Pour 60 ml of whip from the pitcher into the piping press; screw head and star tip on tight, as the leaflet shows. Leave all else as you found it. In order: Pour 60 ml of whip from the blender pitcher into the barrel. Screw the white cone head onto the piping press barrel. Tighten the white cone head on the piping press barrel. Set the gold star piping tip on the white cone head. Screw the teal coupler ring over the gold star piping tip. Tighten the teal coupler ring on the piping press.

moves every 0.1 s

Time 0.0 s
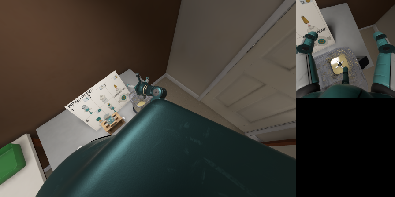C561 R486651358479575563596527500148t500416653i573542653m427542653e497644266 E439561

hold
E510496
E535487
E569474
E601462
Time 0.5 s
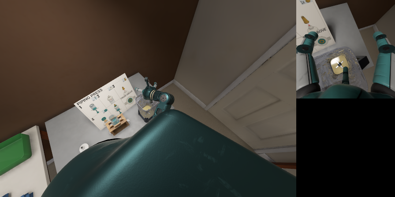C557 R506652358489575566595527485148t500416653i573542653m427542653e502645265 E448557

E619455
E618455
E596463
E561477
hold
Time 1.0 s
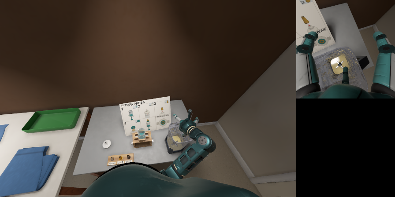C546 R564656338521575563577527442148t500416653i573542653m427542653e517648258 E476547

hold
hold
hold
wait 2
R500492500
R500482500
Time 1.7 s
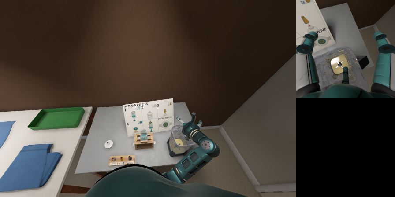C546 R568655335524575562574527439148t500416653i573542653m427542653e518648257 E478546

R500470500
R501462500t500503500i498499500m502499500
R505456499499500499500t500508500i493496500m507496500
R511454498498501499500t500512500i490494500m510494500
R525462494496503498500t500510500i490495500m510494500
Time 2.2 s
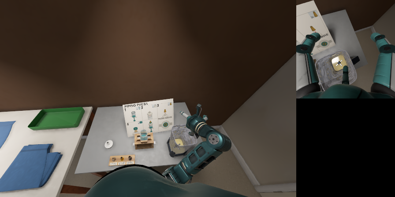C546 R570636335525575561574525438136t500424653i566538653m434538653e529643263 E478546

R538474490493505497500t500508500i491495500m509495500
R547488487492505496500t500505500i491495500m509495500
R549498486492506496500t500505500i491495500m509495500
R549505484492506497500t500506500i491495500m509495500
R548506484491506497500t500507500i491495500m509495500
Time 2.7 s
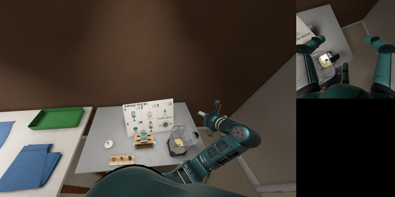C546 R593630328534581548569513429108t500434653i553530653m447530653e544633267 E478546

R548506483491506497500t500508500i490494500m510494500
R547505483491506497500t500508500i490494500m510494500
R543505483492505497500t500508500i490494500m510494500
R539504484492505498500t500508500i490494500m510494500
R532503486493504498500t500508500i489494500m511494500
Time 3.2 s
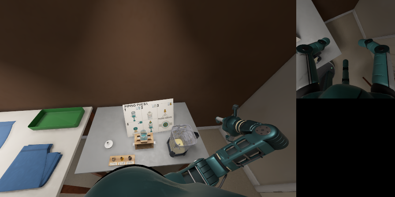C546 R616633319541585532563499422078t500447653i538522653m462522653e554624267 E478546

R526502488494503498500t500509500i495497500m505497500
R519502491495502498500t500512500i495497500m505497500
R513501493497501499500t500512500
R507500496t500504499i493496498m507496498
Rt500513496i481489493m519489493
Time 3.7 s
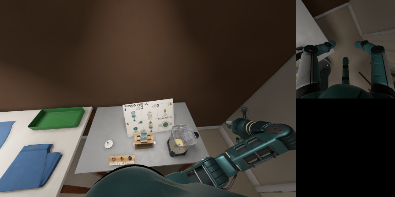C546 R626634314544587524560492421055t500462653i530517653m470517653e559619266 E478546

Rt500503499i498499499m502499499
Rt500502501i505503502m495503502
R499499500
R499494500e500495501
R500486500e500486501
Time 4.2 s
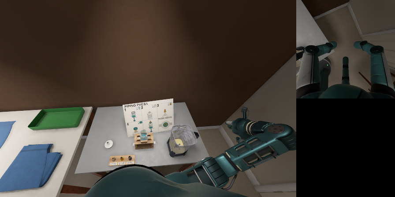C546 R625634314544587524560492420052t500465653i529517653m471517653e559619266 E478546

R500479500m499501500e500479501
R500478500e500477501
R499480500e499479500
R500487500e499486500
R500495500
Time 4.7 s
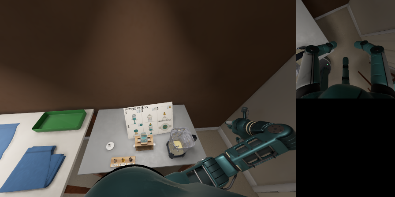C546 R626634314544587524560492420053t500465653i530517653m470518653e559618266 E478546

hold
hold
hold
hold
B500500503
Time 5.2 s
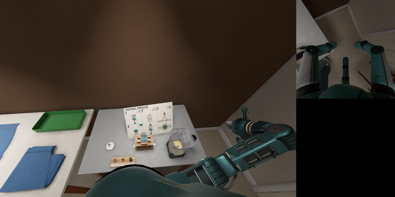C546 R626634314544587524560492420053t500465653i530517653m470518653e559619266 E478546

B500500511
B500500525
R499500501499500500500 B500500540
B500500553
R498500502 B500500563
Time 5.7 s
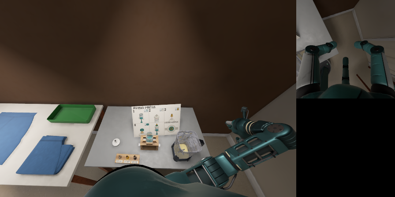C546 R625634314544587524560492421053t500465653i530517653m470518653e560619265 E478546

B500500571
B500500576
R499499500 B500500579
B500500579
B500500576
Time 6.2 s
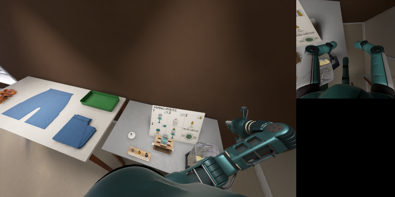C546 R625634314544587524560491421053t500465653i530517653m470518653e560619265 E478546

B500500571
B500500563
R500500499 B500500552
B500500539
R501500499 B500500526
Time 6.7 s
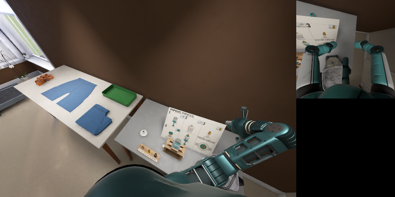C546 R625634314544587524560491421053t500465653i530517653m470518653e559619267 E478546

R501500499 B499500512
R501500498 B493500502
R501500498 B481500499
B466500499
B453500500
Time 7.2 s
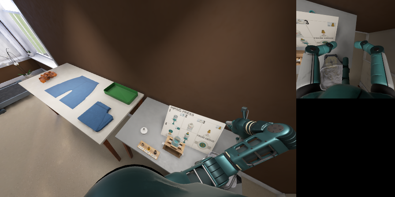C546 R626634313544587523560491421053t500465653i530517653m470518653e560619264 E478546

B444500499
R502499495501500500500 B439500500
B437500500
B440500500
B448500500
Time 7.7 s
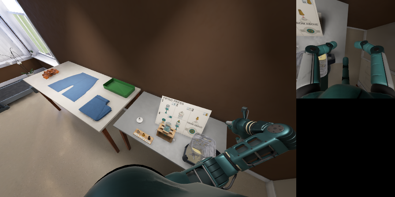C546 R625634314544587524560492420053t500465653i530517653m470518653e558619270 E478546

B458500500
B472500500
B487500500
hold
hold
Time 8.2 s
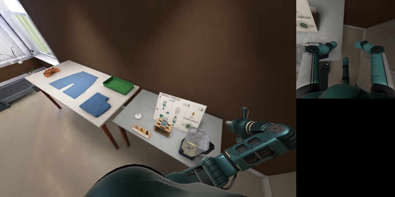C546 R626634314544587524560492421053t500465653i530517653m470518653e559619267 E478546

hold
hold
hold
hold
hold
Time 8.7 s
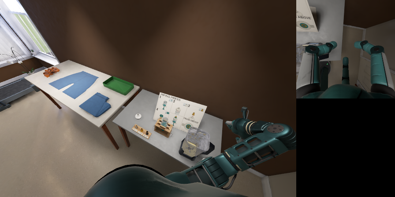C546 R625634314544587524560492420053t500465653i530517653m470518653e559619267 E478546

hold
R502508499497497497500
R507517495494493495500
R511529490490489492500
R513535487487485490500
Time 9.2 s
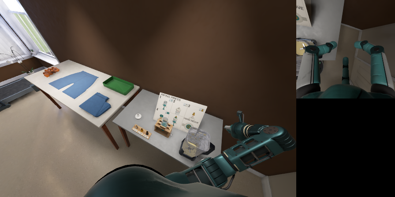C546 R629642311549585521567479429053t500465653i530517653m470518653e558620266 E478546

R513541484485480489500
R513543482484477489500
R511542478484475489500
R509538477485474491500
R506533476485473493500
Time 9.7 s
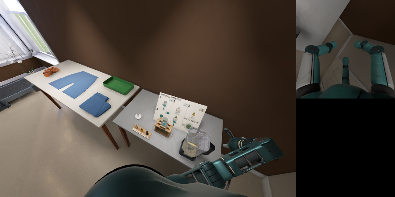C546 R635663301555581520583451472053t500465653i530517653m470518653e557623263 E478546

R503529477484473494500
R500526479483473495500
R497524482483473495500
R495521484483474495500
R494521486482474495500
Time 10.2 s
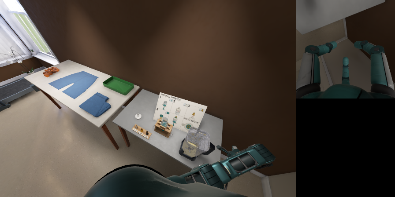C546 R634676290552583522578444528053t500465653i530517653m470518653e556624262 E478546

R493520488482474493500
R493521490483475492500
R493521491485475489500
R492523493486475487500
R491524493489475484500
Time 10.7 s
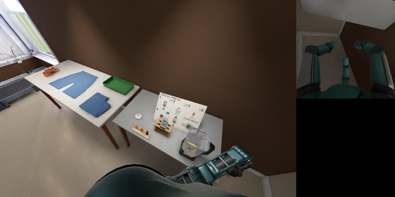C546 R631688286556579524544447572053t500465653i530517653m470518653e546633261 E478546

R491523494491475483500
R490521494493475481500
R489518496495476480500
R486515497497477479500
R485511498498477478500
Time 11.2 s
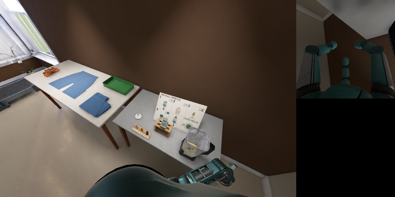C546 R626696284565564541496449586053t500465653i530517653m470518653e525646253 E478546

R483507500499478477500
R483504501500479476500
R481501502501480475500
R480499504501481474500
R478498505501483474500
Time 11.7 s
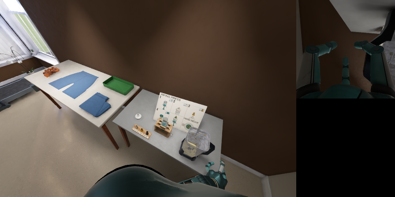C546 R617697286566536566445463575053t500465653i530517653m470518653e508652246 E478546

R476497508501483476500
R473496509502483477500
R473495508503485478500
R474495506503487480500
R475495507503489483500
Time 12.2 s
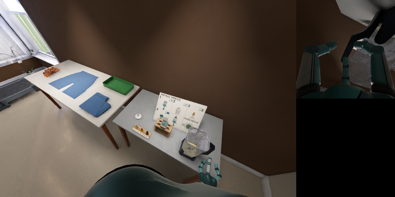C546 R602695290553508584416492554053t500465653i530517653m470518653e502652244 E478546

R479497506502491487500
R484498504502494491500
R490498503502496495500
R496499502501498498500
hold
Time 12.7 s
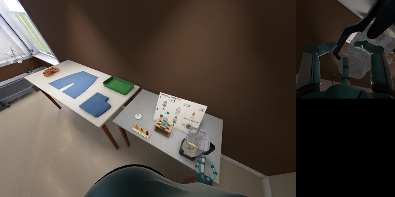C546 R596694292547500588412500547053t500465653i530517653m470518653e502652243 E478546

hold
R505499507500499500500
R511497516
R516497524500498500500
R516498527
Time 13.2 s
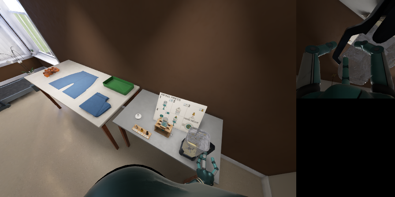C546 R600693298545500589411500545053t500465653i530517653m470518653e507652245 E478546

R514499524
R511500521
R508500516
R505499513t500503500i497498500m503498500
R502500507t500509500i492495500m507496500
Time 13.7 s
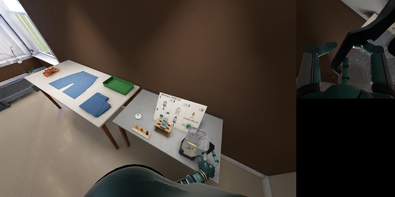C546 R605692308545500589411500545050t500466653i529517653m472516653e515650249 E478546

R501500503500500501500t500513500i489493500m511494500
R500500501500500500500t500513500i489493500m511494500
Rt500505499i493496498m506496498
Rt500515493i482489490m519489490
Rt500527484i469482477m532482477
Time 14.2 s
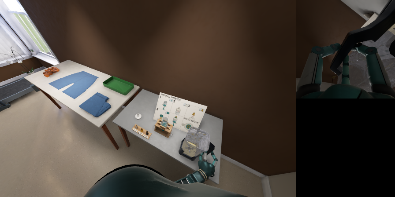C546 R606692309545500589411500545025t500476653i516509651m482510651e516650249 E478546

Rt500533479i465480471m536479471
R500500499t500534479i469482474m532481474
Rt500536478i472483477m528483477
Ri474484479m526483479
Rt500537478i474483479m526483479
Ri475483479m526482479
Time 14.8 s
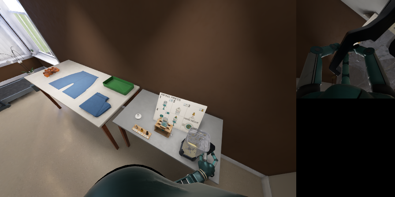C546 R606692309545500589411500545017t500475652i511506648m488507648e516650249 E478546

R500499499i475482479m526482479
R500495499i475482479m525481479
R500489500i476481479m525481479
R500480500i476481479m524481479
R500473501500499499500t500538477i478481480m523480479
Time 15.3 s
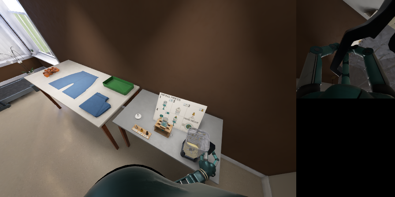C546 R605688308545501589411500545015t500473653i508505648m490506648e512651248 E478546

R497468504497498497500i481482482m522480480
R494466510493498495500i482482483m521480480
R490469515489497493500i482482483m520480481
R488474517486496491500t500539476i483482483m520480481
R487477518485496490500i483481484m520479481
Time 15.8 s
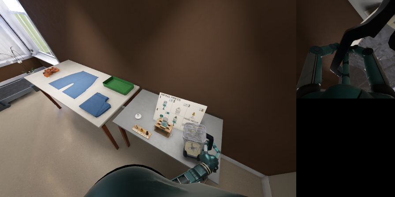C546 R602676314541511590410518539015t500473653i508505648m490506648e503652245 E478546

R486479518485496490500t500540476i484481484m519479482
R486480518485497490500i484481484m519479482
R485480519485497490500i485481484m518479482
R484481519485497490500t500540475i485480484m517479482
R484480519484497489500i486480485m516478483
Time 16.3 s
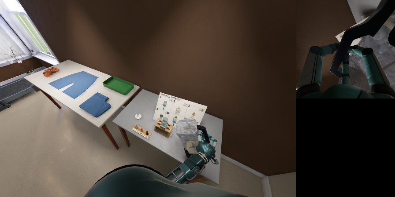C546 R594666323541530586415547524015t500473653i508504648m491505648e499652244 E478546

R484480519484498489500i487480485m516478484
R483480519484498489500i487480485m515478484
R482481518484498489500i488480486m514478485
R481480518484498488500i488479486m514478485
R480480518484499488500t500541474i488479485m513478485
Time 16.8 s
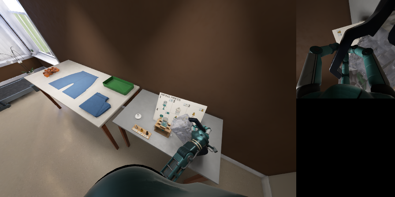C546 R586656333547544576427568505015t500473653i508505649m491505648e498652245 E478546

R480479518484499487500i489479485m513477485
R480479517485499487500i489478486m512477486
R480479516485500487500i489478486m512477486
R479479515484501487500i489478485m512477486
R478478515484501486500i489477485m512477486
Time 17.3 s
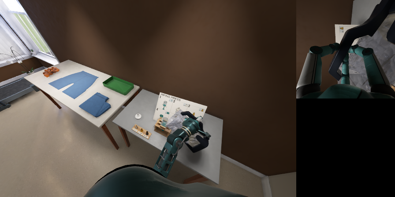C546 R578647340557551565442581487015t500473652i509505649m490506648e499652248 E478546

R477478515484501486500i488477485m512477486
R476478515484501486500i488477485m512477486
R476478515484502486500t500541473i488477484m512477486
R476478514485502485500i488477484m512477486
R476478513485502486500t500538479i472484473m528484475
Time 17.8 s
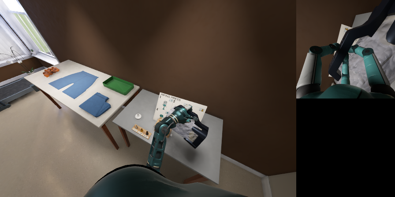C546 R565636349573549548464587466016t500473652i509505649m490506648e500651256 E478546

R477479512485502487500
R478481511486503488500
R480483510487503489500
R483485508489502490500
R486487506490501492500
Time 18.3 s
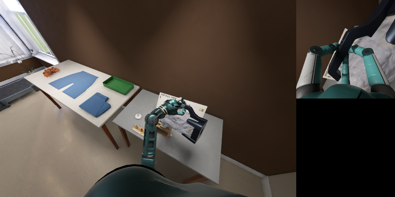C546 R557628354582544536476584452015t500473652i509505649m491505648e498649266 E478546

R488489504492501494500
R491491502493501495500
R495495500494500496500
R497498500495500497500
hold
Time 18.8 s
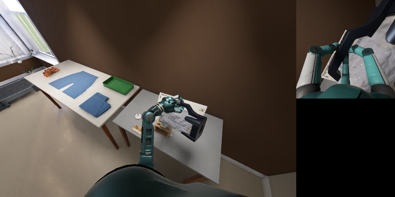C546 R553625355586541532481582446015t500473652i509505649m491505648e497648269 E478546

R499498499
R499498498497500498500
hold
R499498499
hold
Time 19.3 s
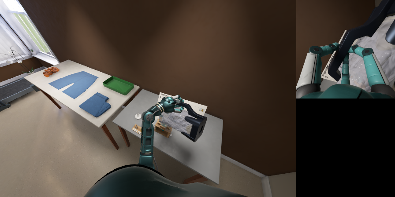C546 R553625355586541532481582446015t500473652i509505649m491505648e497648269 E478546

hold
hold
Ri473483473m526484476
hold
hold
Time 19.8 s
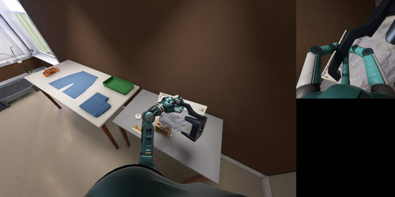C546 R553625355586541532481582446015t500473652i509505649m491505648e497648269 E478546

R498498500496500498500
R493499504494500495500
R487500509492500493500t500539478i473483473m526484476
R483500511491500492500i473483473m526484476
R482500512490499491500i473483473m526484476
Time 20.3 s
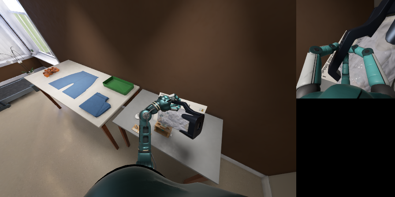C546 R549625358588537529486579440015t500473652i509505649m491505648e495647271 E478546

R482501512490499491500i473483473m526484476
R483503512490500491500i473483473m526484476
R483503511490500491500i473483473m526484476
R484503511490500491500i473483473m526484477
R486502510491500493500i473483473m526484477
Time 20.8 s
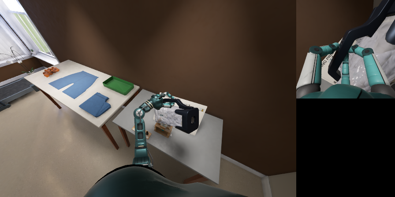C546 R540627365593528525498571430015t500473652i509505649m491505648e492646275 E478546

R489500508492500494500i473483473m526484477
R491499507493499494500i473482473m526483477
R492499506493499494500i474482473m526483477
R492499506493500493500i474482473m526483477
R492500507492500493500i474482473m525483477
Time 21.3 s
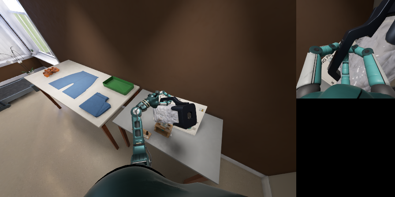C546 R537628369595522523503566425015t500473652i508505649m491505648e490644279 E478546

R491501507492500494500i474482474m525483477
R491501507492500494500i474482474m525483477
R491500506493500494500i474482474m525483477
R492500506493500493500i474482474m525483477
R492502506492500493500i474482474m525483477
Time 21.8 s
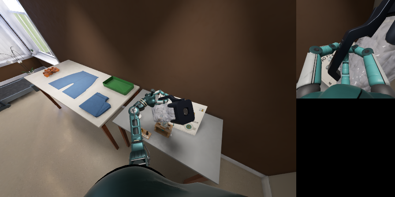C546 R532629373597515522509558419015t500473652i508505649m491505648e489643282 E478546

R492502507492500494500i474482474m525483477
R491502507493500494500i474482474m525483477
R492502506493500494500i474482474m525483477
R493502505493500494500i474482474m525483477
R494500505493500495500i474482474m525483477
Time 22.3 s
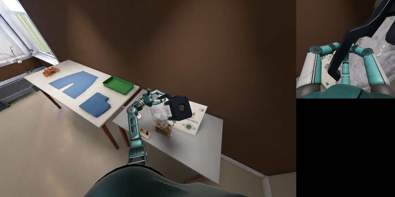C546 R529631377597509520513551415015t500473652i508505649m491505648e487641285 E478546

R494500504494499495500i474482474m525483477
R495501504494499496500i474482474m525483477
R495502503494500496500i474482474m525483477
R495502504494500495500i474481474m525483477
R495502504494500495500i474481474m525483477
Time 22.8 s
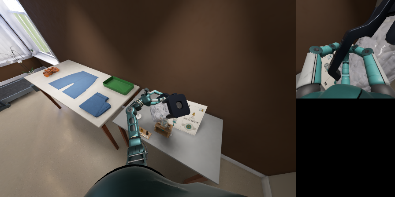C546 R526632379598505521516545412015t500473652i508505649m491505648e486640286 E478546

R495501504494500495500i475481474m525483477
R495501504494500495500i475481474m525483477
R495502503494500495500i475481474m524483477
R495502503494500496500i475481474m524483477
R495502504494500496500i475481474m524483477
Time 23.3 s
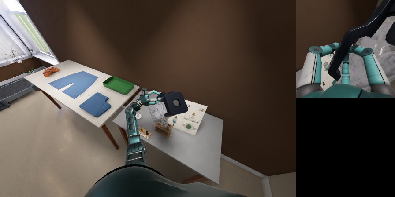C546 R524634381598501520518540410015t500473652i508505649m491505648e485638289 E478546

R495502504494500495500i475481474m524483477
R495502503i475481474m524483477
R497501502496500497500i475481474m524483477
Ri475481474m524483477
Ri475481474m524483477
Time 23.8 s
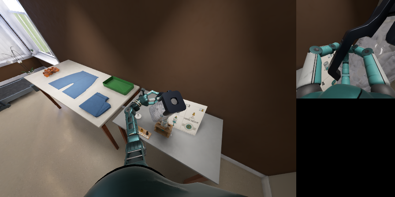C546 R522635383598498520520536409015t500473652i508505649m491505648e484637290 E478546

Ri475481474m524483477
Ri475481474m524483477
Ri475481474m524483477
R499498498t500539477i475481474m524482478
Ri475481474m524482478
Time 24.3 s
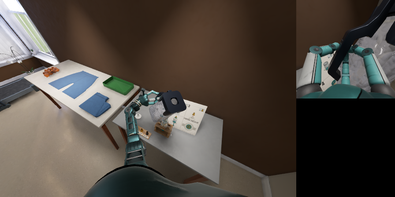C546 R522635383598498520520536409015t500473652i508505649m491505648e484637290 E478546

Ri475481474m524482478
Ri475481474m524482478
Ri475481474m524482478
Ri476481474m523482478
Ri476481474m523482478
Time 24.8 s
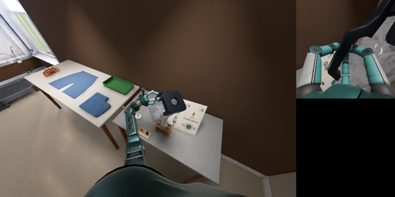C546 R522635383598498520520536409014t500473652i508505649m491505648e484637290 E478546

Ri476481474m523482478
Ri476481474m523482478
Ri476481474m523482478
Ri476481474m523482478
Ri476481474m523482478
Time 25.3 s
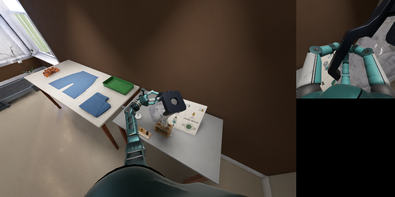C546 R522635383598498520520536409014t500473652i508505649m491505648e484637290 E478546

Ri476481474m523482478
Ri476481474m523482478
Ri476481475m523482479
Ri476481475m523482479
Ri476480475m523482479
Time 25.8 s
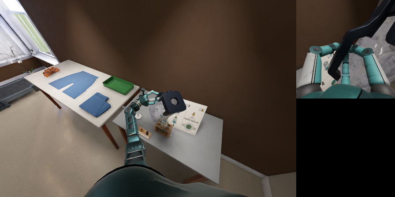C546 R522635383598498520520536409014t500473652i508505649m491505648e484637290 E478546

Ri476480475m523482479
Ri476480475m523482479
Ri476480475m523482479
Ri476480475m523482479
Ri476480475m522482479
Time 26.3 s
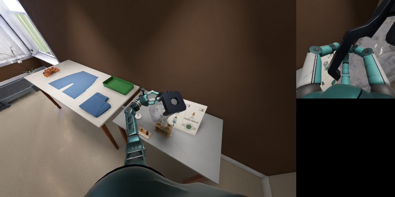C546 R522635383598498520520536409014t500473652i508505649m491505648e484637290 E478546

Ri476480475m522482479
Ri476480475m522482479
Ri476480475m522482479
Ri477480475m522482479
Ri477480475m522482479
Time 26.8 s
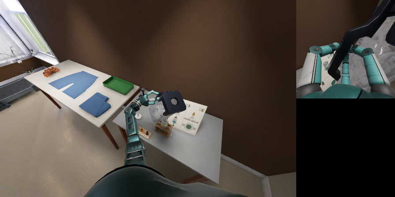C546 R522635383598498520520536409014t500473652i508505649m491505648e484637290 E478546

Ri477480475m522482479
Ri477480475m522482479
Ri477480475m522482479
Ri477480475m522482479
Ri477480475m522482479
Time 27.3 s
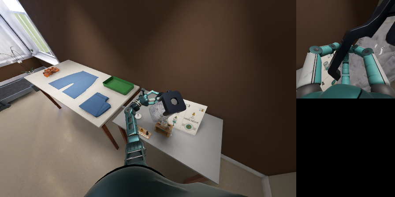C546 R522635383598498520520536409014t500473652i508505649m491505648e484637290 E478546

Ri477480475m522482479
Ri477480475m522482479
Ri477480476m522482480
Ri477480476m522482480
Ri477480476m522482480
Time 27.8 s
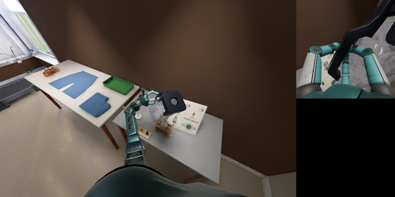C546 R522635383598498520520536409015t500473652i508505649m491505648e484637290 E478546

Ri477480476m522482480
Ri477480476m522482480
Ri477480476m521482480
Ri477480476m521482480
Ri477480476m521482480
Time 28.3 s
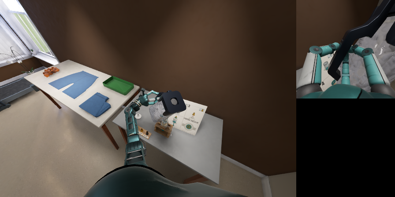C546 R522635383598498520520536409015t500473652i508505649m491505648e484637290 E478546

Ri477480476m521482480
Ri477480476m521482480
Ri477480476m521482480
Ri478480476m521482480
Ri478480476m521482480
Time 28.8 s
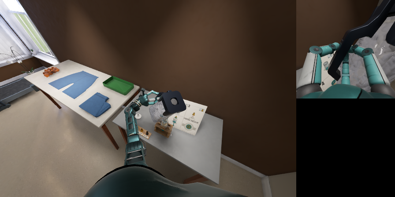C546 R522635383598498520520536409015t500473652i508505649m491505648e484637290 E478546

Ri478480476m521482480
Ri478480476m521482480
Ri478480476m521482480
Ri478480476m521482480
Rt500540477i478480476m521482480
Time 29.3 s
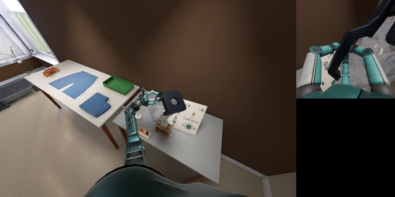C546 R522635383598498520520536409015t500473652i508505649m491505648e484637290 E478546

Ri478479476m521482480
Ri478479476m521482480
Ri478479476m521482480
Ri478479476m521482480
Ri478479476m521482480
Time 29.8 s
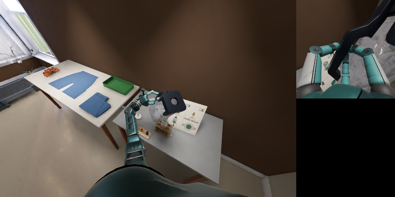C546 R522635383598498520520536409015t500473652i508505649m491505648e484637290 E478546

Ri478479476m520482480
Ri478479476m520482480
Ri478479476m520482480
Ri478479477m520482481
Ri478479477m520482481
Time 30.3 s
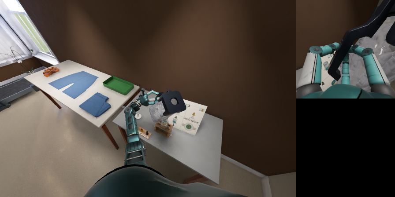C546 R522635383598498520520536409015t500473652i508505649m491505648e484637290 E478546

Ri478479477m520482481
Ri478479477m520482481
Ri479479477m520482481
Ri479479477m520482481
Ri479479477m520482481
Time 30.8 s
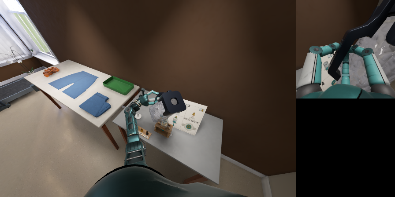C546 R522635383598498520520536409015t500473652i508505649m491505648e484637290 E478546

Ri479479477m520482481
Ri479479477m520482481
Rt500540476i479479477m520482481
Ri479479477m520482481
Ri479479477m520482481
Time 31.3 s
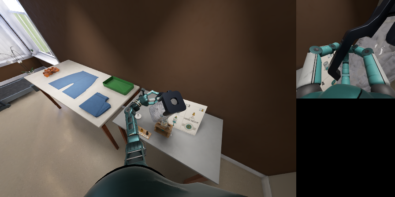C546 R522635383598498520520536409015t500473652i508505649m491505648e484637290 E478546

Ri479479477m520481481
Ri479479477m520481481
Ri479479477m520481481
Ri479479477m519481481
Ri479479477m519481481
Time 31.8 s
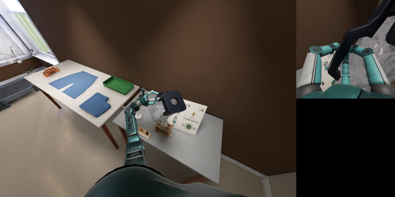C546 R522635383598498520520536409015t500473652i508505649m491505648e484637290 E478546

Ri479479477m519481481
Ri479479477m519481481
Ri479479477m519481481
Ri479479477m519481481
Ri479479477m519481481
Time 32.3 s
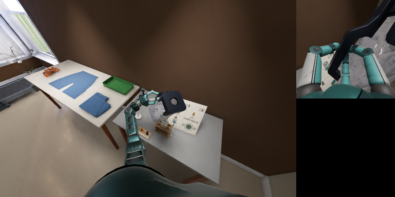C546 R522635383598498520520536409015t500473652i508505649m491505648e484637290 E478546

Ri479479477m519481481
Ri479479477m519481481
Ri480479477m519481481
Ri480479477m519481481
Ri480479477m519481481
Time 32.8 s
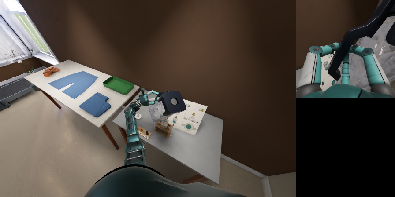C546 R522635383598498520520536409015t500473652i508505649m491505648e484637290 E478546

Ri480479477m519481481
Ri480478477m519481481
Ri480478478m519481482
Ri480478478m519481482
Ri480478478m519481482
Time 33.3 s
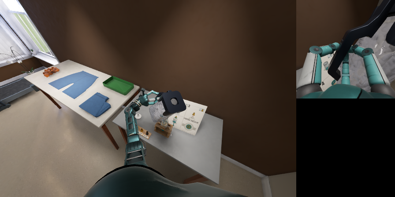C546 R522635383598498520520536409015t500473652i508505649m491505648e484637290 E478546

Ri480478478m519481482
Ri480478478m518481482
Ri480478478m518481482
Ri480478478m518481482
Ri480478478m518481482
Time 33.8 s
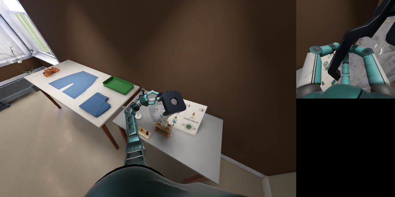C546 R522635383598498520520536409015t500473652i508505649m491505648e484637290 E478546

Ri480478478m518481482
Ri480478478m518481482
Ri480478478m518481482
Ri480478478m518481482
Ri480478478m518481482
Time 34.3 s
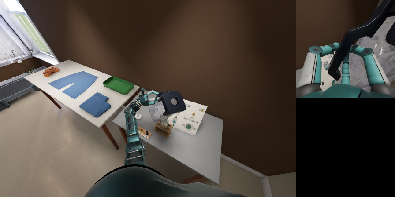C546 R522635383598498520520536409015t500473652i508505649m491505648e484637290 E478546

Ri480478478m518481482
Ri481478478m518481482
Ri481478478m518481482
Ri481478478m518481482
Ri481478478m518481482
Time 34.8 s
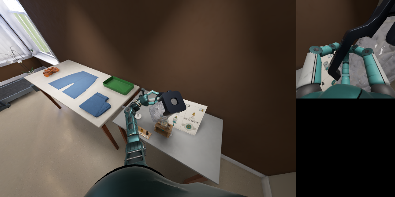C546 R522635383598498520520536409015t500473652i508505649m491505648e484637290 E478546

Ri481478478m518481482
Ri481478478m518481482
Ri481478478m518481482
Ri481478478m518481482
Ri481478478m518481482
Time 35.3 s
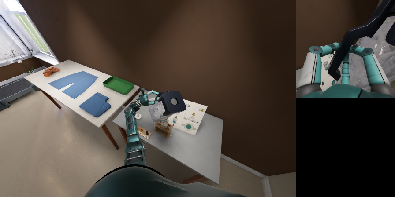C546 R522635383598498520520536409015t500473652i508505649m491505648e484637290 E478546

Ri481478479m517481483
Ri481478479m517481483
Ri481478479m517481483
Ri481478479m517481483
Ri481478479m517481483
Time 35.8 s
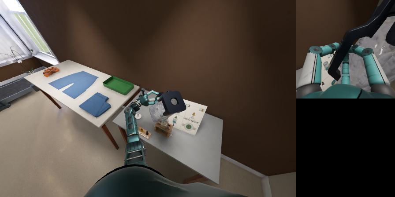C546 R522635383598498520520536409015t500473652i508505649m491505648e484637290 E478546

Ri481478479m517481483
Ri481478479m517481483
Ri481478479m517481483
Ri481478479m517481483
Ri481478479m517481483
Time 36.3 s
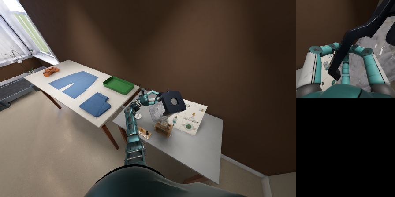C546 R522635383598498520520536409015t500473652i508505649m491505648e484637290 E478546

Ri482478479m517481483
Ri482478479m517481483
Ri482478479m517481483
Ri482478479m517481483
Ri482477479m517481483
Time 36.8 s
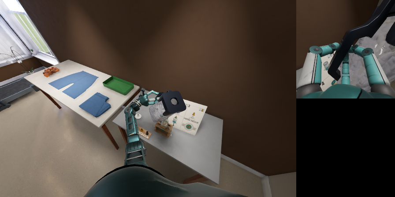C546 R522635383598498520520536409015t500473652i508505649m491505648e484637290 E478546

Ri482477479m517481483
Ri482477479m517481483
Ri482477479m517481483
Ri482477479m517481483
Ri482477479m516481483
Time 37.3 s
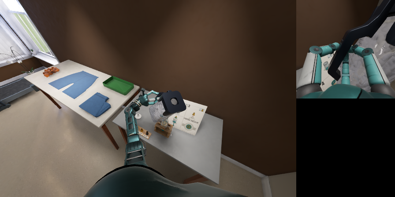C546 R522635383598498520520536409015t500473652i508505649m491505648e484637290 E478546

Ri482477479m516481483
Ri482477479m516481483
Ri482477479m516480483
Ri482477479m516480483
Ri482477479m516480483
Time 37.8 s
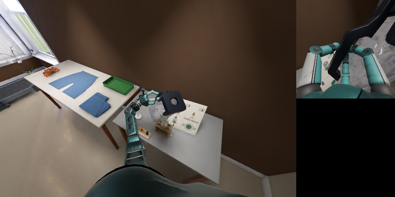C546 R522635383598498520520536409015t500473652i508505649m491505648e484637290 E478546

Ri482477479m516480483
Ri482477479m516480483
Ri482477479m516480483
Ri482477479m516480483
Ri483477479m516480483
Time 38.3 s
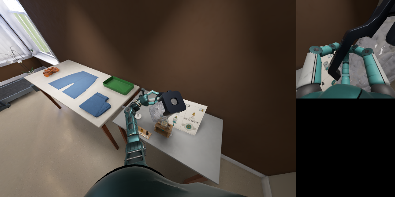C546 R522635383598498520520536409015t500473652i508505649m491505648e484637290 E478546

Ri483477479m516480483
Ri483477479m516480483
Ri483477479m516480483
Ri483477480m516480484
Ri483477480m516480484
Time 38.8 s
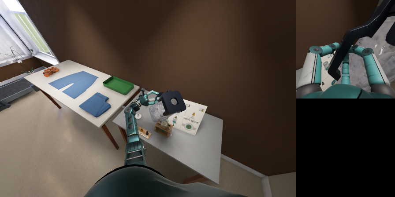C546 R522635383598498520520536409015t500473652i508505649m491505648e484637290 E478546

Ri483477480m516480484
Ri483477480m516480484
Ri483477480m516480484
Ri483477480m516480484
Ri483477480m516480484
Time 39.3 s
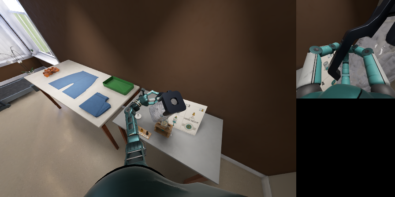C546 R522635383598498520520536409015t500473652i508505649m491505648e484637290 E478546

Ri483477480m515480484
Ri483477480m515480484
Ri483477480m515480484
Ri483477480m515480484
Ri483477480m515480484
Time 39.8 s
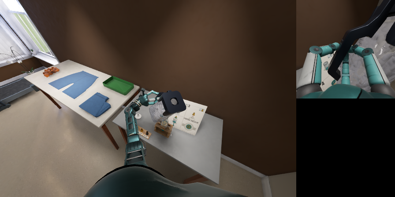C546 R522635383598498520520536409015t500473652i508505649m491505648e484637290 E478546

Ri483477480m515480484
Ri483477480m515480484
Ri483477480m515480484
Rt500540475i483477480m515480483
Ri483477480m515480483
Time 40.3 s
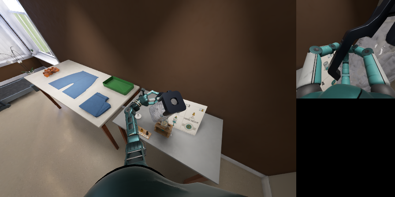C546 R522635383598498520520536409015t500473652i508505649m491505648e484637290 E478546

Ri483477480m515480484
Ri483477480m515480484
Ri483477480m515480484
Ri483477480m515480484
Ri483477480m515480484
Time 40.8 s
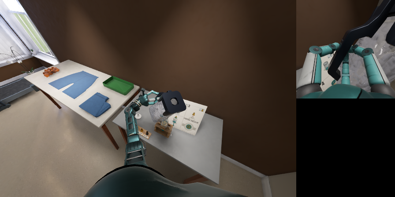C546 R522635383598498520520536409015t500473652i508505649m491505648e484637290 E478546

Ri483477480m515480484
Ri483477480m515480484
Ri483477480m515479484
Ri483477480m515479484
Ri483477480m515479484
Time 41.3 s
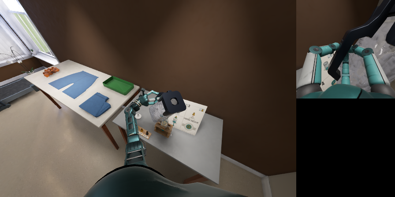C546 R522635383598498520520536409015t500473652i508505649m491505648e484637290 E478546

Ri483477481m515479484
Ri483477481m515479484
Ri483477481m515479484
Ri483477480m515479484
Ri483477480m515479484
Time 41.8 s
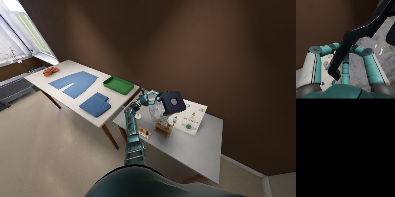C546 R522635383598498520520536409015t500473652i508505649m491505648e484637290 E478546

R499499501496500498500i483477481m515479484
R497500502496501497500i483477481m515479484
R496500504496501496500i483477481m514479484
R497500504i483477481m514479484
R498500502496500498500i483477481m514479484
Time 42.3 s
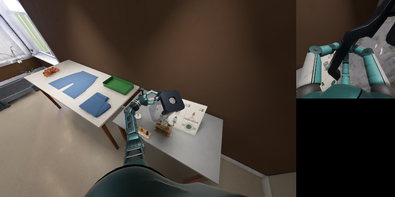C546 R521635384598496520520534408015t500473652i508505649m491505648e483635292 E478546

Ri483477481m514479484
Ri483477481m514479484
Ri483477481m514479484
Ri483477481m514479484
R500498499497500498500i483477481m514479484
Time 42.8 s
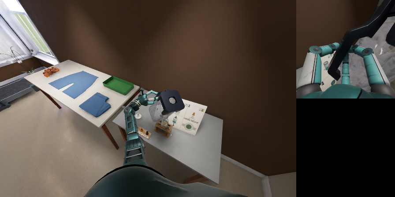C546 R521635384598496520520533408015t500473652i508505649m491505648e483635293 E478546

Ri483477481m514479484
Ri483477481m514479484
Ri483477481m514479484
Ri483478481m514479484
Ri483478481m514479484
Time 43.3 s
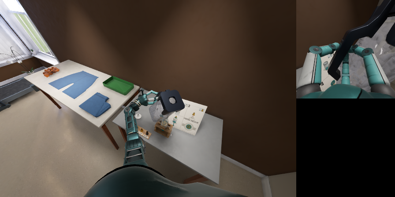C546 R521635384598496520520533408015t500473652i508505649m491505648e483635292 E478546

Ri483478481m514479484
Ri483478481m514478484
Ri483478481m514478484
Ri483478481m514478484
Ri483478481m514478484
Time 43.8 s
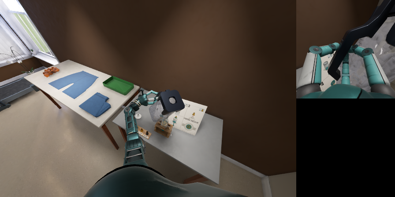C546 R521635384598496520520533408015t500473652i508505649m491505648e483635292 E478546

Ri483478481m514478484
Ri483478481m514478484
Ri483478481m514478484
Ri483478481m514478484
Ri483478481m514478484
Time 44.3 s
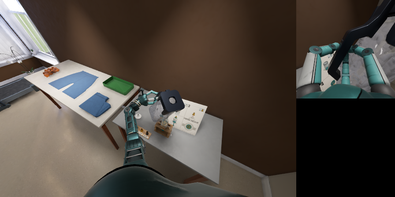C546 R521635384598496520520533408015t500473652i508505649m491505648e483635292 E478546

Ri483478481m514478484
Ri484478481m514478484
Ri484478481m514478484
Ri484478481m514478484
Ri484478481m514478484
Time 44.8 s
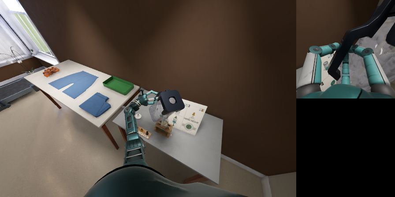C546 R521635384598496520520533408015t500473652i508505649m491505648e483635292 E478546

Ri484478481m514478484
Ri484478481m514478484
Ri484478481m514478484
Ri484478481m513478484
Ri484478481m513478484
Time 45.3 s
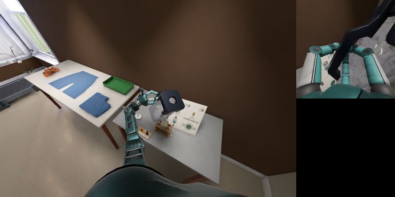C546 R521635384598496520520533408015t500473652i508505649m491505648e483635292 E478546

Ri484478481m513478484
Ri484478481m513478484
Ri484478481m513478484
R499499500i484478481m513478484
R498500501497500498500i484478481m513478484
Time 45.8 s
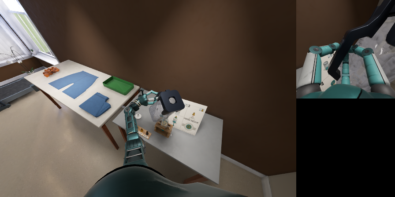C546 R521635384598496520520533408015t500473652i508505649m491505648e483635292 E478546

R497501502496500497500i484478481m513477484
R496501502495500497500i484478481m513477484
R496501502495500497500i484478481m513477484
R498500501i484478481m513477484
Ri484478481m513477484
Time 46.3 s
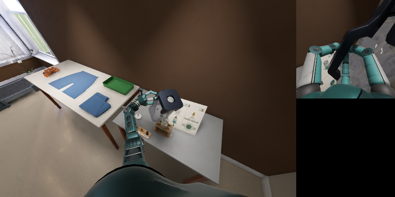C546 R520637385598494520521530407015t500473652i508505649m491505648e482634294 E478546

Ri484478481m513477484
Ri484478481m513477484
Ri484478481m513477484
Ri484478481m513477484
Ri484478481m513477484
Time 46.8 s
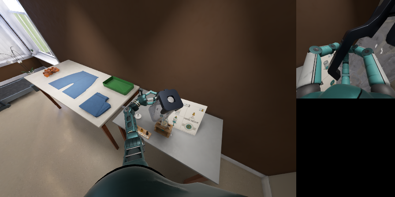C546 R520637385598494520521530407015t500473652i508505649m491505648e482634294 E478546

Ri484478481m513477484
Ri484478481m513477484
Ri484478481m513477484
Ri484478481m513477484
Ri484478481m513477484
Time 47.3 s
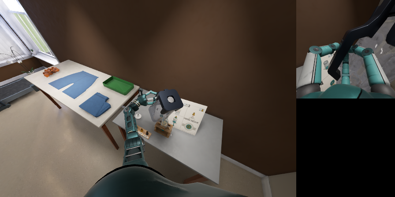C546 R520637385598494520521530407015t500473652i508505649m491505648e482634294 E478546

Ri484478481m513477484
Ri484478481m513477484
Ri484478481m513477484
Ri484478481m513477484
Ri484478481m513477484
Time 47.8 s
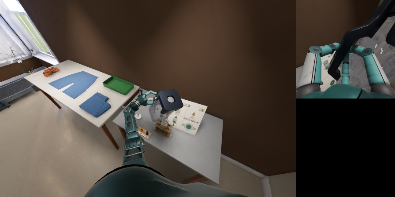C546 R520637385598494520521530407015t500473652i508505649m491505648e482634294 E478546

Ri484478481m513477484
Ri484478481m513477484
Ri484478481m513477484
Ri484478481m513477484
Ri484478481m513477484
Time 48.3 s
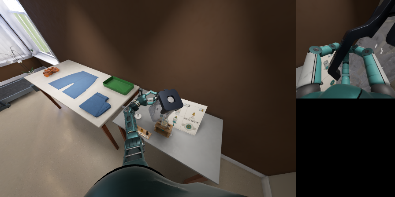C546 R520637385598494520521530407015t500473652i508505649m491505648e482634294 E478546

Ri484478481m513477484
Ri484478481m513477484
Ri484478481m513477484
Ri484478481m513477484
Ri484478481m513477484
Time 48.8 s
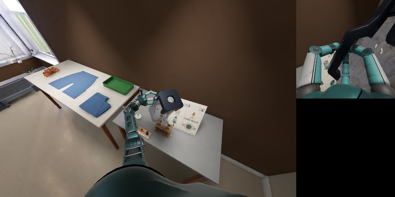C546 R520637385598494520521530407015t500473652i508505649m491505648e482634294 E478546

Ri484478481m513477484
Ri484478481m513477484
Ri484478481m513477484
Ri484478481m513477484
Ri483478481m513477484
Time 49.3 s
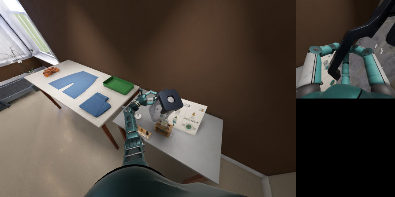C546 R520637385598494520521530407015t500473652i508505649m491505648e482634294 E478546

Ri483478481m513477484
Ri484478481m513477484
Ri484478481m513477484
Ri483478481m513477484
Ri483478481m513477484
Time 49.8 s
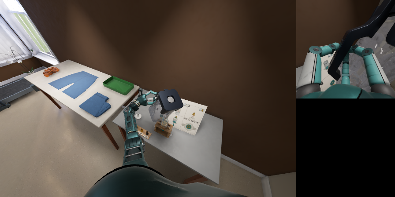C546 R520637385598494520521530407015t500473652i508505649m491505648e482634294 E478546

Ri483478481m513477484
Ri483478481m513477484
Ri483478481m513477484
Ri483478481m513477484
Rt501540476i483478481m513477484
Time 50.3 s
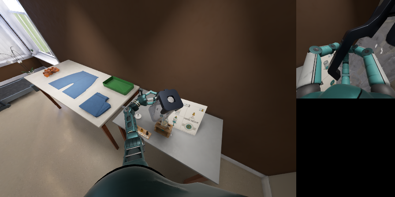C546 R520637385598494520521530407015t500473652i508505649m491505648e482634294 E478546

Rt501540476i483478481m513477484
Rt501540476i483478481m513477484
Ri483478481m513477484
Ri483478481m513477484
Ri483478481m513477484
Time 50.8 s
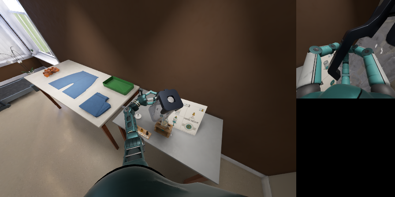C546 R520637385598494520521530407015t500473652i508505649m491505648e482634294 E478546

Ri483478481m513477484
Ri483478481m513477484
R501498499498500499500i483478481m513477484
R506492493502500503500i483478481m513477484
R513486487506500507500i483478481m513477484
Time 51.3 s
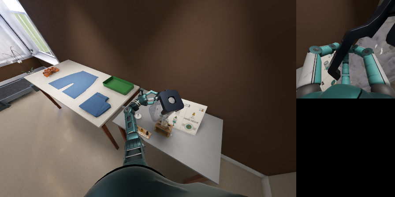C546 R521635384598497520520535408015t500473652i508505649m491505648e483635293 E478546

R517483482509500510500i483478481m513477484
R518484481509500510500i483478481m513477484
R518486481509500510500i483478481m513477484
R518487481509500510500i483478481m513477484
R518489481509500510500i483478481m513477484
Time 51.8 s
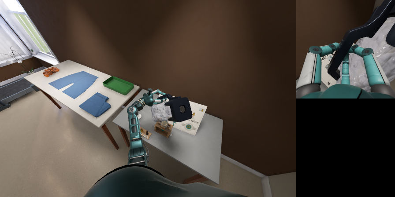C546 R531629375597514521510556418015t500473652i508505649m491505648e487641284 E478546

R518490481509500510500i483478481m513477484
R519492480509500509500t501540476i483478481m513477484
R520493479509501509500t501540476i483478481m513477484
R521494478508501510500t501540476i483478481m513477484
R521493477508500510500t501540476i483478481m513477484
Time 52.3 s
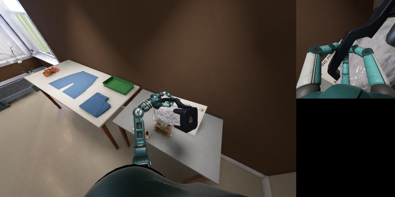C546 R540627366593527525498572430015t500473652i508505649m491505648e492645277 E478546

R523493476509500510500t501540476i483478481m513477484
R523492476509501510500t501540476i483478481m513477484
R523493476508501510500t501540476i483478481m513477484
R521495477508500509500t501540476i483478481m513477484
R513497485t501540476i483478481m513477484
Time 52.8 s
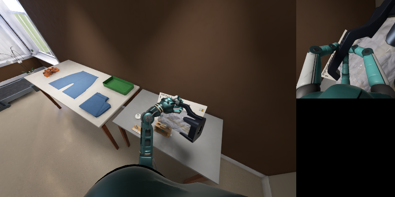C546 R552625354586541532481582446015t500473652i508505649m491505648e496648268 E478546

R504498494500500500500t501540476i483478481m513477484
Rt501540476i483478480m513477484
Rt501540476i483478480m513477484
Rt501540476i483478480m513477484
Rt501540476i483478480m513477484
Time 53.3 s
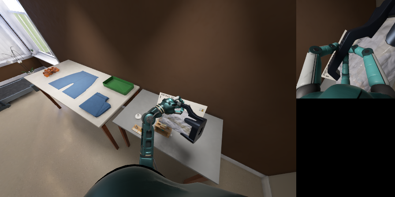C546 R553625353585541533480583448015t500473652i509505649m491505648e497649267 E478546

Rt501540476i483478480m513477484
Rt501540476i483478480m513477484
Rt501540476i483478480m513477484
Rt501540476i483478480m513477484
Rt501540476i483478480m513477484
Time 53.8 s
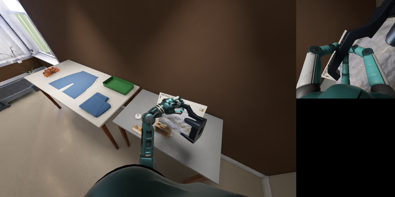C546 R553625353585541533480583448015t500473652i509505649m491505648e497649267 E478546

Rt501540476i483478480m513477484
Rt501540476i483478480m513477484
Rt501540476i483478480m513477484
Rt501540476i483478480m513477484
Rt501540476i483478480m513477484
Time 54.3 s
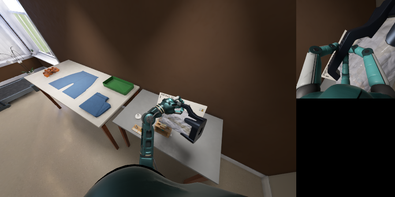C546 R553625353585541533480583448015t500473652i509505649m491505648e497649267 E478546

Rt501540476i483478480m513477484
Rt501540476i483478480m513477484
Rt501540476i483478480m513477484
Rt501540476i483478480m513477484
Rt501540476i483478480m513477484
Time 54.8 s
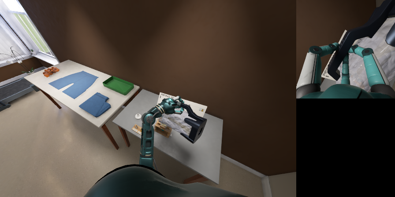C546 R553625353585541533480583448015t500473652i509505649m491505648e497649267 E478546

Rt501540476i483478480m513477484
Rt501540476i483478480m513477484
Rt501540476i483478480m513477484
Rt501540476i483478480m513477484
Rt501540476i483478480m513477484
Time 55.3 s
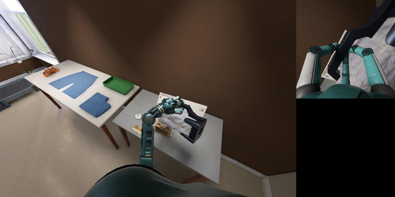C546 R553625353585541533480583448015t500473652i509505649m491505648e497649267 E478546

Rt501540476i483478480m513477484
Rt501540476i483478480m513477484
Rt501540476i483478480m513477484
Rt501540476i483478480m513477484
Rt501540476i483478480m513477484
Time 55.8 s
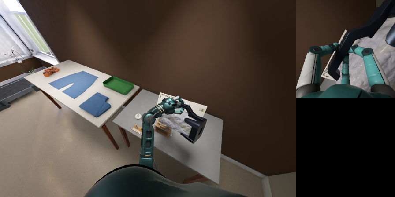C546 R553625353585541533480583448015t500473652i509505649m491505648e497649267 E478546

Rt501540476i483478480m513477484
Rt501540476i483478480m513477484
Ri483478479m513477484
R498498500i482478479m512477484
R498498500497501499500i482478479m512477484
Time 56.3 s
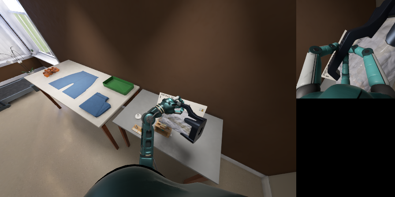C546 R553625353585541533480583448015t500473652i508505649m491505648e497649267 E478546

R498498500i482478479m512477484
R498498500496500498500i482478479m512477484
Ri482478479m512477484
Ri482478479m512477484
R498498499i482478479m512477484
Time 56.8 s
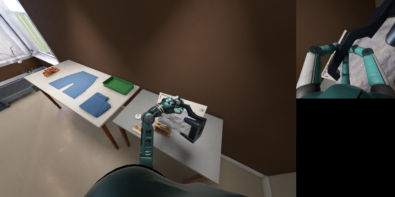C546 R553625353585541532481582447015t500473652i508505649m491505648e496649268 E478546

R498498500497500498500i482478479m512477484
R498498500i482478479m512477484
R498498500i482478479m512477484
R498498500i482478479m512477484
R498498500497500498500i482478479m512477484
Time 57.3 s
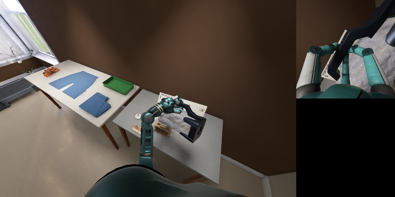C546 R552625354586541532481582446015t500473652i508505649m491505648e496649268 E478546

Ri482478479m512477484
R498498500i482478479m512477484
R498498500496501498500i482478479m512477484
R498498500i482478479m512477484
R498499500497500498500i482478479m512478484
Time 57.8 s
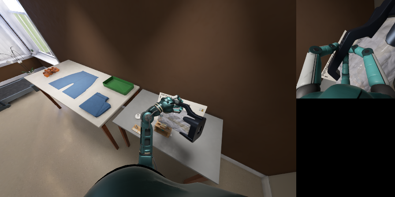C546 R552625354586540531481582445015t500473652i509505649m491505648e496648269 E478546

Ri482478479m512477484
R498499499497500498500i482478479m512478484
R498498499i482478479m512478484
R497498500i482478479m512478484
R497498500497500498500t501540476i482478480m512478485
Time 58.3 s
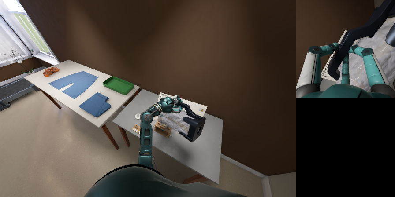C546 R551625355586540531482582445015t500473652i508505649m491505648e496648269 E478546

R498498500t501540476i482478480m512478485
R498498500i482478479m512478484
R498498500497500498500t501540476i482478479m512478485
Rt501540476i482478479m512478485
R499498500496500498500t501540476i482478479m512478485
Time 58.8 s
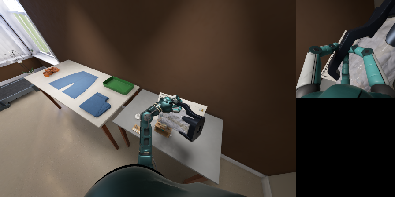C546 R551625355587539530483581444015t500473652i508505649m491505648e496648269 E478546

R498498500t501540476i482478479m512478485
Rt501540476i482478479m512478485
R498499499t501540476i482478479m512478485
R498499500497500498500t501540476i482478479m512478485
Rt501540476i482478479m512478485
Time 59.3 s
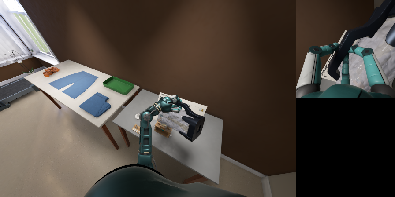C546 R550625356587539530484581443015t500473652i508505649m491505648e496648270 E478546

R498498500t501540476i482478479m512478485
R498498500497500498500t501540476i482478479m512478485
Rt501540476i482478479m512478485
R498498500t501540476i482477479m512478485
R498498500496500498500t501540476i482477479m512478485
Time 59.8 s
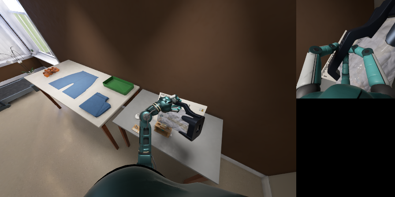C546 R550625356587538530484581443015t500473652i508505649m491505648e495648270 E478546

Rt501540476i482477479m512478485
R498499499t501540476i482477479m512478485
R498499500t501540476i482477479m512478485
R498499500497500498500t501540476i482477479m512478485
R498498500t501540476i482477479m512478485
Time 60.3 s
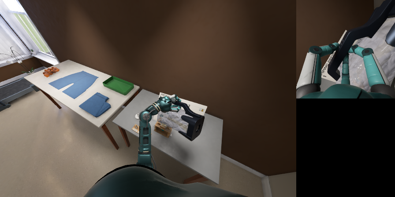C546 R549625356588538529485580442015t500473652i508505649m491505648e495648270 E478546

R498498500t501540476i482477479m512478485
R498498500497500498500t501540476i482477479m512478485
Rt501540476i482477479m512478485
R498498500t501540476i482477479m512478485
R498498500497500498500t501540476i482477479m512478485
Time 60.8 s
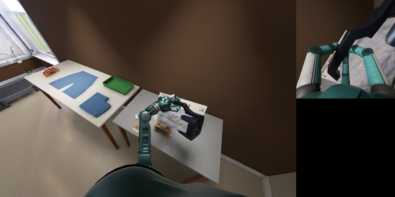C546 R549625357588537529485580442015t500473652i508505649m491505648e495648270 E478546

R498498500t501540476i482477479m512478485
R498498500496500498500t501540476i482477479m512478485
R498498500t501540476i482477479m512478485
R498498500t501540476i482477479m512478485
R498499500497500498500t501540476i482477479m512478485
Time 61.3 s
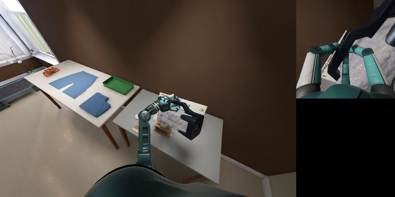C546 R548625357588537529486579441015t500473652i508505649m491505648e495648271 E478546

Rt501540476i482477479m512478485
R498498500497500498500t501540476i482477479m512478485
R498498500497500498500t501540476i482477479m512478485
Rt501540476i482477479m512478485
R498498499497500498500t501540476i482477479m512478485
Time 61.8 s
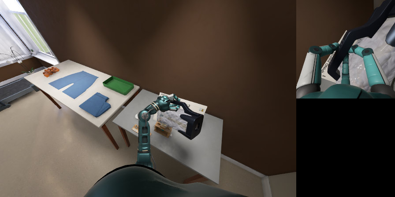C546 R548625358589536529487579440015t500473652i508505649m491505648e495648271 E478546

R498498500t501540476i482477479m512478485
Rt501540476i482477479m512478485
R498498499497500498500t501540476i482477479m512478485
Rt501540476i482477479m512478485
R499498499t501540476i482477479m512478485
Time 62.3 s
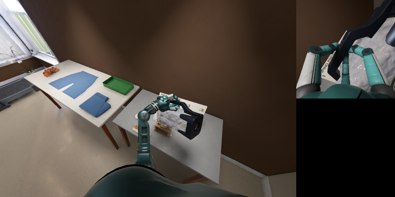C546 R548625358589536529488579440015t500473652i508505649m491505648e495648271 E478546

Rt501540476i482477479m512478485
Rt501540476i482477479m512478485
Rt501540476i482477479m512478485
Rt501540476i482477479m512478485
Rt501540476i482477479m512478485
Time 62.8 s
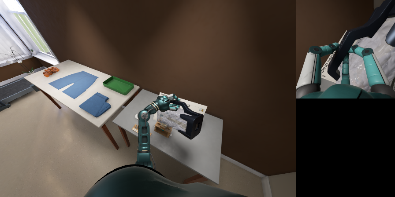C546 R548625358589536529488579440015t500473652i508505649m491505648e495647271 E478546

Rt501540476i482477479m512478485
R498499499t501540476i482477479m512478485
R497499501496500498500t501540476i482477479m512478485
R495499503495500497500t501540476i482477479m512478485
R494499504495500496500t501540476i482477478m512478485
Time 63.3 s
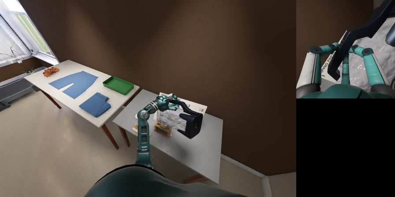C546 R547626359589535528489578438015t500473652i508505649m491505648e494647272 E478546

R494500504495500496500t501540476i482477478m512478485
R494500504495500496500t501540476i482477478m512478485
R494499504495500496500t501540476i482477478m512478485
R494499504495499497500t501540476i482477478m512478485
R495499504495499497500t501540476i482477478m512478485
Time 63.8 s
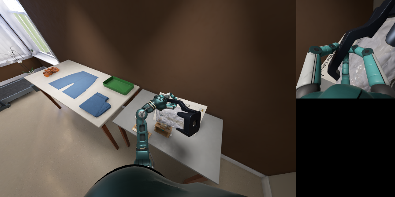C546 R544626361591533527492576436015t500473652i508505649m491505648e494647273 E478546

R495500503495500496500t501540476i482477478m512478485
R494500503495500496500t501540476i482477478m512478485
R494500503495500496500t501540476i482477478m512478485
R494500504495500497500t501540476i482477478m512478485
R495500504495500497500t501540476i482477478m512478485
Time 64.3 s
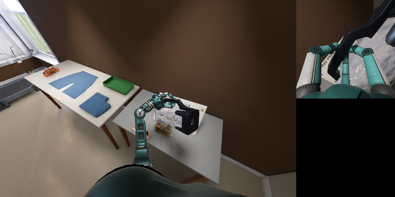C546 R542627364592530526495574433015t500473652i508505649m491505648e493646275 E478546

R495499504495500496500t501540476i482477478m512478485
R495499503495500496500t501540476i482477478m512478485
R495499503495500496500t501540476i481477478m511478485
R495500503495500496500t501540476i481477478m512478485
R495499503495500496500t501540476i481477478m511478485
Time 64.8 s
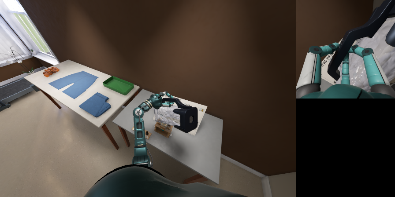C546 R540627366593527525498571430015t500473652i508505649m491505648e492645277 E478546

R495499502495500497500t501540476i481477478m511478485
R495498502495500497500t501540476i481477478m511478485
R496498503495500496500t501540476i481477478m511478485
R496499503495500496500t501540476i481477478m511478485
R495499503495500496500t501540476i481477478m511478485
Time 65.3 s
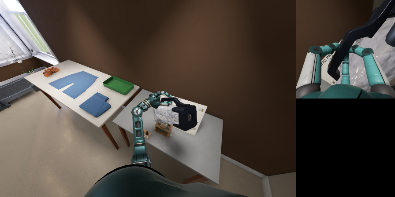C546 R538628368594525523501568427015t500473652i508505649m491505648e491645278 E478546

R495499503495500496500t501540476i481477478m511478485
R495499503495500496500t501540476i481477478m511478485
R495499502495500496500t501540476i481477478m511478485
R496498502495500496500t501540476i481477478m511478485
R496499503495500497500t501540476i481477478m511478485
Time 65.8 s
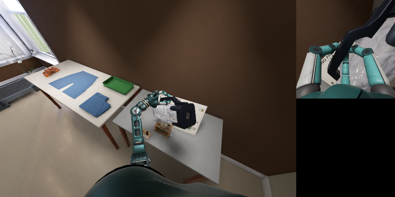C546 R536628370595522523503565424015t500473652i508505649m491505648e490644279 E478546

R496499503495500497500t501540476i481477478m511478485
R495499503495500496500t501540476i481477478m511478485
R495499503495500496500t501540476i481477478m511478485
R495499503495500496500t501540476i481477478m511478485
R496499502495500496500t501540476i481477478m511478485
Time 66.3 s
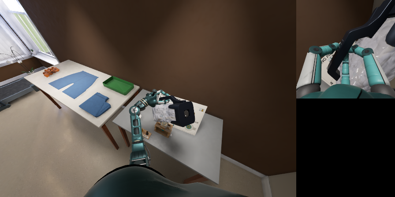C546 R534628372596519522506562422015t500473652i508505649m491505648e489643281 E478546

R496500502495500496500t501540476i481477478m511478485
R496500502495499496500t501540476i481477478m511478485
R496500503495500496500t501540476i481477478m511478485
R495500503495500496500t501540476i481477478m511478485
R495499503495500497500t501540476i481477478m511478485
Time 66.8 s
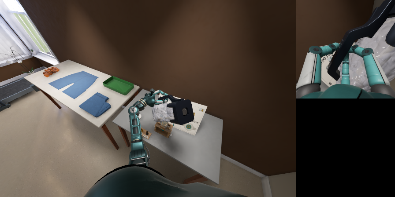C546 R532629374597515521509559419015t500473652i508505649m491505648e488642282 E478546

R495500503494500497500t501540476i481477478m511478485
R496499503495500496500t501540476i481477478m511478485
R496500502495500496500t501540476i481477478m511478485
R496500502495500496500t501540476i481477478m511478486
R496500503495500496500t501540476i481477478m511478486
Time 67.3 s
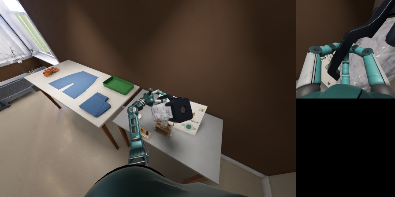C546 R530629375597513521510555417015t500473652i508505649m491505648e488641284 E478546

R496500503495500496500t501540476i481477478m511478486
R495500503495500496500t501540476i481477478m511478485
R495500503495500496500t501540476i481477478m511478485
R496500503495500496500t501540476i481477478m511478486
R496500502495500497500t501540476i481477478m511478486
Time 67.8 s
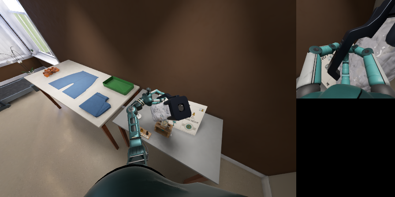C546 R528630377598509520513551415015t500473652i508505649m491505648e487640286 E478546

R496501502495500497500t501540476i481477478m511478486
R496501503495500496500t501540476i481477478m511478486
R496501503494500496500t501540476i481477478m511478486
R496500503495500496500t501540476i481477478m511478486
R496500502495500496500t501540476i481477478m511478486
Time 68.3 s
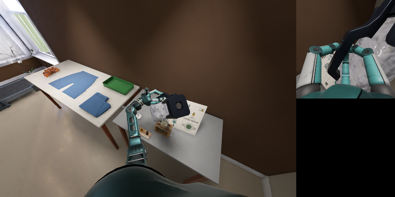C546 R526631379598506520515547413015t500473652i508505649m491505648e486639287 E478546

R496500502495500496500t501540476i481477478m511478486
R496501502495500496500t501540476i481477478m511478486
R496501503495500496500t501540476i481477478m511478486
R496501503495500497500t501540476i481477478m511478486
R496500503495500497500t501540476i481477478m511478486
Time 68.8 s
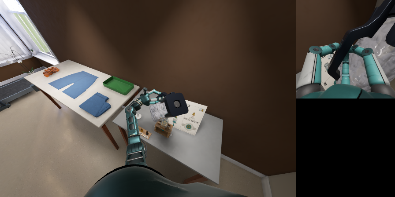C546 R525632381598503520517543411015t500473652i508505649m491505648e485638289 E478546

R496501502495500496500t501540476i481477478m511478486
R497501502495500496500t501540476i481477478m511478486
R498500501t501540476i481477478m511478486
Rt501540476i481477478m511478486
Rt501540476i481477478m511478486
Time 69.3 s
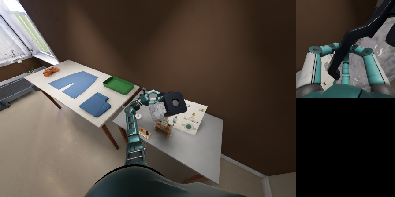C546 R524633382598501520518540410015t500473652i508505649m491505648e484637290 E478546

Rt501540476i481477478m511478486
Rt501540476i481477478m511478486
Rt501540476i481477478m511478486
Rt501540476i481477478m511478486
Rt501540476i481477478m511478486
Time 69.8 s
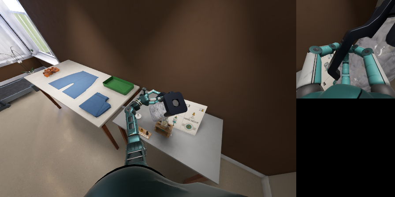C546 R524633382598501520518540410015t500473652i508505649m491505648e484637290 E478546

Rt501540476i481477478m511478486
Rt501540476i481477478m511478486
Rt501540476i481477478m511478486
Rt501540476i481477478m511478486
Rt501540476i481477478m511478486
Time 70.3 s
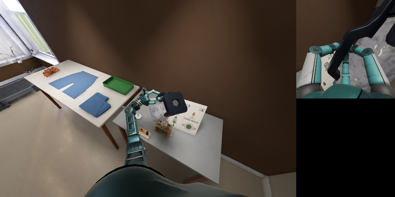C546 R524633382598501520518540410015t500473652i508505649m491505648e484637290 E478546

Rt501540476i481477478m511478486
Rt501540476i481477478m511478486
Rt501540476i481477478m511478486
Rt501540476i481477478m511478486
Rt501540476i481477478m511478486
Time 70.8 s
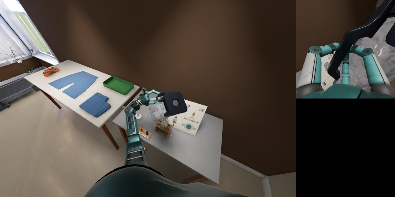C546 R524633382598501520518540410015t500473652i508505649m491505648e484637290 E478546

Rt501540476i481477478m511478486
Rt501540476i481477478m511478486
Rt501540476i481477478m511478486
Rt501540476i481477478m511478486
Rt501540476i481477478m511478486
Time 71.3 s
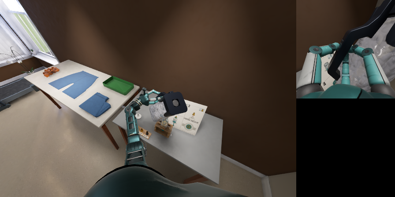C546 R524633382598501520518540410015t500473652i508505649m491505648e484637290 E478546

Rt501540476i481477478m511478486
Rt501540476i481477478m511478486
Rt501540476i481477478m511478486
Rt501540476i481477478m511478486
Rt501540476i481477478m511478486
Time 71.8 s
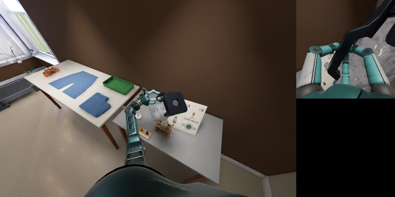C546 R524633382598501520518540410015t500473652i508505649m491505648e484637290 E478546

Rt501540476i481477478m511478486
Rt501540476i481477478m511478486
Rt501540476i481477478m511478486
Rt501540476i481477478m511478486
Rt501540476i481477478m511478486
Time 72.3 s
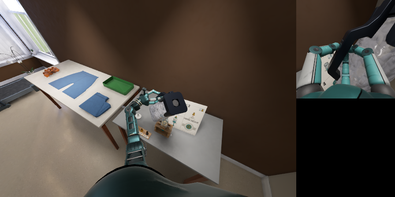C546 R524633382598501520518540410015t500473652i508505649m491505648e484637290 E478546

Rt501540476i481477478m511478486
Rt501540476i481477478m511478486
Rt501540476i481477478m511478486
Rt501540476i481477478m511478486
Rt501540476i481477478m511478486
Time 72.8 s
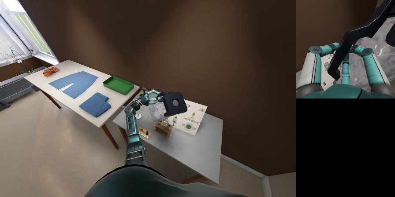C546 R524633382598501520518540410015t500473652i508505649m491505648e484637290 E478546

Rt501540476i481477478m511478486
Rt501540476i481477478m511478486
Rt501540476i481477478m511478486
Rt501540476i481477478m511478486
Rt501540476i481477478m511478486
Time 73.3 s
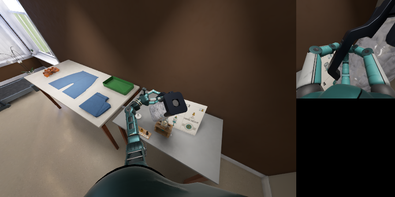C546 R524633382598501520518540410015t500473652i508505649m491505648e484637290 E478546

Rt501540476i481477478m511478486
Rt501540476i481477478m511478486
Rt501540476i481477478m511478486
Rt501540476i481477478m511478486
Rt501540476i481477478m511478486
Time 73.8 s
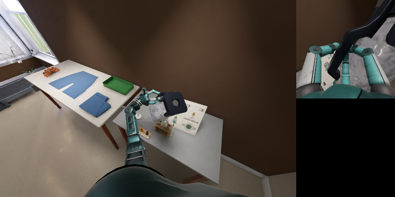C546 R524633382598501520518540410015t500473652i508505649m491505648e484637290 E478546

Rt501540476i481477478m511478486
Rt501540476i481477478m511478486
Rt501540476i481477478m511478486
Rt501540476i481477478m511478486
Rt501540476i481477478m511478486
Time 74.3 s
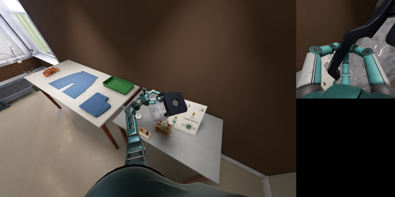C546 R524633382598501520518540410015t500473652i508505649m491505648e484637290 E478546

Rt501540476i481477478m511478486
Rt501540476i481477478m511478486
Rt501540476i481477478m511478486
Rt501540476i481477478m511478486
Rt501540476i481477478m511478486
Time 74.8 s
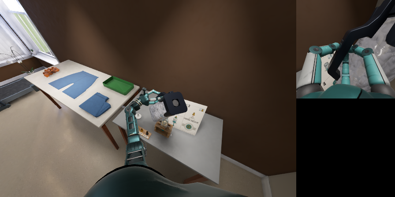C546 R524633382598501520518540410015t500473652i508505649m491505648e484637290 E478546

Rt501540476i481477478m511478486
Rt501540476i481477478m511478486
Rt501540476i481477478m511478486
Rt501540476i481477478m511478486
Rt501540476i481477478m511478486
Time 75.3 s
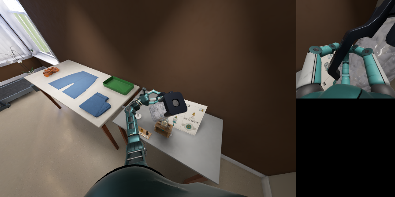C546 R524633382598501520518540410015t500473652i508505649m491505648e484637290 E478546

Rt501540476i481477478m511478486
Rt501540476i481477478m511478486
Rt501540476i481477478m511478486
Rt501540476i481477478m511478486
Rt501540476i481477478m511478486
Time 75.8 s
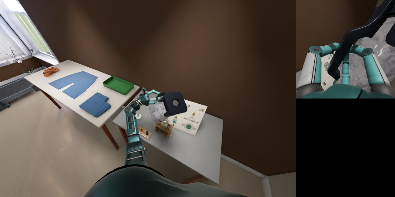C546 R524633382598501520518540410015t500473652i508505649m491505648e484637290 E478546

Rt501540476i481477478m511478486
Rt501540476i481477478m511478486
Rt501540476i481477478m511478486
Rt501540476i481477478m511478486
Rt501540476i481477478m511478486
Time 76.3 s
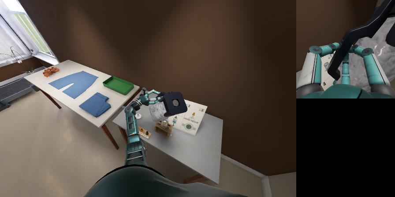C546 R524633382598501520518540410015t500473652i508505649m491505648e484637290 E478546

Rt501540476i481477478m511478486
Rt501540476i481477478m511478486
Rt501540476i481477478m511478486
Rt501540476i481477478m511478486
Rt501540476i481477478m511478486
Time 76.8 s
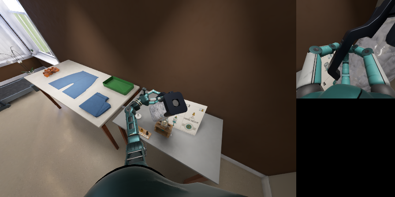C546 R524633382598501520518540410015t500473652i508505649m491505648e484637290 E478546

Rt501540476i481477478m511478486
Rt501540476i481477478m511478486
Rt501540476i481477478m511478486
Rt501540476i481477478m511478486
Rt501540476i481477478m511478486
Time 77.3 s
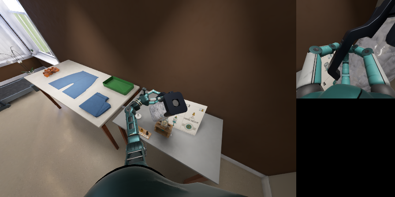C546 R524633382598501520518540410015t500473652i508505649m491505648e484637290 E478546

Rt501540476i481477478m511478486
Rt501540476i481477478m511478486
Rt501540476i481477478m511478486
Rt501540476i481477478m511478486
Rt501540476i481477478m511478486
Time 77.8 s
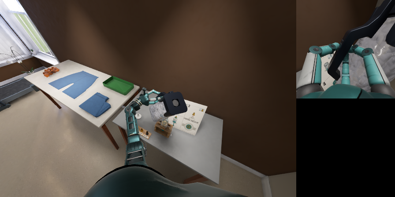C546 R524633382598501520518540410015t500473652i508505649m491505648e484637290 E478546

Rt501540476i481477478m511478486
Rt501540476i481477478m511478486
Rt501540476i481477478m511478486
Rt501540476i481477478m511478486
Rt501540476i481477478m511478486
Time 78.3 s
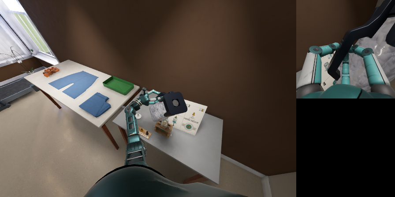C546 R524633382598501520518540410015t500473652i508505649m491505648e484637290 E478546

Rt501540476i481477478m511478486
Rt501540476i481477478m511478486
Rt501540476i481477478m510478486
Rt501540476i481477478m510478486
Rt501540476i481477478m510478486
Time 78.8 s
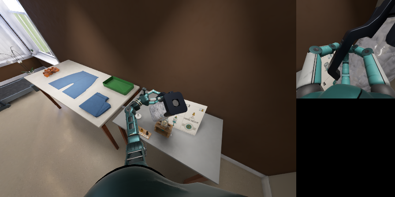C546 R524633382598501520518540410015t500473652i508505649m491505648e484637290 E478546

Rt501540476i481477478m511478486
Rt501540476i481477478m511478486
Rt501540476i481477478m510478486
Rt501540476i481477477m510478486
Rt501540476i481477477m510478486
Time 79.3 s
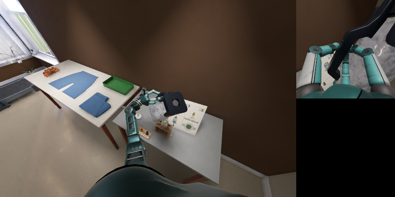C546 R524633382598501520518540410015t500473652i508505649m491505648e484637290 E478546

Rt501540476i481477478m510478486
Rt501540476i481477478m511478486
Rt501540476i481477478m510478486
Rt501540476i481477478m510478486
Rt501540476i481477478m510478486
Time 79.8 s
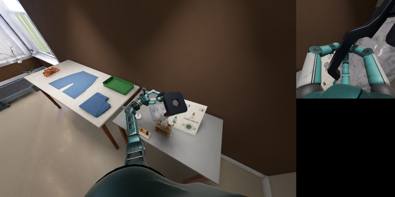C546 R524633382598501520518540410015t500473652i508505649m491505648e484637290 E478546

Rt501540476i481477478m510478486
Rt501540476i481477478m510478486
Rt501540476i481477478m510478486
Rt501540476i481477478m510478486
Rt501540476i481477478m510478486
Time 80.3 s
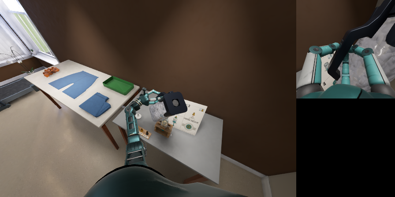C546 R524633382598501520518540410015t500473652i508505649m491505648e484637290 E478546

Rt501540476i481477478m510478486
Rt501540476i481477478m510478486
Rt501540476i481477478m510478486
Rt501540476i481477478m510478486
Rt501540476i481477478m510478486
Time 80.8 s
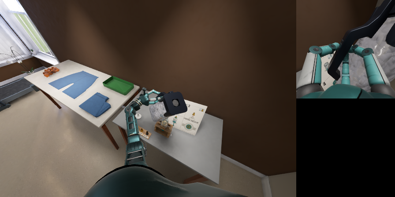C546 R524633382598501520518540410015t500473652i508505649m491505648e484637290 E478546

Rt501540476i481477478m510478486
Rt501540476i481477478m510478486
Rt501540476i481477478m510478486
Rt501540476i481477478m510478486
Rt501540476i481477478m510478486
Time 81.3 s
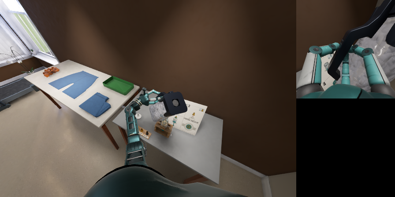C546 R524633382598501520518540410015t500473652i508505649m491505648e484637290 E478546

Rt501540476i481477478m510478486
Rt501540476i481477478m510478486
Rt501540476i481477478m510478486
Rt501540476i481477478m510478486
Rt501540476i481477478m510478486
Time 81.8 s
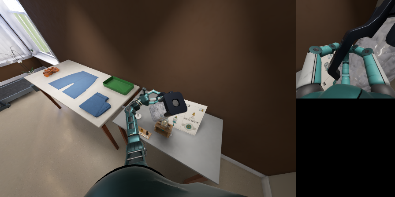C546 R524633382598501520518540410015t500473652i508505649m491505648e484637290 E478546

Rt501540475i481477477m510478486
Rt501540475i481477477m510478486
Rt501540476i481477478m510478486
Rt501540476i481477478m510478486
Rt501540476i481477478m510478486
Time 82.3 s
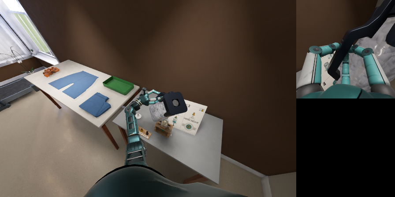C546 R524633382598501520518540410015t500473652i508505649m491505648e484637290 E478546

Rt501540476i481477478m510478486
Rt501540476i481477478m510478486
Rt501540476i481477478m510478486
Rt501540476i481477478m510478487
Rt501540476i481477478m510478487
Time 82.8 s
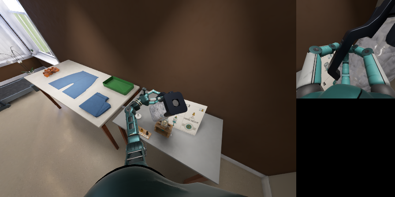C546 R524633382598501520518540410015t500473652i508505649m491505648e484637290 E478546

Rt501540476i481477478m510478486
Rt501540476i481477478m510478486
Rt501540476i481477478m510478486
Rt501540476i481477478m510478487
Rt501540476i481477478m510478487
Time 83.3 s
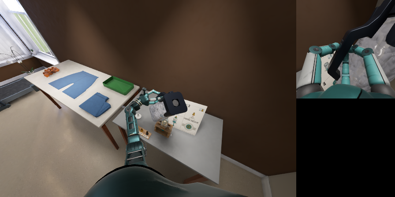C546 R524633382598501520518540410015t500473652i508505649m491505648e484637290 E478546

Rt501540476i481477478m510478486
Rt501540476i481477478m510478486
Rt501540476i481477478m510478486
Rt501540476i481477478m510478487
Rt501540476i481477478m510478487
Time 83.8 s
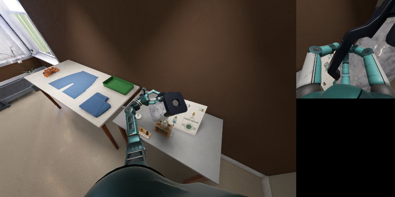C546 R524633382598501520518540410015t500473652i508505649m491505648e484637290 E478546

Rt501540476i481477478m510478486
Rt501540476i481477478m510478486
Rt501540476i481477478m510478486
Rt501540476i481477478m510478487
Rt501540476i481477478m510478487
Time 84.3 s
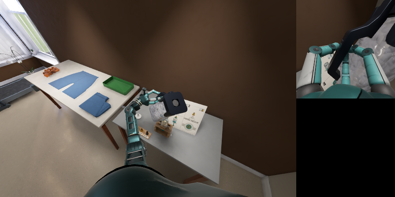C546 R524633382598501520518540410015t500473652i508505649m491505648e484637290 E478546

Rt501540476i481477477m510478486
Rt501540476i481477477m510478486
Rt501540476i481477478m510478486
Rt501540476i481477478m510478487
Rt501540476i481477478m510478487
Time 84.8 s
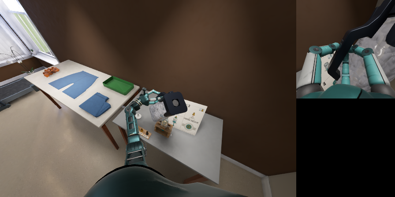C546 R524633382598501520518540410015t500473652i508505649m491505648e484637290 E478546

Rt501540476i481477477m510478486
Rt501540476i481477477m510478486
Rt501540476i481477478m510478486
Rt501540476i481477478m510478487
Rt501540476i481477478m510478487
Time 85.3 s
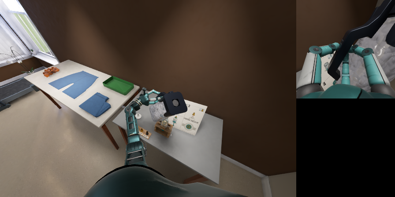C546 R524633382598501520518540410015t500473652i508505649m491505648e484637290 E478546

Rt501540476i481477477m510478486
Rt501540476i481477477m510478486
Rt501540476i481477478m510478487
Rt501540476i481477478m510478487
Rt501540476i481477478m510478487
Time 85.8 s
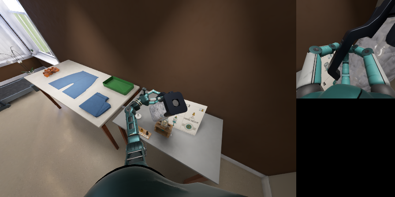C546 R524633382598501520518540410015t500473652i508505649m491505648e484637290 E478546

Rt501540476i481477477m510478486
Rt501540476i481477477m510478486
Rt501540476i481477477m510478486
Rt501540476i481478478m510478487
Rt501540476i481478478m510478487
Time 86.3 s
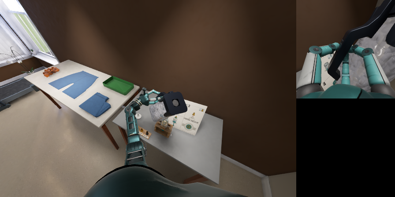C546 R524633382598501520518540410015t500473652i508505649m491505648e484637290 E478546

Rt501540476i481477478m510478487
Rt501540476i481477477m510478486
Rt501540476i481477477m510478486
Rt501540476i481478477m510478486
Rt501540476i481478478m510478487
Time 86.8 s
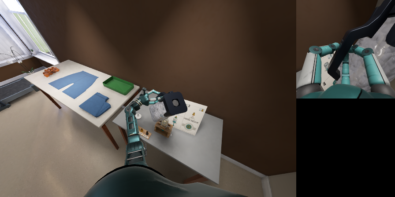C546 R524633382598501520518540410015t500473652i508505649m491505648e484637290 E478546

Rt501540476i481478478m510478487
Rt501540476i481478478m510478486
Rt501540476i481478478m510478486
Rt501540476i481478478m510478487
Rt501540476i481478478m510478487
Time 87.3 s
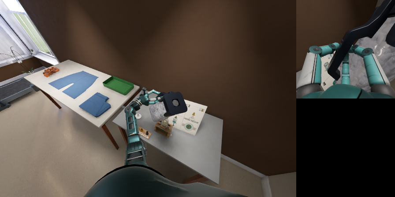C546 R524633382598501520518540410015t500473652i508505649m491505648e484637290 E478546

Rt501540476i481478478m510478487
Rt501540476i481478478m510478486
Rt501540476i481478478m510478486
Rt501540476i481478478m510478486
Rt501540476i481478478m510478487
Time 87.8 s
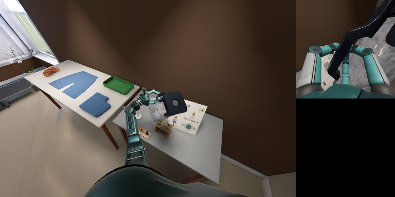C546 R524633382598501520518540410015t500473652i508505649m491505648e484637290 E478546

Rt501540476i481478478m510478487
Rt501540476i481478478m510478487
Rt501540476i481478478m510478486
Rt501540476i481478478m510478486
R498500500496500497500t501540476i481478478m510478487
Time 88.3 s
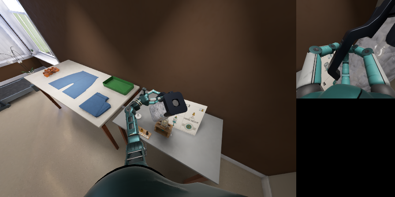C546 R524633382598501520518540410015t500473652i508505649m491505648e484637290 E478546

R497501501t501540476i481478478m510478487
R496501502495500496500t501540476i481478478m510478487
R496500502t501540476i481478478m510478486
Rt501540476i481478478m510478486
R499499500t501540476i481478478m510478486
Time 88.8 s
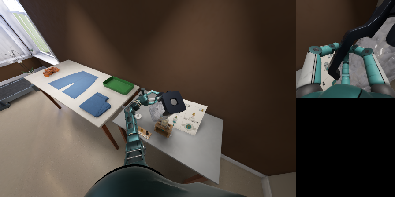C546 R522634383598498520519537409015t500473652i508505649m491505648e484636291 E478546

Rt501540476i481478478m510478487
Rt501540476i481478478m510478487
Rt501540476i481478478m510478487
Rt501540476i481478478m510478486
Rt501540476i481478478m510478486
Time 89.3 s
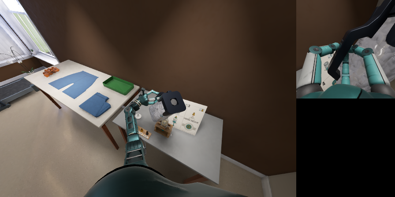C546 R522634383598499520519537409015t500473652i508505649m491505648e484636291 E478546

Rt501540476i481478478m510478487
R500498499497500498500t501540476i481478478m510478487
Rt501540476i481478478m510478487
Rt501540476i481478478m510478486
Rt501540476i481478478m510478486
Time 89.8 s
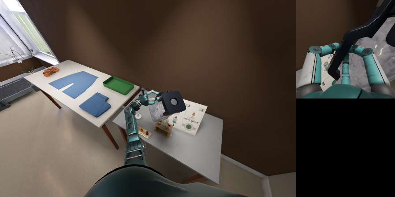C546 R522634383598498520519537409015t500473652i508505649m491505648e484636291 E478546

Rt501540476i481478478m510478487
Rt501540476i481478478m510478487
Rt501540476i481478478m510478487
Rt501540476i481478478m510478486
Rt501540476i481478478m510478486
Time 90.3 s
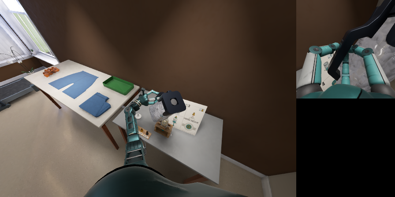C546 R522634383598498520519537409015t500473652i508505649m491505648e484636291 E478546

Rt501540476i481478478m510478487
Rt501540476i481478478m510478487
Rt501540476i481478478m510478487
Rt501540476i481478478m510478486
Rt501540476i481478478m510478486
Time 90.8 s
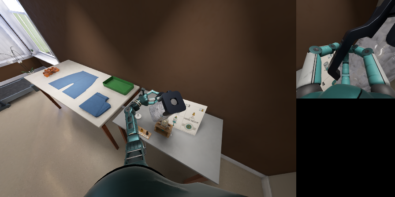C546 R522634383598498520519537409015t500473652i508505649m491505648e484636291 E478546

Rt501540476i481478478m510478487
Rt501540476i481478478m510478487
Rt501540476i481478478m510478487
Rt501540476i481478478m510478486
Rt501540476i481478478m510478486
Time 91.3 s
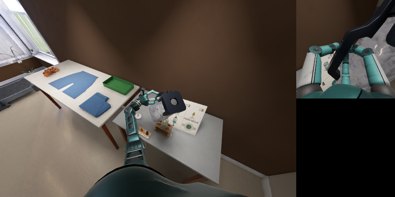C546 R522634383598498520519537409015t500473652i508505649m491505648e484636291 E478546

Rt501540476i481478478m510478487
Rt501540476i481478478m510478487
Rt501540476i481478478m510478487
Rt501540476i481478478m510478486
Rt501540476i481478478m510478486
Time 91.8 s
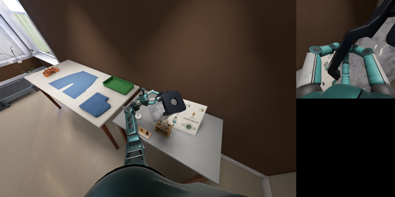C546 R522634383598498520519537409015t500473652i508505649m491505648e484636291 E478546

Rt501540476i481478478m510478487
Rt501540476i481478478m510478487
Rt501540476i481478478m510478487
Rt501540476i481478478m510478486
Rt501540476i481478478m510478486
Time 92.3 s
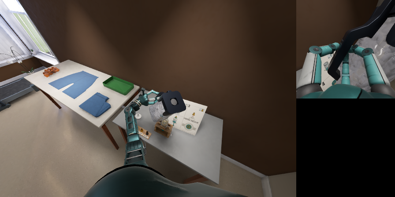C546 R522634383598498520519537409015t500473652i508505649m491505648e484636291 E478546

Rt501540476i481478478m510478487
Rt501540476i481478478m510478487
Rt501540476i481478478m510478487
Rt501540476i481478478m510478486
Rt501540476i481478478m510478486
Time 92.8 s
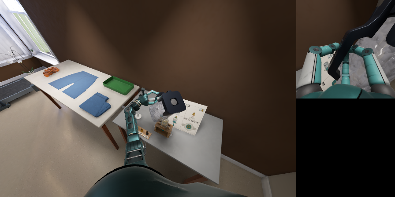C546 R522634383598498520519537409015t500473652i508505649m491505648e484636291 E478546

Rt501540476i481478478m510478487
Rt501540476i481478478m510478487
Rt501540476i481478478m510478487
Rt501540476i481478478m510478487
Rt501540476i481478478m510478487
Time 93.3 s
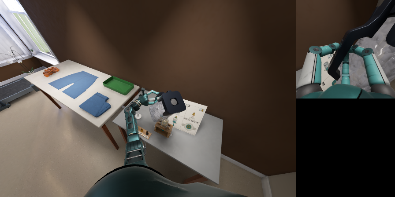C546 R522634383598498520519537409015t500473652i508505649m491505648e484636291 E478546

Rt501540476i481478478m510478486
Rt501540476i481478478m510478486
Rt501540476i481478478m510478487
Rt501540476i481478478m510478487
Rt501540476i481478478m510478487
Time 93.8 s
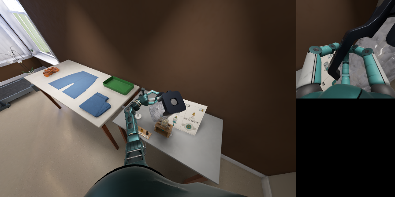C546 R522634383598498520519537409015t500473652i508505649m491505648e484636291 E478546

Rt501540476i481478478m510478487
Rt501540476i481478478m510478487
Rt501540476i481478478m510478487
Rt501540476i481478478m510478486
Rt501540476i481478478m510478486
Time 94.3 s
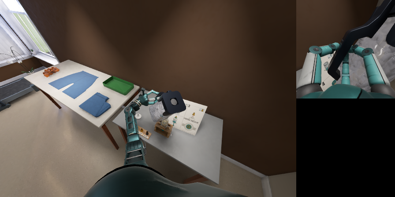C546 R522634383598498520519537409015t500473652i508505649m491505648e484636291 E478546

Rt501540476i481478478m510478487
Rt501540476i481478478m510478487
Rt501540476i481478478m510478487
Rt501540476i481478478m510478487
Rt501540476i481478478m510478487
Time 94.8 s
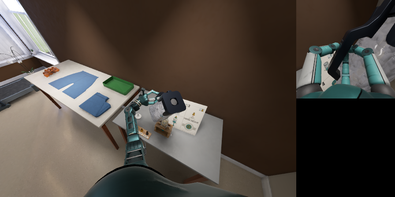C546 R522634383598498520519537409015t500473652i508505649m491505648e484636291 E478546

Rt501540476i481478478m510478487
Rt501540476i481478478m510478487
Rt501540476i481478478m510478487
Rt501540476i481478478m510478487
Rt501540476i481478478m510478486
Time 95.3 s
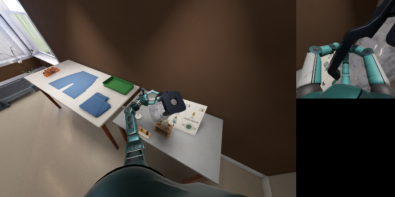C546 R522634383598498520519537409015t500473652i508505649m491505648e484636291 E478546

Rt501540476i481478478m510478486
Rt501540476i481478478m510478487
Rt501540476i481478478m510478487
Rt501540476i481478478m510478487
Rt501540476i480478478m510478487
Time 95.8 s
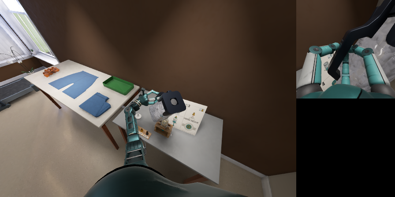C546 R522634383598498520519537409015t500473652i508505649m491505648e484636291 E478546

Rt501540476i480478478m510478487
Rt501540476i481478478m510478487
Rt501540476i481478478m510478487
Rt501540476i481478478m510478487
Rt501540476i480478478m510478487
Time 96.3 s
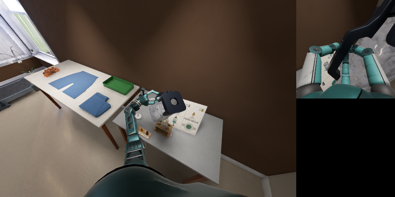C546 R522634383598498520519537409015t500473652i508505649m491505648e484636291 E478546

Rt501540476i480478478m510478487
Rt501540476i481478478m510478487
Rt501540476i481478478m510478487
Rt501540476i481478478m510478487
Rt501540476i480478478m510478487
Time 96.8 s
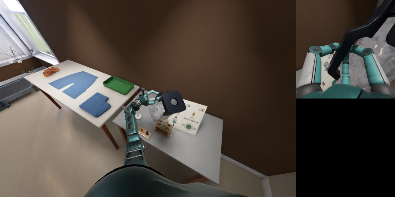C546 R522634383598498520519537409015t500473652i508505649m491505648e484636291 E478546

Rt501540476i480478478m510478487
Rt501540476i480478478m510478487
Rt501540476i481478478m510478487
Rt501540476i481478478m510478487
Rt501540476i480478478m510478487
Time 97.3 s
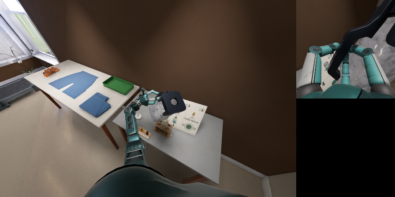C546 R522634383598498520519537409015t500473652i508505649m491505648e484636291 E478546

Rt501540476i480478478m510478487
Rt501540476i480478478m510478487
Rt501540476i481478478m510478487
Rt501540476i481478478m510478487
Rt501540476i480478478m510478487
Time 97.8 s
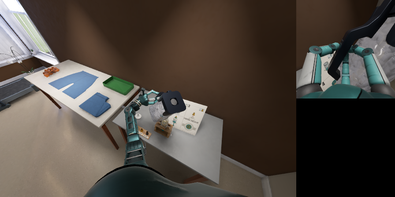C546 R522634383598498520519537409015t500473652i508505649m491505648e484636291 E478546

Rt501540476i480478478m510478487
Rt501540476i480478478m510478487
Rt501540476i480478478m510478487
Rt501540476i480478478m510478487
Rt501540476i480478478m510478487
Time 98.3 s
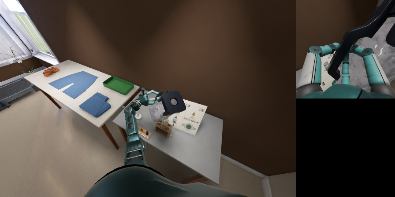C546 R522634383598498520519537409015t500473652i508505649m491505648e484636291 E478546

Rt501540476i480478478m510478487
Rt501540476i480478478m510478487
Rt501540476i480478478m510478487
Rt501540476i480478478m510478487
Rt501540476i480478478m510478487
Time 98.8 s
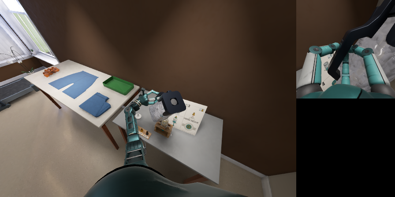C546 R522634383598498520519537409015t500473652i508505649m491505648e484636291 E478546

Rt501540476i480478478m510478487
Rt501540476i480478478m510478487
Rt501540476i480478478m510478487
Rt501540476i480478478m510478487
Rt501540476i480478478m510478487
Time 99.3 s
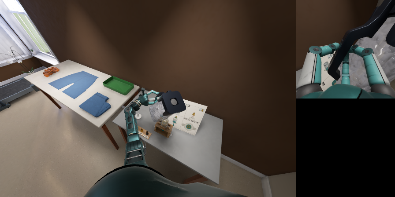C546 R522634383598498520519537409015t500473652i508505649m491505648e484636291 E478546

Rt501540476i480478478m510478487
Rt501540476i480478478m510478487
Rt501540476i480478478m510478487
Rt501540476i480478478m510478487
Rt501540476i480478478m510478487
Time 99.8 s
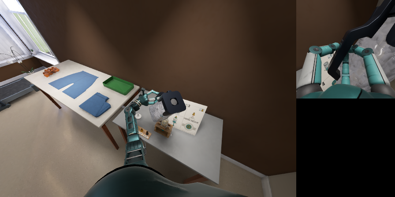C546 R522634383598498520519537409015t500473652i508505649m491505648e484636291 E478546

Rt501540476i480478478m510478487
Rt501540476i480478478m510478487
Rt501540476i480478478m510478487
Rt501540476i480478478m510478487
Rt501540476i480478478m510478487
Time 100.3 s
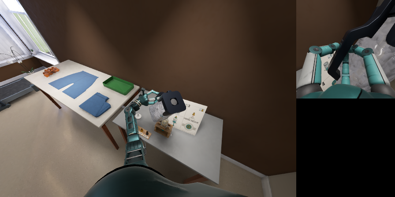C546 R522634383598498520519537409015t500473652i508505649m491505648e484636291 E478546

Rt501540476i480478478m510478487
Rt501540476i480478478m510478487
Rt501540476i480478478m510478487
Rt501540476i480478478m510478487
Rt501540476i480478478m510478487
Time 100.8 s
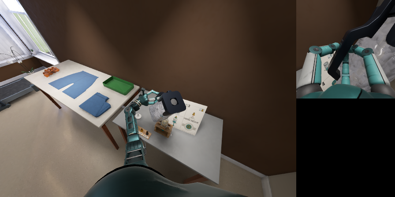C546 R522634383598498520519537409015t500473652i508505649m491505648e484636291 E478546

Rt501540476i480478478m510478487
Rt501540476i480478478m510478487
Rt501540476i480478478m510478487
Rt501540476i480478478m510478487
Rt501540476i480478478m510478487
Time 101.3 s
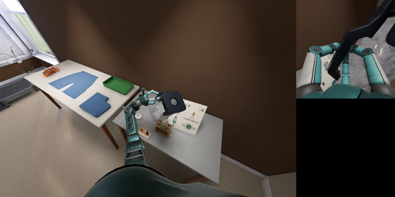C546 R522634383598498520519537409015t500473652i508505649m491505648e484636291 E478546

Rt501540476i480478478m510478487
Rt501540476i480478478m510478487
Rt501540476i480478478m510478487
Rt501540476i480478478m510478487
Rt501540476i480478478m510478487
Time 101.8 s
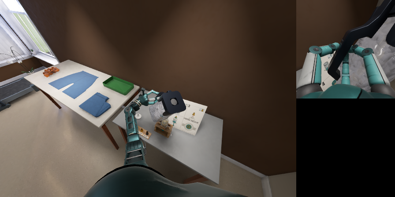C546 R522634383598498520519537409015t500473652i508505649m491505648e484636291 E478546

Rt501540476i480478478m510478487
Rt501540476i480478478m510478487
Rt501540476i480478478m510478487
Rt501540476i480478478m510478487
Rt501540476i480478478m510478487
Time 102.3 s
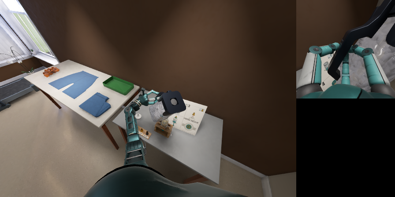C546 R522634383598498520519537409015t500473652i508505649m491505648e484636291 E478546

Rt501540476i480478478m510478487
R501497498498500500500t501540476i480478478m510478487
R507492492502500504500t501540476i480478478m510478487
R514487486507500508500t501540476i480478478m510478487
R518486481509500510500t501540476i480478478m510478487
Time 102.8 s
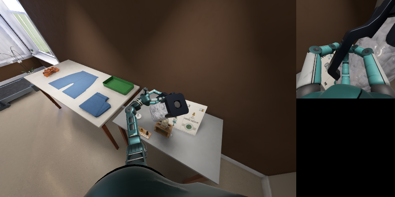C546 R525632380598504520516544412015t500473652i508505649m491505648e485638288 E478546

R519487480510500511500t501540476i480478478m510478487
R520488480509500511500t501540476i480478478m510478487
R520490480509500510500t501540476i480478478m510478487
R519492480509500510500t501540476i480478478m510478487
R519493479509500510500t501540476i480478478m510478487
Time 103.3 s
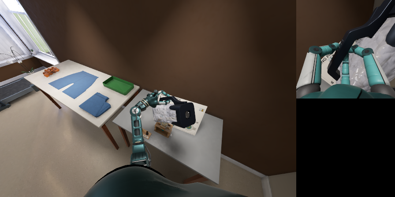C546 R535628370595521523504564423015t500473652i508505649m491505648e490644280 E478546

R521493478509500510500t501540476i480478478m510478487
R523493477509501510500t501540476i480478478m510478487
R524493476510501511500t501540476i480478478m510478487
R524492475510501510500t501540476i480478478m510478487
R524494475509500510500t501540476i480478478m510478487
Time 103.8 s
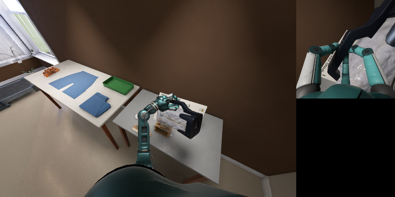C546 R548626358588537530487580441015t500473652i508505649m491505648e495647272 E478546

R522495476508500509500t501540476i480478478m510478487
R514496484504500505500t501540476i480478478m510478487
R504497493500501501500t501540476i480478478m510478487
Rt501540475i480478477m510478486
Rt501540475i480478477m510478486
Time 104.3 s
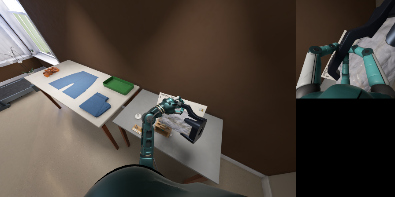C546 R553625353585542533480583448015t500473652i508505649m491505648e497649267 E478546

Rt501540476i480478478m510478487
Rt501540476i480478478m510478487
Rt501540476i480478477m510478486
Rt501540476i480478477m510478486
Rt501540476i480478478m510478487
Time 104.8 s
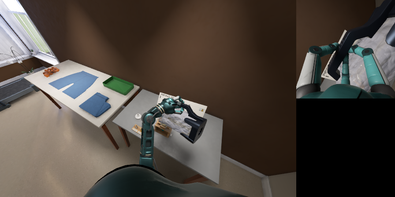C546 R553625353585541533480583448015t500473652i508505649m491505648e497649267 E478546

Rt501540476i480478478m510478487
Rt501540476i480478477m510478486
Rt501540476i480478477m510478486
R502500498499500500500t501540476i480478477m510478486
R506503496500499503500t501540476i480478478m510478487
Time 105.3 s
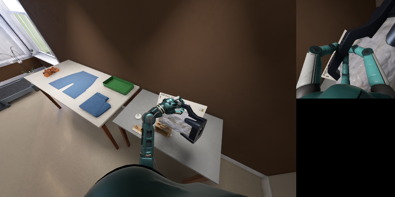C546 R554625353584542533479583449015t500473652i508505649m491505648e497649267 E478546

R510507493502499505500t501540476i480478478m510478487
R514509491503499507500t501540476i480478477m510478486
R518512488505499510500t501540476i480478477m510478486
R521514486507499512500t501540476i480478477m510478486
R522516484508499514500t501540476i480478477m510478486
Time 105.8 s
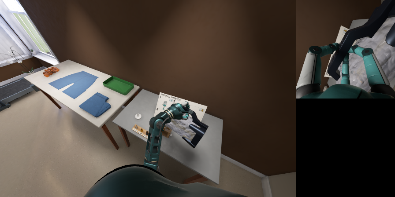C546 R563633348574553541464584458015t500473652i508505649m491505648e499650262 E478546

R522516484509499514500t501540476i480478477m510478486
R521515484510500514500t501540476i480478477m510478486
R521516484510500514500t501540476i480478477m510478486
R521516484510501514500t501540476i480478477m510478487
R521516483510501514500t501540476i480478477m510478487
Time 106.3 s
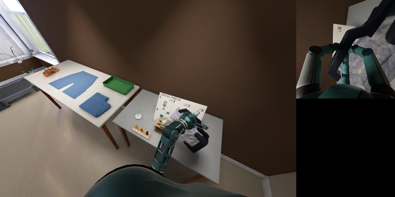C546 R574642340559561554442578476015t500473652i508505649m491505648e501652254 E478546

R520516483510501514500t501540476i480478477m510478487
R519515482510502513500t501540476i480478477m510478487
R518515482510503513500t501540476i480478477m510478487
R517516483511503514500t501540476i480478477m510478487
R517515483511503514500t500538479i472484473m527484475
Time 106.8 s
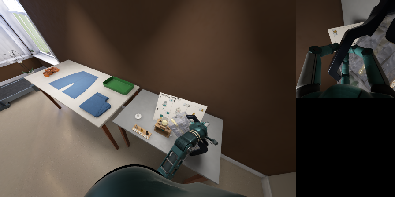C546 R583652332545561566424564493015t500473652i508505649m491505648e501652249 E478546

R517516483511503514500
R516515483512504513500
R515515482512505513500
R515514482512505513500
R515514482512505513500i474485474m526485476
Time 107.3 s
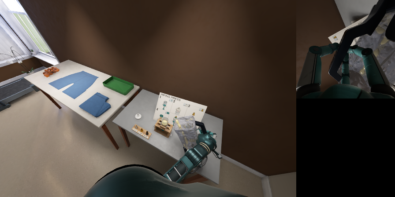C546 R592660324537553576411544512013t500472652i507504648m492504647e501652246 E478546

R514514483513505513500
R514514483513505513500
R514514482513506513500t500540478i476486478m524486478
R513513482513506513500
R512514483513507513500i478486479
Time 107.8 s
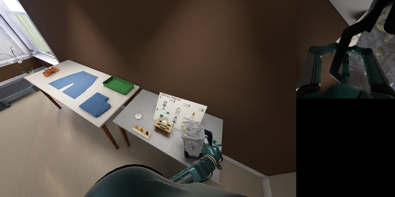C546 R599668316534541585406520529012t500471653i506503647m494504647e502652245 E478546

R512514483513507513500
R512514483513506513500t500541477i479486480m522486479
R512513484513506512500i479486481m522485479
R510514486511506511500i479486481m522485479
R508517488510505509500i479486481m522485479
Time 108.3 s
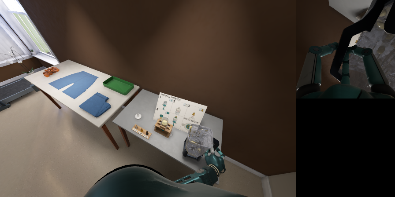C546 R605675309537529588408497540012t500471653i505503646m494504647e504652245 E478546

R505518491507503507500t500541476i480486481m522485479
R502518494i480486481m522485479
R500514497501501503500i480486482m522484479
R499512498i480485482m522484479
R500506498i481485482m521484479
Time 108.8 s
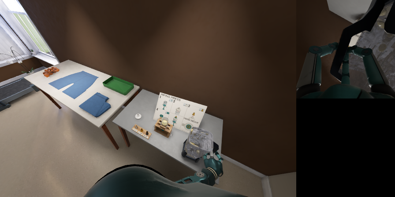C546 R606684307539526588410490542012t500471653i505503646m494504647e506652245 E478546

Rt500542476i481485482m521484479
R500499498i481485482m521484479
Ri481485483m521483479
R499500499502500503500i482485483m521483479
R499499499503500504500i482485483m521483479
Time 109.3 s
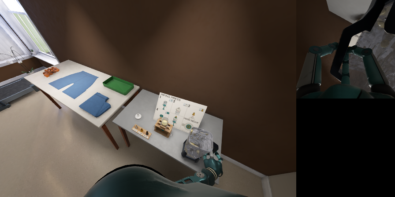C546 R606684307539526588410490542012t500471653i505503647m494504647e506652245 E478546

Rt500542475i482485483m521483479
Ri482485483m521483479
R500499498502500502500i483485483m520483479
Ri483485484m520483479
R500499498502500503500i483485484m520483479
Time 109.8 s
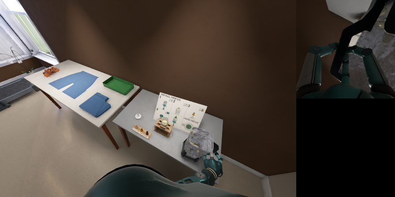C546 R606684307538525589410487542012t500471653i505503647m494504647e506652245 E478546

Ri483485485m520483480
Ri484485485m520483480
Ri484485485m520482480
Ri484485485m520482480
Ri484485486m520482480
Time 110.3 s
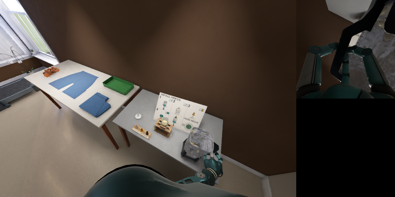C546 R606684307538525589410487542012t500471653i505503647m494504647e506652245 E478546

Ri485485486m519482480
Rt500542474i485485486m519482480
Ri485485486m519482480
Ri485485486m519482480
Rt500543474i486485486m519482480
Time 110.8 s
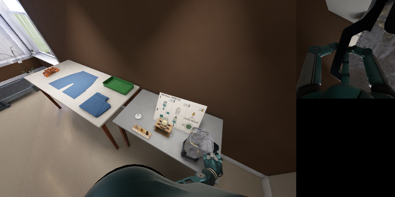C546 R606684307538525589410487542012t500471653i505503647m494504647e506652245 E478546

Ri486485487m519482480
Ri486485487m519482480
Ri487485487m519482480
Ri487485487m518482480
R499500499i487485488m518482481
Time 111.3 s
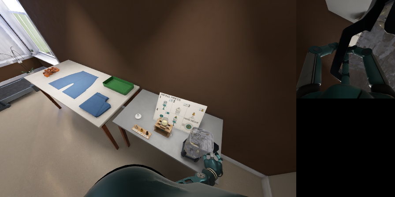C546 R606684307538525589410487542012t500471653i505503647m494504647e506652245 E478546

R499504499502501503500i487485488m518482481
R498509499503503504500t500543473i488485488m518481481
R498512499504503504500i488485488m518481481
R498512499503502504500i488485488m518481481
R499510498i488485489m518481481
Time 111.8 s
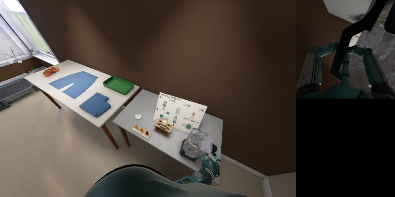C546 R606689307541523588412483545012t500471653i506503647m494504647e506652246 E478546

R500508498i489485489m517481481
R500506498i489485489m517481481
R500502498i489484489m517481481
Ri489484489m517481481
Ri490484490m517481482
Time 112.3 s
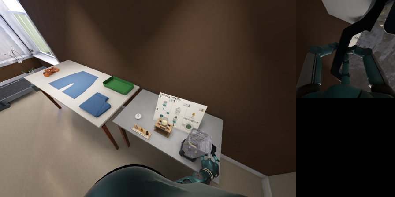C546 R606691307541524588412483545012t500471653i506503647m494504647e507652246 E478546

Ri490484490m517481482
Ri490484490m517481481
R500501499501500500500t500527488i494493495m511490491
Rt500503499i499499499m501499499
Rt500499500i501500500m499500500
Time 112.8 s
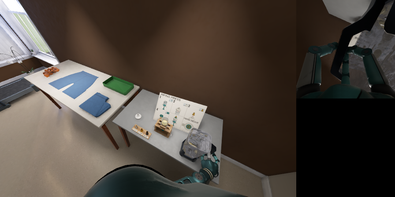C546 R606691307541523588412484545013t500470653i506503647m493504647e507652246 E478546

Rt500499500i501501500m499501500
Rt500500499i502501500m498501500
R501502498500500501500t500499500i502501500m498501500
Rt500495499i514508502m485508502
R500502499t500491499i525514504m476514504
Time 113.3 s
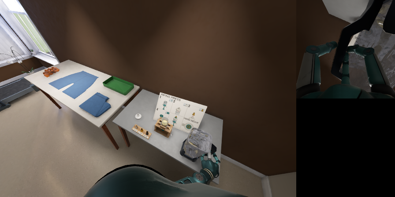C546 R606691307541523588412483545022t500465653i509505648m490506648e508652246 E478546

Ri528516504m473516504
Rt500498500i526515503m477513503
Rt500503500i520511501m484509501
Rt500506500i515509500
Rt500505500i510506500
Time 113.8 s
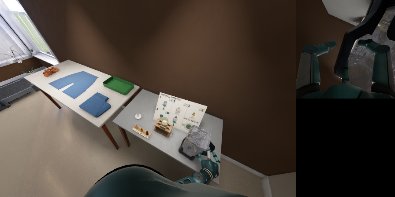C546 R606691307541523588412484545068t500463652i540523651m463522652e507652246 E478546

Ri505503501m495503501
Ri501500501m497502501
Ri498499502m499501501
Ri495497501m501500500
Ri494496501m501499500
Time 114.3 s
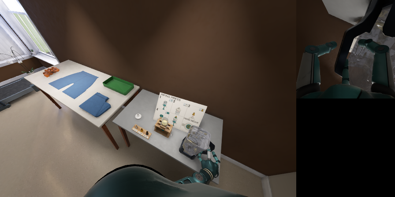C546 R606691307541523588412483545065t500465652i540523653m464521653e507652246 E478546

Ri493496500m501499500
Ri493496500m502499500
Ri495497499m503499500
Rm503498500
Rm504498500
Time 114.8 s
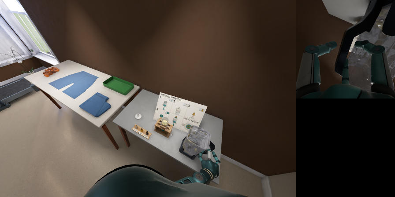C546 R606691307541523588412483545058t500465652i531518652m465520653e508652246 E478546

Rm504497500
Rm505497499
Rm505497499
Rm505497499
R499499497m505497499
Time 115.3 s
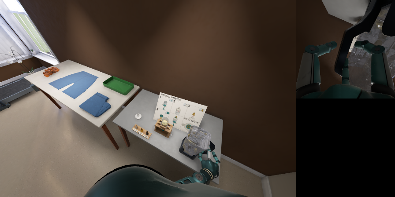C546 R606691307541523588412483545056t500465652i531518652m467519653e508652246 E478546

R497497492m506497499
R494494485499500500500
R490491478499500499500
R488489473499500499500
R487488471499500499500
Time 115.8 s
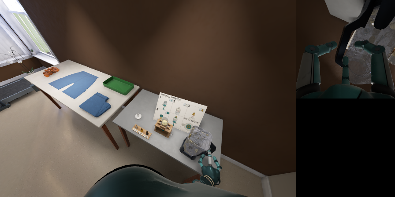C546 R602688297541524588412484545052t500465652i531518652m473516652e501652244 E478546

R488489473499500499500m498501500
R489490477499500499500m497502500
R492493484499500499500
R496497492
hold
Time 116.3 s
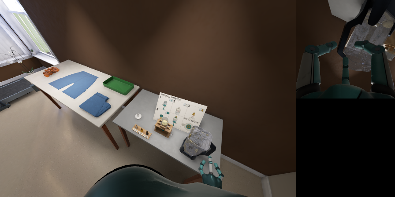C546 R597684288541525587412486546054t500465652i531518652m470517652e494653242 E478546

hold
hold
hold
hold
R500500501
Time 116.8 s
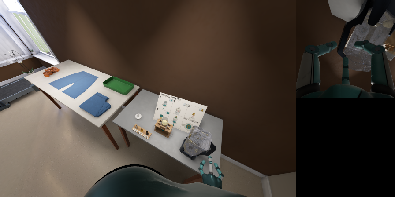C546 R597684288541525587412486546054t500465652i531518652m470518652e494653242 E478546

hold
hold
hold
R496498493499501500500t500495500i504502500m495503500
R490496486497502500500t500489500i509505500m490506500
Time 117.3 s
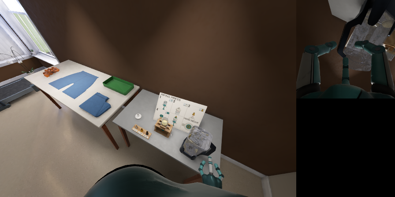C546 R596684287542526587412487546059t500462653i533519652m468519652e493653242 E478546

R479494482493501501500t500485500i513507500m487508500
R470491485488498501500
R462490500483492500500
R458490516479487499500
R457491526479484498500
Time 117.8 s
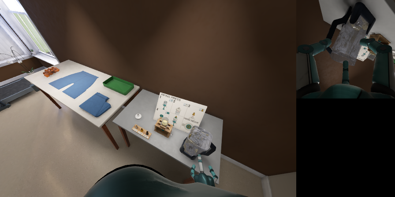C546 R581681285535546582409497541085t500449653i544525652m456525652e479651242 E478546

R458491530480483497500
R458491530483482496500
R457490529485482495500
R456490528486483495500
R456491529487483495500
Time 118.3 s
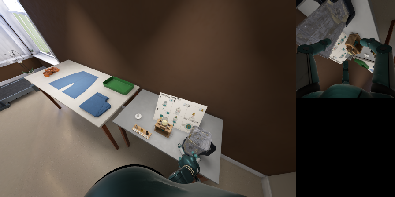C546 R558676300516569571401513510085t500449653i544525652m456525652e473649231 E478546

R458491531488482494500
R460491534487481493500
R465489538487482491500
R469488542488484489500
R474489542489487488500
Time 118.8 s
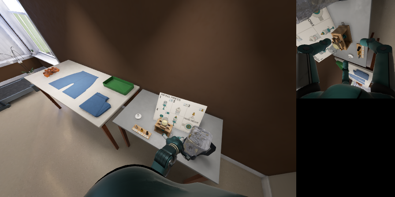C546 R539671317508582556406526476085t500449653i544525652m456525652e486651227 E478546

R477491539491490489500
R482493533494493491500
R485493527496495493500
R489494520497497494500
R492496513498498496500
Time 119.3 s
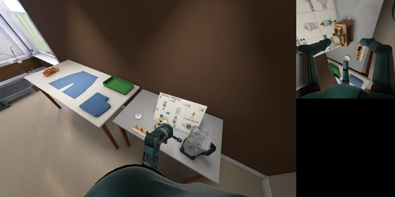C546 R530668333516586548415537462085t500449653i544525652m456525652e495653240 E478546

R496498507
hold
R500500501500499500500
R500500500
hold
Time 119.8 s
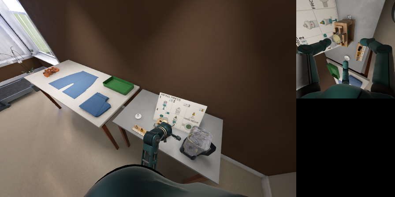C546 R529667335517587547416538461085t500449653i544525652m456525652e495653242 E478546

hold
B508500500
B521500500
B536500500
B547500500
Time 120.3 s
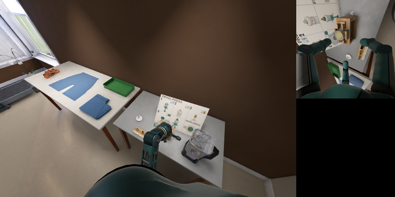C545 R529667336517586548416538461085t500449653i544525652m456525652e495653241 E478546

B557500499
B562500499
B563500499
B559500500
B551500500
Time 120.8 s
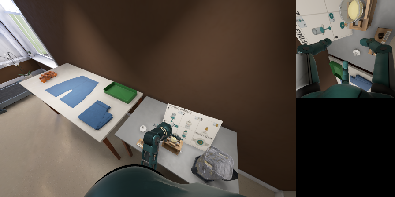C546 R529667334517587547416538461085t500449653i544525652m456525652e495653241 E478546

B540500500
B526500500
B512500500
hold
hold
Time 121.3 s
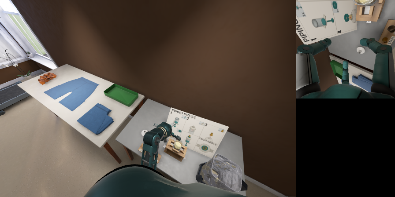C546 R529667335517587547416538461085t500449653i544525652m456525652e495653242 E478546

hold
hold
hold
hold
hold
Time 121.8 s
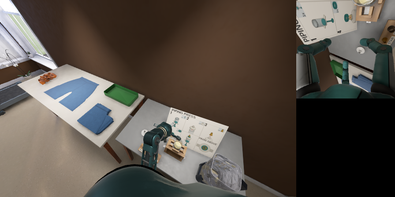C546 R529667334517587547416538461085t500449653i544525652m456525652e495653241 E478546

hold
hold
hold
R494505506499497499500
R488510511499493499500
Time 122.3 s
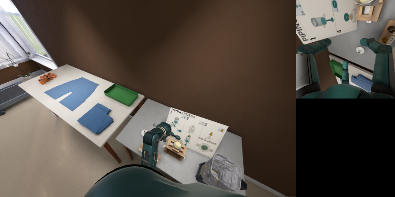C546 R528668336516587547418538458085t500449653i544525652m456525652e495653242 E478546

R481515516499489498500
R476519520498486497500
R470524524497483497500
R466528527497482497500
R465531526494482498500
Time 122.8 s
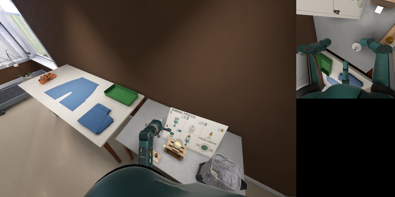C546 R513680348508589546434539436085t500449653i544525652m456525652e495653245 E478546

R465532525490483499500
R466533522484485499500
R467533519479486499500
R470531515477487500500
R474528512478489500500
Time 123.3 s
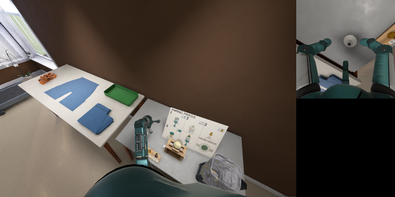C546 R498696356501598520452518414085t500449653i544525652m456525652e494650264 E478546

R481525507483492500500
R487522504488494501500
R494519501493497501500
R498515500
hold
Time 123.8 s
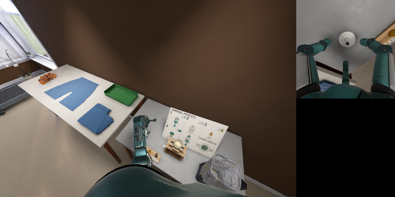C546 R492707358500600500461500408085t500449653i544525652m456525652e492646276 E478546

R500503499
hold
R500500500500499500500
hold
hold
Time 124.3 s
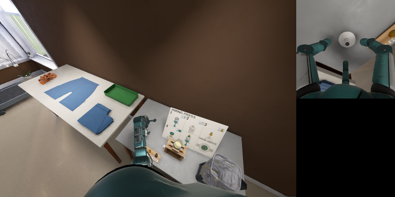C546 R492708358500600500461500408085t500449653i544525652m456525652e492646276 E478546

R502505498t500503500i498499500m503499500
R503511496t500504500i495497500m505497500
R503518496t500516497i480488496m520488496
R501522498t500502500i498499500m502499500
R500524499
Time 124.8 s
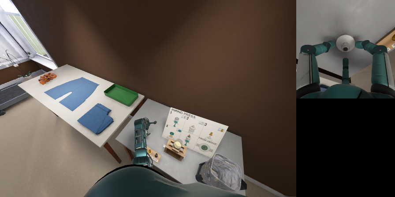C546 R493714357500600500461500408059t500460651i532518651m468518651e492646276 E478546

R500524500i508505502
R500520501
R500517500
R500513500
R500509500
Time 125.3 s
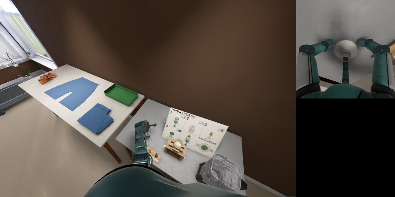C546 R493724357500600500461500408076t500453653i540523653m460523652e492645278 E478546

R499504500
hold
R500500500
Rt500503500i497498500m502499500
Rt500508500i492496500m507496500
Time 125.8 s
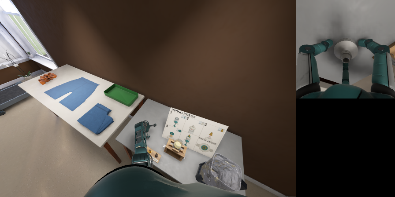C546 R493725357500600500461500408074t500455653i539522653m461523652e492644279 E478546

Rt500504500i495497499m505497500
Rt500515496i481489494m519489495
Rt500503500i497498500m502499500
Rt500506499i492496499m508496499
Rt500519495i476486491m524486491
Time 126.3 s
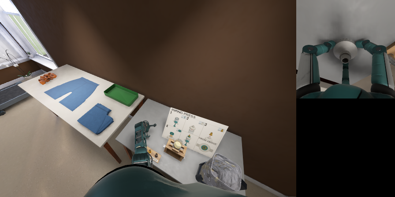C546 R493725357500600500461500408061t500461652i533519652m466520652e492644279 E478546

Rt500532487i461477478m539477479
Rt500534485i459476475m541476475
R500500500500501500500t500531487i462478478m539478478
Rt500528489i464479481m536479481
Rt500527490i465480482m535480483
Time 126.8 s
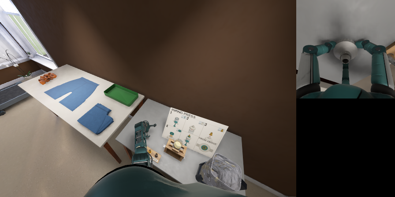C546 R493725357500600500460500408058t500463652i532519652m467519652e492644279 E478546

Rt500526490i466481483m534481483
Rt500525491m533481484
Ri467481483m533482484
Ri467482484
hold
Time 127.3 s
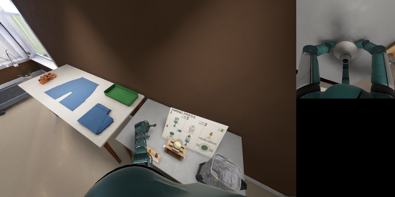C546 R493725357500600500460500408058t500463652i532519652m467519652e492644279 E478546

hold
R500492500500499500500
R500482500
R500471500502499500500
R499464501504499500500
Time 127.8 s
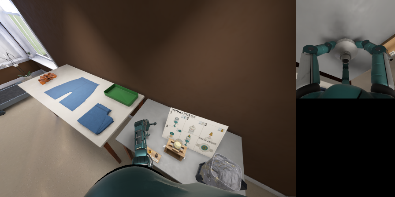C546 R493719357500600501461501408058t500463652i532519652m467519652e492646276 E478546

R499456501508496499500
R498451502512494499500
R498449501514493499500
R498449500515493499500t500524491i467482484m533482484
R498449499515493499500i467483484m533483484
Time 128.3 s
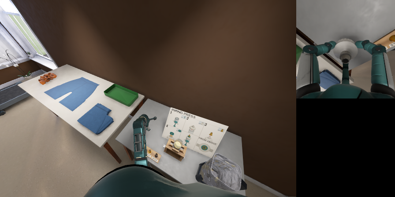C546 R492692358500597525472524407058t500463652i532519652m467519652e493650264 E478546

R498450498515494499500i467483484m533483484
R498454498514494499500t500525491i467482483m533482484
R498459498512495499500i466482483m534482484
R499465498510496500500i466482483m534482484
R499472498508497500500t500523492i467483484m533483485
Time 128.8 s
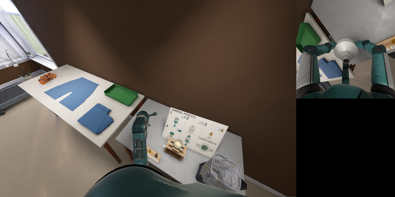C546 R491670357499589545480544412058t500464651i533519652m467519652e494652256 E478546

R500479498506497499500i467483484m533483485
R499485499504498499500t500522492i468484485m532484485
R500492499502499500500i468484485m532484485
Rt500521493i468484486m532484486
Ri468484486m532484486
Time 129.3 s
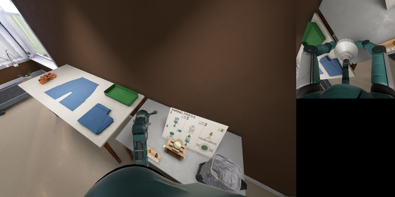C546 R491664357498587550483549414058t500464651i533519652m466519652e494652254 E478546

Ri468484485m533484486
Ri468485485m533484486
Ri468485485m533485486 B494500494
Ri468485485m533485486 B482500481
R501499499i467485485m533485485 B467501464
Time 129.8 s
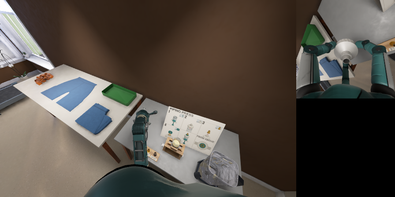C546 R491665356498587549483548414058t500464651i533519652m466519652e495652252 E478546

Ri467485485m533485485 B454502449
R504497494i467485485m533485485 B444503438
Ri467486485m533485485 B438504433
R501499498501501500500i467486485m533485485 B437504432
Ri467486485m533485485 B440504436
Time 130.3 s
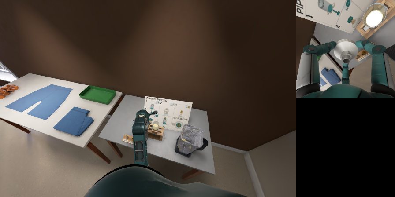C546 R491664357498586550482549415058t500464651i533519652m466519652e491652257 E478546

Ri467486485m534486485 B447503444
Ri467486485m534486485 B458502455
Ri467486485m534486485 B472501471
R498501503i467486485m534486485 B486501486
R496502504i467486485m534486485
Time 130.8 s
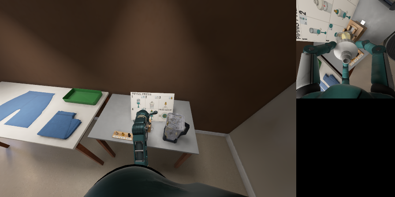C545 R490664358498586551482549415058t500464651i533519652m466519652e493652255 E478546

Ri466486485m534486485
Rt500520493i466486485m534486485
R500499499500499500500i466487485m534486485
Ri467487485m534486485
R502499498i466487485m534486486
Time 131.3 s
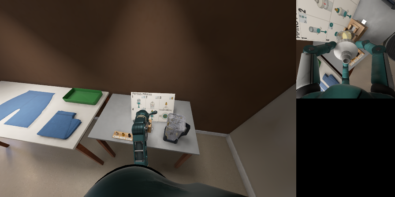C546 R490664357498586550483549415058t500464651i533519652m466519652e494652254 E478546

Rt500520494i466487485m534486485
Ri466487485m534486485
Ri466487485m534487485
Ri466487485m534487486
R500500502498500500500t500519494i467488486m533487486
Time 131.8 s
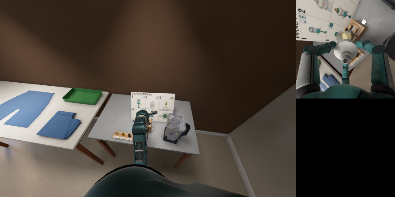C546 R491664357498587550483549415058t500464652i533519652m466519652e494652253 E478546

R500501508494501500500t500518494i467488486m533488486
R499502516488502500500i468488486m532488486
R498502523483502500500i468489486m532488486
R497501526480502501500i468489486m532488486
R498499525478503501500i467488486m533488486
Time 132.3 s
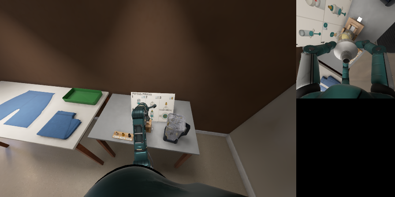C546 R490666365499596530480529406059t500464652i533519652m466519652e493647273 E478546

R499497520479502500500i466487484m534487485
R500496515483500499500i466487484m534487485
R500499510487497499500i467488485m533488486
R500504506491497499500i467488485m533488486
R501506503495497499500i466488485m534488485
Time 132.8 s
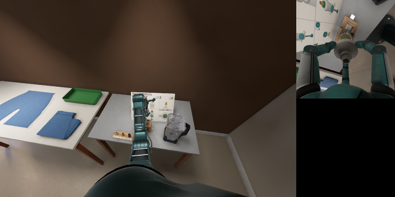C546 R490666371500600500482500402058t500464652i533519652m466519652e491636293 E478546

Ri466488485m534487485
Ri466488485m534487485
Ri466488485m534488485
Ri466488485m534488485
R499504500i466489485m534488485
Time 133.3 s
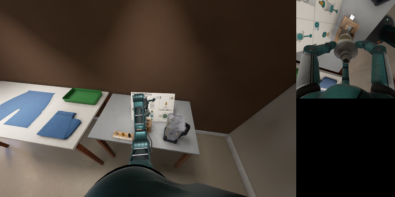C546 R490667372500600500483500401058t500464652i533519652m466519652e491635294 E478546

R499514501i466489485m534488485
R500522501i466489485m534488485
R500523501i466489485m534488485
R500517501501500500500t500517494i466489485m534488485
Rt500517495i466489485m534488486
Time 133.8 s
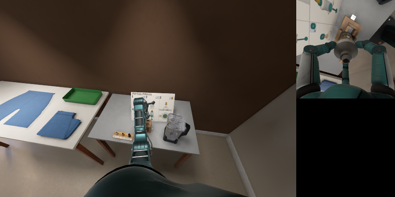C546 R490676372500600500483500401058t500464652i533519652m466519652e492637292 E478546

R500502500i465489485m535488485
Ri465488485m535488485
Ri466489485m534488486
Ri466489485m534489486
R501501499i466489485m534489486
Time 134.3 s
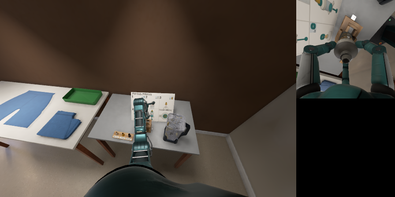C546 R490676372500600501483501401059t500464652i533519652m466519652e492637291 E478546

R501502499t500516495i466490485m534489486
R501503500i466490485m534489486
R500504500499500500500i466490485m534489486
R500505500i466490485m535489485
R500505500i465489485m535488485
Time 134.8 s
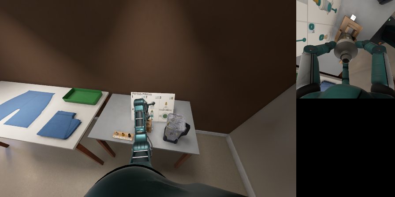C546 R490678372500600500483500401059t500464652i532519652m466519652e492637291 E478546

R500505500i465489485m535488485
R500505499i465489485m535489485
R500506499i465490485m535489485
R500500500i465490485m535489485
Ri465490485m534489486
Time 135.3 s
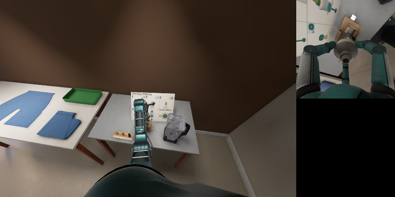C546 R490678372500600500483500401058t500463652i532519652m467519652e492637291 E478546

Ri465490485m535489485
Ri465490485m535489485
Ri465490485m535489485
Ri465490485m535489485
R500500500500504500500i465490484m535489485
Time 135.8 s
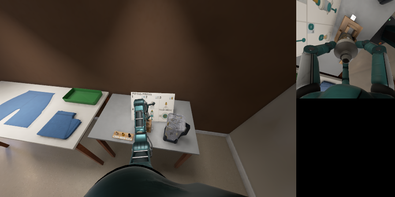C546 R490678372500600500483500401059t500464652i533519652m467519652e492637291 E478546

R500500500500512500500i464490484m535489485
R500500500500523500500i464490484m536489485
R500501499500538500500i464490484m536489485
R500501498500550499500i464490484m536489485
R499501499500554499500i464490484m536489485
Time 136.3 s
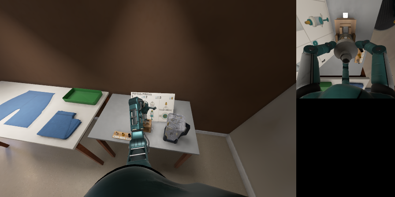C546 R490678372500600500430500429058t500463652i532519652m467519652e488635294 E478546

R499501499500555500500i464489484m536489485
R499501499500555500500i463489484m536489485
R499501500500555500500i463489483m536489484
R499501500499555500500i464490483m536489484
R499501500499550500500i464490484m536489484
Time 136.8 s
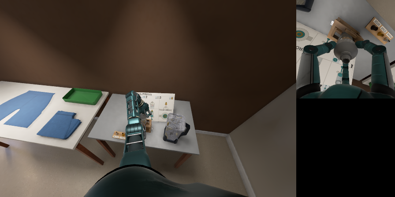C546 R490679372500600500402500518058t500463652i532519652m467519652e484621308 E478546

R499500500500538500500i464490484m536489484
R500500499500524500500t500510498i477493493m522491493
Rt500502500i496499500m504499500
R500500500t500499500i501500500m499500500
Rt500499500
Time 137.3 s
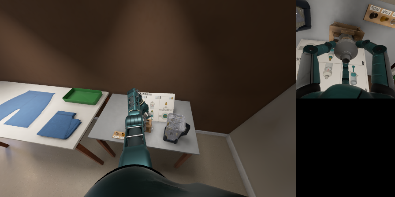C546 R490678371500600500411500546062t500462652i534520652m464520652e484612315 E478546

R499501501500496500500t500498500i501501500m499500500
R499501501500489500500t500497500i501501500m499501500
R499501501500477500500t500493500i505503500m495503500
R499500501500463500500t500493500i506503500m494503500
R499500500500451500500t500495500m496502500
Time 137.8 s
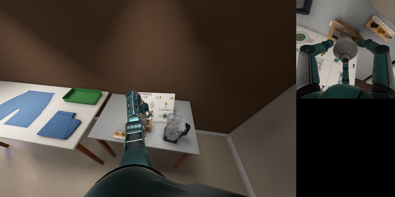C546 R489679372500600500400500507074t500455652i539522652m460523652e484619309 E478546

R500499499500446499500m499501500
R501500499500446499500
R501500499500446500500
R501500499500445500500
R501500500500446500500
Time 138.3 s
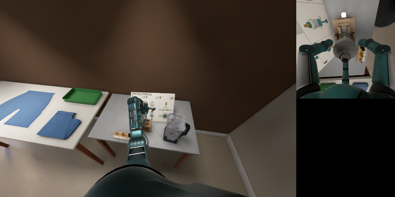C546 R489679372500600500438500422077t500454652i540523652m459523652e487634295 E478546

R501500500501451500500
R501500500501462500500
R500500500500476500500t500504500i496498500m504498500
R500500500500489500500t500510500i492495500m509495500
Rt500506499i492495499m508495499
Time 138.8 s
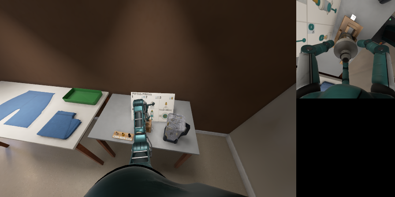C546 R489679372501600501482501402065t500460652i536521652m464521652e491638291 E478546

R500501499t500501500i500500501m501500500
Rt500499500i501500500m500500501
Rt500515496i483490495m516490495
Rt500529491i466480485m534481485
R500500500500499500500t500537484i458476475m542476474
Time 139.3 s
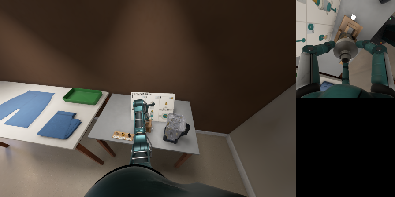C546 R490679372500600500482501402059t500462652i533519652m468518652e491638290 E478546

Rt500535485m540477476
Rt500533486i461477478m538478478
R500499500500504500500t500531487i463479480m536479480
R500499500500512500500t500530488i464479481m535480481
R500500500500523500500
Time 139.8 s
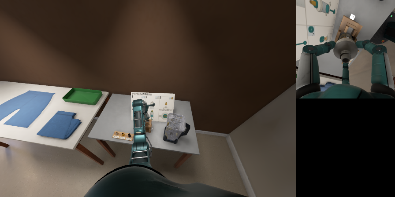C546 R490679372501600501475501403058t500462652i533519652m468518652e491638290 E478546

R500500500500538500500m534480482
R499500499500549500500
R499500500500554500500
R500500500500555500500t500529489i465479482
R500500500500555500500
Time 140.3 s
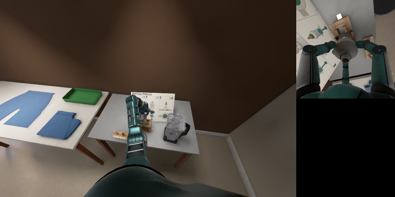C546 R490679372500600501408501461058t500462652i533519652m468518652e485631298 E478546

R500500500500555501500
R499500500500555501500
R500500500500550500500
R500500500499538500500
R500500500499524500500t500518495i478487492m522488492
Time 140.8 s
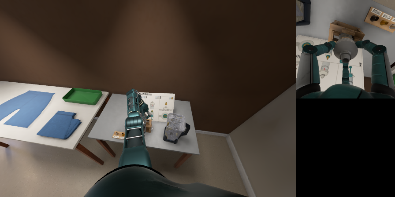C546 R490679372501600500407500537058t500462652i533519652m468518652e484614313 E478546

R500500500500511500500t500503499i496498499m504498499
Rt500499500i501500500m499500500
R500500500500499501500t500499500i501501500m499501500
R500500500500495500500t500499500i501501500m499501500
R500500500500489500500t500498500i502501500m499501500
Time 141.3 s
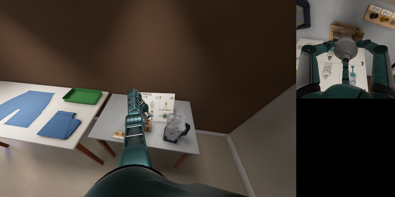C546 R490679372501600500409500542064t500459652i535520652m466520652e484611315 E478546

R499500500500478500500t500494500i505503500m494503500
R500500500500463500500t500494500m493504500
R500500499500451500500t500496500m495503500
R500500499500446500500
R500500499500445499500
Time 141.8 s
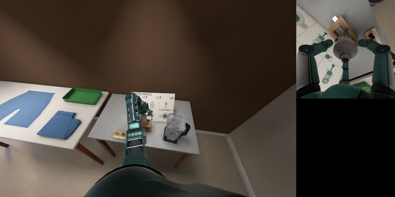C546 R489679372500600500405500469076t500454652i540523652m460523652e484626303 E478546

R501500499500446499500
R501501499500445500500i500500501
R501500500500445500500
R501500500501450500500
R501500500501462500500
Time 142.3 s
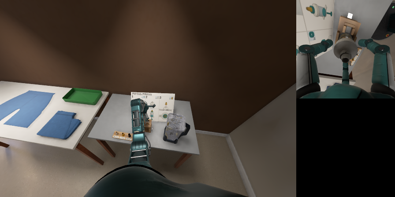C546 R490679372501600500468501405076t500454652i540523653m460523652e490637292 E478546

R500500500500476500500t500504501i496498500m504498501
R500500500t500510501i491495500m509495501
Rt500506499i491495498m508495499
R500501499500500501500t500501500i499499500m501499500
Rt500505499i494497499m506497499
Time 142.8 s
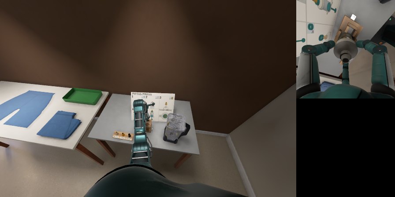C546 R490679372500600500482500402064t500459652i535520652m465520652e491638290 E478546

R500500500500500500500t500520495i478487492m523487492
Rt500533488i463478481m538478481
Rt500536484i459476475m542476475
Rt500533486i462478479m538478478
R500499500500503500500t500528489i467481484m534480483
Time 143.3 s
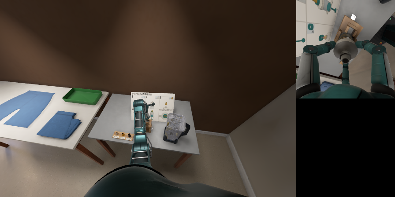C546 R490679372500600500481500402058t500463652i532519652m467519652e491638290 E478546

R500499500500511500500t500526490i469482485m532481484
R500500500500523500500t500525491i470483486m530482485
R500500499500538500500i471483487m530482486
R499500499500549500500t500524491m529483486
R499500500500554500500i472484487
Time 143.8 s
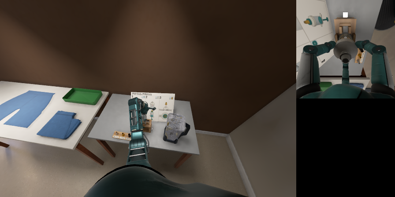C546 R490679372500600501430500429059t500462652i532519652m467519652e488635294 E478546

R500500500500555500500
R500500500500555500500
R500500501499555500500t500525491i471483486m530482485
R499500501499554500500
R500500500500550500500t500526491i470483486m531481485
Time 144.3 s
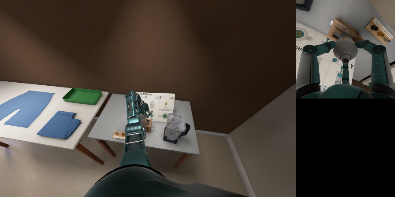C546 R489679372500600500402500518059t500462652i532519652m467519652e483621308 E478546

R500499500500538500500
R500499499500524500500t500516496i481489494m520488493
R500499500500511500500t500503499i497498499m504498499
R500499500500503500500t500499500i501500500m499500500
R500500500500499500500t500499500i501501500m499501500
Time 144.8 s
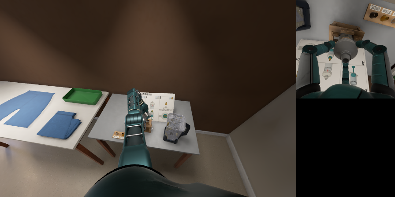C546 R490679372500600500411500546063t500460652i534520652m466520652e484611315 E478546

R500500500500495500500t500498500i501501500m499501500
R500500500500489500500t500498500i501501500m499501500
R500500500500478500500t500494500i506503500m494503500
R500500500500463500500t500494500
R500500499500451500500t500496500m496502500
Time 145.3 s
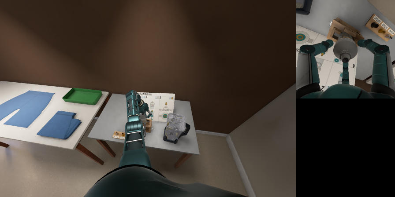C546 R490679372500600500400500507074t500454652i539523652m461523652e483619309 E478546

R500500499500446500500
R500500499500446499500
R501500499500446499500
R501501499500446500500
R501500499500445500500
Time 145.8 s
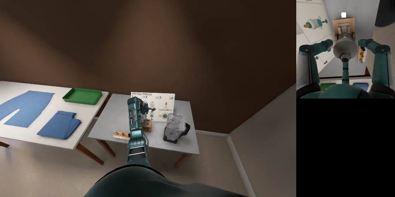C546 R489679372500600500430500428076t500454652i540523652m460523652e487634295 E478546

R501500500500450500500
R501500500501462500500
R500500500501476500500t500504500i496498500m504498500
R500500500500489500500t500510500i491495500m509495500
R500500500t500507499i492495499m508495499
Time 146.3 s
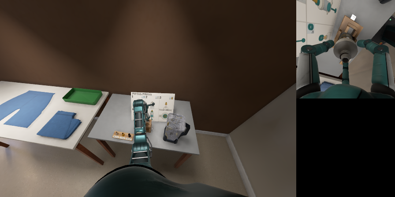C546 R490679372501600500482501402065t500460652i535520652m465520653e491638290 E478546

Rt500501500i499500500m501500500
Rt500505499i493496499m507496498
R500500500500500500500t500520495i476486492m524486491
Rt500533487i462478480m539478479
Rt500535484i458476475m542476474
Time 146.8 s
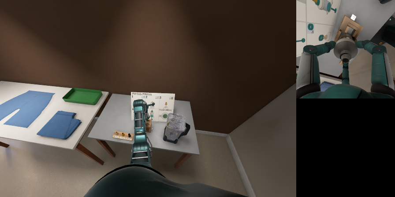C546 R490679372500600500482500402059t500463652i533519652m467519652e491638290 E478546

Rt500532486i461478478m539477477
R500500499500503500500t500528489i465480482m536479482
R500500499500511500500t500527490i466480483m535480483
R500500500500523500500t500526490i466481483m534481483
R499500500500538500500m533481484
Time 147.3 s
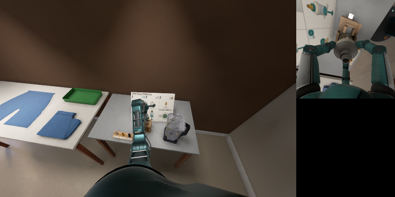C546 R490679372500600500466500406058t500463652i533519652m467519652e490637291 E478546

R499500500500549500500t500525491i467481484
R499500500500554500500
R500500500500555500500
R500500500500555500500
R500500500500555500500
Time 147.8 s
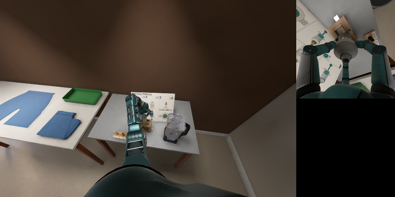C546 R490679372500600501402500480058t500463652i533519652m467519652e485628301 E478546

R499500500500554500500
R500500500500549500500
R500500500500538500500i468482485m533482485
R500500500499524500500t500515496i479489493m521489493
R500500500499511500500t500503499i496498499m504498499
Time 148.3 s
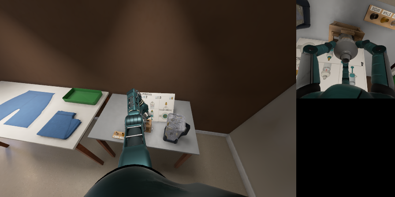C546 R490679372501600500411500545059t500463652i533519652m467519652e484612314 E478546

R500500500500502500500t500499500i501500500m499500500
Rt500499500i501501500m499501500
R500500500500496500500t500499500i501501500m499501500
R500500500500489500500t500498500i502501500m499501500
R500500500500478500500t500494500i505503500m495503500
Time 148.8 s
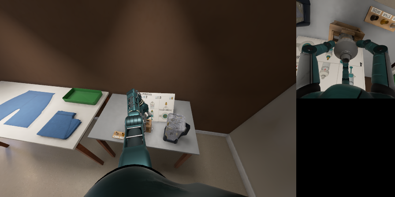C546 R490679372500600500406500535065t500460652i536521652m464521652e484613314 E478546

R500500500500463500500t500493500i505503500m495503500
R500500500500451500500t500495500
R500500499500446500500
R500500499500446500500
R501500499500446500500
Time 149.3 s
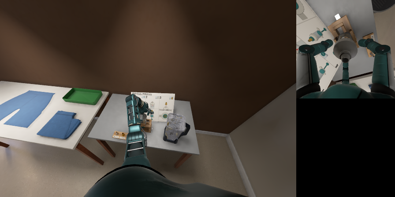C546 R489679372500600500409500459076t500454652i540523652m460523652e485629300 E478546

R501500499500446500500
R501500499501446500500
R500500500501451500500
R501500500501463500500
R500500500500476500500t500504500i496498500m504498500
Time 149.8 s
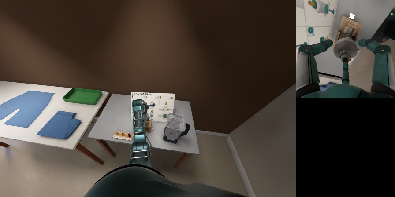C546 R489679372500600500472500404076t500454652i540523652m460523652e490638291 E478546

R501501500500489500500t500510500i491495500m509495500
Rt500506500i492495499m508495499
Rt500500501i500500501m500500501
R500500499500500500500t500504499i495497499m505497499
Rt500519495i478487492m522487492
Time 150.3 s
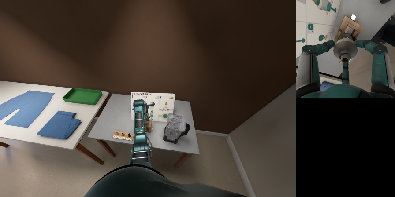C546 R490679372500600500482500402062t500460652i534520652m466520652e491638290 E478546

Rt500532488i462478481m538478481
Rt500536484i458476475m542476475
Rt500534485i460477477m540477477
R500499500500503500500t500531487i463479480m537479480
R500499500500511500500t500530488i464479481m535480481
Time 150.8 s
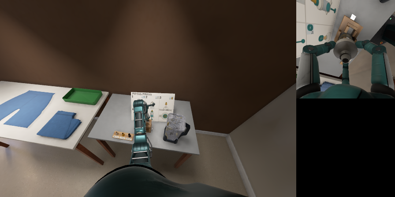C546 R490680372500600500479500402058t500462652i532519652m468519652e491638290 E478546

R499500500500523500500t500529489i465480482m535480482
R499500500500538500500m534480482
R499500500500549500500
R499500500500554500500
R500500500500554500500
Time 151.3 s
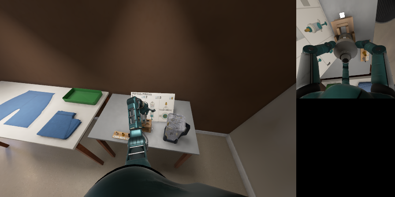C546 R490680372500600501417500444058t500462652i532519652m468519652e487633296 E478546

R500500500500554500500t500528489i466480483m533481483
R500500500500554500500
R500500500500554500500
R500500500499550500500
R500500500499538500500m534481483
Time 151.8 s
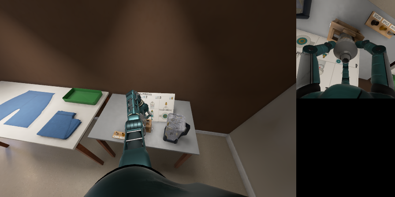C546 R489680372500600500405500532058t500462652i532519652m468519652e483617311 E478546

R501499500500524500500t500518495i478487492m522488492
Rt500503499i496498499m504498499
Rt500499500i501500500m499500500
R499500500500499500500t500499500i501501500m499501500
R499500500500496500500t500499500i501501500m499501500
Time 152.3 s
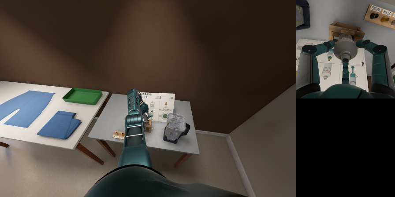C546 R490680372500600500410500544063t500460652i534520652m466520652e484611315 E478546

R500500500500489500500t500498500i501501500m499501500
R500500500500478500500t500494500i505503500m495503500
R500500500500463500500t500494500i506504500m495503500
R500500499500452500500t500496500
R500500499500447499500i502501500
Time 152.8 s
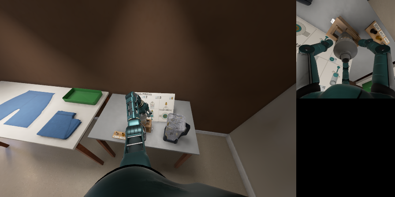C546 R490680372499600500400499497075t500454652i540523652m461523652e484623306 E478546

R500500499500446499500
R500500499500446500500
R501501499500446500500
R501500500500446500500
R501500500500450500500
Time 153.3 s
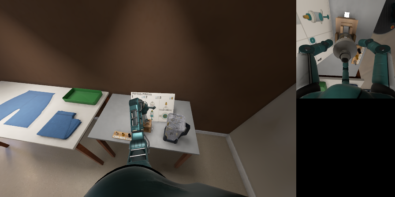C546 R489680372500600499446500416076t500454652i540523652m460523652e488636293 E478546

R501500500501462500500
R500500500501476500500t500504500i496498500m504498500
Rt500510500i491495500m508495500
R500500500t500506499i492496499m508496499
R500501500500500500500t500500501i500500501m500500501
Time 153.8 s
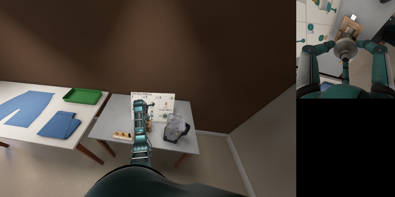C546 R490680372500600501481501402063t500460652i534520652m466520652e491638290 E478546

Rt500504499i495497499m505497499
Rt500519495i478487492m522487492
Rt500532488i462478481m537478481
Rt500536485i458476475m542476475
Rt500534485i460477476m540477476
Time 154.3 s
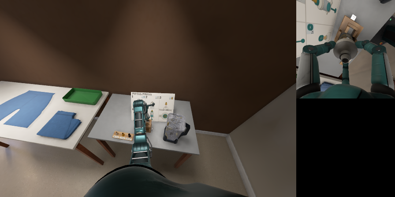C546 R490680372501600501481501402058t500462652i532518652m468519652e491638290 E478546

R500499500500503500500t500532487i462478479m538478479
R500499500500511500500t500531487i464479480m537479480
R500499500500523500500t500530488i465480481m536479481
R500500499500538500500
R500500499500549500500t500529489i465480482
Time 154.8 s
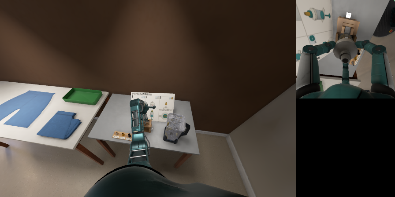C546 R490680372500600500444500417058t500462652i532518652m468519652e489637292 E478546

R499500500500553500500
R499500500500553500500
R500500500500554500500i466480482m535480482
R500500500500554500500
R500500501500554500500
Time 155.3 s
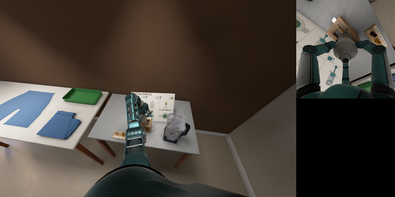C546 R490680372500600501400500498058t500462652i532518652m468519652e484625304 E478546

R500500500500549500500
R501499500500537500500
R501499500500523500500t500518495i478488492m522487492
R500499500500511501500t500503499i496498499m504498499
Rt500499500i501500500m499500500
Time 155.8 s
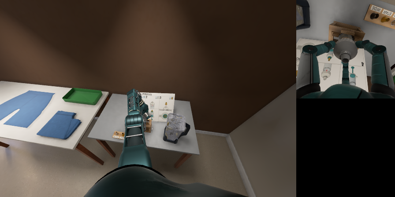C546 R490680372500600500410500544061t500461652i533519652m467519652e484612315 E478546

R500500500500499500500t500499500i501501500m499501500
R500500500500495500500t500499500i501501500m499501500
R499500500500489500500t500498500i501501500m499501500
R500500500500479500500t500494500i505503500m495503500
R500500500500463500500t500493500i505503500
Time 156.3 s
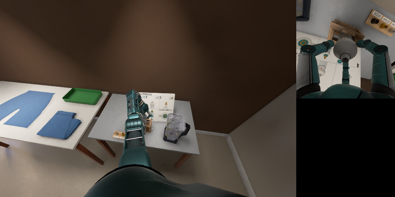C546 R490680372500600500403500523069t500456652i537521652m463521652e484616312 E478546

R500500499500451500500t500495500
R500500499500447499500t500499500
R500500499500446499500
R500500499500446500500
R501500499500447500500
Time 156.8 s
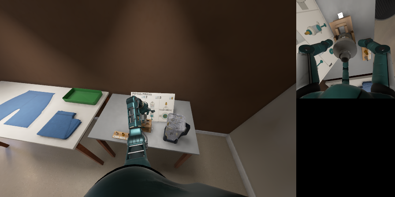C546 R489680372500600500419500442075t500453652i539523652m460523652e486632297 E478546

R501500500500447500500
R501500500500451500500
R501500500501462500500
R500500500501476500500t500504500i497498500m504498500
Rt500510500i492495500m508495500
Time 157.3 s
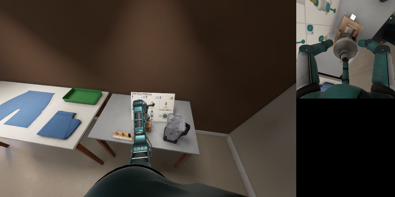C546 R489680372501600500481501402072t500455652i538522652m462522652e491638290 E478546

R500500500t500506499i492496499m508496499
R500500500500500500500t500500501i500500501m500500501
R500500500t500501500i499499500m501499500
Rt500516496i481489494m518489494
Rt500530489i465480483m535480483
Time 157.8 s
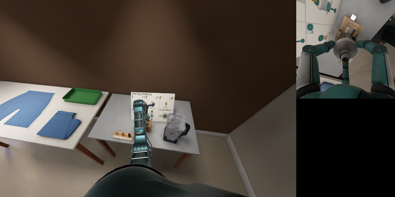C546 R490680372501600500482501402060t500461652i533519652m467519652e491638290 E478546

Rt500536484i458475474m542476474
Rt500534485i459476475m541477475
R500499500500503500500t500533486i460477477m540477477
R500499500500512500500m539477477
R500500500500525500500t500532487
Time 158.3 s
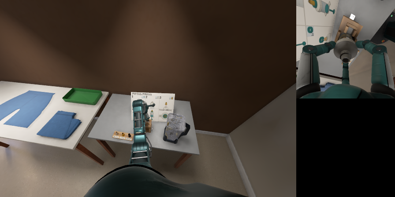C546 R490680372500600500471500404058t500463651i533519651m468518651e491638290 E478546

R500500499500540500500
R500500499500552500500
R499500500500557500500t500531487i461478478m539478478
R499500500500553500500
R500500500500540500500
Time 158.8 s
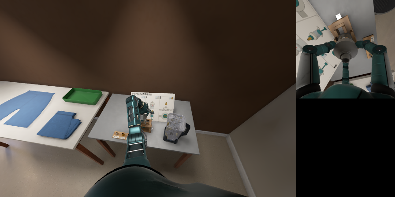C546 R490680372500600500411500455058t500463651i533519651m468518651e485631299 E478546

R500500500500528500500
R500500500500520500500
R500500500500516500500
R500500500500514500500
R500500500499514500500
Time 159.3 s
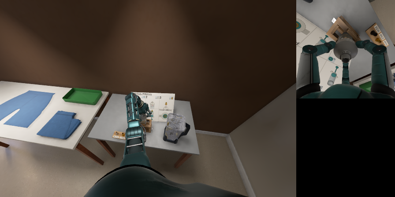C546 R490680372500600501400500493058t500462651i533519651m468518651e484625305 E478546

R500500500499514500500
R500500500500513500500
R500500499500510500500
R500500499500507500500
R500500499500505500500
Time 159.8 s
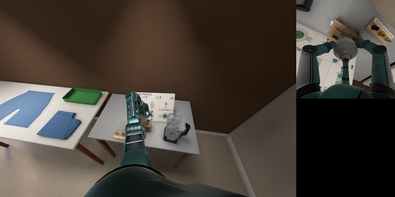C546 R490680372500600500401500510058t500462651i533519651m468518651e483621308 E478546

R500500500500505500500
R500500500500505500500
R500500499500506500500
R500500499500506500500
R500500500500506500500
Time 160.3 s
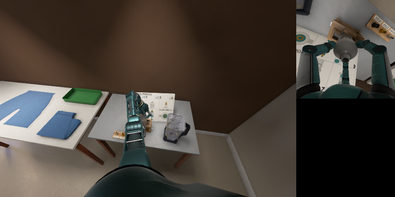C546 R490680372500600501402500517058t500462651i533519651m468518651e483619309 E478546

R500500499500506500500
R500500500500499500500 B500500500
hold
R500500500500499500500
hold
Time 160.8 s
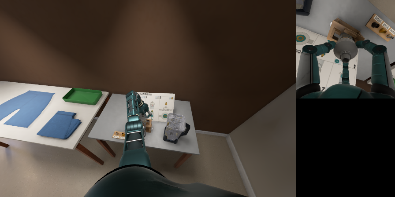C546 R490680372500600501402500518058t500463651i533519651m468518651e483619310 E478546

hold
R500500500500506500500
R500500500500510500500t500533486i459477476m540478476
R500500499500508500500
R500500499500504500500
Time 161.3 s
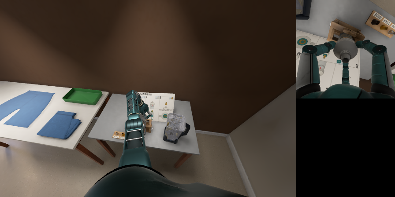C546 R490680372500600501404500526058t500462651i533519651m469518651e483617311 E478546

hold
Rt500534486i459476476m540478476
hold
hold
hold
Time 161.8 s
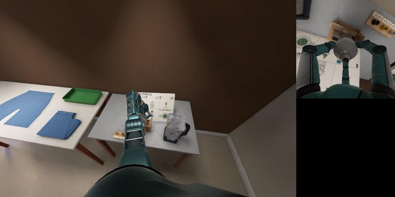C546 R490680372500600500403500526058t500462651i533519651m469518651e483617311 E478546

hold
hold
R500500499500505500500
R500500499500507500500m540478476
R500500499500507500500m540478476
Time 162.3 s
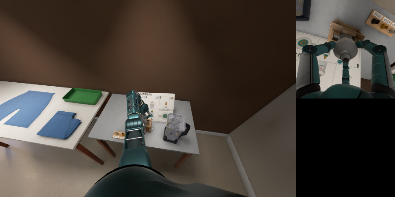C546 R490680372500600500404500529058t500462651i533519651m469518651e483616312 E478546

Rm540478476
Rm540478476
Rm540478476
R500500499500504500500t500526490i467481484m532483484
R500500499500502500500t500509498i488493497m512494497
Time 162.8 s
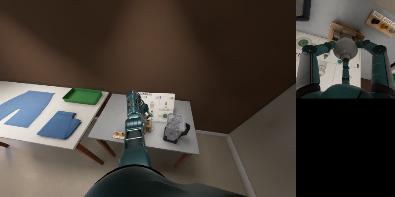C546 R490680372501600500404500529058t500462651i533519651m469518651e483616312 E478546

R500500499500501500500t500499500i500500501m500500501
R500500499500500500500t500499500i501500500m499500500
R500500499500500500500t500499500i501501500m499501500
R500500499500500500500t500499500i501501500m499501500
R500500499500500500500t500495500i504503500m495503500
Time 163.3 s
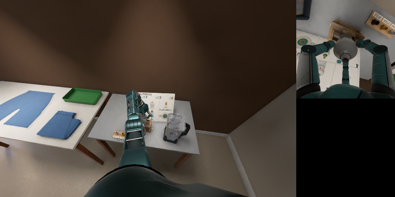C546 R490680372500600501404500526065t500459652i535520652m466520652e483617311 E478546

Rt500493500i505503500m493504500
Rt500495501m493504500
Rt500498501m497502500
hold
hold
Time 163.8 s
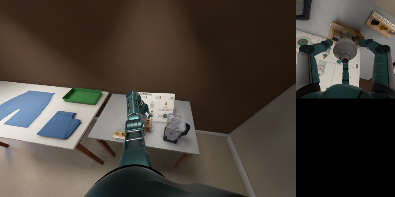C546 R490680372501600500404500527077t500453653i540523652m459524652e483617311 E478546

hold
R500500501
hold
hold
hold
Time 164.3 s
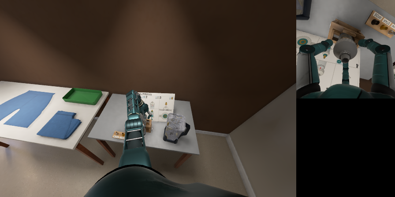C546 R490680372500600500404500527077t500453653i540523652m459524652e483617311 E478546

R500491500500499500500
R500480501
R498468503502494499500
R495461506503489498500
R490461508505480496500
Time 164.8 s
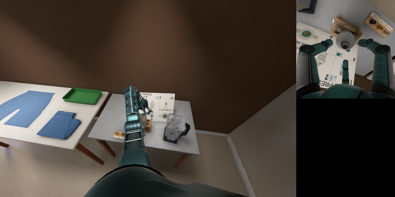C546 R488666374502600504401501516077t500453653i540523652m459524652e483618310 E478546

R487465510508474494500t500503500i498499500m502499500
R484477507513472493500t500509500i493496500m507496500
R480488503516473494500t500512500i490494500m510494500
R475503497519474498500t500512500i490494500m510494500
R471515492521475501500t500511500i490494500m510494500
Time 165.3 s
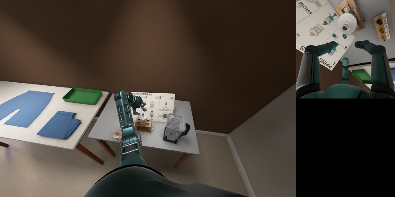C546 R478660376502595531405512470053t500466653i530517652m469518652e479630297 E478546

R466526486519475502500t500506500i496498500m504498500
R462532483514474501500t500504500i496498500m504498500
R463536482505473497500t500503499m503498499
R465538482498472492500t500510497i489494496m511493496
R468539481493472490500t500501500i499500500m501500500
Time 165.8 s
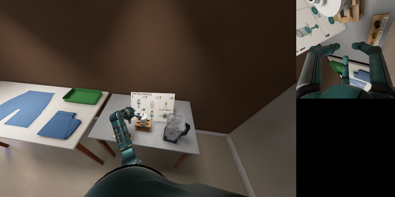C546 R459677368489591540430522432033t500477651i522512651m478513650e480645276 E478546

R470541479489474490500t500505498i493496497m507496498
R472541478487476491500t500494501i504502502m497502502
R473541478485478492500t500496501
R475538479484479492500
R478534482485481492500
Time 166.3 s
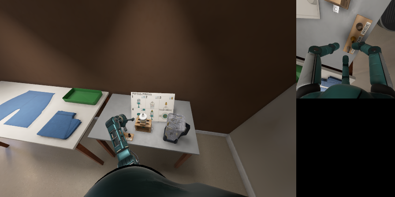C546 R447696357492599515464511408038t500472652i524514652m476514652e477644275 E478546

R485530487488485493500
R491527491491489494500
R495522495495494497500
R498516498498497499500
R500509499
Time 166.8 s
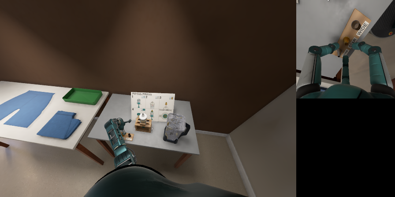C546 R442709352500600500481500402039t500472652i524514652m476514652e473641279 E478546

hold
hold
hold
R502505500t500502500i498499500m502499500
R504512499t500503499i496498499m504498499
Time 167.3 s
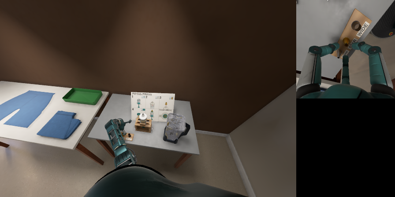C546 R443711352500600500481500402038t500473652i524514652m477513652e473641279 E478546

R504517499t500502500i499499500m501499500
R502520499t500504499i496498499m504498499
R500519500t500508497i491495496m509495496
R500517500t500499501i500500501m499500501
R500513500t500497501
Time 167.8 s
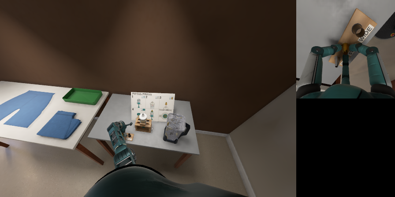C546 R443720352500600500481500402026t500478651i518511651m482511651e472640281 E478546

R500509500t500498502i503501503m497501503
R500505500501501500500t500504501i497498501m503498501
hold
Rt500505500i495497500m505497500
Rt500506500i495497500m505497500
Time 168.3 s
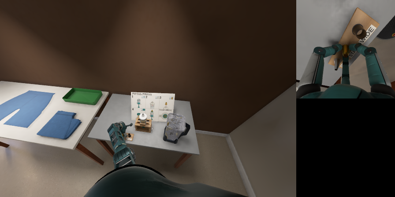C546 R443722352500600501480501402023t500480653i517510653m483510653e471639282 E478546

Rt500506500i495497500m505497500
Rt500503500i499499500m501499500
Rt500505497i493496496m507496496
Rt500509495i486492492m513492492
Rt500513493i482490489m518490489
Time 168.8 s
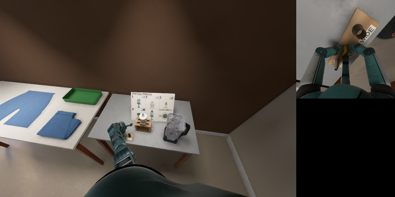C546 R443722352500600501480500402017t500483653i515508653m485508653e471639282 E478546

hold
hold
R500497500
R500495501
R500494501
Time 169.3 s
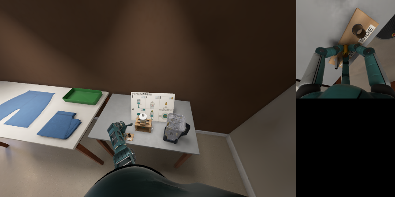C546 R443721352500600501480501402016t500484652i514508652m486508652e472639282 E478546

R500494500
R500493500
R500491500
R501485501
R503479503502500501500
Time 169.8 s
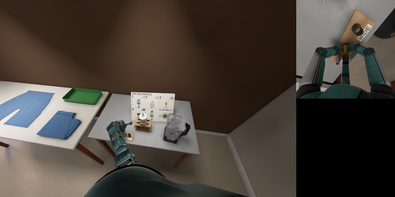C546 R444716352500600501480501402016t500484652i514508652m486508652e473641280 E478546

R507470509508502502500
R513464514513504504500
R517459517515505505500
R521456518515506506500
R523455519515506506500
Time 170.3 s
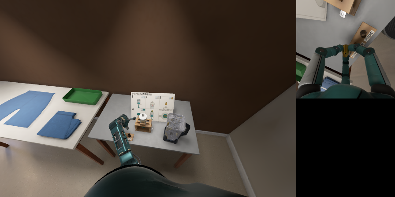C546 R451695361492597524472521406016t500484652i514508652m486508652e480646272 E478546

R526457519514507505500
R528459518511507504500
R530459516508507503500
R531459514502507501500
R532459514497508500500
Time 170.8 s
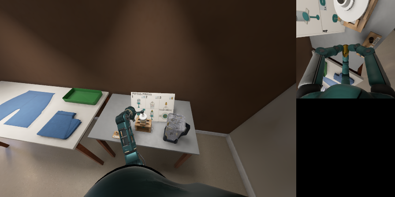C546 R466673370491592538459531414016t500484652i514508652m486508652e485647272 E478546

R532458514491508498500
R533462512485508497500
R535472509480507496500
R537486506478505496500
R532500502481504497500
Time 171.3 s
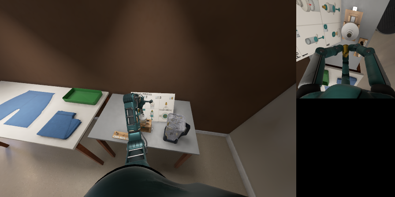C546 R485660373499600510450508414016t500484652i514508652m486508652e486636293 E478546

R524511499486503499500
R513516497492501499500i483491490m517492490
R505514499i483491490m517492490
R501509499i483492490m517492490
Ri483492490m517492490
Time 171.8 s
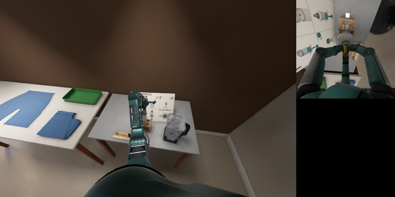C546 R489666372500600500449500414016t500484652i514508652m486508652e488633297 E478546

Ri483492490m517492490
Ri483492490m517492490
Ri483492490m517492490
R500503500i483492490m517492490
R501506500500500501500i483492491m517492491
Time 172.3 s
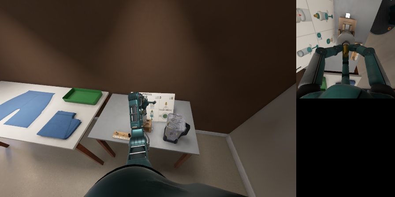C546 R490667372500600500449500414016t500484652i514508652m486508652e488633296 E478546

R501508500i483492491m517492491
R501508500i483492491m517492491
R500508500i483492490m517492490
R500507500i483492490m517492490
Ri483492490m517492490
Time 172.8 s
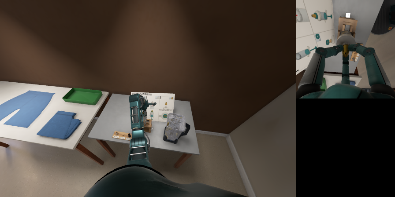C546 R490670372500600500449500414016t500484652i514508652m486508652e489634295 E478546

Ri483492491m517492491
R500501500i482492491m517492491
Ri482492491m517492491
Rt500508496i486494493m513494493
Rt500503499i495498498m505498498
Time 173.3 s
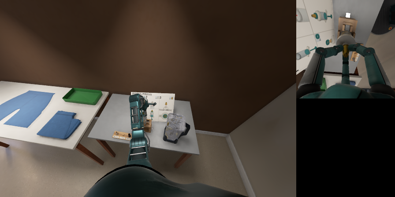C546 R490670372500600500449500414016t500484652i514508653m486508652e489634295 E478546

Rt500499500i500500499m499500500
R500501500t500499500i501501500
Rt500498500i501501500m499501500
Rt500498500i502501500m498501500
Rt500494500i505503500m495503500
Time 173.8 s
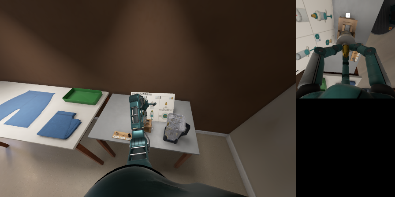C546 R490671372500600500449500414022t500481652i517510653m483510653e489634295 E478546

Rt500493500i506503500m494503500
hold
Ri502501500m498501500
hold
R500500500500501500500
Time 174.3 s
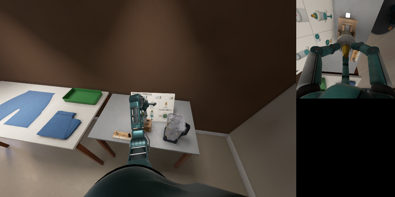C546 R490671372500600500449500414034t500475652i522513653m478513653e489634295 E478546

hold
hold
hold
hold
R500490500
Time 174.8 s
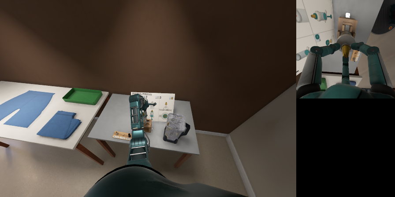C546 R490671372500600500448500415034t500475652i522513653m478513653e489634295 E478546

R501480501
R504469504501500500500
R509462507502501499500
R516456512503502499500
R521454517504503499500t500497500i502501500m498501500
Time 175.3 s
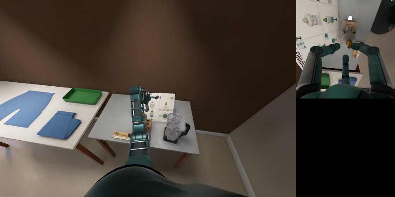C546 R495652376501600504446503416034t500475652i522513653m478513653e490629301 E478546

R525455521506504499500t500492500i507504500m493504500
R526457522508504499500t500489500i509505500m491505500
R527458524509505499500t500492500
R527459526509504498500i505503500
R527460526509504498500i502501500m498501500
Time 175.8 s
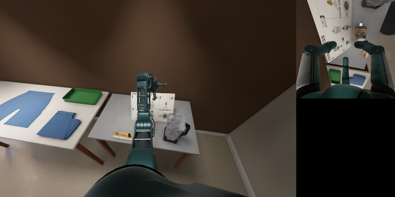C546 R507632387503599516441515421054t500464652i530518653m470518653e495618311 E478546

R527459524510504499500
R527458523510504499500
R527458522510504498500
R528457522510503498500
R527458521511503499500
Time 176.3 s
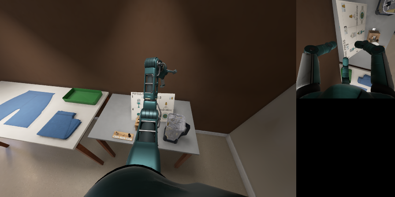C546 R523609401507594534436530429055t500464652i531518653m469518653e502605319 E478546

R525461520510503499500
R523465518509503499500
R520469515508502498500
R516474511507502499500
R511480508505501499500
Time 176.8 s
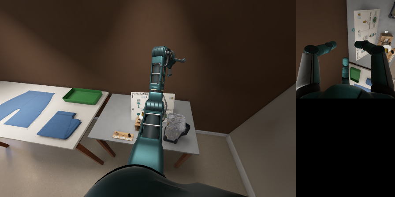C546 R532593409511589545434540436055t500464652i531518653m469518653e507594323 E478546

R508486505504501499500
R504493503
hold
R500500500
hold
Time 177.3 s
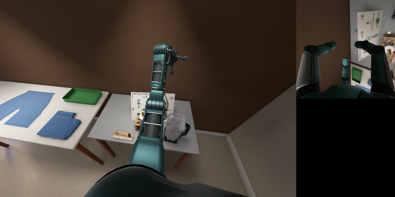C546 R535589410512587548434543438055t500464652i531518653m469518653e509592323 E478546

R499501499500500501500
R493507498500503504500
R486514497500506508500
R477524495500509513500
R471530493501513517500
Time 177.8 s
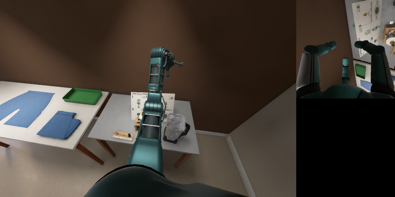C546 R528597409504588548423533446055t500464652i531518653m469518653e506595323 E478546

R464535491501517521500
R461538490501519522500
R460539489501520523500
R459539489501521522500
R459538488501521522500
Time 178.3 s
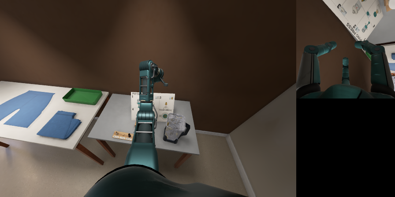C546 R510614404489585552404503474055t500464652i531518653m469518653e497607318 E478546

R459539488501521522500
R459539487501521521500
R459538487501520521500
R459537486501520521500
R459537485501521522500
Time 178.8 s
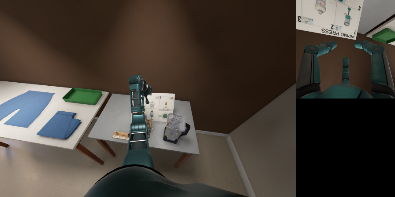C546 R486636397478576561408463513055t500464652i531518653m469518653e489620309 E478546

R459536483502521522500
R460536480502521523500
R461533478501522524500
R462530477501522525500
R464526475500521526500
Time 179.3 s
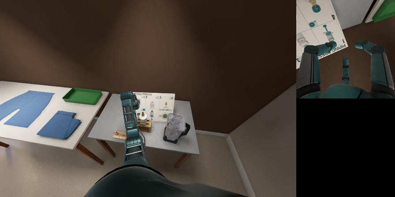C546 R465653386475564573442430541055t500464652i531518653m469518653e483633296 E478546

R467522472499521526500
R470517470497521526500
R472514468496521525500
R473510465494521525500
R474506463492520525500
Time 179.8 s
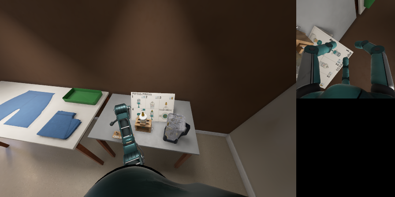C546 R450660370477558578497419559055t500464652i531518653m469518653e482642281 E478546

R475502461490520525500
R476500458488520525500
R477497455486519524500
R478494453484518523500
R479490451482517522500
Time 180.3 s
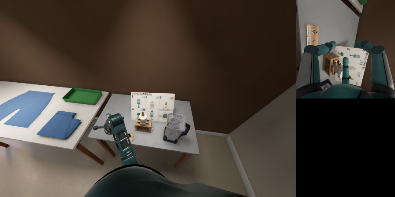C546 R437659347477566572549444567055t500464652i531518653m469518653e483648269 E478546

R480488450481517521500
R480486450480517520500
R481484450479516518500
R482484453479513517500
R484484457480511515500
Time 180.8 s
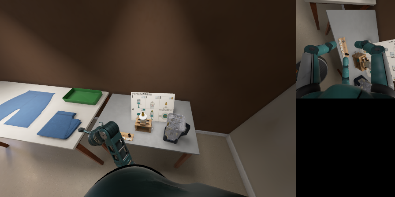C546 R428653323472579555577485562055t500464652i531518653m469518653e483650262 E478546

R488487464483509512500
R491489470486507509500
R493492478489505506500
R495493484492503505500
R497496492
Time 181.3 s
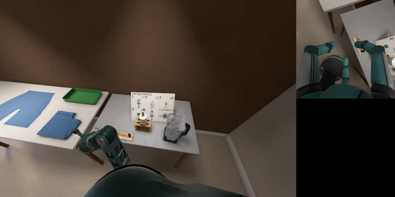C546 R423647308465585539584511553055t500464652i531518653m469518653e483650259 E478546

hold
R500500500499500500500
hold
R500500501500500500500
hold
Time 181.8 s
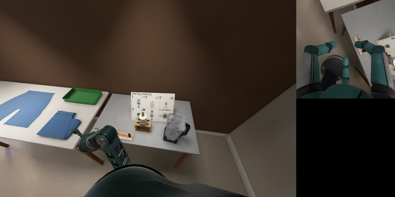C546 R423647307464585538584512552055t500464652i531518653m469518653e483650259 E478546

R500500500 B500500497
B500500492
B500500485
B500500478
R501500501 B500500472
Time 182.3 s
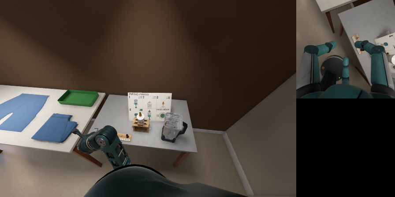C546 R423647307464585538584512552055t500464652i531518653m469518653e483650259 E478546

B500500466
B500500460
B500500454
B500500450
B500500444
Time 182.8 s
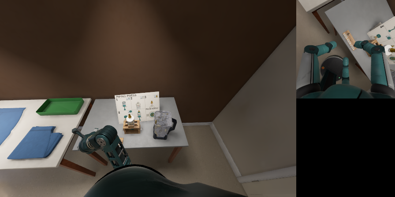C546 R423647308464585538584512552055t500464652i531518653m469518653e483650259 E478546

B500500439
R501500500 B500500435
B500500431
B500500426
B500500422
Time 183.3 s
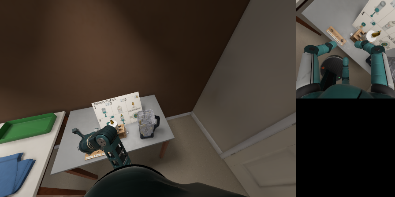C546 R423647308464585538584512552055t500464652i531518653m469518653e484650259 E478546

B500500420
R500500501 B500500417
B500500415
B500500413
B500500411
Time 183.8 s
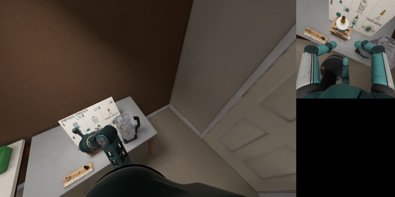C546 R423647308464585538584512552055t500464652i531518653m469518653e484650259 E478546

B500500410
B500500409
B500500409
B500500409
B500500410
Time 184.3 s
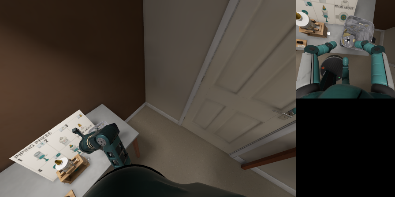C546 R423647308464585538584512552055t500464652i531518653m469518653e484650259 E478546

B500500411
B500500413
B500500415
B500500418
B500500421
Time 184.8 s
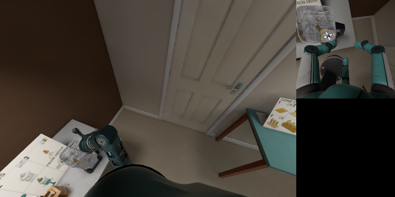C546 R423647308464585538584512552055t500464652i531518653m469518653e483650259 E478546

B500500424
B500500428
B500500432
B500500437
R500500499 B500500441
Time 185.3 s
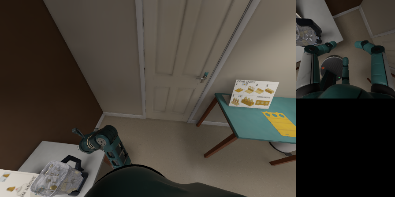C546 R423647308464585538584512552055t500464652i531518653m469518653e483650259 E478546

B500500446
B500500452
B500500458
B500500463
B500500468
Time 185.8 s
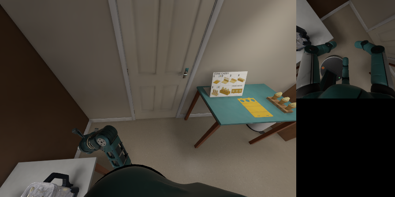C546 R423647308464585538584512552055t500464652i531518653m469518653e483650259 E478546

B500500475
B500500481
R499500499 B500500488
B500500494
hold
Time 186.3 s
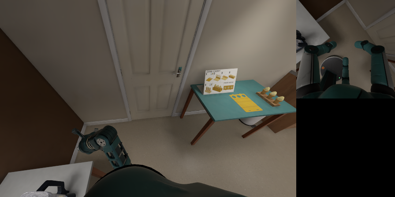C546 R423647307464585538584512552055t500464652i531518653m469518653e483650259 E478546

hold
hold
B503500500
B510500500
B520500500
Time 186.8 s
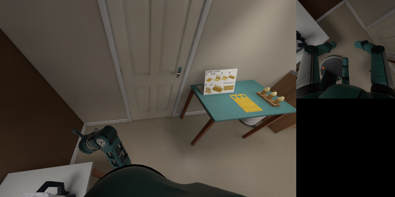C546 R423647308464585538584512552055t500464652i531518653m469518653e483650260 E478546

B531500500
B540500500
B548500500
B555500500
B562500500
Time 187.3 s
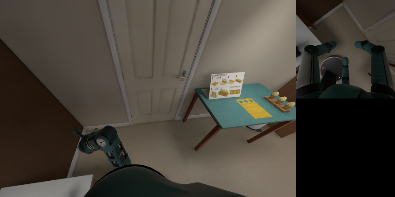C546 R423647307464585538584512552055t500464652i531518653m469518653e483650259 E478546

B566500500
B571500500
B572500500
B573500499
B572500499
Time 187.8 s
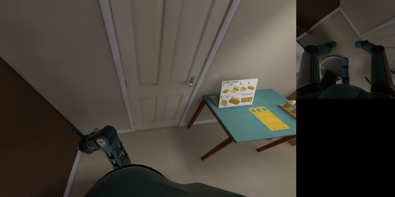C546 R423647307464585538584512552055t500464652i531518653m469518653e485650255 E478546

B570500500
B566500500
B561500500
B555500500
B548500500
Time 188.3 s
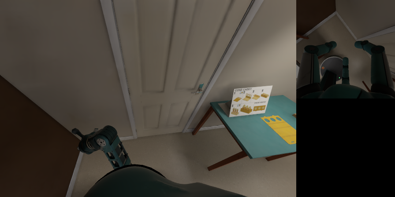C546 R423647307464585538584512552055t500464652i531518653m469518653e484650258 E478546

B540500500
B531500500
B521500500
B511500500
B505500502
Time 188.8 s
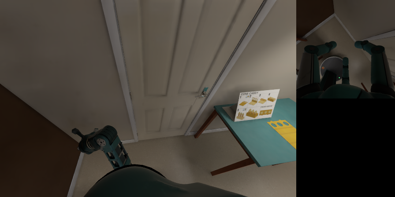C546 R423647307464585538584512552055t500464652i531518653m469518653e484650258 E478546

B505500507
B509500515
B514500524
B519500532
B524501539
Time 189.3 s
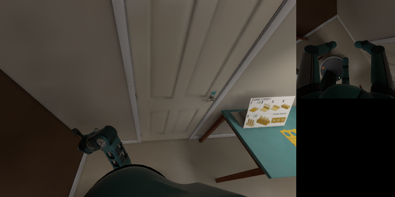C546 R423647307464585538584512552055t500464652i531518653m469518653e484650258 E478546

B529501547
R499500499 B533502553
B537502559
B541502564
B544503569
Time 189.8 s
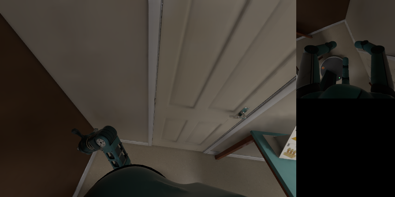C546 R422647307464585538584512552055t500464652i531518653m469518653e483650260 E478546

B547503575
B549503578
R498500499 B552504581
B553504585
B555504586
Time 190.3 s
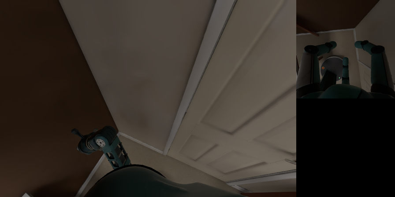C546 R422647307464585538584512552055t500464652i531518653m469518653e485650257 E478546

B556504587
B556505589
B556505589
B555505586
B554505584
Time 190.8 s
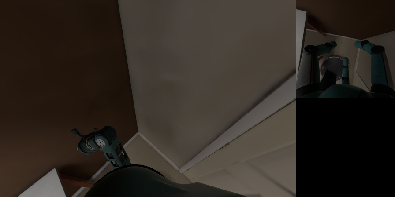C546 R422647307464585538584512552055t500464652i531518653m469518653e485650257 E478546

B552504582
B551504579
B549504576
B545504572
B542503565
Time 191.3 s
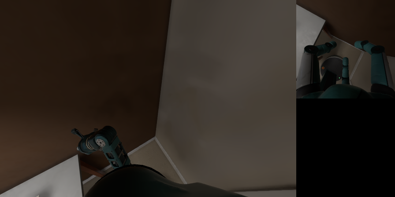C546 R422647307464585538584512552055t500464652i531518653m469518653e485650257 E478546

B539503559
R501499498 B535503554
B530502548
B526502539
R501500499 B523502533
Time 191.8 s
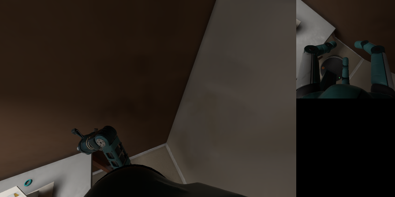C546 R423647307464585538584512552055t500464652i531518653m469518653e484650258 E478546

B518501527
B512501519
R501499500 B507501512
hold
hold
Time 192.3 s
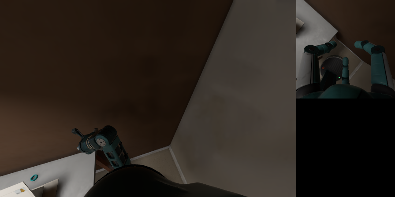C546 R423647307464585538584512552055t500464652i531518653m469518653e484650259 E478546

hold
hold
hold
hold
hold
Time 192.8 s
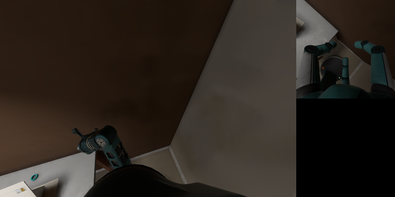C546 R423647307464585538584512552055t500464652i531518653m469518653e484650259 E478546

hold
B500500500
B503500504
B508500514
B516500527
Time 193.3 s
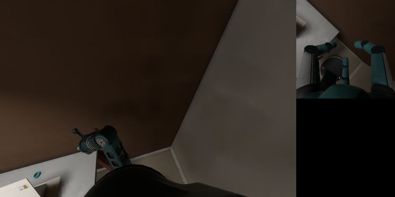C546 R422647308464585538584512553055t500464652i531518653m469518653e483650260 E478546

B524501538
R498501502 B532501549
B538501557
R498501501 B542502565
B545503574
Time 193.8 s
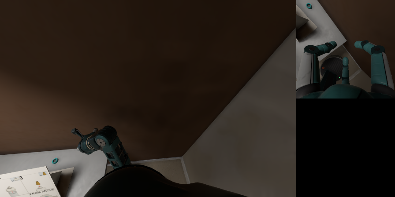C546 R422647307464585538584512552055t500464652i531518653m469518653e483650259 E478546

B546503578
B546503578
B545503576
B543503573
B539502566
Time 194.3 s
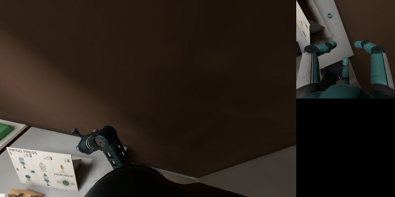C546 R422647307464585538584512552055t500464652i531518653m469518653e485650257 E478546

B534502557
B527501546
B520501534
R501499499 B512500520
hold
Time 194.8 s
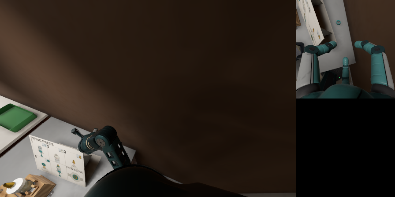C546 R423647307464585538584512552055t500464652i531518653m469518653e484650258 E478546

R502499499
hold
hold
hold
hold
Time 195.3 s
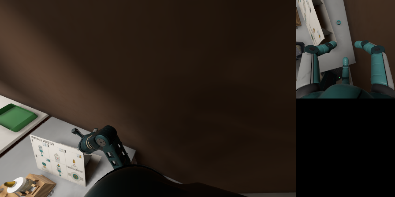C546 R423647307464585538584512552055t500464652i531518653m469518653e483650259 E478546

hold
hold
hold
hold
R500503500e500503500
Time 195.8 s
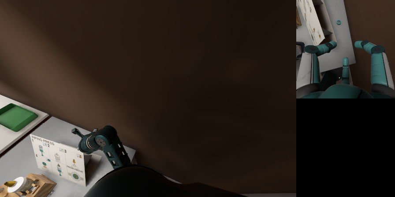C546 R423647307464585538584512552055t500464652i531518653m469518653e483650259 E478546

R500509500e500508500
R500514500e500514500
R500518500e500519500
R500523500e501522499
R500527500e502523497
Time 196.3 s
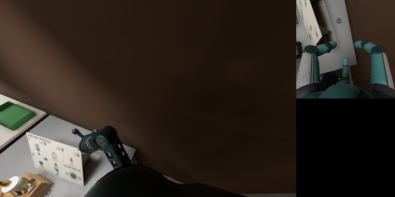C546 R423648307464585538584512552055t500464652i531518653m469518653e484649259 E478546

R500526500e502523497
R500523500e501522499
R500521500e500522500
R500522500e500522500
R500522500e500522500
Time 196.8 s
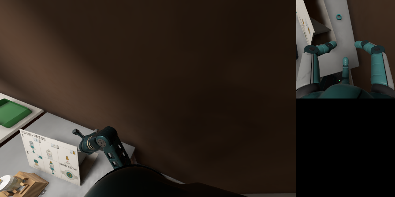C546 R423649307464585538584512552055t500464652i531518653m469518653e484649258 E478546

R500523500e500522500
R500521500e500522501
R500522500e500522500
R500521500e499522501
R500523500e500523500
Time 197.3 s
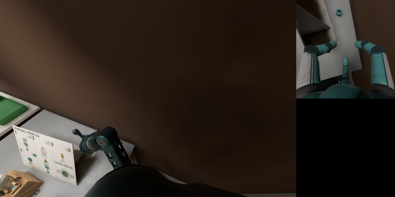C546 R423649307464585538584512552055t500464652i531518653m469518653e484650258 E478546

R500523500e500523500
R500523500e500522500
R500522500e500522500
R500520500e499521501
R500521500e500521501
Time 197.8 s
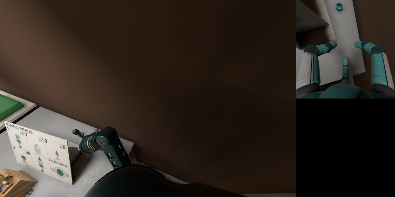C546 R423649307464585538584512552055t500464652i531518653m469518653e484650258 E478546

R500521500e500522500
R500522500e500522500
R500521500e500522501
R500519500e498521502
R500515500e497520505
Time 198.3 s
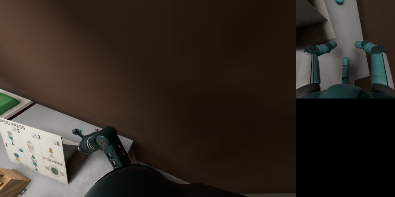C546 R423648307464585538584512552055t500464652i531518653m469518653e484649258 E478546

R500509500e497513504
R500504500
hold
hold
hold
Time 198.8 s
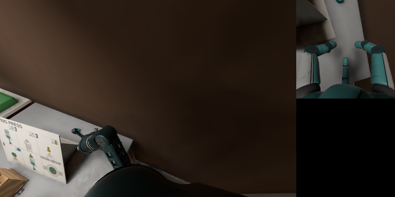C546 R423647307464585538584512552055t500464652i531518653m469518653e483650259 E478546

R503499507498503500500
R504498515496506500500
R503496524493509499500
R498496529490511498500
R484497531488512497500
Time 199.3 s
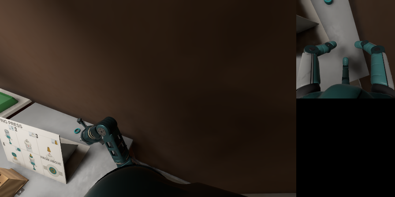C546 R423646317470590532591516539055t500464652i531518653m469518653e480648267 E478546

R468499528488511495500
R456502522489508494500
R451504517491506493500
R449506516492506493500
R450507516493507492500
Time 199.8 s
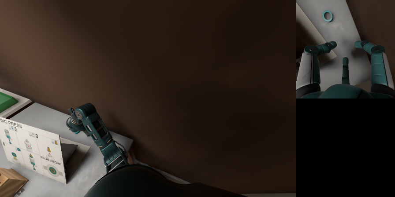C546 R401648328486597518597510523055t500464652i531518653m469518653e462636282 E478546

R450508517494507491500
R451509516495507492500
R454509513494507494500
R460510508493506496500
R468511505493505498500
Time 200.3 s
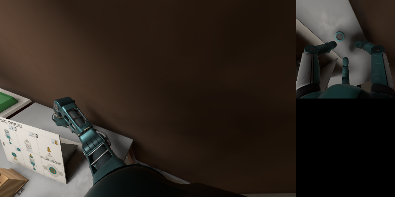C546 R380652334499600507599500511055t500464652i531518653m469518653e444617290 E478546

R477513503494505500500
R487514501496504501500
R493514499498502501500
R497509499
hold
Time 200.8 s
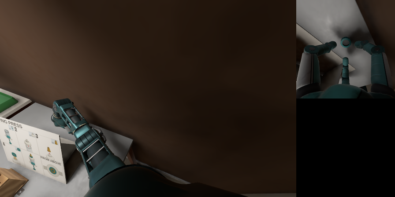C546 R373658335500600500600500506055t500464652i531518653m469518653e440609292 E478546

R500501500
hold
hold
hold
R501505501t500501500i498499499m502499499
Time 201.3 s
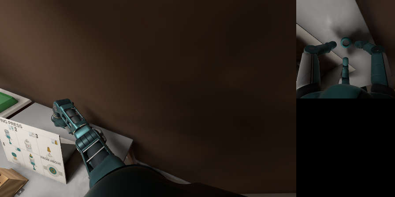C546 R373658335500600501600500506055t500464652i531518653m469518653e440610292 E478546

R501510502t500507498i490494497m510494497
R500516502499500500500t500502500i498499500m502499500
R500517501t500506499i493496498m507496498
R500517501t500498501i503502501m497502501
R500515500t500499501
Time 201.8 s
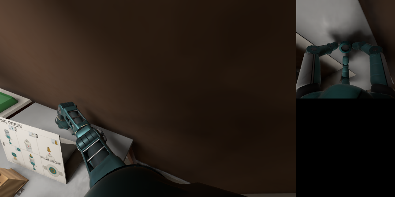C546 R373666335500600500600500506044t500468652i526515651m474515651e440610292 E478546

R500511500
R500508500
hold
hold
R500501500t500503500i498499501m501499501
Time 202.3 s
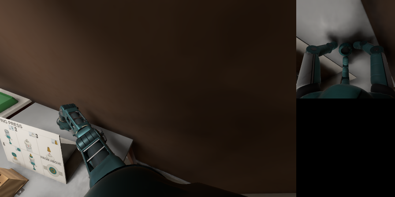C546 R373669335500600500600500506049t500467653i528516652m472516652e440610292 E478546

Rt500509500i494496501m506496501
Rt500504500i498499500m502499500
Rt500514495i482490492m518490492
Rt500526487i467481480m533481480
Rt500533480i461477470m539477470
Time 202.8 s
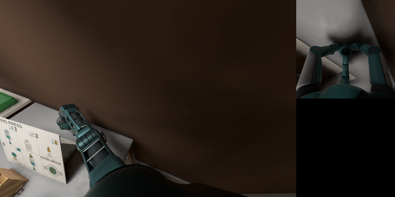C546 R373669335500600500600500506032t500476651i521512651m479512650e440610292 E478546

Rt500532482i463478472m537479473
Rt500531482
R500500500500501500500m535480474
hold
R500500500500500500500
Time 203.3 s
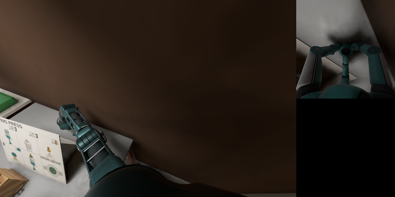C546 R373669335500600500600500505030t500477651i521512650m480511650e440610292 E478546

hold
hold
hold
hold
hold
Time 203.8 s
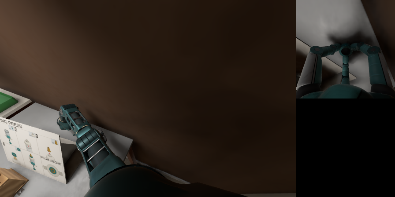C546 R373669335500600500600500505030t500477651i521512650m480511650e440610292 E478546

R500491500
R501482500501499500500
R505475500504497500500
R512475499507496499500
R521477498509495500500
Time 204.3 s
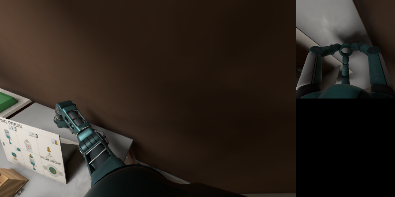C546 R376659335500600507600499509030t500477651i521512650m480511650e442614290 E478546

R529482496510494501500
R537486493509493503500
R542487490506493505500
R546488486505493507500i463477472
R547488484505492508500i463477472
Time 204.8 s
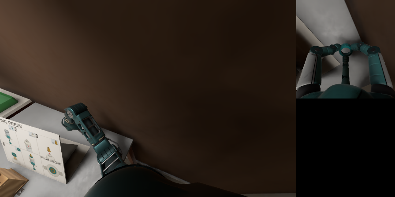C546 R396652330489597520597507522030t500477651i521512650m480512650e456631283 E478546

R548490484506492508500i464477472
R548490484507492507500i464477473
R548492483508492507500i464477473
R545494481508492506500i464477473
R536497476509491505500i464477473
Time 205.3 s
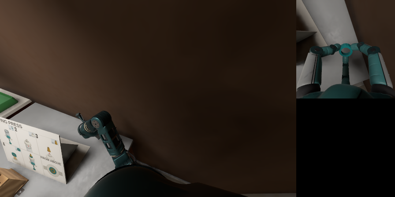C546 R419647321473591531592515537030t500477651i521512650m480511650e475644273 E478546

R525498472509490504500i464477472
R512500473508491502500i464477472
R503501477506492501500i464477472
R499501482505494500500i464477473
R499501487503496500500i464477473
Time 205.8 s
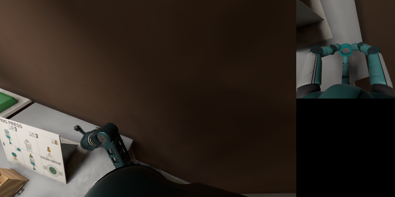C546 R424647310465585538585512551030t500477651i521512650m480511650e483650261 E478546

R499500493502498500500i464477472m535479475
R499500497500499500500i464477472
R500500500i464477472
Ri464476472
Ri464476472m535479474
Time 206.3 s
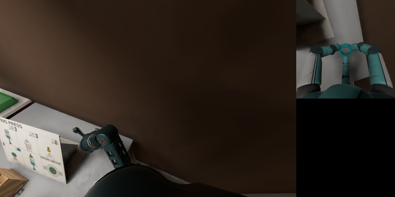C546 R424647308464585538584512552030t500477651i521512650m480512650e483650260 E478546

R500497500i464476472
R500493500i464476472e500494500
R500488500i464476472e501488499
R500484500i464476472e501483498
R500480500i464476472e500480499
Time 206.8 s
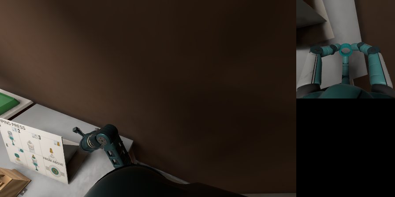C546 R424646308464585538584512552030t500477651i521512650m480512650e483651260 E478546

R500476500i464476472e499477501
R500472500i464476472e497476504
R500474500i464476472e498477503
R500476500i464476472e499478501
R500478500i464476472e500478500
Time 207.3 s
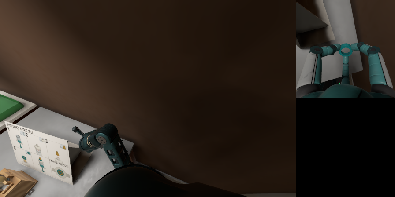C546 R424645308464585538584512552030t500477651i521512650m480512650e482651261 E478546

R500479500i464476472e501479499
R500479500i464476472m535479474e500479499
R500478500i464476472m535479474e500478500
R500478500i464476472m535479474e500478499
R500478500i465476472m535479474e500478500
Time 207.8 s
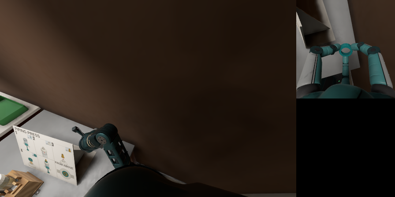C546 R424645308464585538584512552030t500477651i521512650m480512650e482649261 E478546

R500478500i465476472m535479474e500478499
R500477500i465475472m535479474e500478500
R500477500i465475472m535479474e500478500
R500479500i465475472m535479474e500479499
R500479500i465475472m535479474e500479499
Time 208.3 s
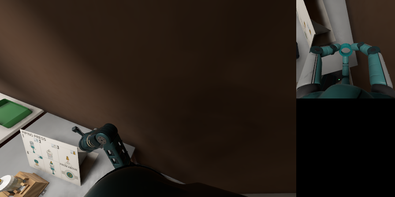C546 R424645308464585538584512552030t500477651i521512650m480512650e482651261 E478546

R500478500i465475472m535479474e500478499
R500478500i465475472m535479474e501478499
R500478500i465475472m535479474e500478499
R500478500t501531481i465475472m535479474e500478500
R500476500i465475472m535479474e500478500
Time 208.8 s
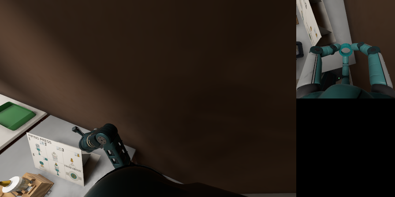C546 R424645308464585538584512552030t500477651i521512650m480512650e482651261 E478546

R500477500i465475472m535479474e500478499
R500478500i465475472m535479474e500478499
R500480500i464475472m535479474e501478498
R500483500i464475472m535479474e503479495
R500488500i464475472e503484495
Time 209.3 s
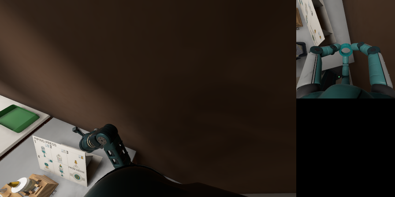C546 R424646308464585538584512552030t500477651i521512650m480512650e483650261 E478546

R500493500i464475472e502491497
Ri464475472m535479475e500498500
Ri464475472m535479475
Ri464475472m535479475
R500499500i464475472m535479474
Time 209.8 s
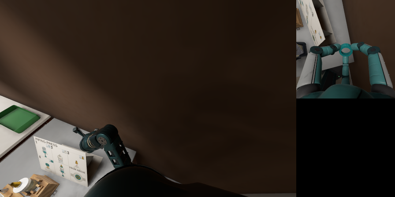C546 R424647308464585538584512552030t500477650i521512650m480512651e483650260 E478546

Ri464475472m535479474
Ri464475472m535479474 B498500500
Ri464475471m535479474 B491500500
Rt501531482i464475471m535479474 B480500499
Rt501531482i464475472 B468500498
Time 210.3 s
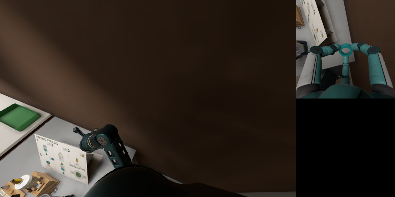C546 R424647308464586538584512552030t500477651i521512650m480512651e484650260 E478546

Ri464475471m535479474 B457500496
Ri464475471m535479474 B448500497
Ri464475471m535479474 B440501497
Ri464475471m535479474 B434501498
Ri464475471m535479474 B431501499
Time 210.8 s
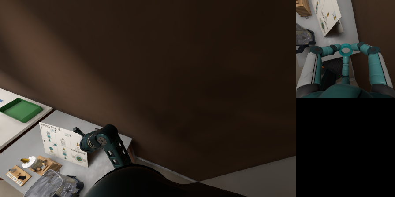C546 R424647308464585538584512552030t500477651i521512650m480512651e483650260 E478546

Ri464475471m535479474 B430500501
Ri464474471m535479474 B431500500
Ri464474471m535479474 B436500500
Ri464474471m534480474 B442500499
Ri464474471m534480474 B450500500
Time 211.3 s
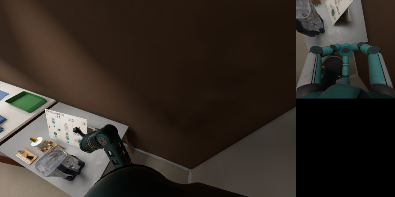C546 R423647309464585538584512552030t500477651i521512650m480512651e482650264 E478546

Ri464474471m534480474 B459500500
Ri464474471m534480474 B471500500
Ri464474471m534480474 B483500500
Ri464474471
Ri464474471 B499500505
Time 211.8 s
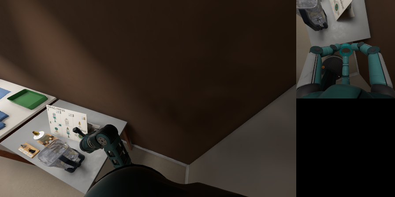C546 R423647309464585538584512552030t500477651i521512650m480512651e483650261 E478546

Ri464474471 B501500511
Rt501531482i464474471m534480475 B500500517
Rt501531482i464474471m534480475 B500500522
R500499497t501531482i464474471m534480475 B500500527
Rt501531482i464474471m534480475 B500500532
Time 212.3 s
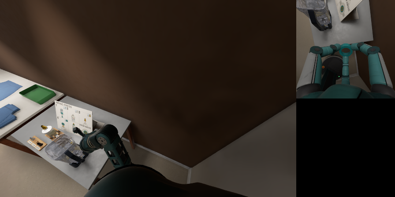C546 R423647309464585538584512552030t500477651i521512650m480512651e484650261 E478546

Rt501531482i464474471m534480475 B500500537
Rt501531482i464474471m534480475 B500500542
Rt501531482i464474471m534480475 B500500547
Rt501531482i464474471m534480475 B500500552
Rt501531482i464474471m534480475 B500500556
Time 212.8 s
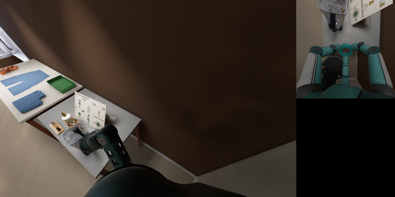C546 R423647308464585538584512552030t500477651i521512650m480512651e484650260 E478546

R499500499t501531482i464474471m534480475 B500500560
Rt501531482i464474471m534480475 B500500565
R500500500t501531482i464474471m534480475 B501500568
Rt501531482i464474471m534480475 B501500571
R500500500500499500500t501531482i464474471m534480475 B500500575
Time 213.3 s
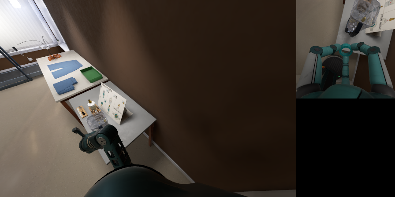C546 R423647308464585538584512552030t500477651i521512650m480512651e484650260 E478546

Rt501531482i464474471m534480475 B500500579
R500499499t501531482i464474471m534480475 B500500581
Rt501531482i464474471m534480475 B500500583
Rt501531482i464474471m534480475 B500500586
Rt501531482i464474471m534480475 B500500588
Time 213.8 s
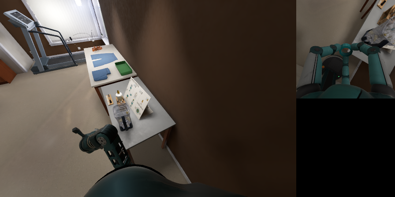C546 R423647308464585538584512553030t500477651i521512650m480512651e484650261 E478546

Rt501531482i464474471m534480475 B500500589
Rt501531482i464474471m534480475 B500500590
R500500499t501531482i464474471m534480475 B500500591
Rt501531482i464474471m534480475 B500500591
Rt501531482i464474471m534480475 B500500592
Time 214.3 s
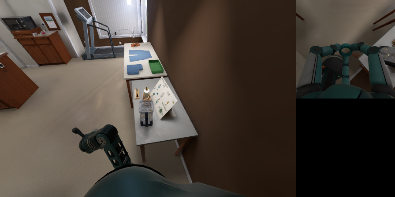C546 R423647308464585538584512553030t500477651i521512650m480512651e484650261 E478546

Rt501531482i464474471m534480475 B501500592
Rt501531482i464474471m534480475 B501500591
Rt501531482i464474471 B500500590
Rt501531482i464474471 B500500589
Rt501531482i464474471 B500500587
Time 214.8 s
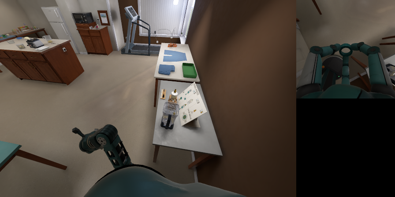C546 R423647308464585538584512553030t500477651i521512650m480512651e484650260 E478546

Rt501531482i464474471 B500500586
Rt501531481i464474470 B500500583
Rt501531481i464474470 B500500581
Ri464473470 B500500577
Ri464473470 B500500574
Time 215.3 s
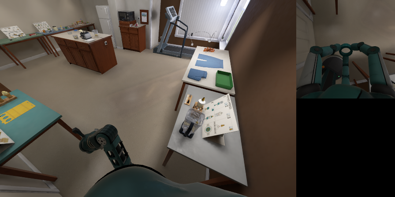C546 R423647308464585538584512553030t500477650i521512650m480512651e483650260 E478546

Ri464473470 B500500570
Ri464473470 B500500567
Ri464473470 B500500563
Ri464473470 B500500559
R500500501i464473470 B500500554
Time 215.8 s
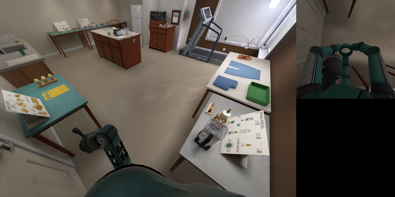C546 R423647308464585538584512553030t500477650i521512650m480512651e484650260 E478546

Ri464473470 B500500549
Ri464473470 B500500545
R501500500i464473470 B500500540
Ri464473470 B501500535
Ri464473470 B501500529
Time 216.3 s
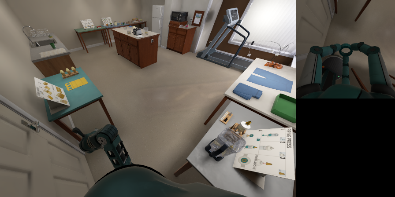C546 R423647308464585538584512553030t500477650i521512650m480512651e484650260 E478546

Ri464473470 B500500523
Ri464473470 B499500518
R501500500500501500500i464473470 B500500513
R501499500i464473470 B500500507
Ri464473470 B501500501
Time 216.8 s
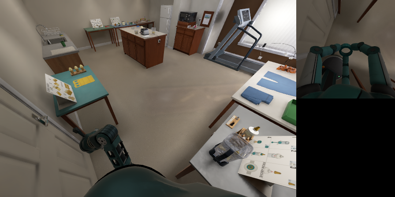C546 R424647308464585538584512552030t500477650i521512650m480512651e483650260 E478546

Ri464473470 B505500495
Ri464473470 B511500487
Ri464473470m533480475 B517500479
Ri464473470 B523499472
R500501503i464473470 B530499466
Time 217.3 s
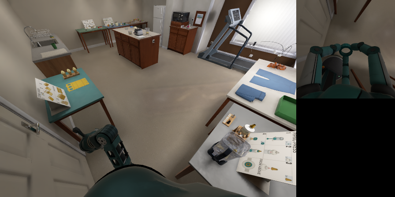C546 R424647309464585538584512552030t500477650i521512650m480512651e483650259 E478546

Ri464473470 B536499460
Ri464473470 B541498454
Rt501531482i464473470 B546498447
Rt501531482i464473470 B551497442
Rt501531482i464473470 B556497437
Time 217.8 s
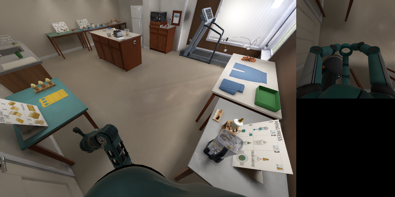C546 R424647309464585538584512552030t500477651i521512650m480512651e483650261 E478546

Rt501531482i464473470 B560496431
R501501502t501531482i464473470 B564496428
Rt501531482i464473470 B567495424
Rt501531482i464473470m533480476 B570495420
Rt501531482i465473470 B573494417
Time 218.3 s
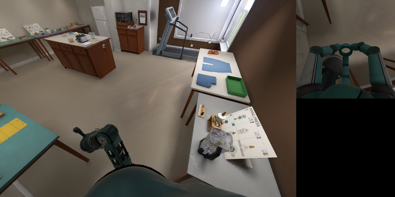C546 R424647309464585538584512552030t500477651i521512650m480512651e484650256 E478546

Rt501531482i465473470 B575494415
R501500502t501531482i465473470 B576494413
Rt501531482i464473470 B577493413
Rt501532482i464473470 B578493412
R502499500t501532482i465473470 B578493412
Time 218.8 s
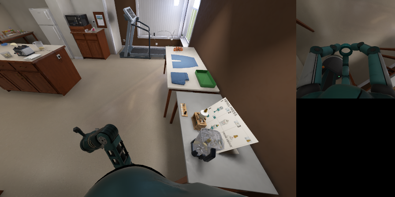C546 R424647309464585538584512552030t500477651i521512650m480512651e484650256 E478546

Rt501531482i464473470 B577493414
Rt501531482i464473470 B576493414
Rt501532482i465473470 B575493416
Rt501532482i465473470 B572494419
Rt501532482i465473470 B569494423
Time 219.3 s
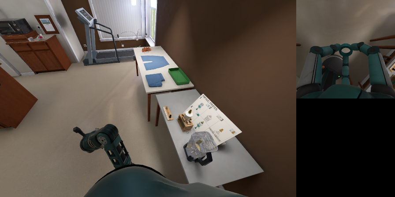C546 R424647309464585538584512552030t500477651i521512650m480512651e484650256 E478546

Rt501531482i465473470 B567494425
Rt501531482i465473470 B563495429
Rt501532481i465473470 B559495436
Rt501532481i465473470 B555496440
Rt501532481i465472470 B551497446
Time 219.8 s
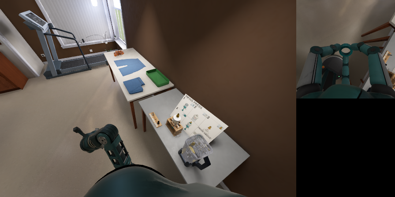C546 R424647309464585538584512552030t500477651i521512650m480512651e484650257 E478546

Rt501531482i465472470 B545497453
R500499498t501531482i465472470 B540498458
Rt501531482i465472470 B534498465
Rt501532481i465472470 B528499473
Rt501532481i465472470 B522499479
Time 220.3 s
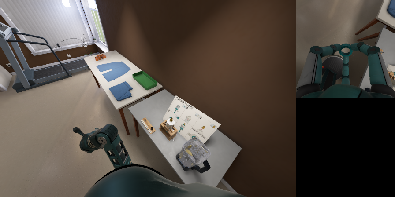C546 R424647308464585538584512552030t500477651i521512650m480512651e484650258 E478546

Rt501532482i465472470 B517499486
R500500498t501531482i465472470 B510499491
Rt501531482i465472470
Rt501532481i465472470
Rt501532481i465472470
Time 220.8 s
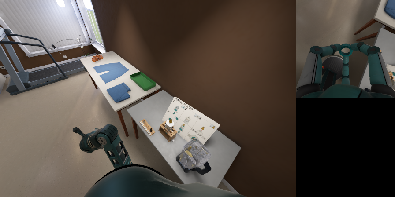C546 R424647308464585538584512552030t500477651i521512650m480512651e483650260 E478546

Rt501531482i465472470m533480476
Rt501531482i465472470
Rt501531482i465472470m533480476
R500500501t501532481i465472470m533480476
Rt501532481i465472470m533480476
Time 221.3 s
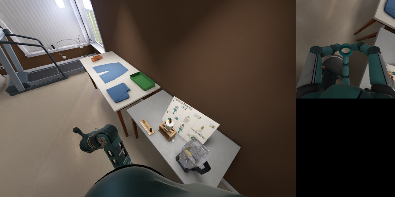C546 R424647308464585538584512552030t500477651i521512650m480512651e483650260 E478546

Rt501531482i465472470m533480476
Rt501531482i465472470m533480476
Rt501531482i465472470m533480476
R504501504500501500500t501532481i465472470m533480476 B500500500
R511502509500503499500t501532481i465472470m533481476
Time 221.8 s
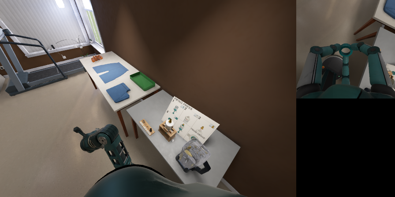C546 R425647309465585538585512551030t500477651i521512650m480512651e484650260 E478546

R520503516500505499500t501531481i465472469
R529504522500508498500t501531482i465472470
R537505527500510498500t501531482i465472470
R543505530500512498500t501532481i465472469
R545505532499512498500t501532481i465472469
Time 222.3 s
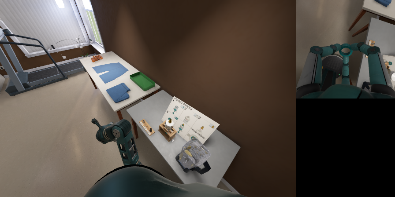C546 R442649322474586543592510537030t500477651i521512650m480512651e488650261 E478546

R547504532498513498500t501531482i465472470
R547503532499513498500t501531482i465472470
R547504531499513498500t501531482i465472470
R546504530499512497500t501532481i465472469
R547505529500511497500t501532481i465472469
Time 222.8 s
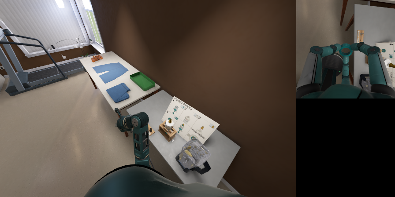C546 R467651338486588545598508516030t500477651i521512650m480512651e494649268 E478546

R548506529500511497500t501531482i465472470
R549506528499511498500t501531482i465472470
R549506527498511498500t501531482i465472470
R550505526497512499500t501532481i465472469m532481476
R550505526496513500500t501532481i465472469m532481476
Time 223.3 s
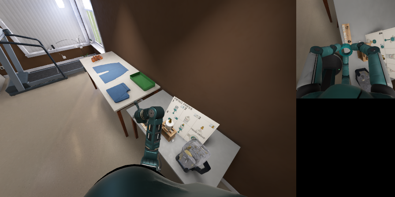C546 R493655352497590543600506496030t500477651i521512650m480512651e501646275 E478546

R551504525494514502500t501531482i465472470m532481477
R551503524492514503500t501531482i465472470m532481477
R552503523490513503500t501531482i465472470m532481477
R553506520488512502500t501532481i465472469m532481476
R554509515486510501500t501532481i465472469m532481476
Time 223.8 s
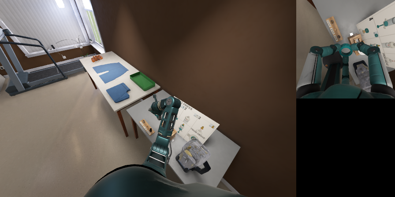C546 R517657362500596529596508474030t500477651i521512650m480512651e513637288 E478546

R553513509486507501500t501531482i465472470m532481477
R550516502486503500500t501531482i465472470m532481477
R544518496487501499500t501531482i465472470m532481477
R536516492488499499500t501532481i465472469
R526517491491498500500t501532481i465472469
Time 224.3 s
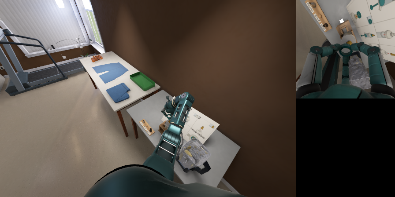C546 R543666362500600503595501468030t500477651i521512650m480512651e526624298 E478546

R515518494495498500500t501531482i465472470m532481477
R506518497498499500500t501531482i465472470m532481477
R501516499t501531482i465471470m532481477
R500511500t501532482i465471470m532481477
R500506499t501532482i465471470m532481477
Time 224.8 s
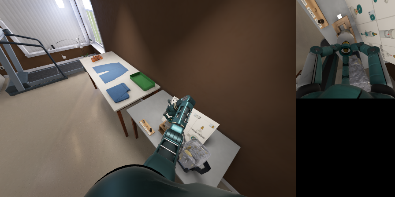C546 R546673360500600500595500469030t500477651i521512650m480512651e529622298 E478546

R500501500t501531482i465471470m532481477
Rt501531482i465471470m532481477
Rt501531482i465471470m532481477
R499502500t501532482i465471470m532481477
R499507500t501532482i465471470m532481477
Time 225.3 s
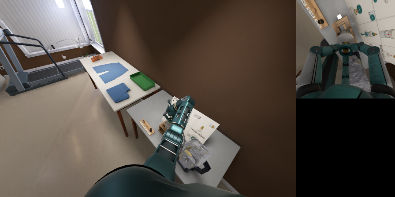C546 R546674360500600500595500469030t500477651i521512650m480512651e529623298 E478546

R499511500t501531482i465471470m532481477
R499511500t501531482i465471470m532481477
R500508500t501532482i465471470m532481477
Rt501532482i465471470m532481477
Rt501532482i465471470m532481477
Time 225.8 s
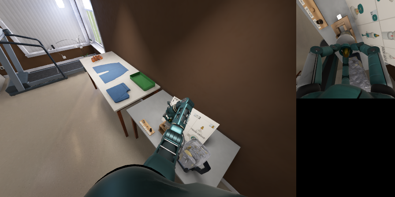C546 R546678360500600500595500469030t500477651i521512650m480512651e528623298 E478546

Rt501531482i465471470m532481477
Rt501531482i465471470m532481477
Rt501532482i465471470m532481477
R500501500499500499500t501532481i465471470m532481477
R500503500t501532482i465471470m532481477
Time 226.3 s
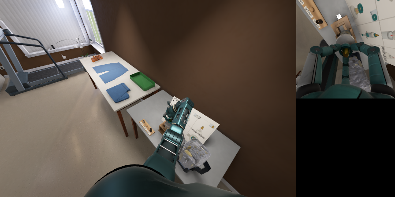C546 R546678360500600500595500469030t500477651i521512650m480512651e528623298 E478546

R499504500t501531482i465471470m532481477
R499504500t501531482i465471470m532481477
R500505500t501532481i465471470m532481477
R500505500t501531482i465471470m532481477
R500506500t501531482i465471470m532481477
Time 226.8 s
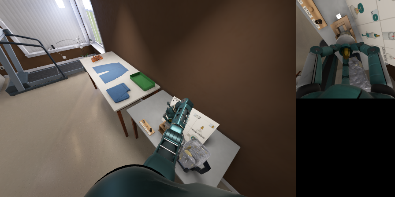C546 R546680361501600500595499469030t500477651i521512650m480512651e528623299 E478546

R500500500t501531482i466471470m532481477
Rt501530483i466471471m532481477
Rt501531482i465471470m532481477
Rt501532481i465471470m532481477
Rt501531482i465471470m532481477
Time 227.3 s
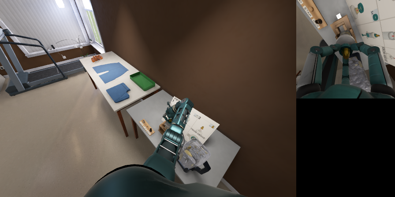C546 R546680360501600499595499469030t500477651i521512650m480512651e528623298 E478546

Rt501531482i465471470m532481477
R500500500500503500500t501531482i466471470m532481477
R500500500500511500500t501531482i466471470m532481477
R500501500500523500500t501531482i465471470m532481477
R500500500500538500500t501531482i465471470m532481477
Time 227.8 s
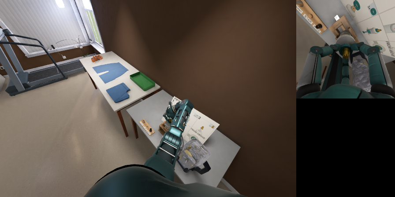C546 R546680360500600499586499449030t500477651i521512650m480512651e527626296 E478546

R500501500500548500500t501531482i465471470m532481477
R500501500500553500500t501531482i465471469m531481477
R500500500500553499500t501531482i465471470m531481477
R500500500500554499500t501531482i466471470m531481477
R500500500501549500500t501531482i465471470m531481477
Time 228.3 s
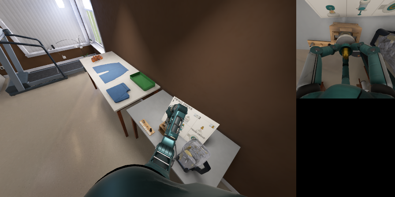C546 R546680360499600499510499401030t500477651i521512650m480512651e519636287 E478546

R500500500501537500500t501531482i465471469m531481477
R500500500500523499500t501520490i476480484m520488488
R500500500500510499500t500504499i496496499m504498499
Rt500499500i501500500m499500500
Rt500499500
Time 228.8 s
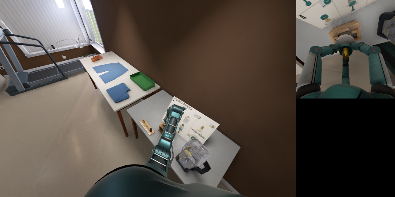C546 R546680361499600500482500402034t500475651i522513651m478513651e515638285 E478546

R500501500500496500500t500498499i501501499m499501499
R500501500500488500500i501501500m499501500
R500500499500477500500t500494500i505503500m494503500
R500500499500461500500t500493501i507504501m493504501
R500500500500449500500i505503501
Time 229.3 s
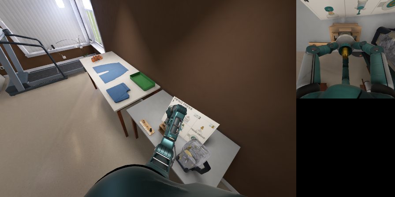C546 R546680360500600500523500403047t500468651i528516651m472516651e518637286 E478546

R500500501500444500500t500497501
R501499501500443500500
R501499501500443500500t500499501m500500501
R501500501500443501500
R500500501500443501500
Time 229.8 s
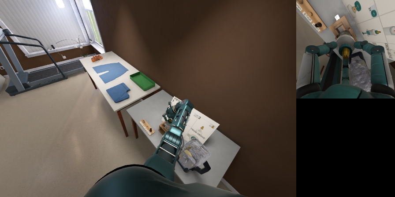C546 R546680360501600500591499459051t500466653i529517652m470517652e528625297 E478546

R500499500500448501500
R499499500500461500500
R499499500500475500500t500505500i497498501m504498500
R499500499500489500500t500511500i492496501m509495500
Rt500511500i490494501m510494500
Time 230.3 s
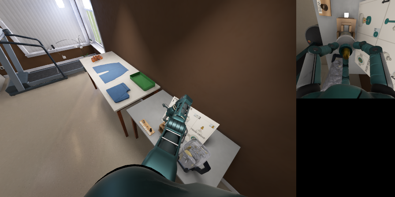C546 R546680360500600500598500519040t500473653i525515653m475514653e531611306 E478546

R500500500500500500500t500507498i491495497m509495497
R501500501500499500500t500518492i478487488m523487488
Rt500528484i467481476m534481476
R500499500t500530484i465480475m535480475
Rt500530482i464479473m535480473
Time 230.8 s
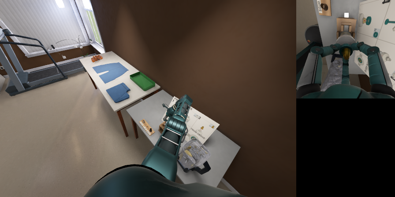C546 R546680360500600500598500520031t500477652i522512652m480511651e531610307 E478546

Rt500531482i463478472m536479473
hold
Rt500531482i462478471m537479472
R500500500500501500500
R500500500500508500500
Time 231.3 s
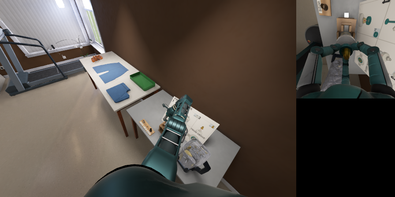C546 R546680360500600500598500519030t500477651i522512652m480511651e531611307 E478546

R500499500500518500500
R500499500500533500500
R500500500500546500500
R500500499500554500500
R499500499500556500500
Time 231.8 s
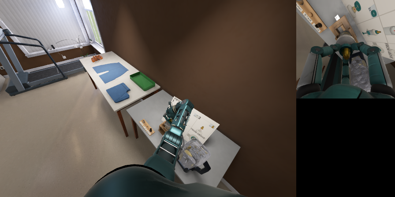C546 R546680360500600500586500449030t500477651i522512652m480511651e528625297 E478546

R499500499500557500500
R499500499500557500500
R499500499501557500500
R499500500501556499500
R499499500500546499500
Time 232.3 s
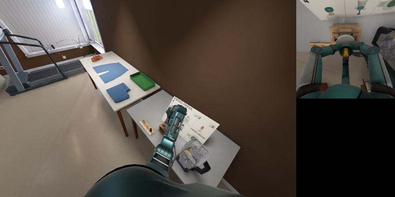C546 R546681360500600500513500401030t500477651i522512652m480511651e518637285 E478546

R500499500500533500500t500527485i467480477m532481478
R500499500500517500500t500512495i485491493m515491493
Rt500499500i500500501m500500501
Rt500499500i501500500m499500500
R500500500500498500500t500499500i501501500m499501500
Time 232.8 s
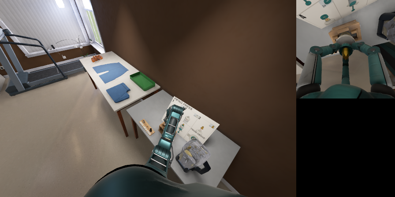C546 R546680360500600500483500402035t500474652i523513653m478513652e515639285 E478546

R500500500500492500500t500499499i501501499m499501499
R500500500500484500500t500496499i503502499m497502499
R500500499500469500500t500491500i507504500m492504500
R500500499500455500500t500493501i505503500
R501500500500446500500
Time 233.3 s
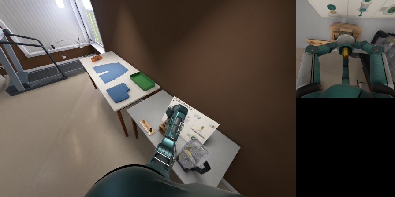C546 R546680360500600500533500406050t500467652i529517652m471517652e519637286 E478546

R501500500500443500500m498501500
R500500501500443500500
R500499501500443500500
R500499501500444500500
R500499500500444501500
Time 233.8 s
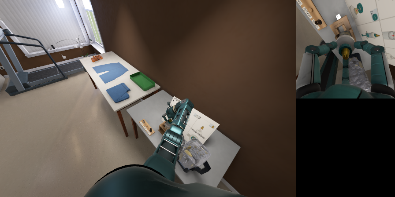C546 R546680360501600500598500478051t500466652i529517652m470517652e528624298 E478546

R500500500500454501500
R499499500500467500500t500501500i499500500m501500500
R499500500500483500500t500507500i494497500m506497500
Rt500511500i490494500m510494500
R500500500499499500500t500510500
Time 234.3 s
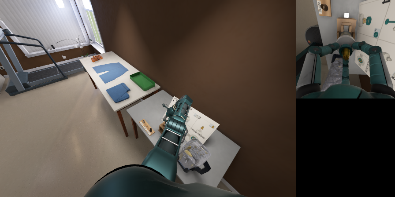C546 R546680360499600501598500519037t500474652i523513652m476514652e531611306 E478546

Rt500507498i491495497m509495497
Rt500518491i478487487m523487487
Rt500529483i465480474m535480474
Rt500531481i463479472m537478471
R500499499m538478471
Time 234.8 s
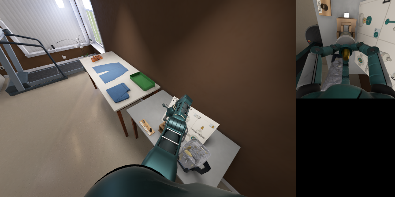C546 R546680360500600500598500519031t500477651i520512651m479512651e531610307 E478546

Rt500531482
hold
hold
R500500500500506500500
R500500500500515500500
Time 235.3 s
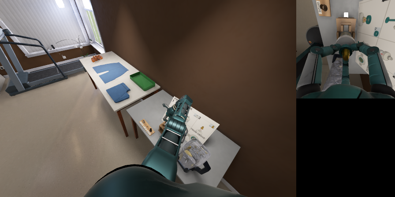C546 R546681360500600500599500513030t500477651i520512651m479512651e531611306 E478546

R500500500500529500500
R500499500501543499500
R500499499501553500500
R499499499500556500500
R499500499500557500500
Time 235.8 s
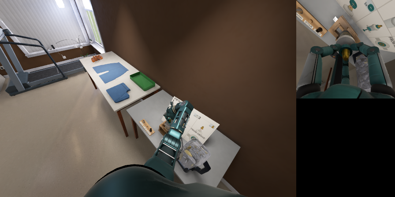C546 R546680360500600500577500436030t500477651i520512651m479512651e526628294 E478546

R499500500500557500500
R499500499500557500500
R500499500500557500500
R500500500501549499500
R499500500501535499500t500529483i465480475m536478472
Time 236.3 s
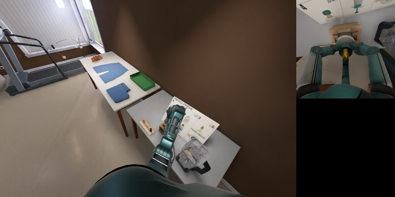C546 R546681360500600500494500400030t500477651i520512651m479512651e517638285 E478546

R499500499500520500500t500515494i482490491m520488490
Rt500499500i499500500m500500501
Ri501500500m499500500
R499499500500499500500t500499500i501501500m499501500
R499499500500493500500t500499499i501501499m499501499
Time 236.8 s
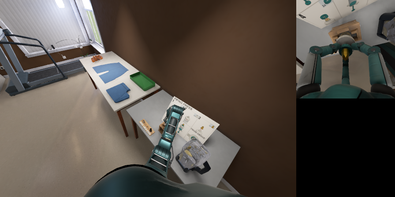C546 R546681360499600500483500401036t500474652i522513652m477514652e515639285 E478546

R499500500500486499500t500498499i502501499m498501499
R500500499500472499500t500493500i506504500m494503500
R500500499499457500500t500492501
R501500500500447500500i505503501
R501500501500444501500
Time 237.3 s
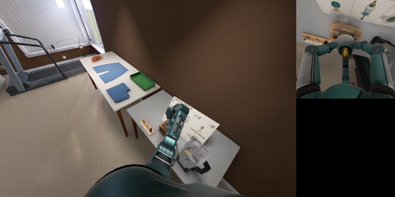C546 R546681360501600500548500413050t500466652i528516652m471517652e520635288 E478546

R501500501500444501500
R501499501500444500500
R500500500500443500500
R500499500500443500500
R500499500500452501500
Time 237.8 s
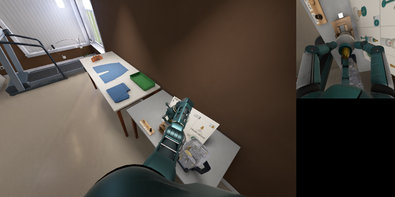C546 R546681360501600500599499484051t500466652i529517652m471517652e529620300 E478546

R499499501500465501500
R499500500500480500500t500505500i496498500m505497500
Rt500511500i491495500m510494500
Rt500511500i491495500
R500499500500500500500t500504499i495497499m505497498
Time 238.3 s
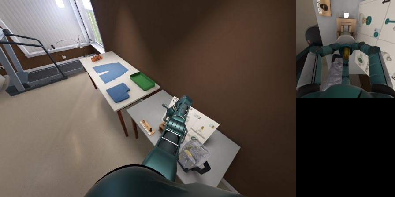C546 R546681360500600501598500518035t500474653i523513653m478513653e531611307 E478546

Rt500513494i482490491m517490491
Rt500524488i470483481m529483481
Rt500528485i466481476m533481477
Ri468481478
R500499500t500522489i474485484m527484484
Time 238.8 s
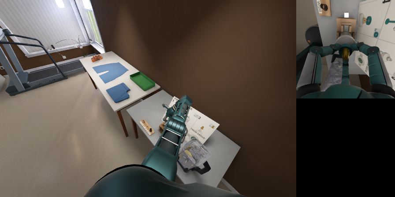C546 R546681360500600500598500519031t500476651i520512651m480512651e531611306 E478546

hold
R500499500500502500500
R500499500500510500500m527484483
R500500500500521500500
R501500500500537500500
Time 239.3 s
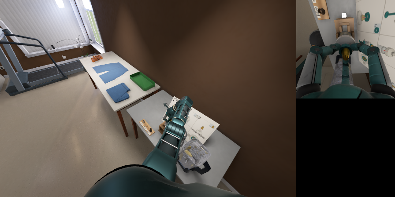C546 R546681360500600500600500498031t500476651i520512651m479512651e531615304 E478546

R501500499500549500500
R500500499500555500500t500523488i472484482m528483481
R499500499500556500500t500526486i469482479m532481478
R499500499500557500500t500529483i466480475m535479474
R499500499501556500500t500531482i464479473m536478472
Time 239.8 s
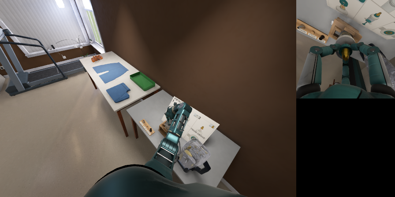C546 R546681360500600499562500422031t500476651i520512651m480512651e524632290 E478546

R499500500500556500500m536478472
R499499500500553500500t500530482m536478472
R499499500500542499500
R499499500501529499500t500522489i473484483m527483483
R499500500500514500500t500507497i491495496m509495496
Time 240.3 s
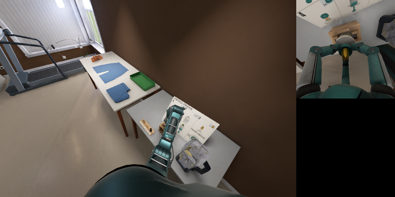C546 R546681360500600500487500401031t500476651i520512651m480512651e516639285 E478546

R500500500500504500500t500499500i501500500m500500501
R500500500500499500500t500499500m499501500
R500499500500496500500t500499500i501500500m499501500
R499499499500490500500t500498499i501501499m499501499
R500500499500480499500t500494500i505503500m495503500
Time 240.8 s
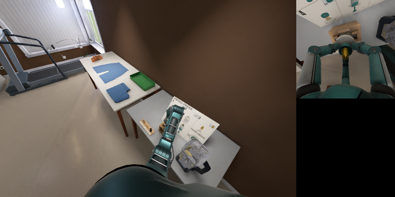C546 R546681360500600501492501400037t500472651i523513651m477513651e516639285 E478546

R500500499500464500500t500492500i507504500m494504500
R500500500499451500500t500495501i506504501m494503501
R501500501500445500500
R501500501500444500500i501501501
R501500501500444501500t500500501
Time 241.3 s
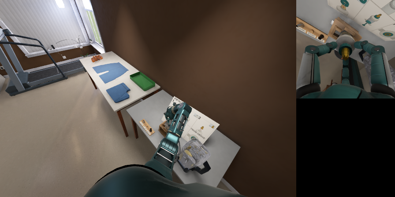C546 R546681360501600500572499431051t500466652i530517652m471517652e523632290 E478546

R500499500500444501500
R500499500500443501500
R500499500500446500500
R499499501500458500500
R499500500500472500500t500504500i497498500m503498500
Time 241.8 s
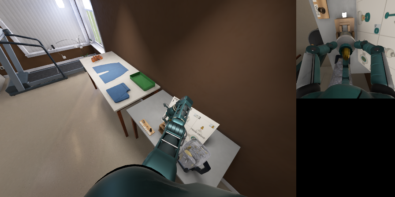C546 R546681360500600500599500512051t500466653i530517652m471517652e531614304 E478546

R500500500500487500500t500510500i492496500m507496500
Rt500511500i490494500m510494500
R500499500500500500500t500510497i488493496m512493496
Rt500501500i499499500m501499500
R500500500500499500500t500510496i488493495m511494495
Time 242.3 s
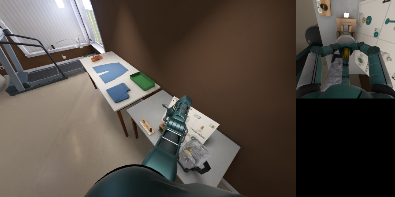C546 R546681360500600500598500519035t500475653i523513652m478513652e531611307 E478546

Rt500522490i474485486m525485486
R500500500500500500500t500533481i462478472m538478472
Rt500532481i462478471m538478471
R500499500500502500500t500529484i464479474m535480475
R500499500500510500500t500527485i465480476m534481476
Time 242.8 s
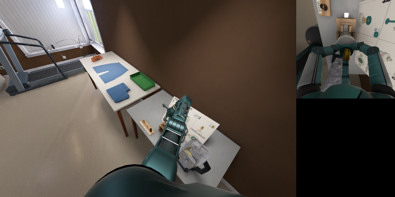C546 R546681360500600500599500517030t500478651i521512652m479512652e531610307 E478546

R500499500500521500500i466480477m533481477
R500500500500537500500t500526486i467481477
R500500499500549500500
R499500499500555500500m532482478
R499500499500556500500t500525486m532482478
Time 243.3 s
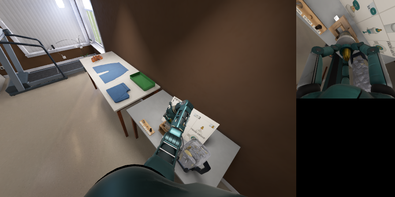C546 R546681360500600500588500453031t500478652i521512652m479512652e527626296 E478546

R499500499500557500500
R499500499501557500500
R499500500501556500500
R500500500500553500500
R499500500500542500500t500526486i466481477m533482477
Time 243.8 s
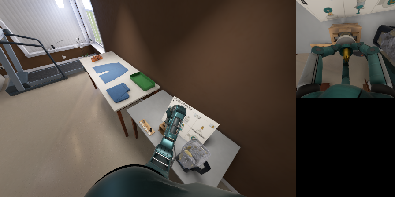C546 R546681360499600500501500400031t500478651i521512652m479512652e518637286 E478546

R499500500500528500500t500519491i475486486m525486486
R499499500500513499500t500506498i492496497m508496497
R500499500t500499500i501500500m499500500
R500500500500499500500t500499500
R500500500500497500500t500499500i501501500m499501500
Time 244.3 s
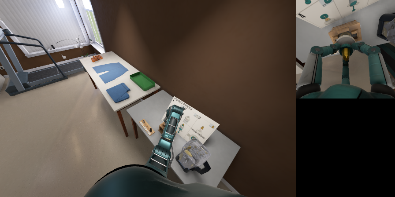C546 R546681361500600500485500401035t500475652i523513652m477513652e515639285 E478546

R500500499500490500500t500499499i501501499m499501499
R500500499500480500500t500494500i505503500m495503500
R500500499500465500500t500490500i507504500m492504500
R500500500500452500500t500491500i505503500m494504500
R501500500500445500500t500496500m497502500
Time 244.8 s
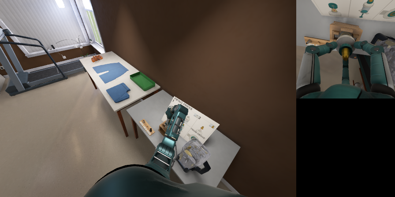C546 R546681360500600500540500408052t500466652i529517652m470517652e519636287 E478546

R501500501500443500500
R500499501500444501500
R500499501500444501500
R500499500500444500500
R500500500500447500500
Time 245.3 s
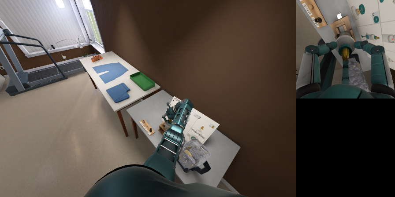C546 R546681360500600501599500484052t500466652i530517652m470517652e529622299 E478546

R499499500500458500500
R499499500500472501500t500503500i498499500m502499500
R500500500499487500500t500508500i493496500m507496500
Rt500511500i490495500m510494500
R500500500500499500500t500507500i494496500m507496500
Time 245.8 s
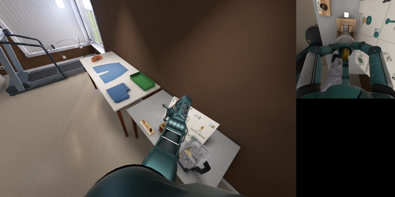C546 R546681360500600500598500518039t500473652i524514652m475514652e531610307 E478546

Rt500509497i489494496m511494496
Rt500519490i476486486m524486486
Rt500530482i464479473m536479473
Rt500530482i463479472m537479471
R500499500t500526485i467481476m534480475
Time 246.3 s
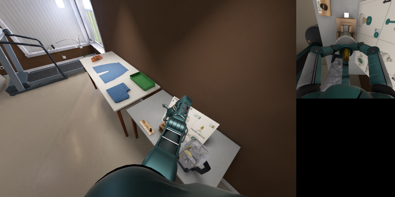C546 R546681360500600500598500519030t500478650i521512651m479512651e531610307 E478546

Rt500520490i473484483m528484483
Rt500519491i474485484m527485484
hold
R500498500
hold
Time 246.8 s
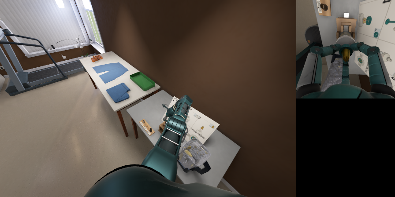C546 R546681360500600500598500519031t500477651i521512651m479512651e532610307 E478546

hold
R500499499500501500500
R499499499500509500500
R500500500500520500500
R500500500500535500500
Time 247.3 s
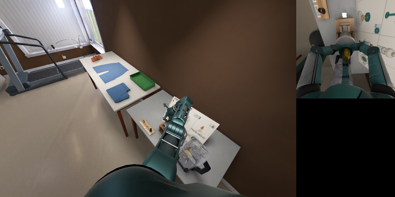C546 R546681360500600500600500500031t500477651i521512651m479512651e531614304 E478546

R500500499500548500500
R500500499500555500500t500521489i472484482m529484482
R499499499500556500500t500524487i468482478m532482478
R499499499500556500500t500527485i465480474m535480474
R499500499500556500500t500528483i464480472m537479472
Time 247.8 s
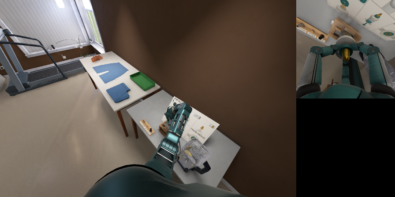C546 R546681360500600500557500418031t500478651i521512651m479512651e524632291 E478546

R499500500500556500500i464480472
R499500500500554500500t500528484i464480472m537479472
R499499500501542499500
R499499500501529499500t500521489i471484481m530483481
R500499500500515500500t500508497i489494495m511494495
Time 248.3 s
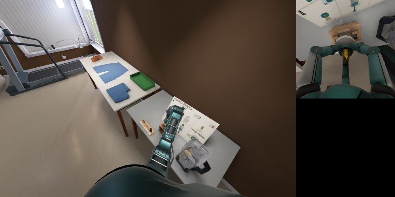C546 R546681360500600501489501401030t500478650i521512651m479512651e516639284 E478546

R500500500t500499500i500500501m500500501
R500500500500499500500t500499500i501500500m499501500
R500500500500497499500t500499500i501501500m499501500
R500499499500491499500t500499499i501501499m499501499
R499500499500482500500t500495500i505503500m496503500
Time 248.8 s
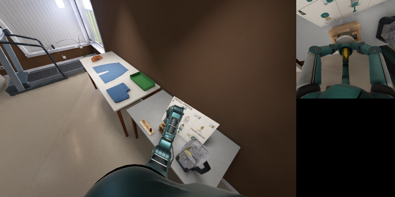C546 R546681360500600501493501400037t500474651i523513651m476514652e516639284 E478546

R500500499499466500500t500492500i506503500m494503500
R501500500499453500500t500492502i505503501
R501499501500446500500i503502501
R501500501500444501500t500498501
R500500500500444501500
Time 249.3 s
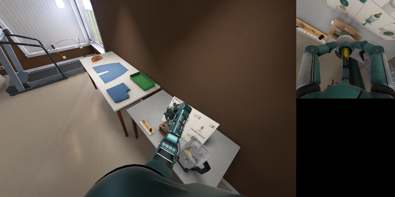C546 R546681360500600500571500430051t500466652i529517652m470517652e523632290 E478546

R500500500500444501500m500500501
R500500500500444500500
R500499501500446500500
R499499501500457501500
R499499500500471501500t500503500i498499500m503498500
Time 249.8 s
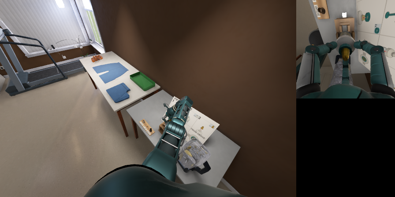C546 R546681360500600500599500511051t500466652i529517652m470517653e531614304 E478546

R500500500500486500500t500508500i493496500m508496500
Rt500512500i490494500m510494500
R500499500500499500500t500504499i494497498m506496498
Rt500515494i481489491m520489490
Rt500524488i470483481m530482480
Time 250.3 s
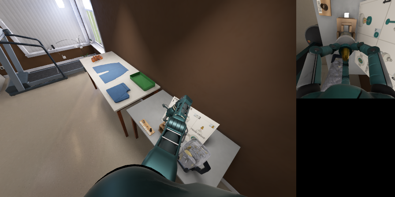C546 R546681360500600500598500519033t500474652i521512652m479512652e532610307 E478546

Rt500528485i466481477m534480476
Rt500528484i467481476
Rt500529484i466480476m533481476
R500499500500501500500t500529484i465480475m534480475
R500499500500507500500i465479474m535480474
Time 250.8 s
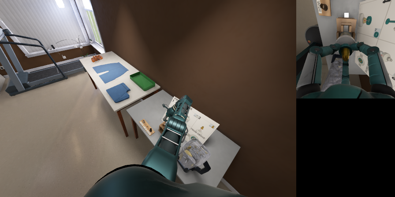C546 R546681360500600500598500518031t500476651i521512651m480511651e532610307 E478546

R500500500500516500500t500530483i464479473m535479473
R500500499500529500500t500531482i463478472m536479472
R500500499500539500500
R500500499500544500500
R499500499500545500500
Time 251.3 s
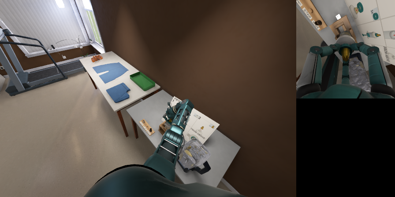C546 R546681360500600500591500459030t500476651i521512651m480511651e528623298 E478546

R499500499500545500500
R499500500500543500500
R499499500500534500500
R499499500500525500500
R500500500500518500500
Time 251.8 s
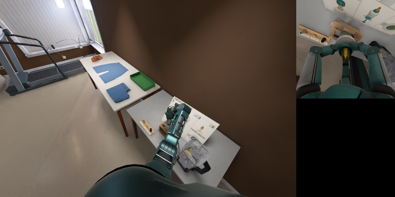C546 R546681360499600500553500415030t500476651i521512651m480511651e522634289 E478546

R500500500500515499500
R500500499500514499500i464478472
R500500499500514500500i464477472
R500499499500514500500i464477472
R500499500500514500500i464477472
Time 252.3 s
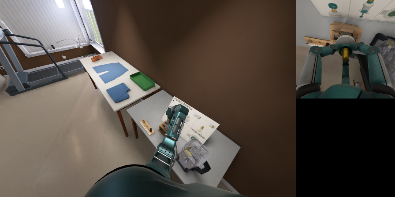C546 R546681360500600500527500404030t500476651i521512651m480511651e520636286 E478546

R500499500500514500500i464477471m536479472
R500499500500514500500i464477472
R500499500500514500500i464477472
R499499500500514500500i464477472
R499499500500514499500i464477472
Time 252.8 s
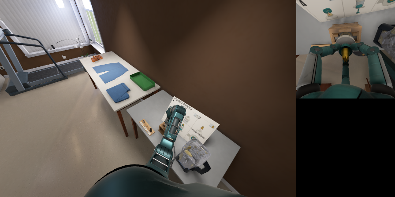C546 R546681360499600500506500400030t500476651i521512651m480511651e517638285 E478546

R500499500500513499500i464477472
R500499500500509500500i464477471m536478472
R500500500500496500500i465477472
Ri465478472m536478471
Ri465478472m536478471
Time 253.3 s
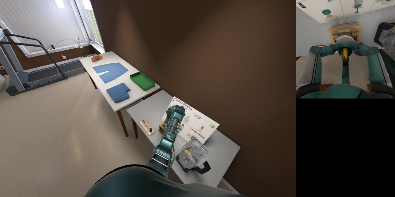C546 R546681360500600500502500400030t500476651i519511651m480512651e517638285 E478546

Rt500531481i466478472m537477471
Ri466478473m537477472
R499499500500503500500i466478473m536477472
R500499500500507500500i466478473m536477471
R500500500500508500500i466478473m537477471
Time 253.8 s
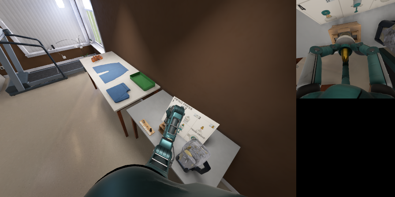C546 R546681360500600500497500400030t500476651i519511651m479512651e516638285 E478546

R500499500500506500500i466478473m537477471
Rt500531482i466477473m536477471
Ri466477473m536477471
Ri466477473m536477471
R500499500500501500500t500517492i481487489m521487488
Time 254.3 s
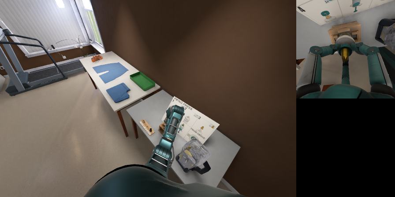C546 R546681360500600500495500400030t500476651i519511651m479512652e516638285 E478546

R500500500500499500500t500500499i499500500m501500500
R500500500500498500500t500499500i501500500m499500500
R500500500500498500500t500499500i501501500m499500500
R500500500500498500500t500499500i502501500m499500500
Rt500498500i502501500m499501500
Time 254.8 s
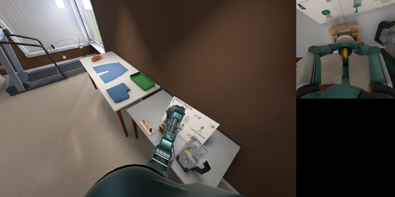C546 R546681360500600500500500400037t500473651i522513651m477513652e517638285 E478546

Rt500493500i507504500m493504500
R499500500500500500500t500493501i507504501
Rt500496501m495503500
Rt500499501
hold
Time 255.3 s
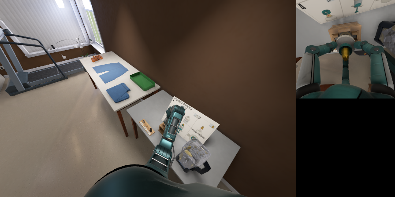C546 R546681360500600500500500400051t500466652i529517652m471517652e517638285 E478546

hold
Rt500499500
hold
R500501500
hold
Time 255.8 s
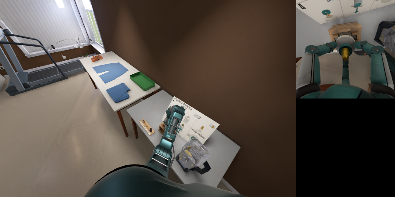C546 R546682360500600500500500400051t500465653i529517652m471517652e517638285 E478546

hold
hold
R500491499
R500481499
R501469500501499500500
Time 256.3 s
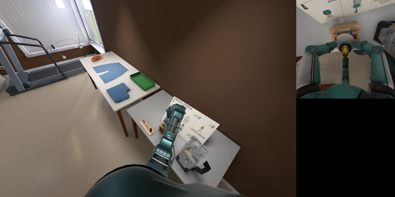C546 R546678360500600500500500400052t500465653i529517652m471517652e517638285 E478546

R500462498502498499500t500498500i503502500m497502500
R498459490507494496500t500492500i508505500m493504500
R494462480513490492500t500489500i511506500m490506500
R488479466517486490500
R483496456518483489500t500495500
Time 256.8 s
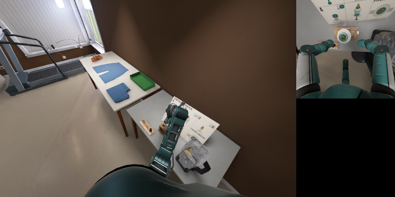C546 R543661351510597521517519403073t500455653i539523652m461522652e514643277 E478546

R480506453516484489500
R481507458513487490500
R483506465510490492500
R487505472508492494500
R490503480506494495500
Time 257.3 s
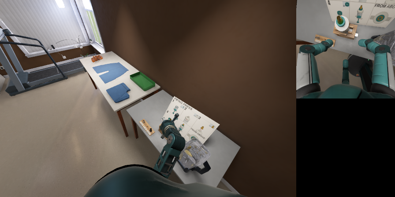C546 R535663333518588543540534415076t500454653i540523652m460523652e500652249 E478546

R493502486504496496500
R496500492
hold
hold
hold
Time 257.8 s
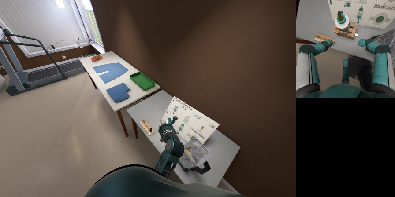C546 R533663330519587546542535416076t500454653i540523652m460523652e496653243 E478546

hold
hold
hold
hold
hold
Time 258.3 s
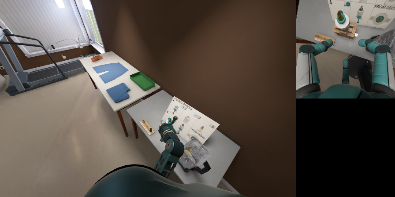C546 R533663330519587546542535416076t500454653i540523652m460523652e496653243 E478546

hold
hold
hold
hold
hold
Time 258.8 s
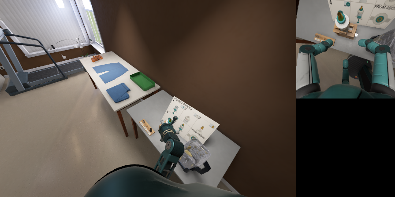C546 R533663330519587546542535416076t500454653i540523652m460523652e496653243 E478546

hold
hold
hold
hold
hold
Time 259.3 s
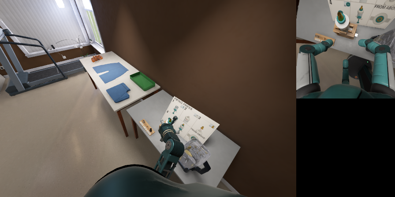C546 R533663330519587546542535416076t500454653i540523652m460523652e496653243 E478546

done
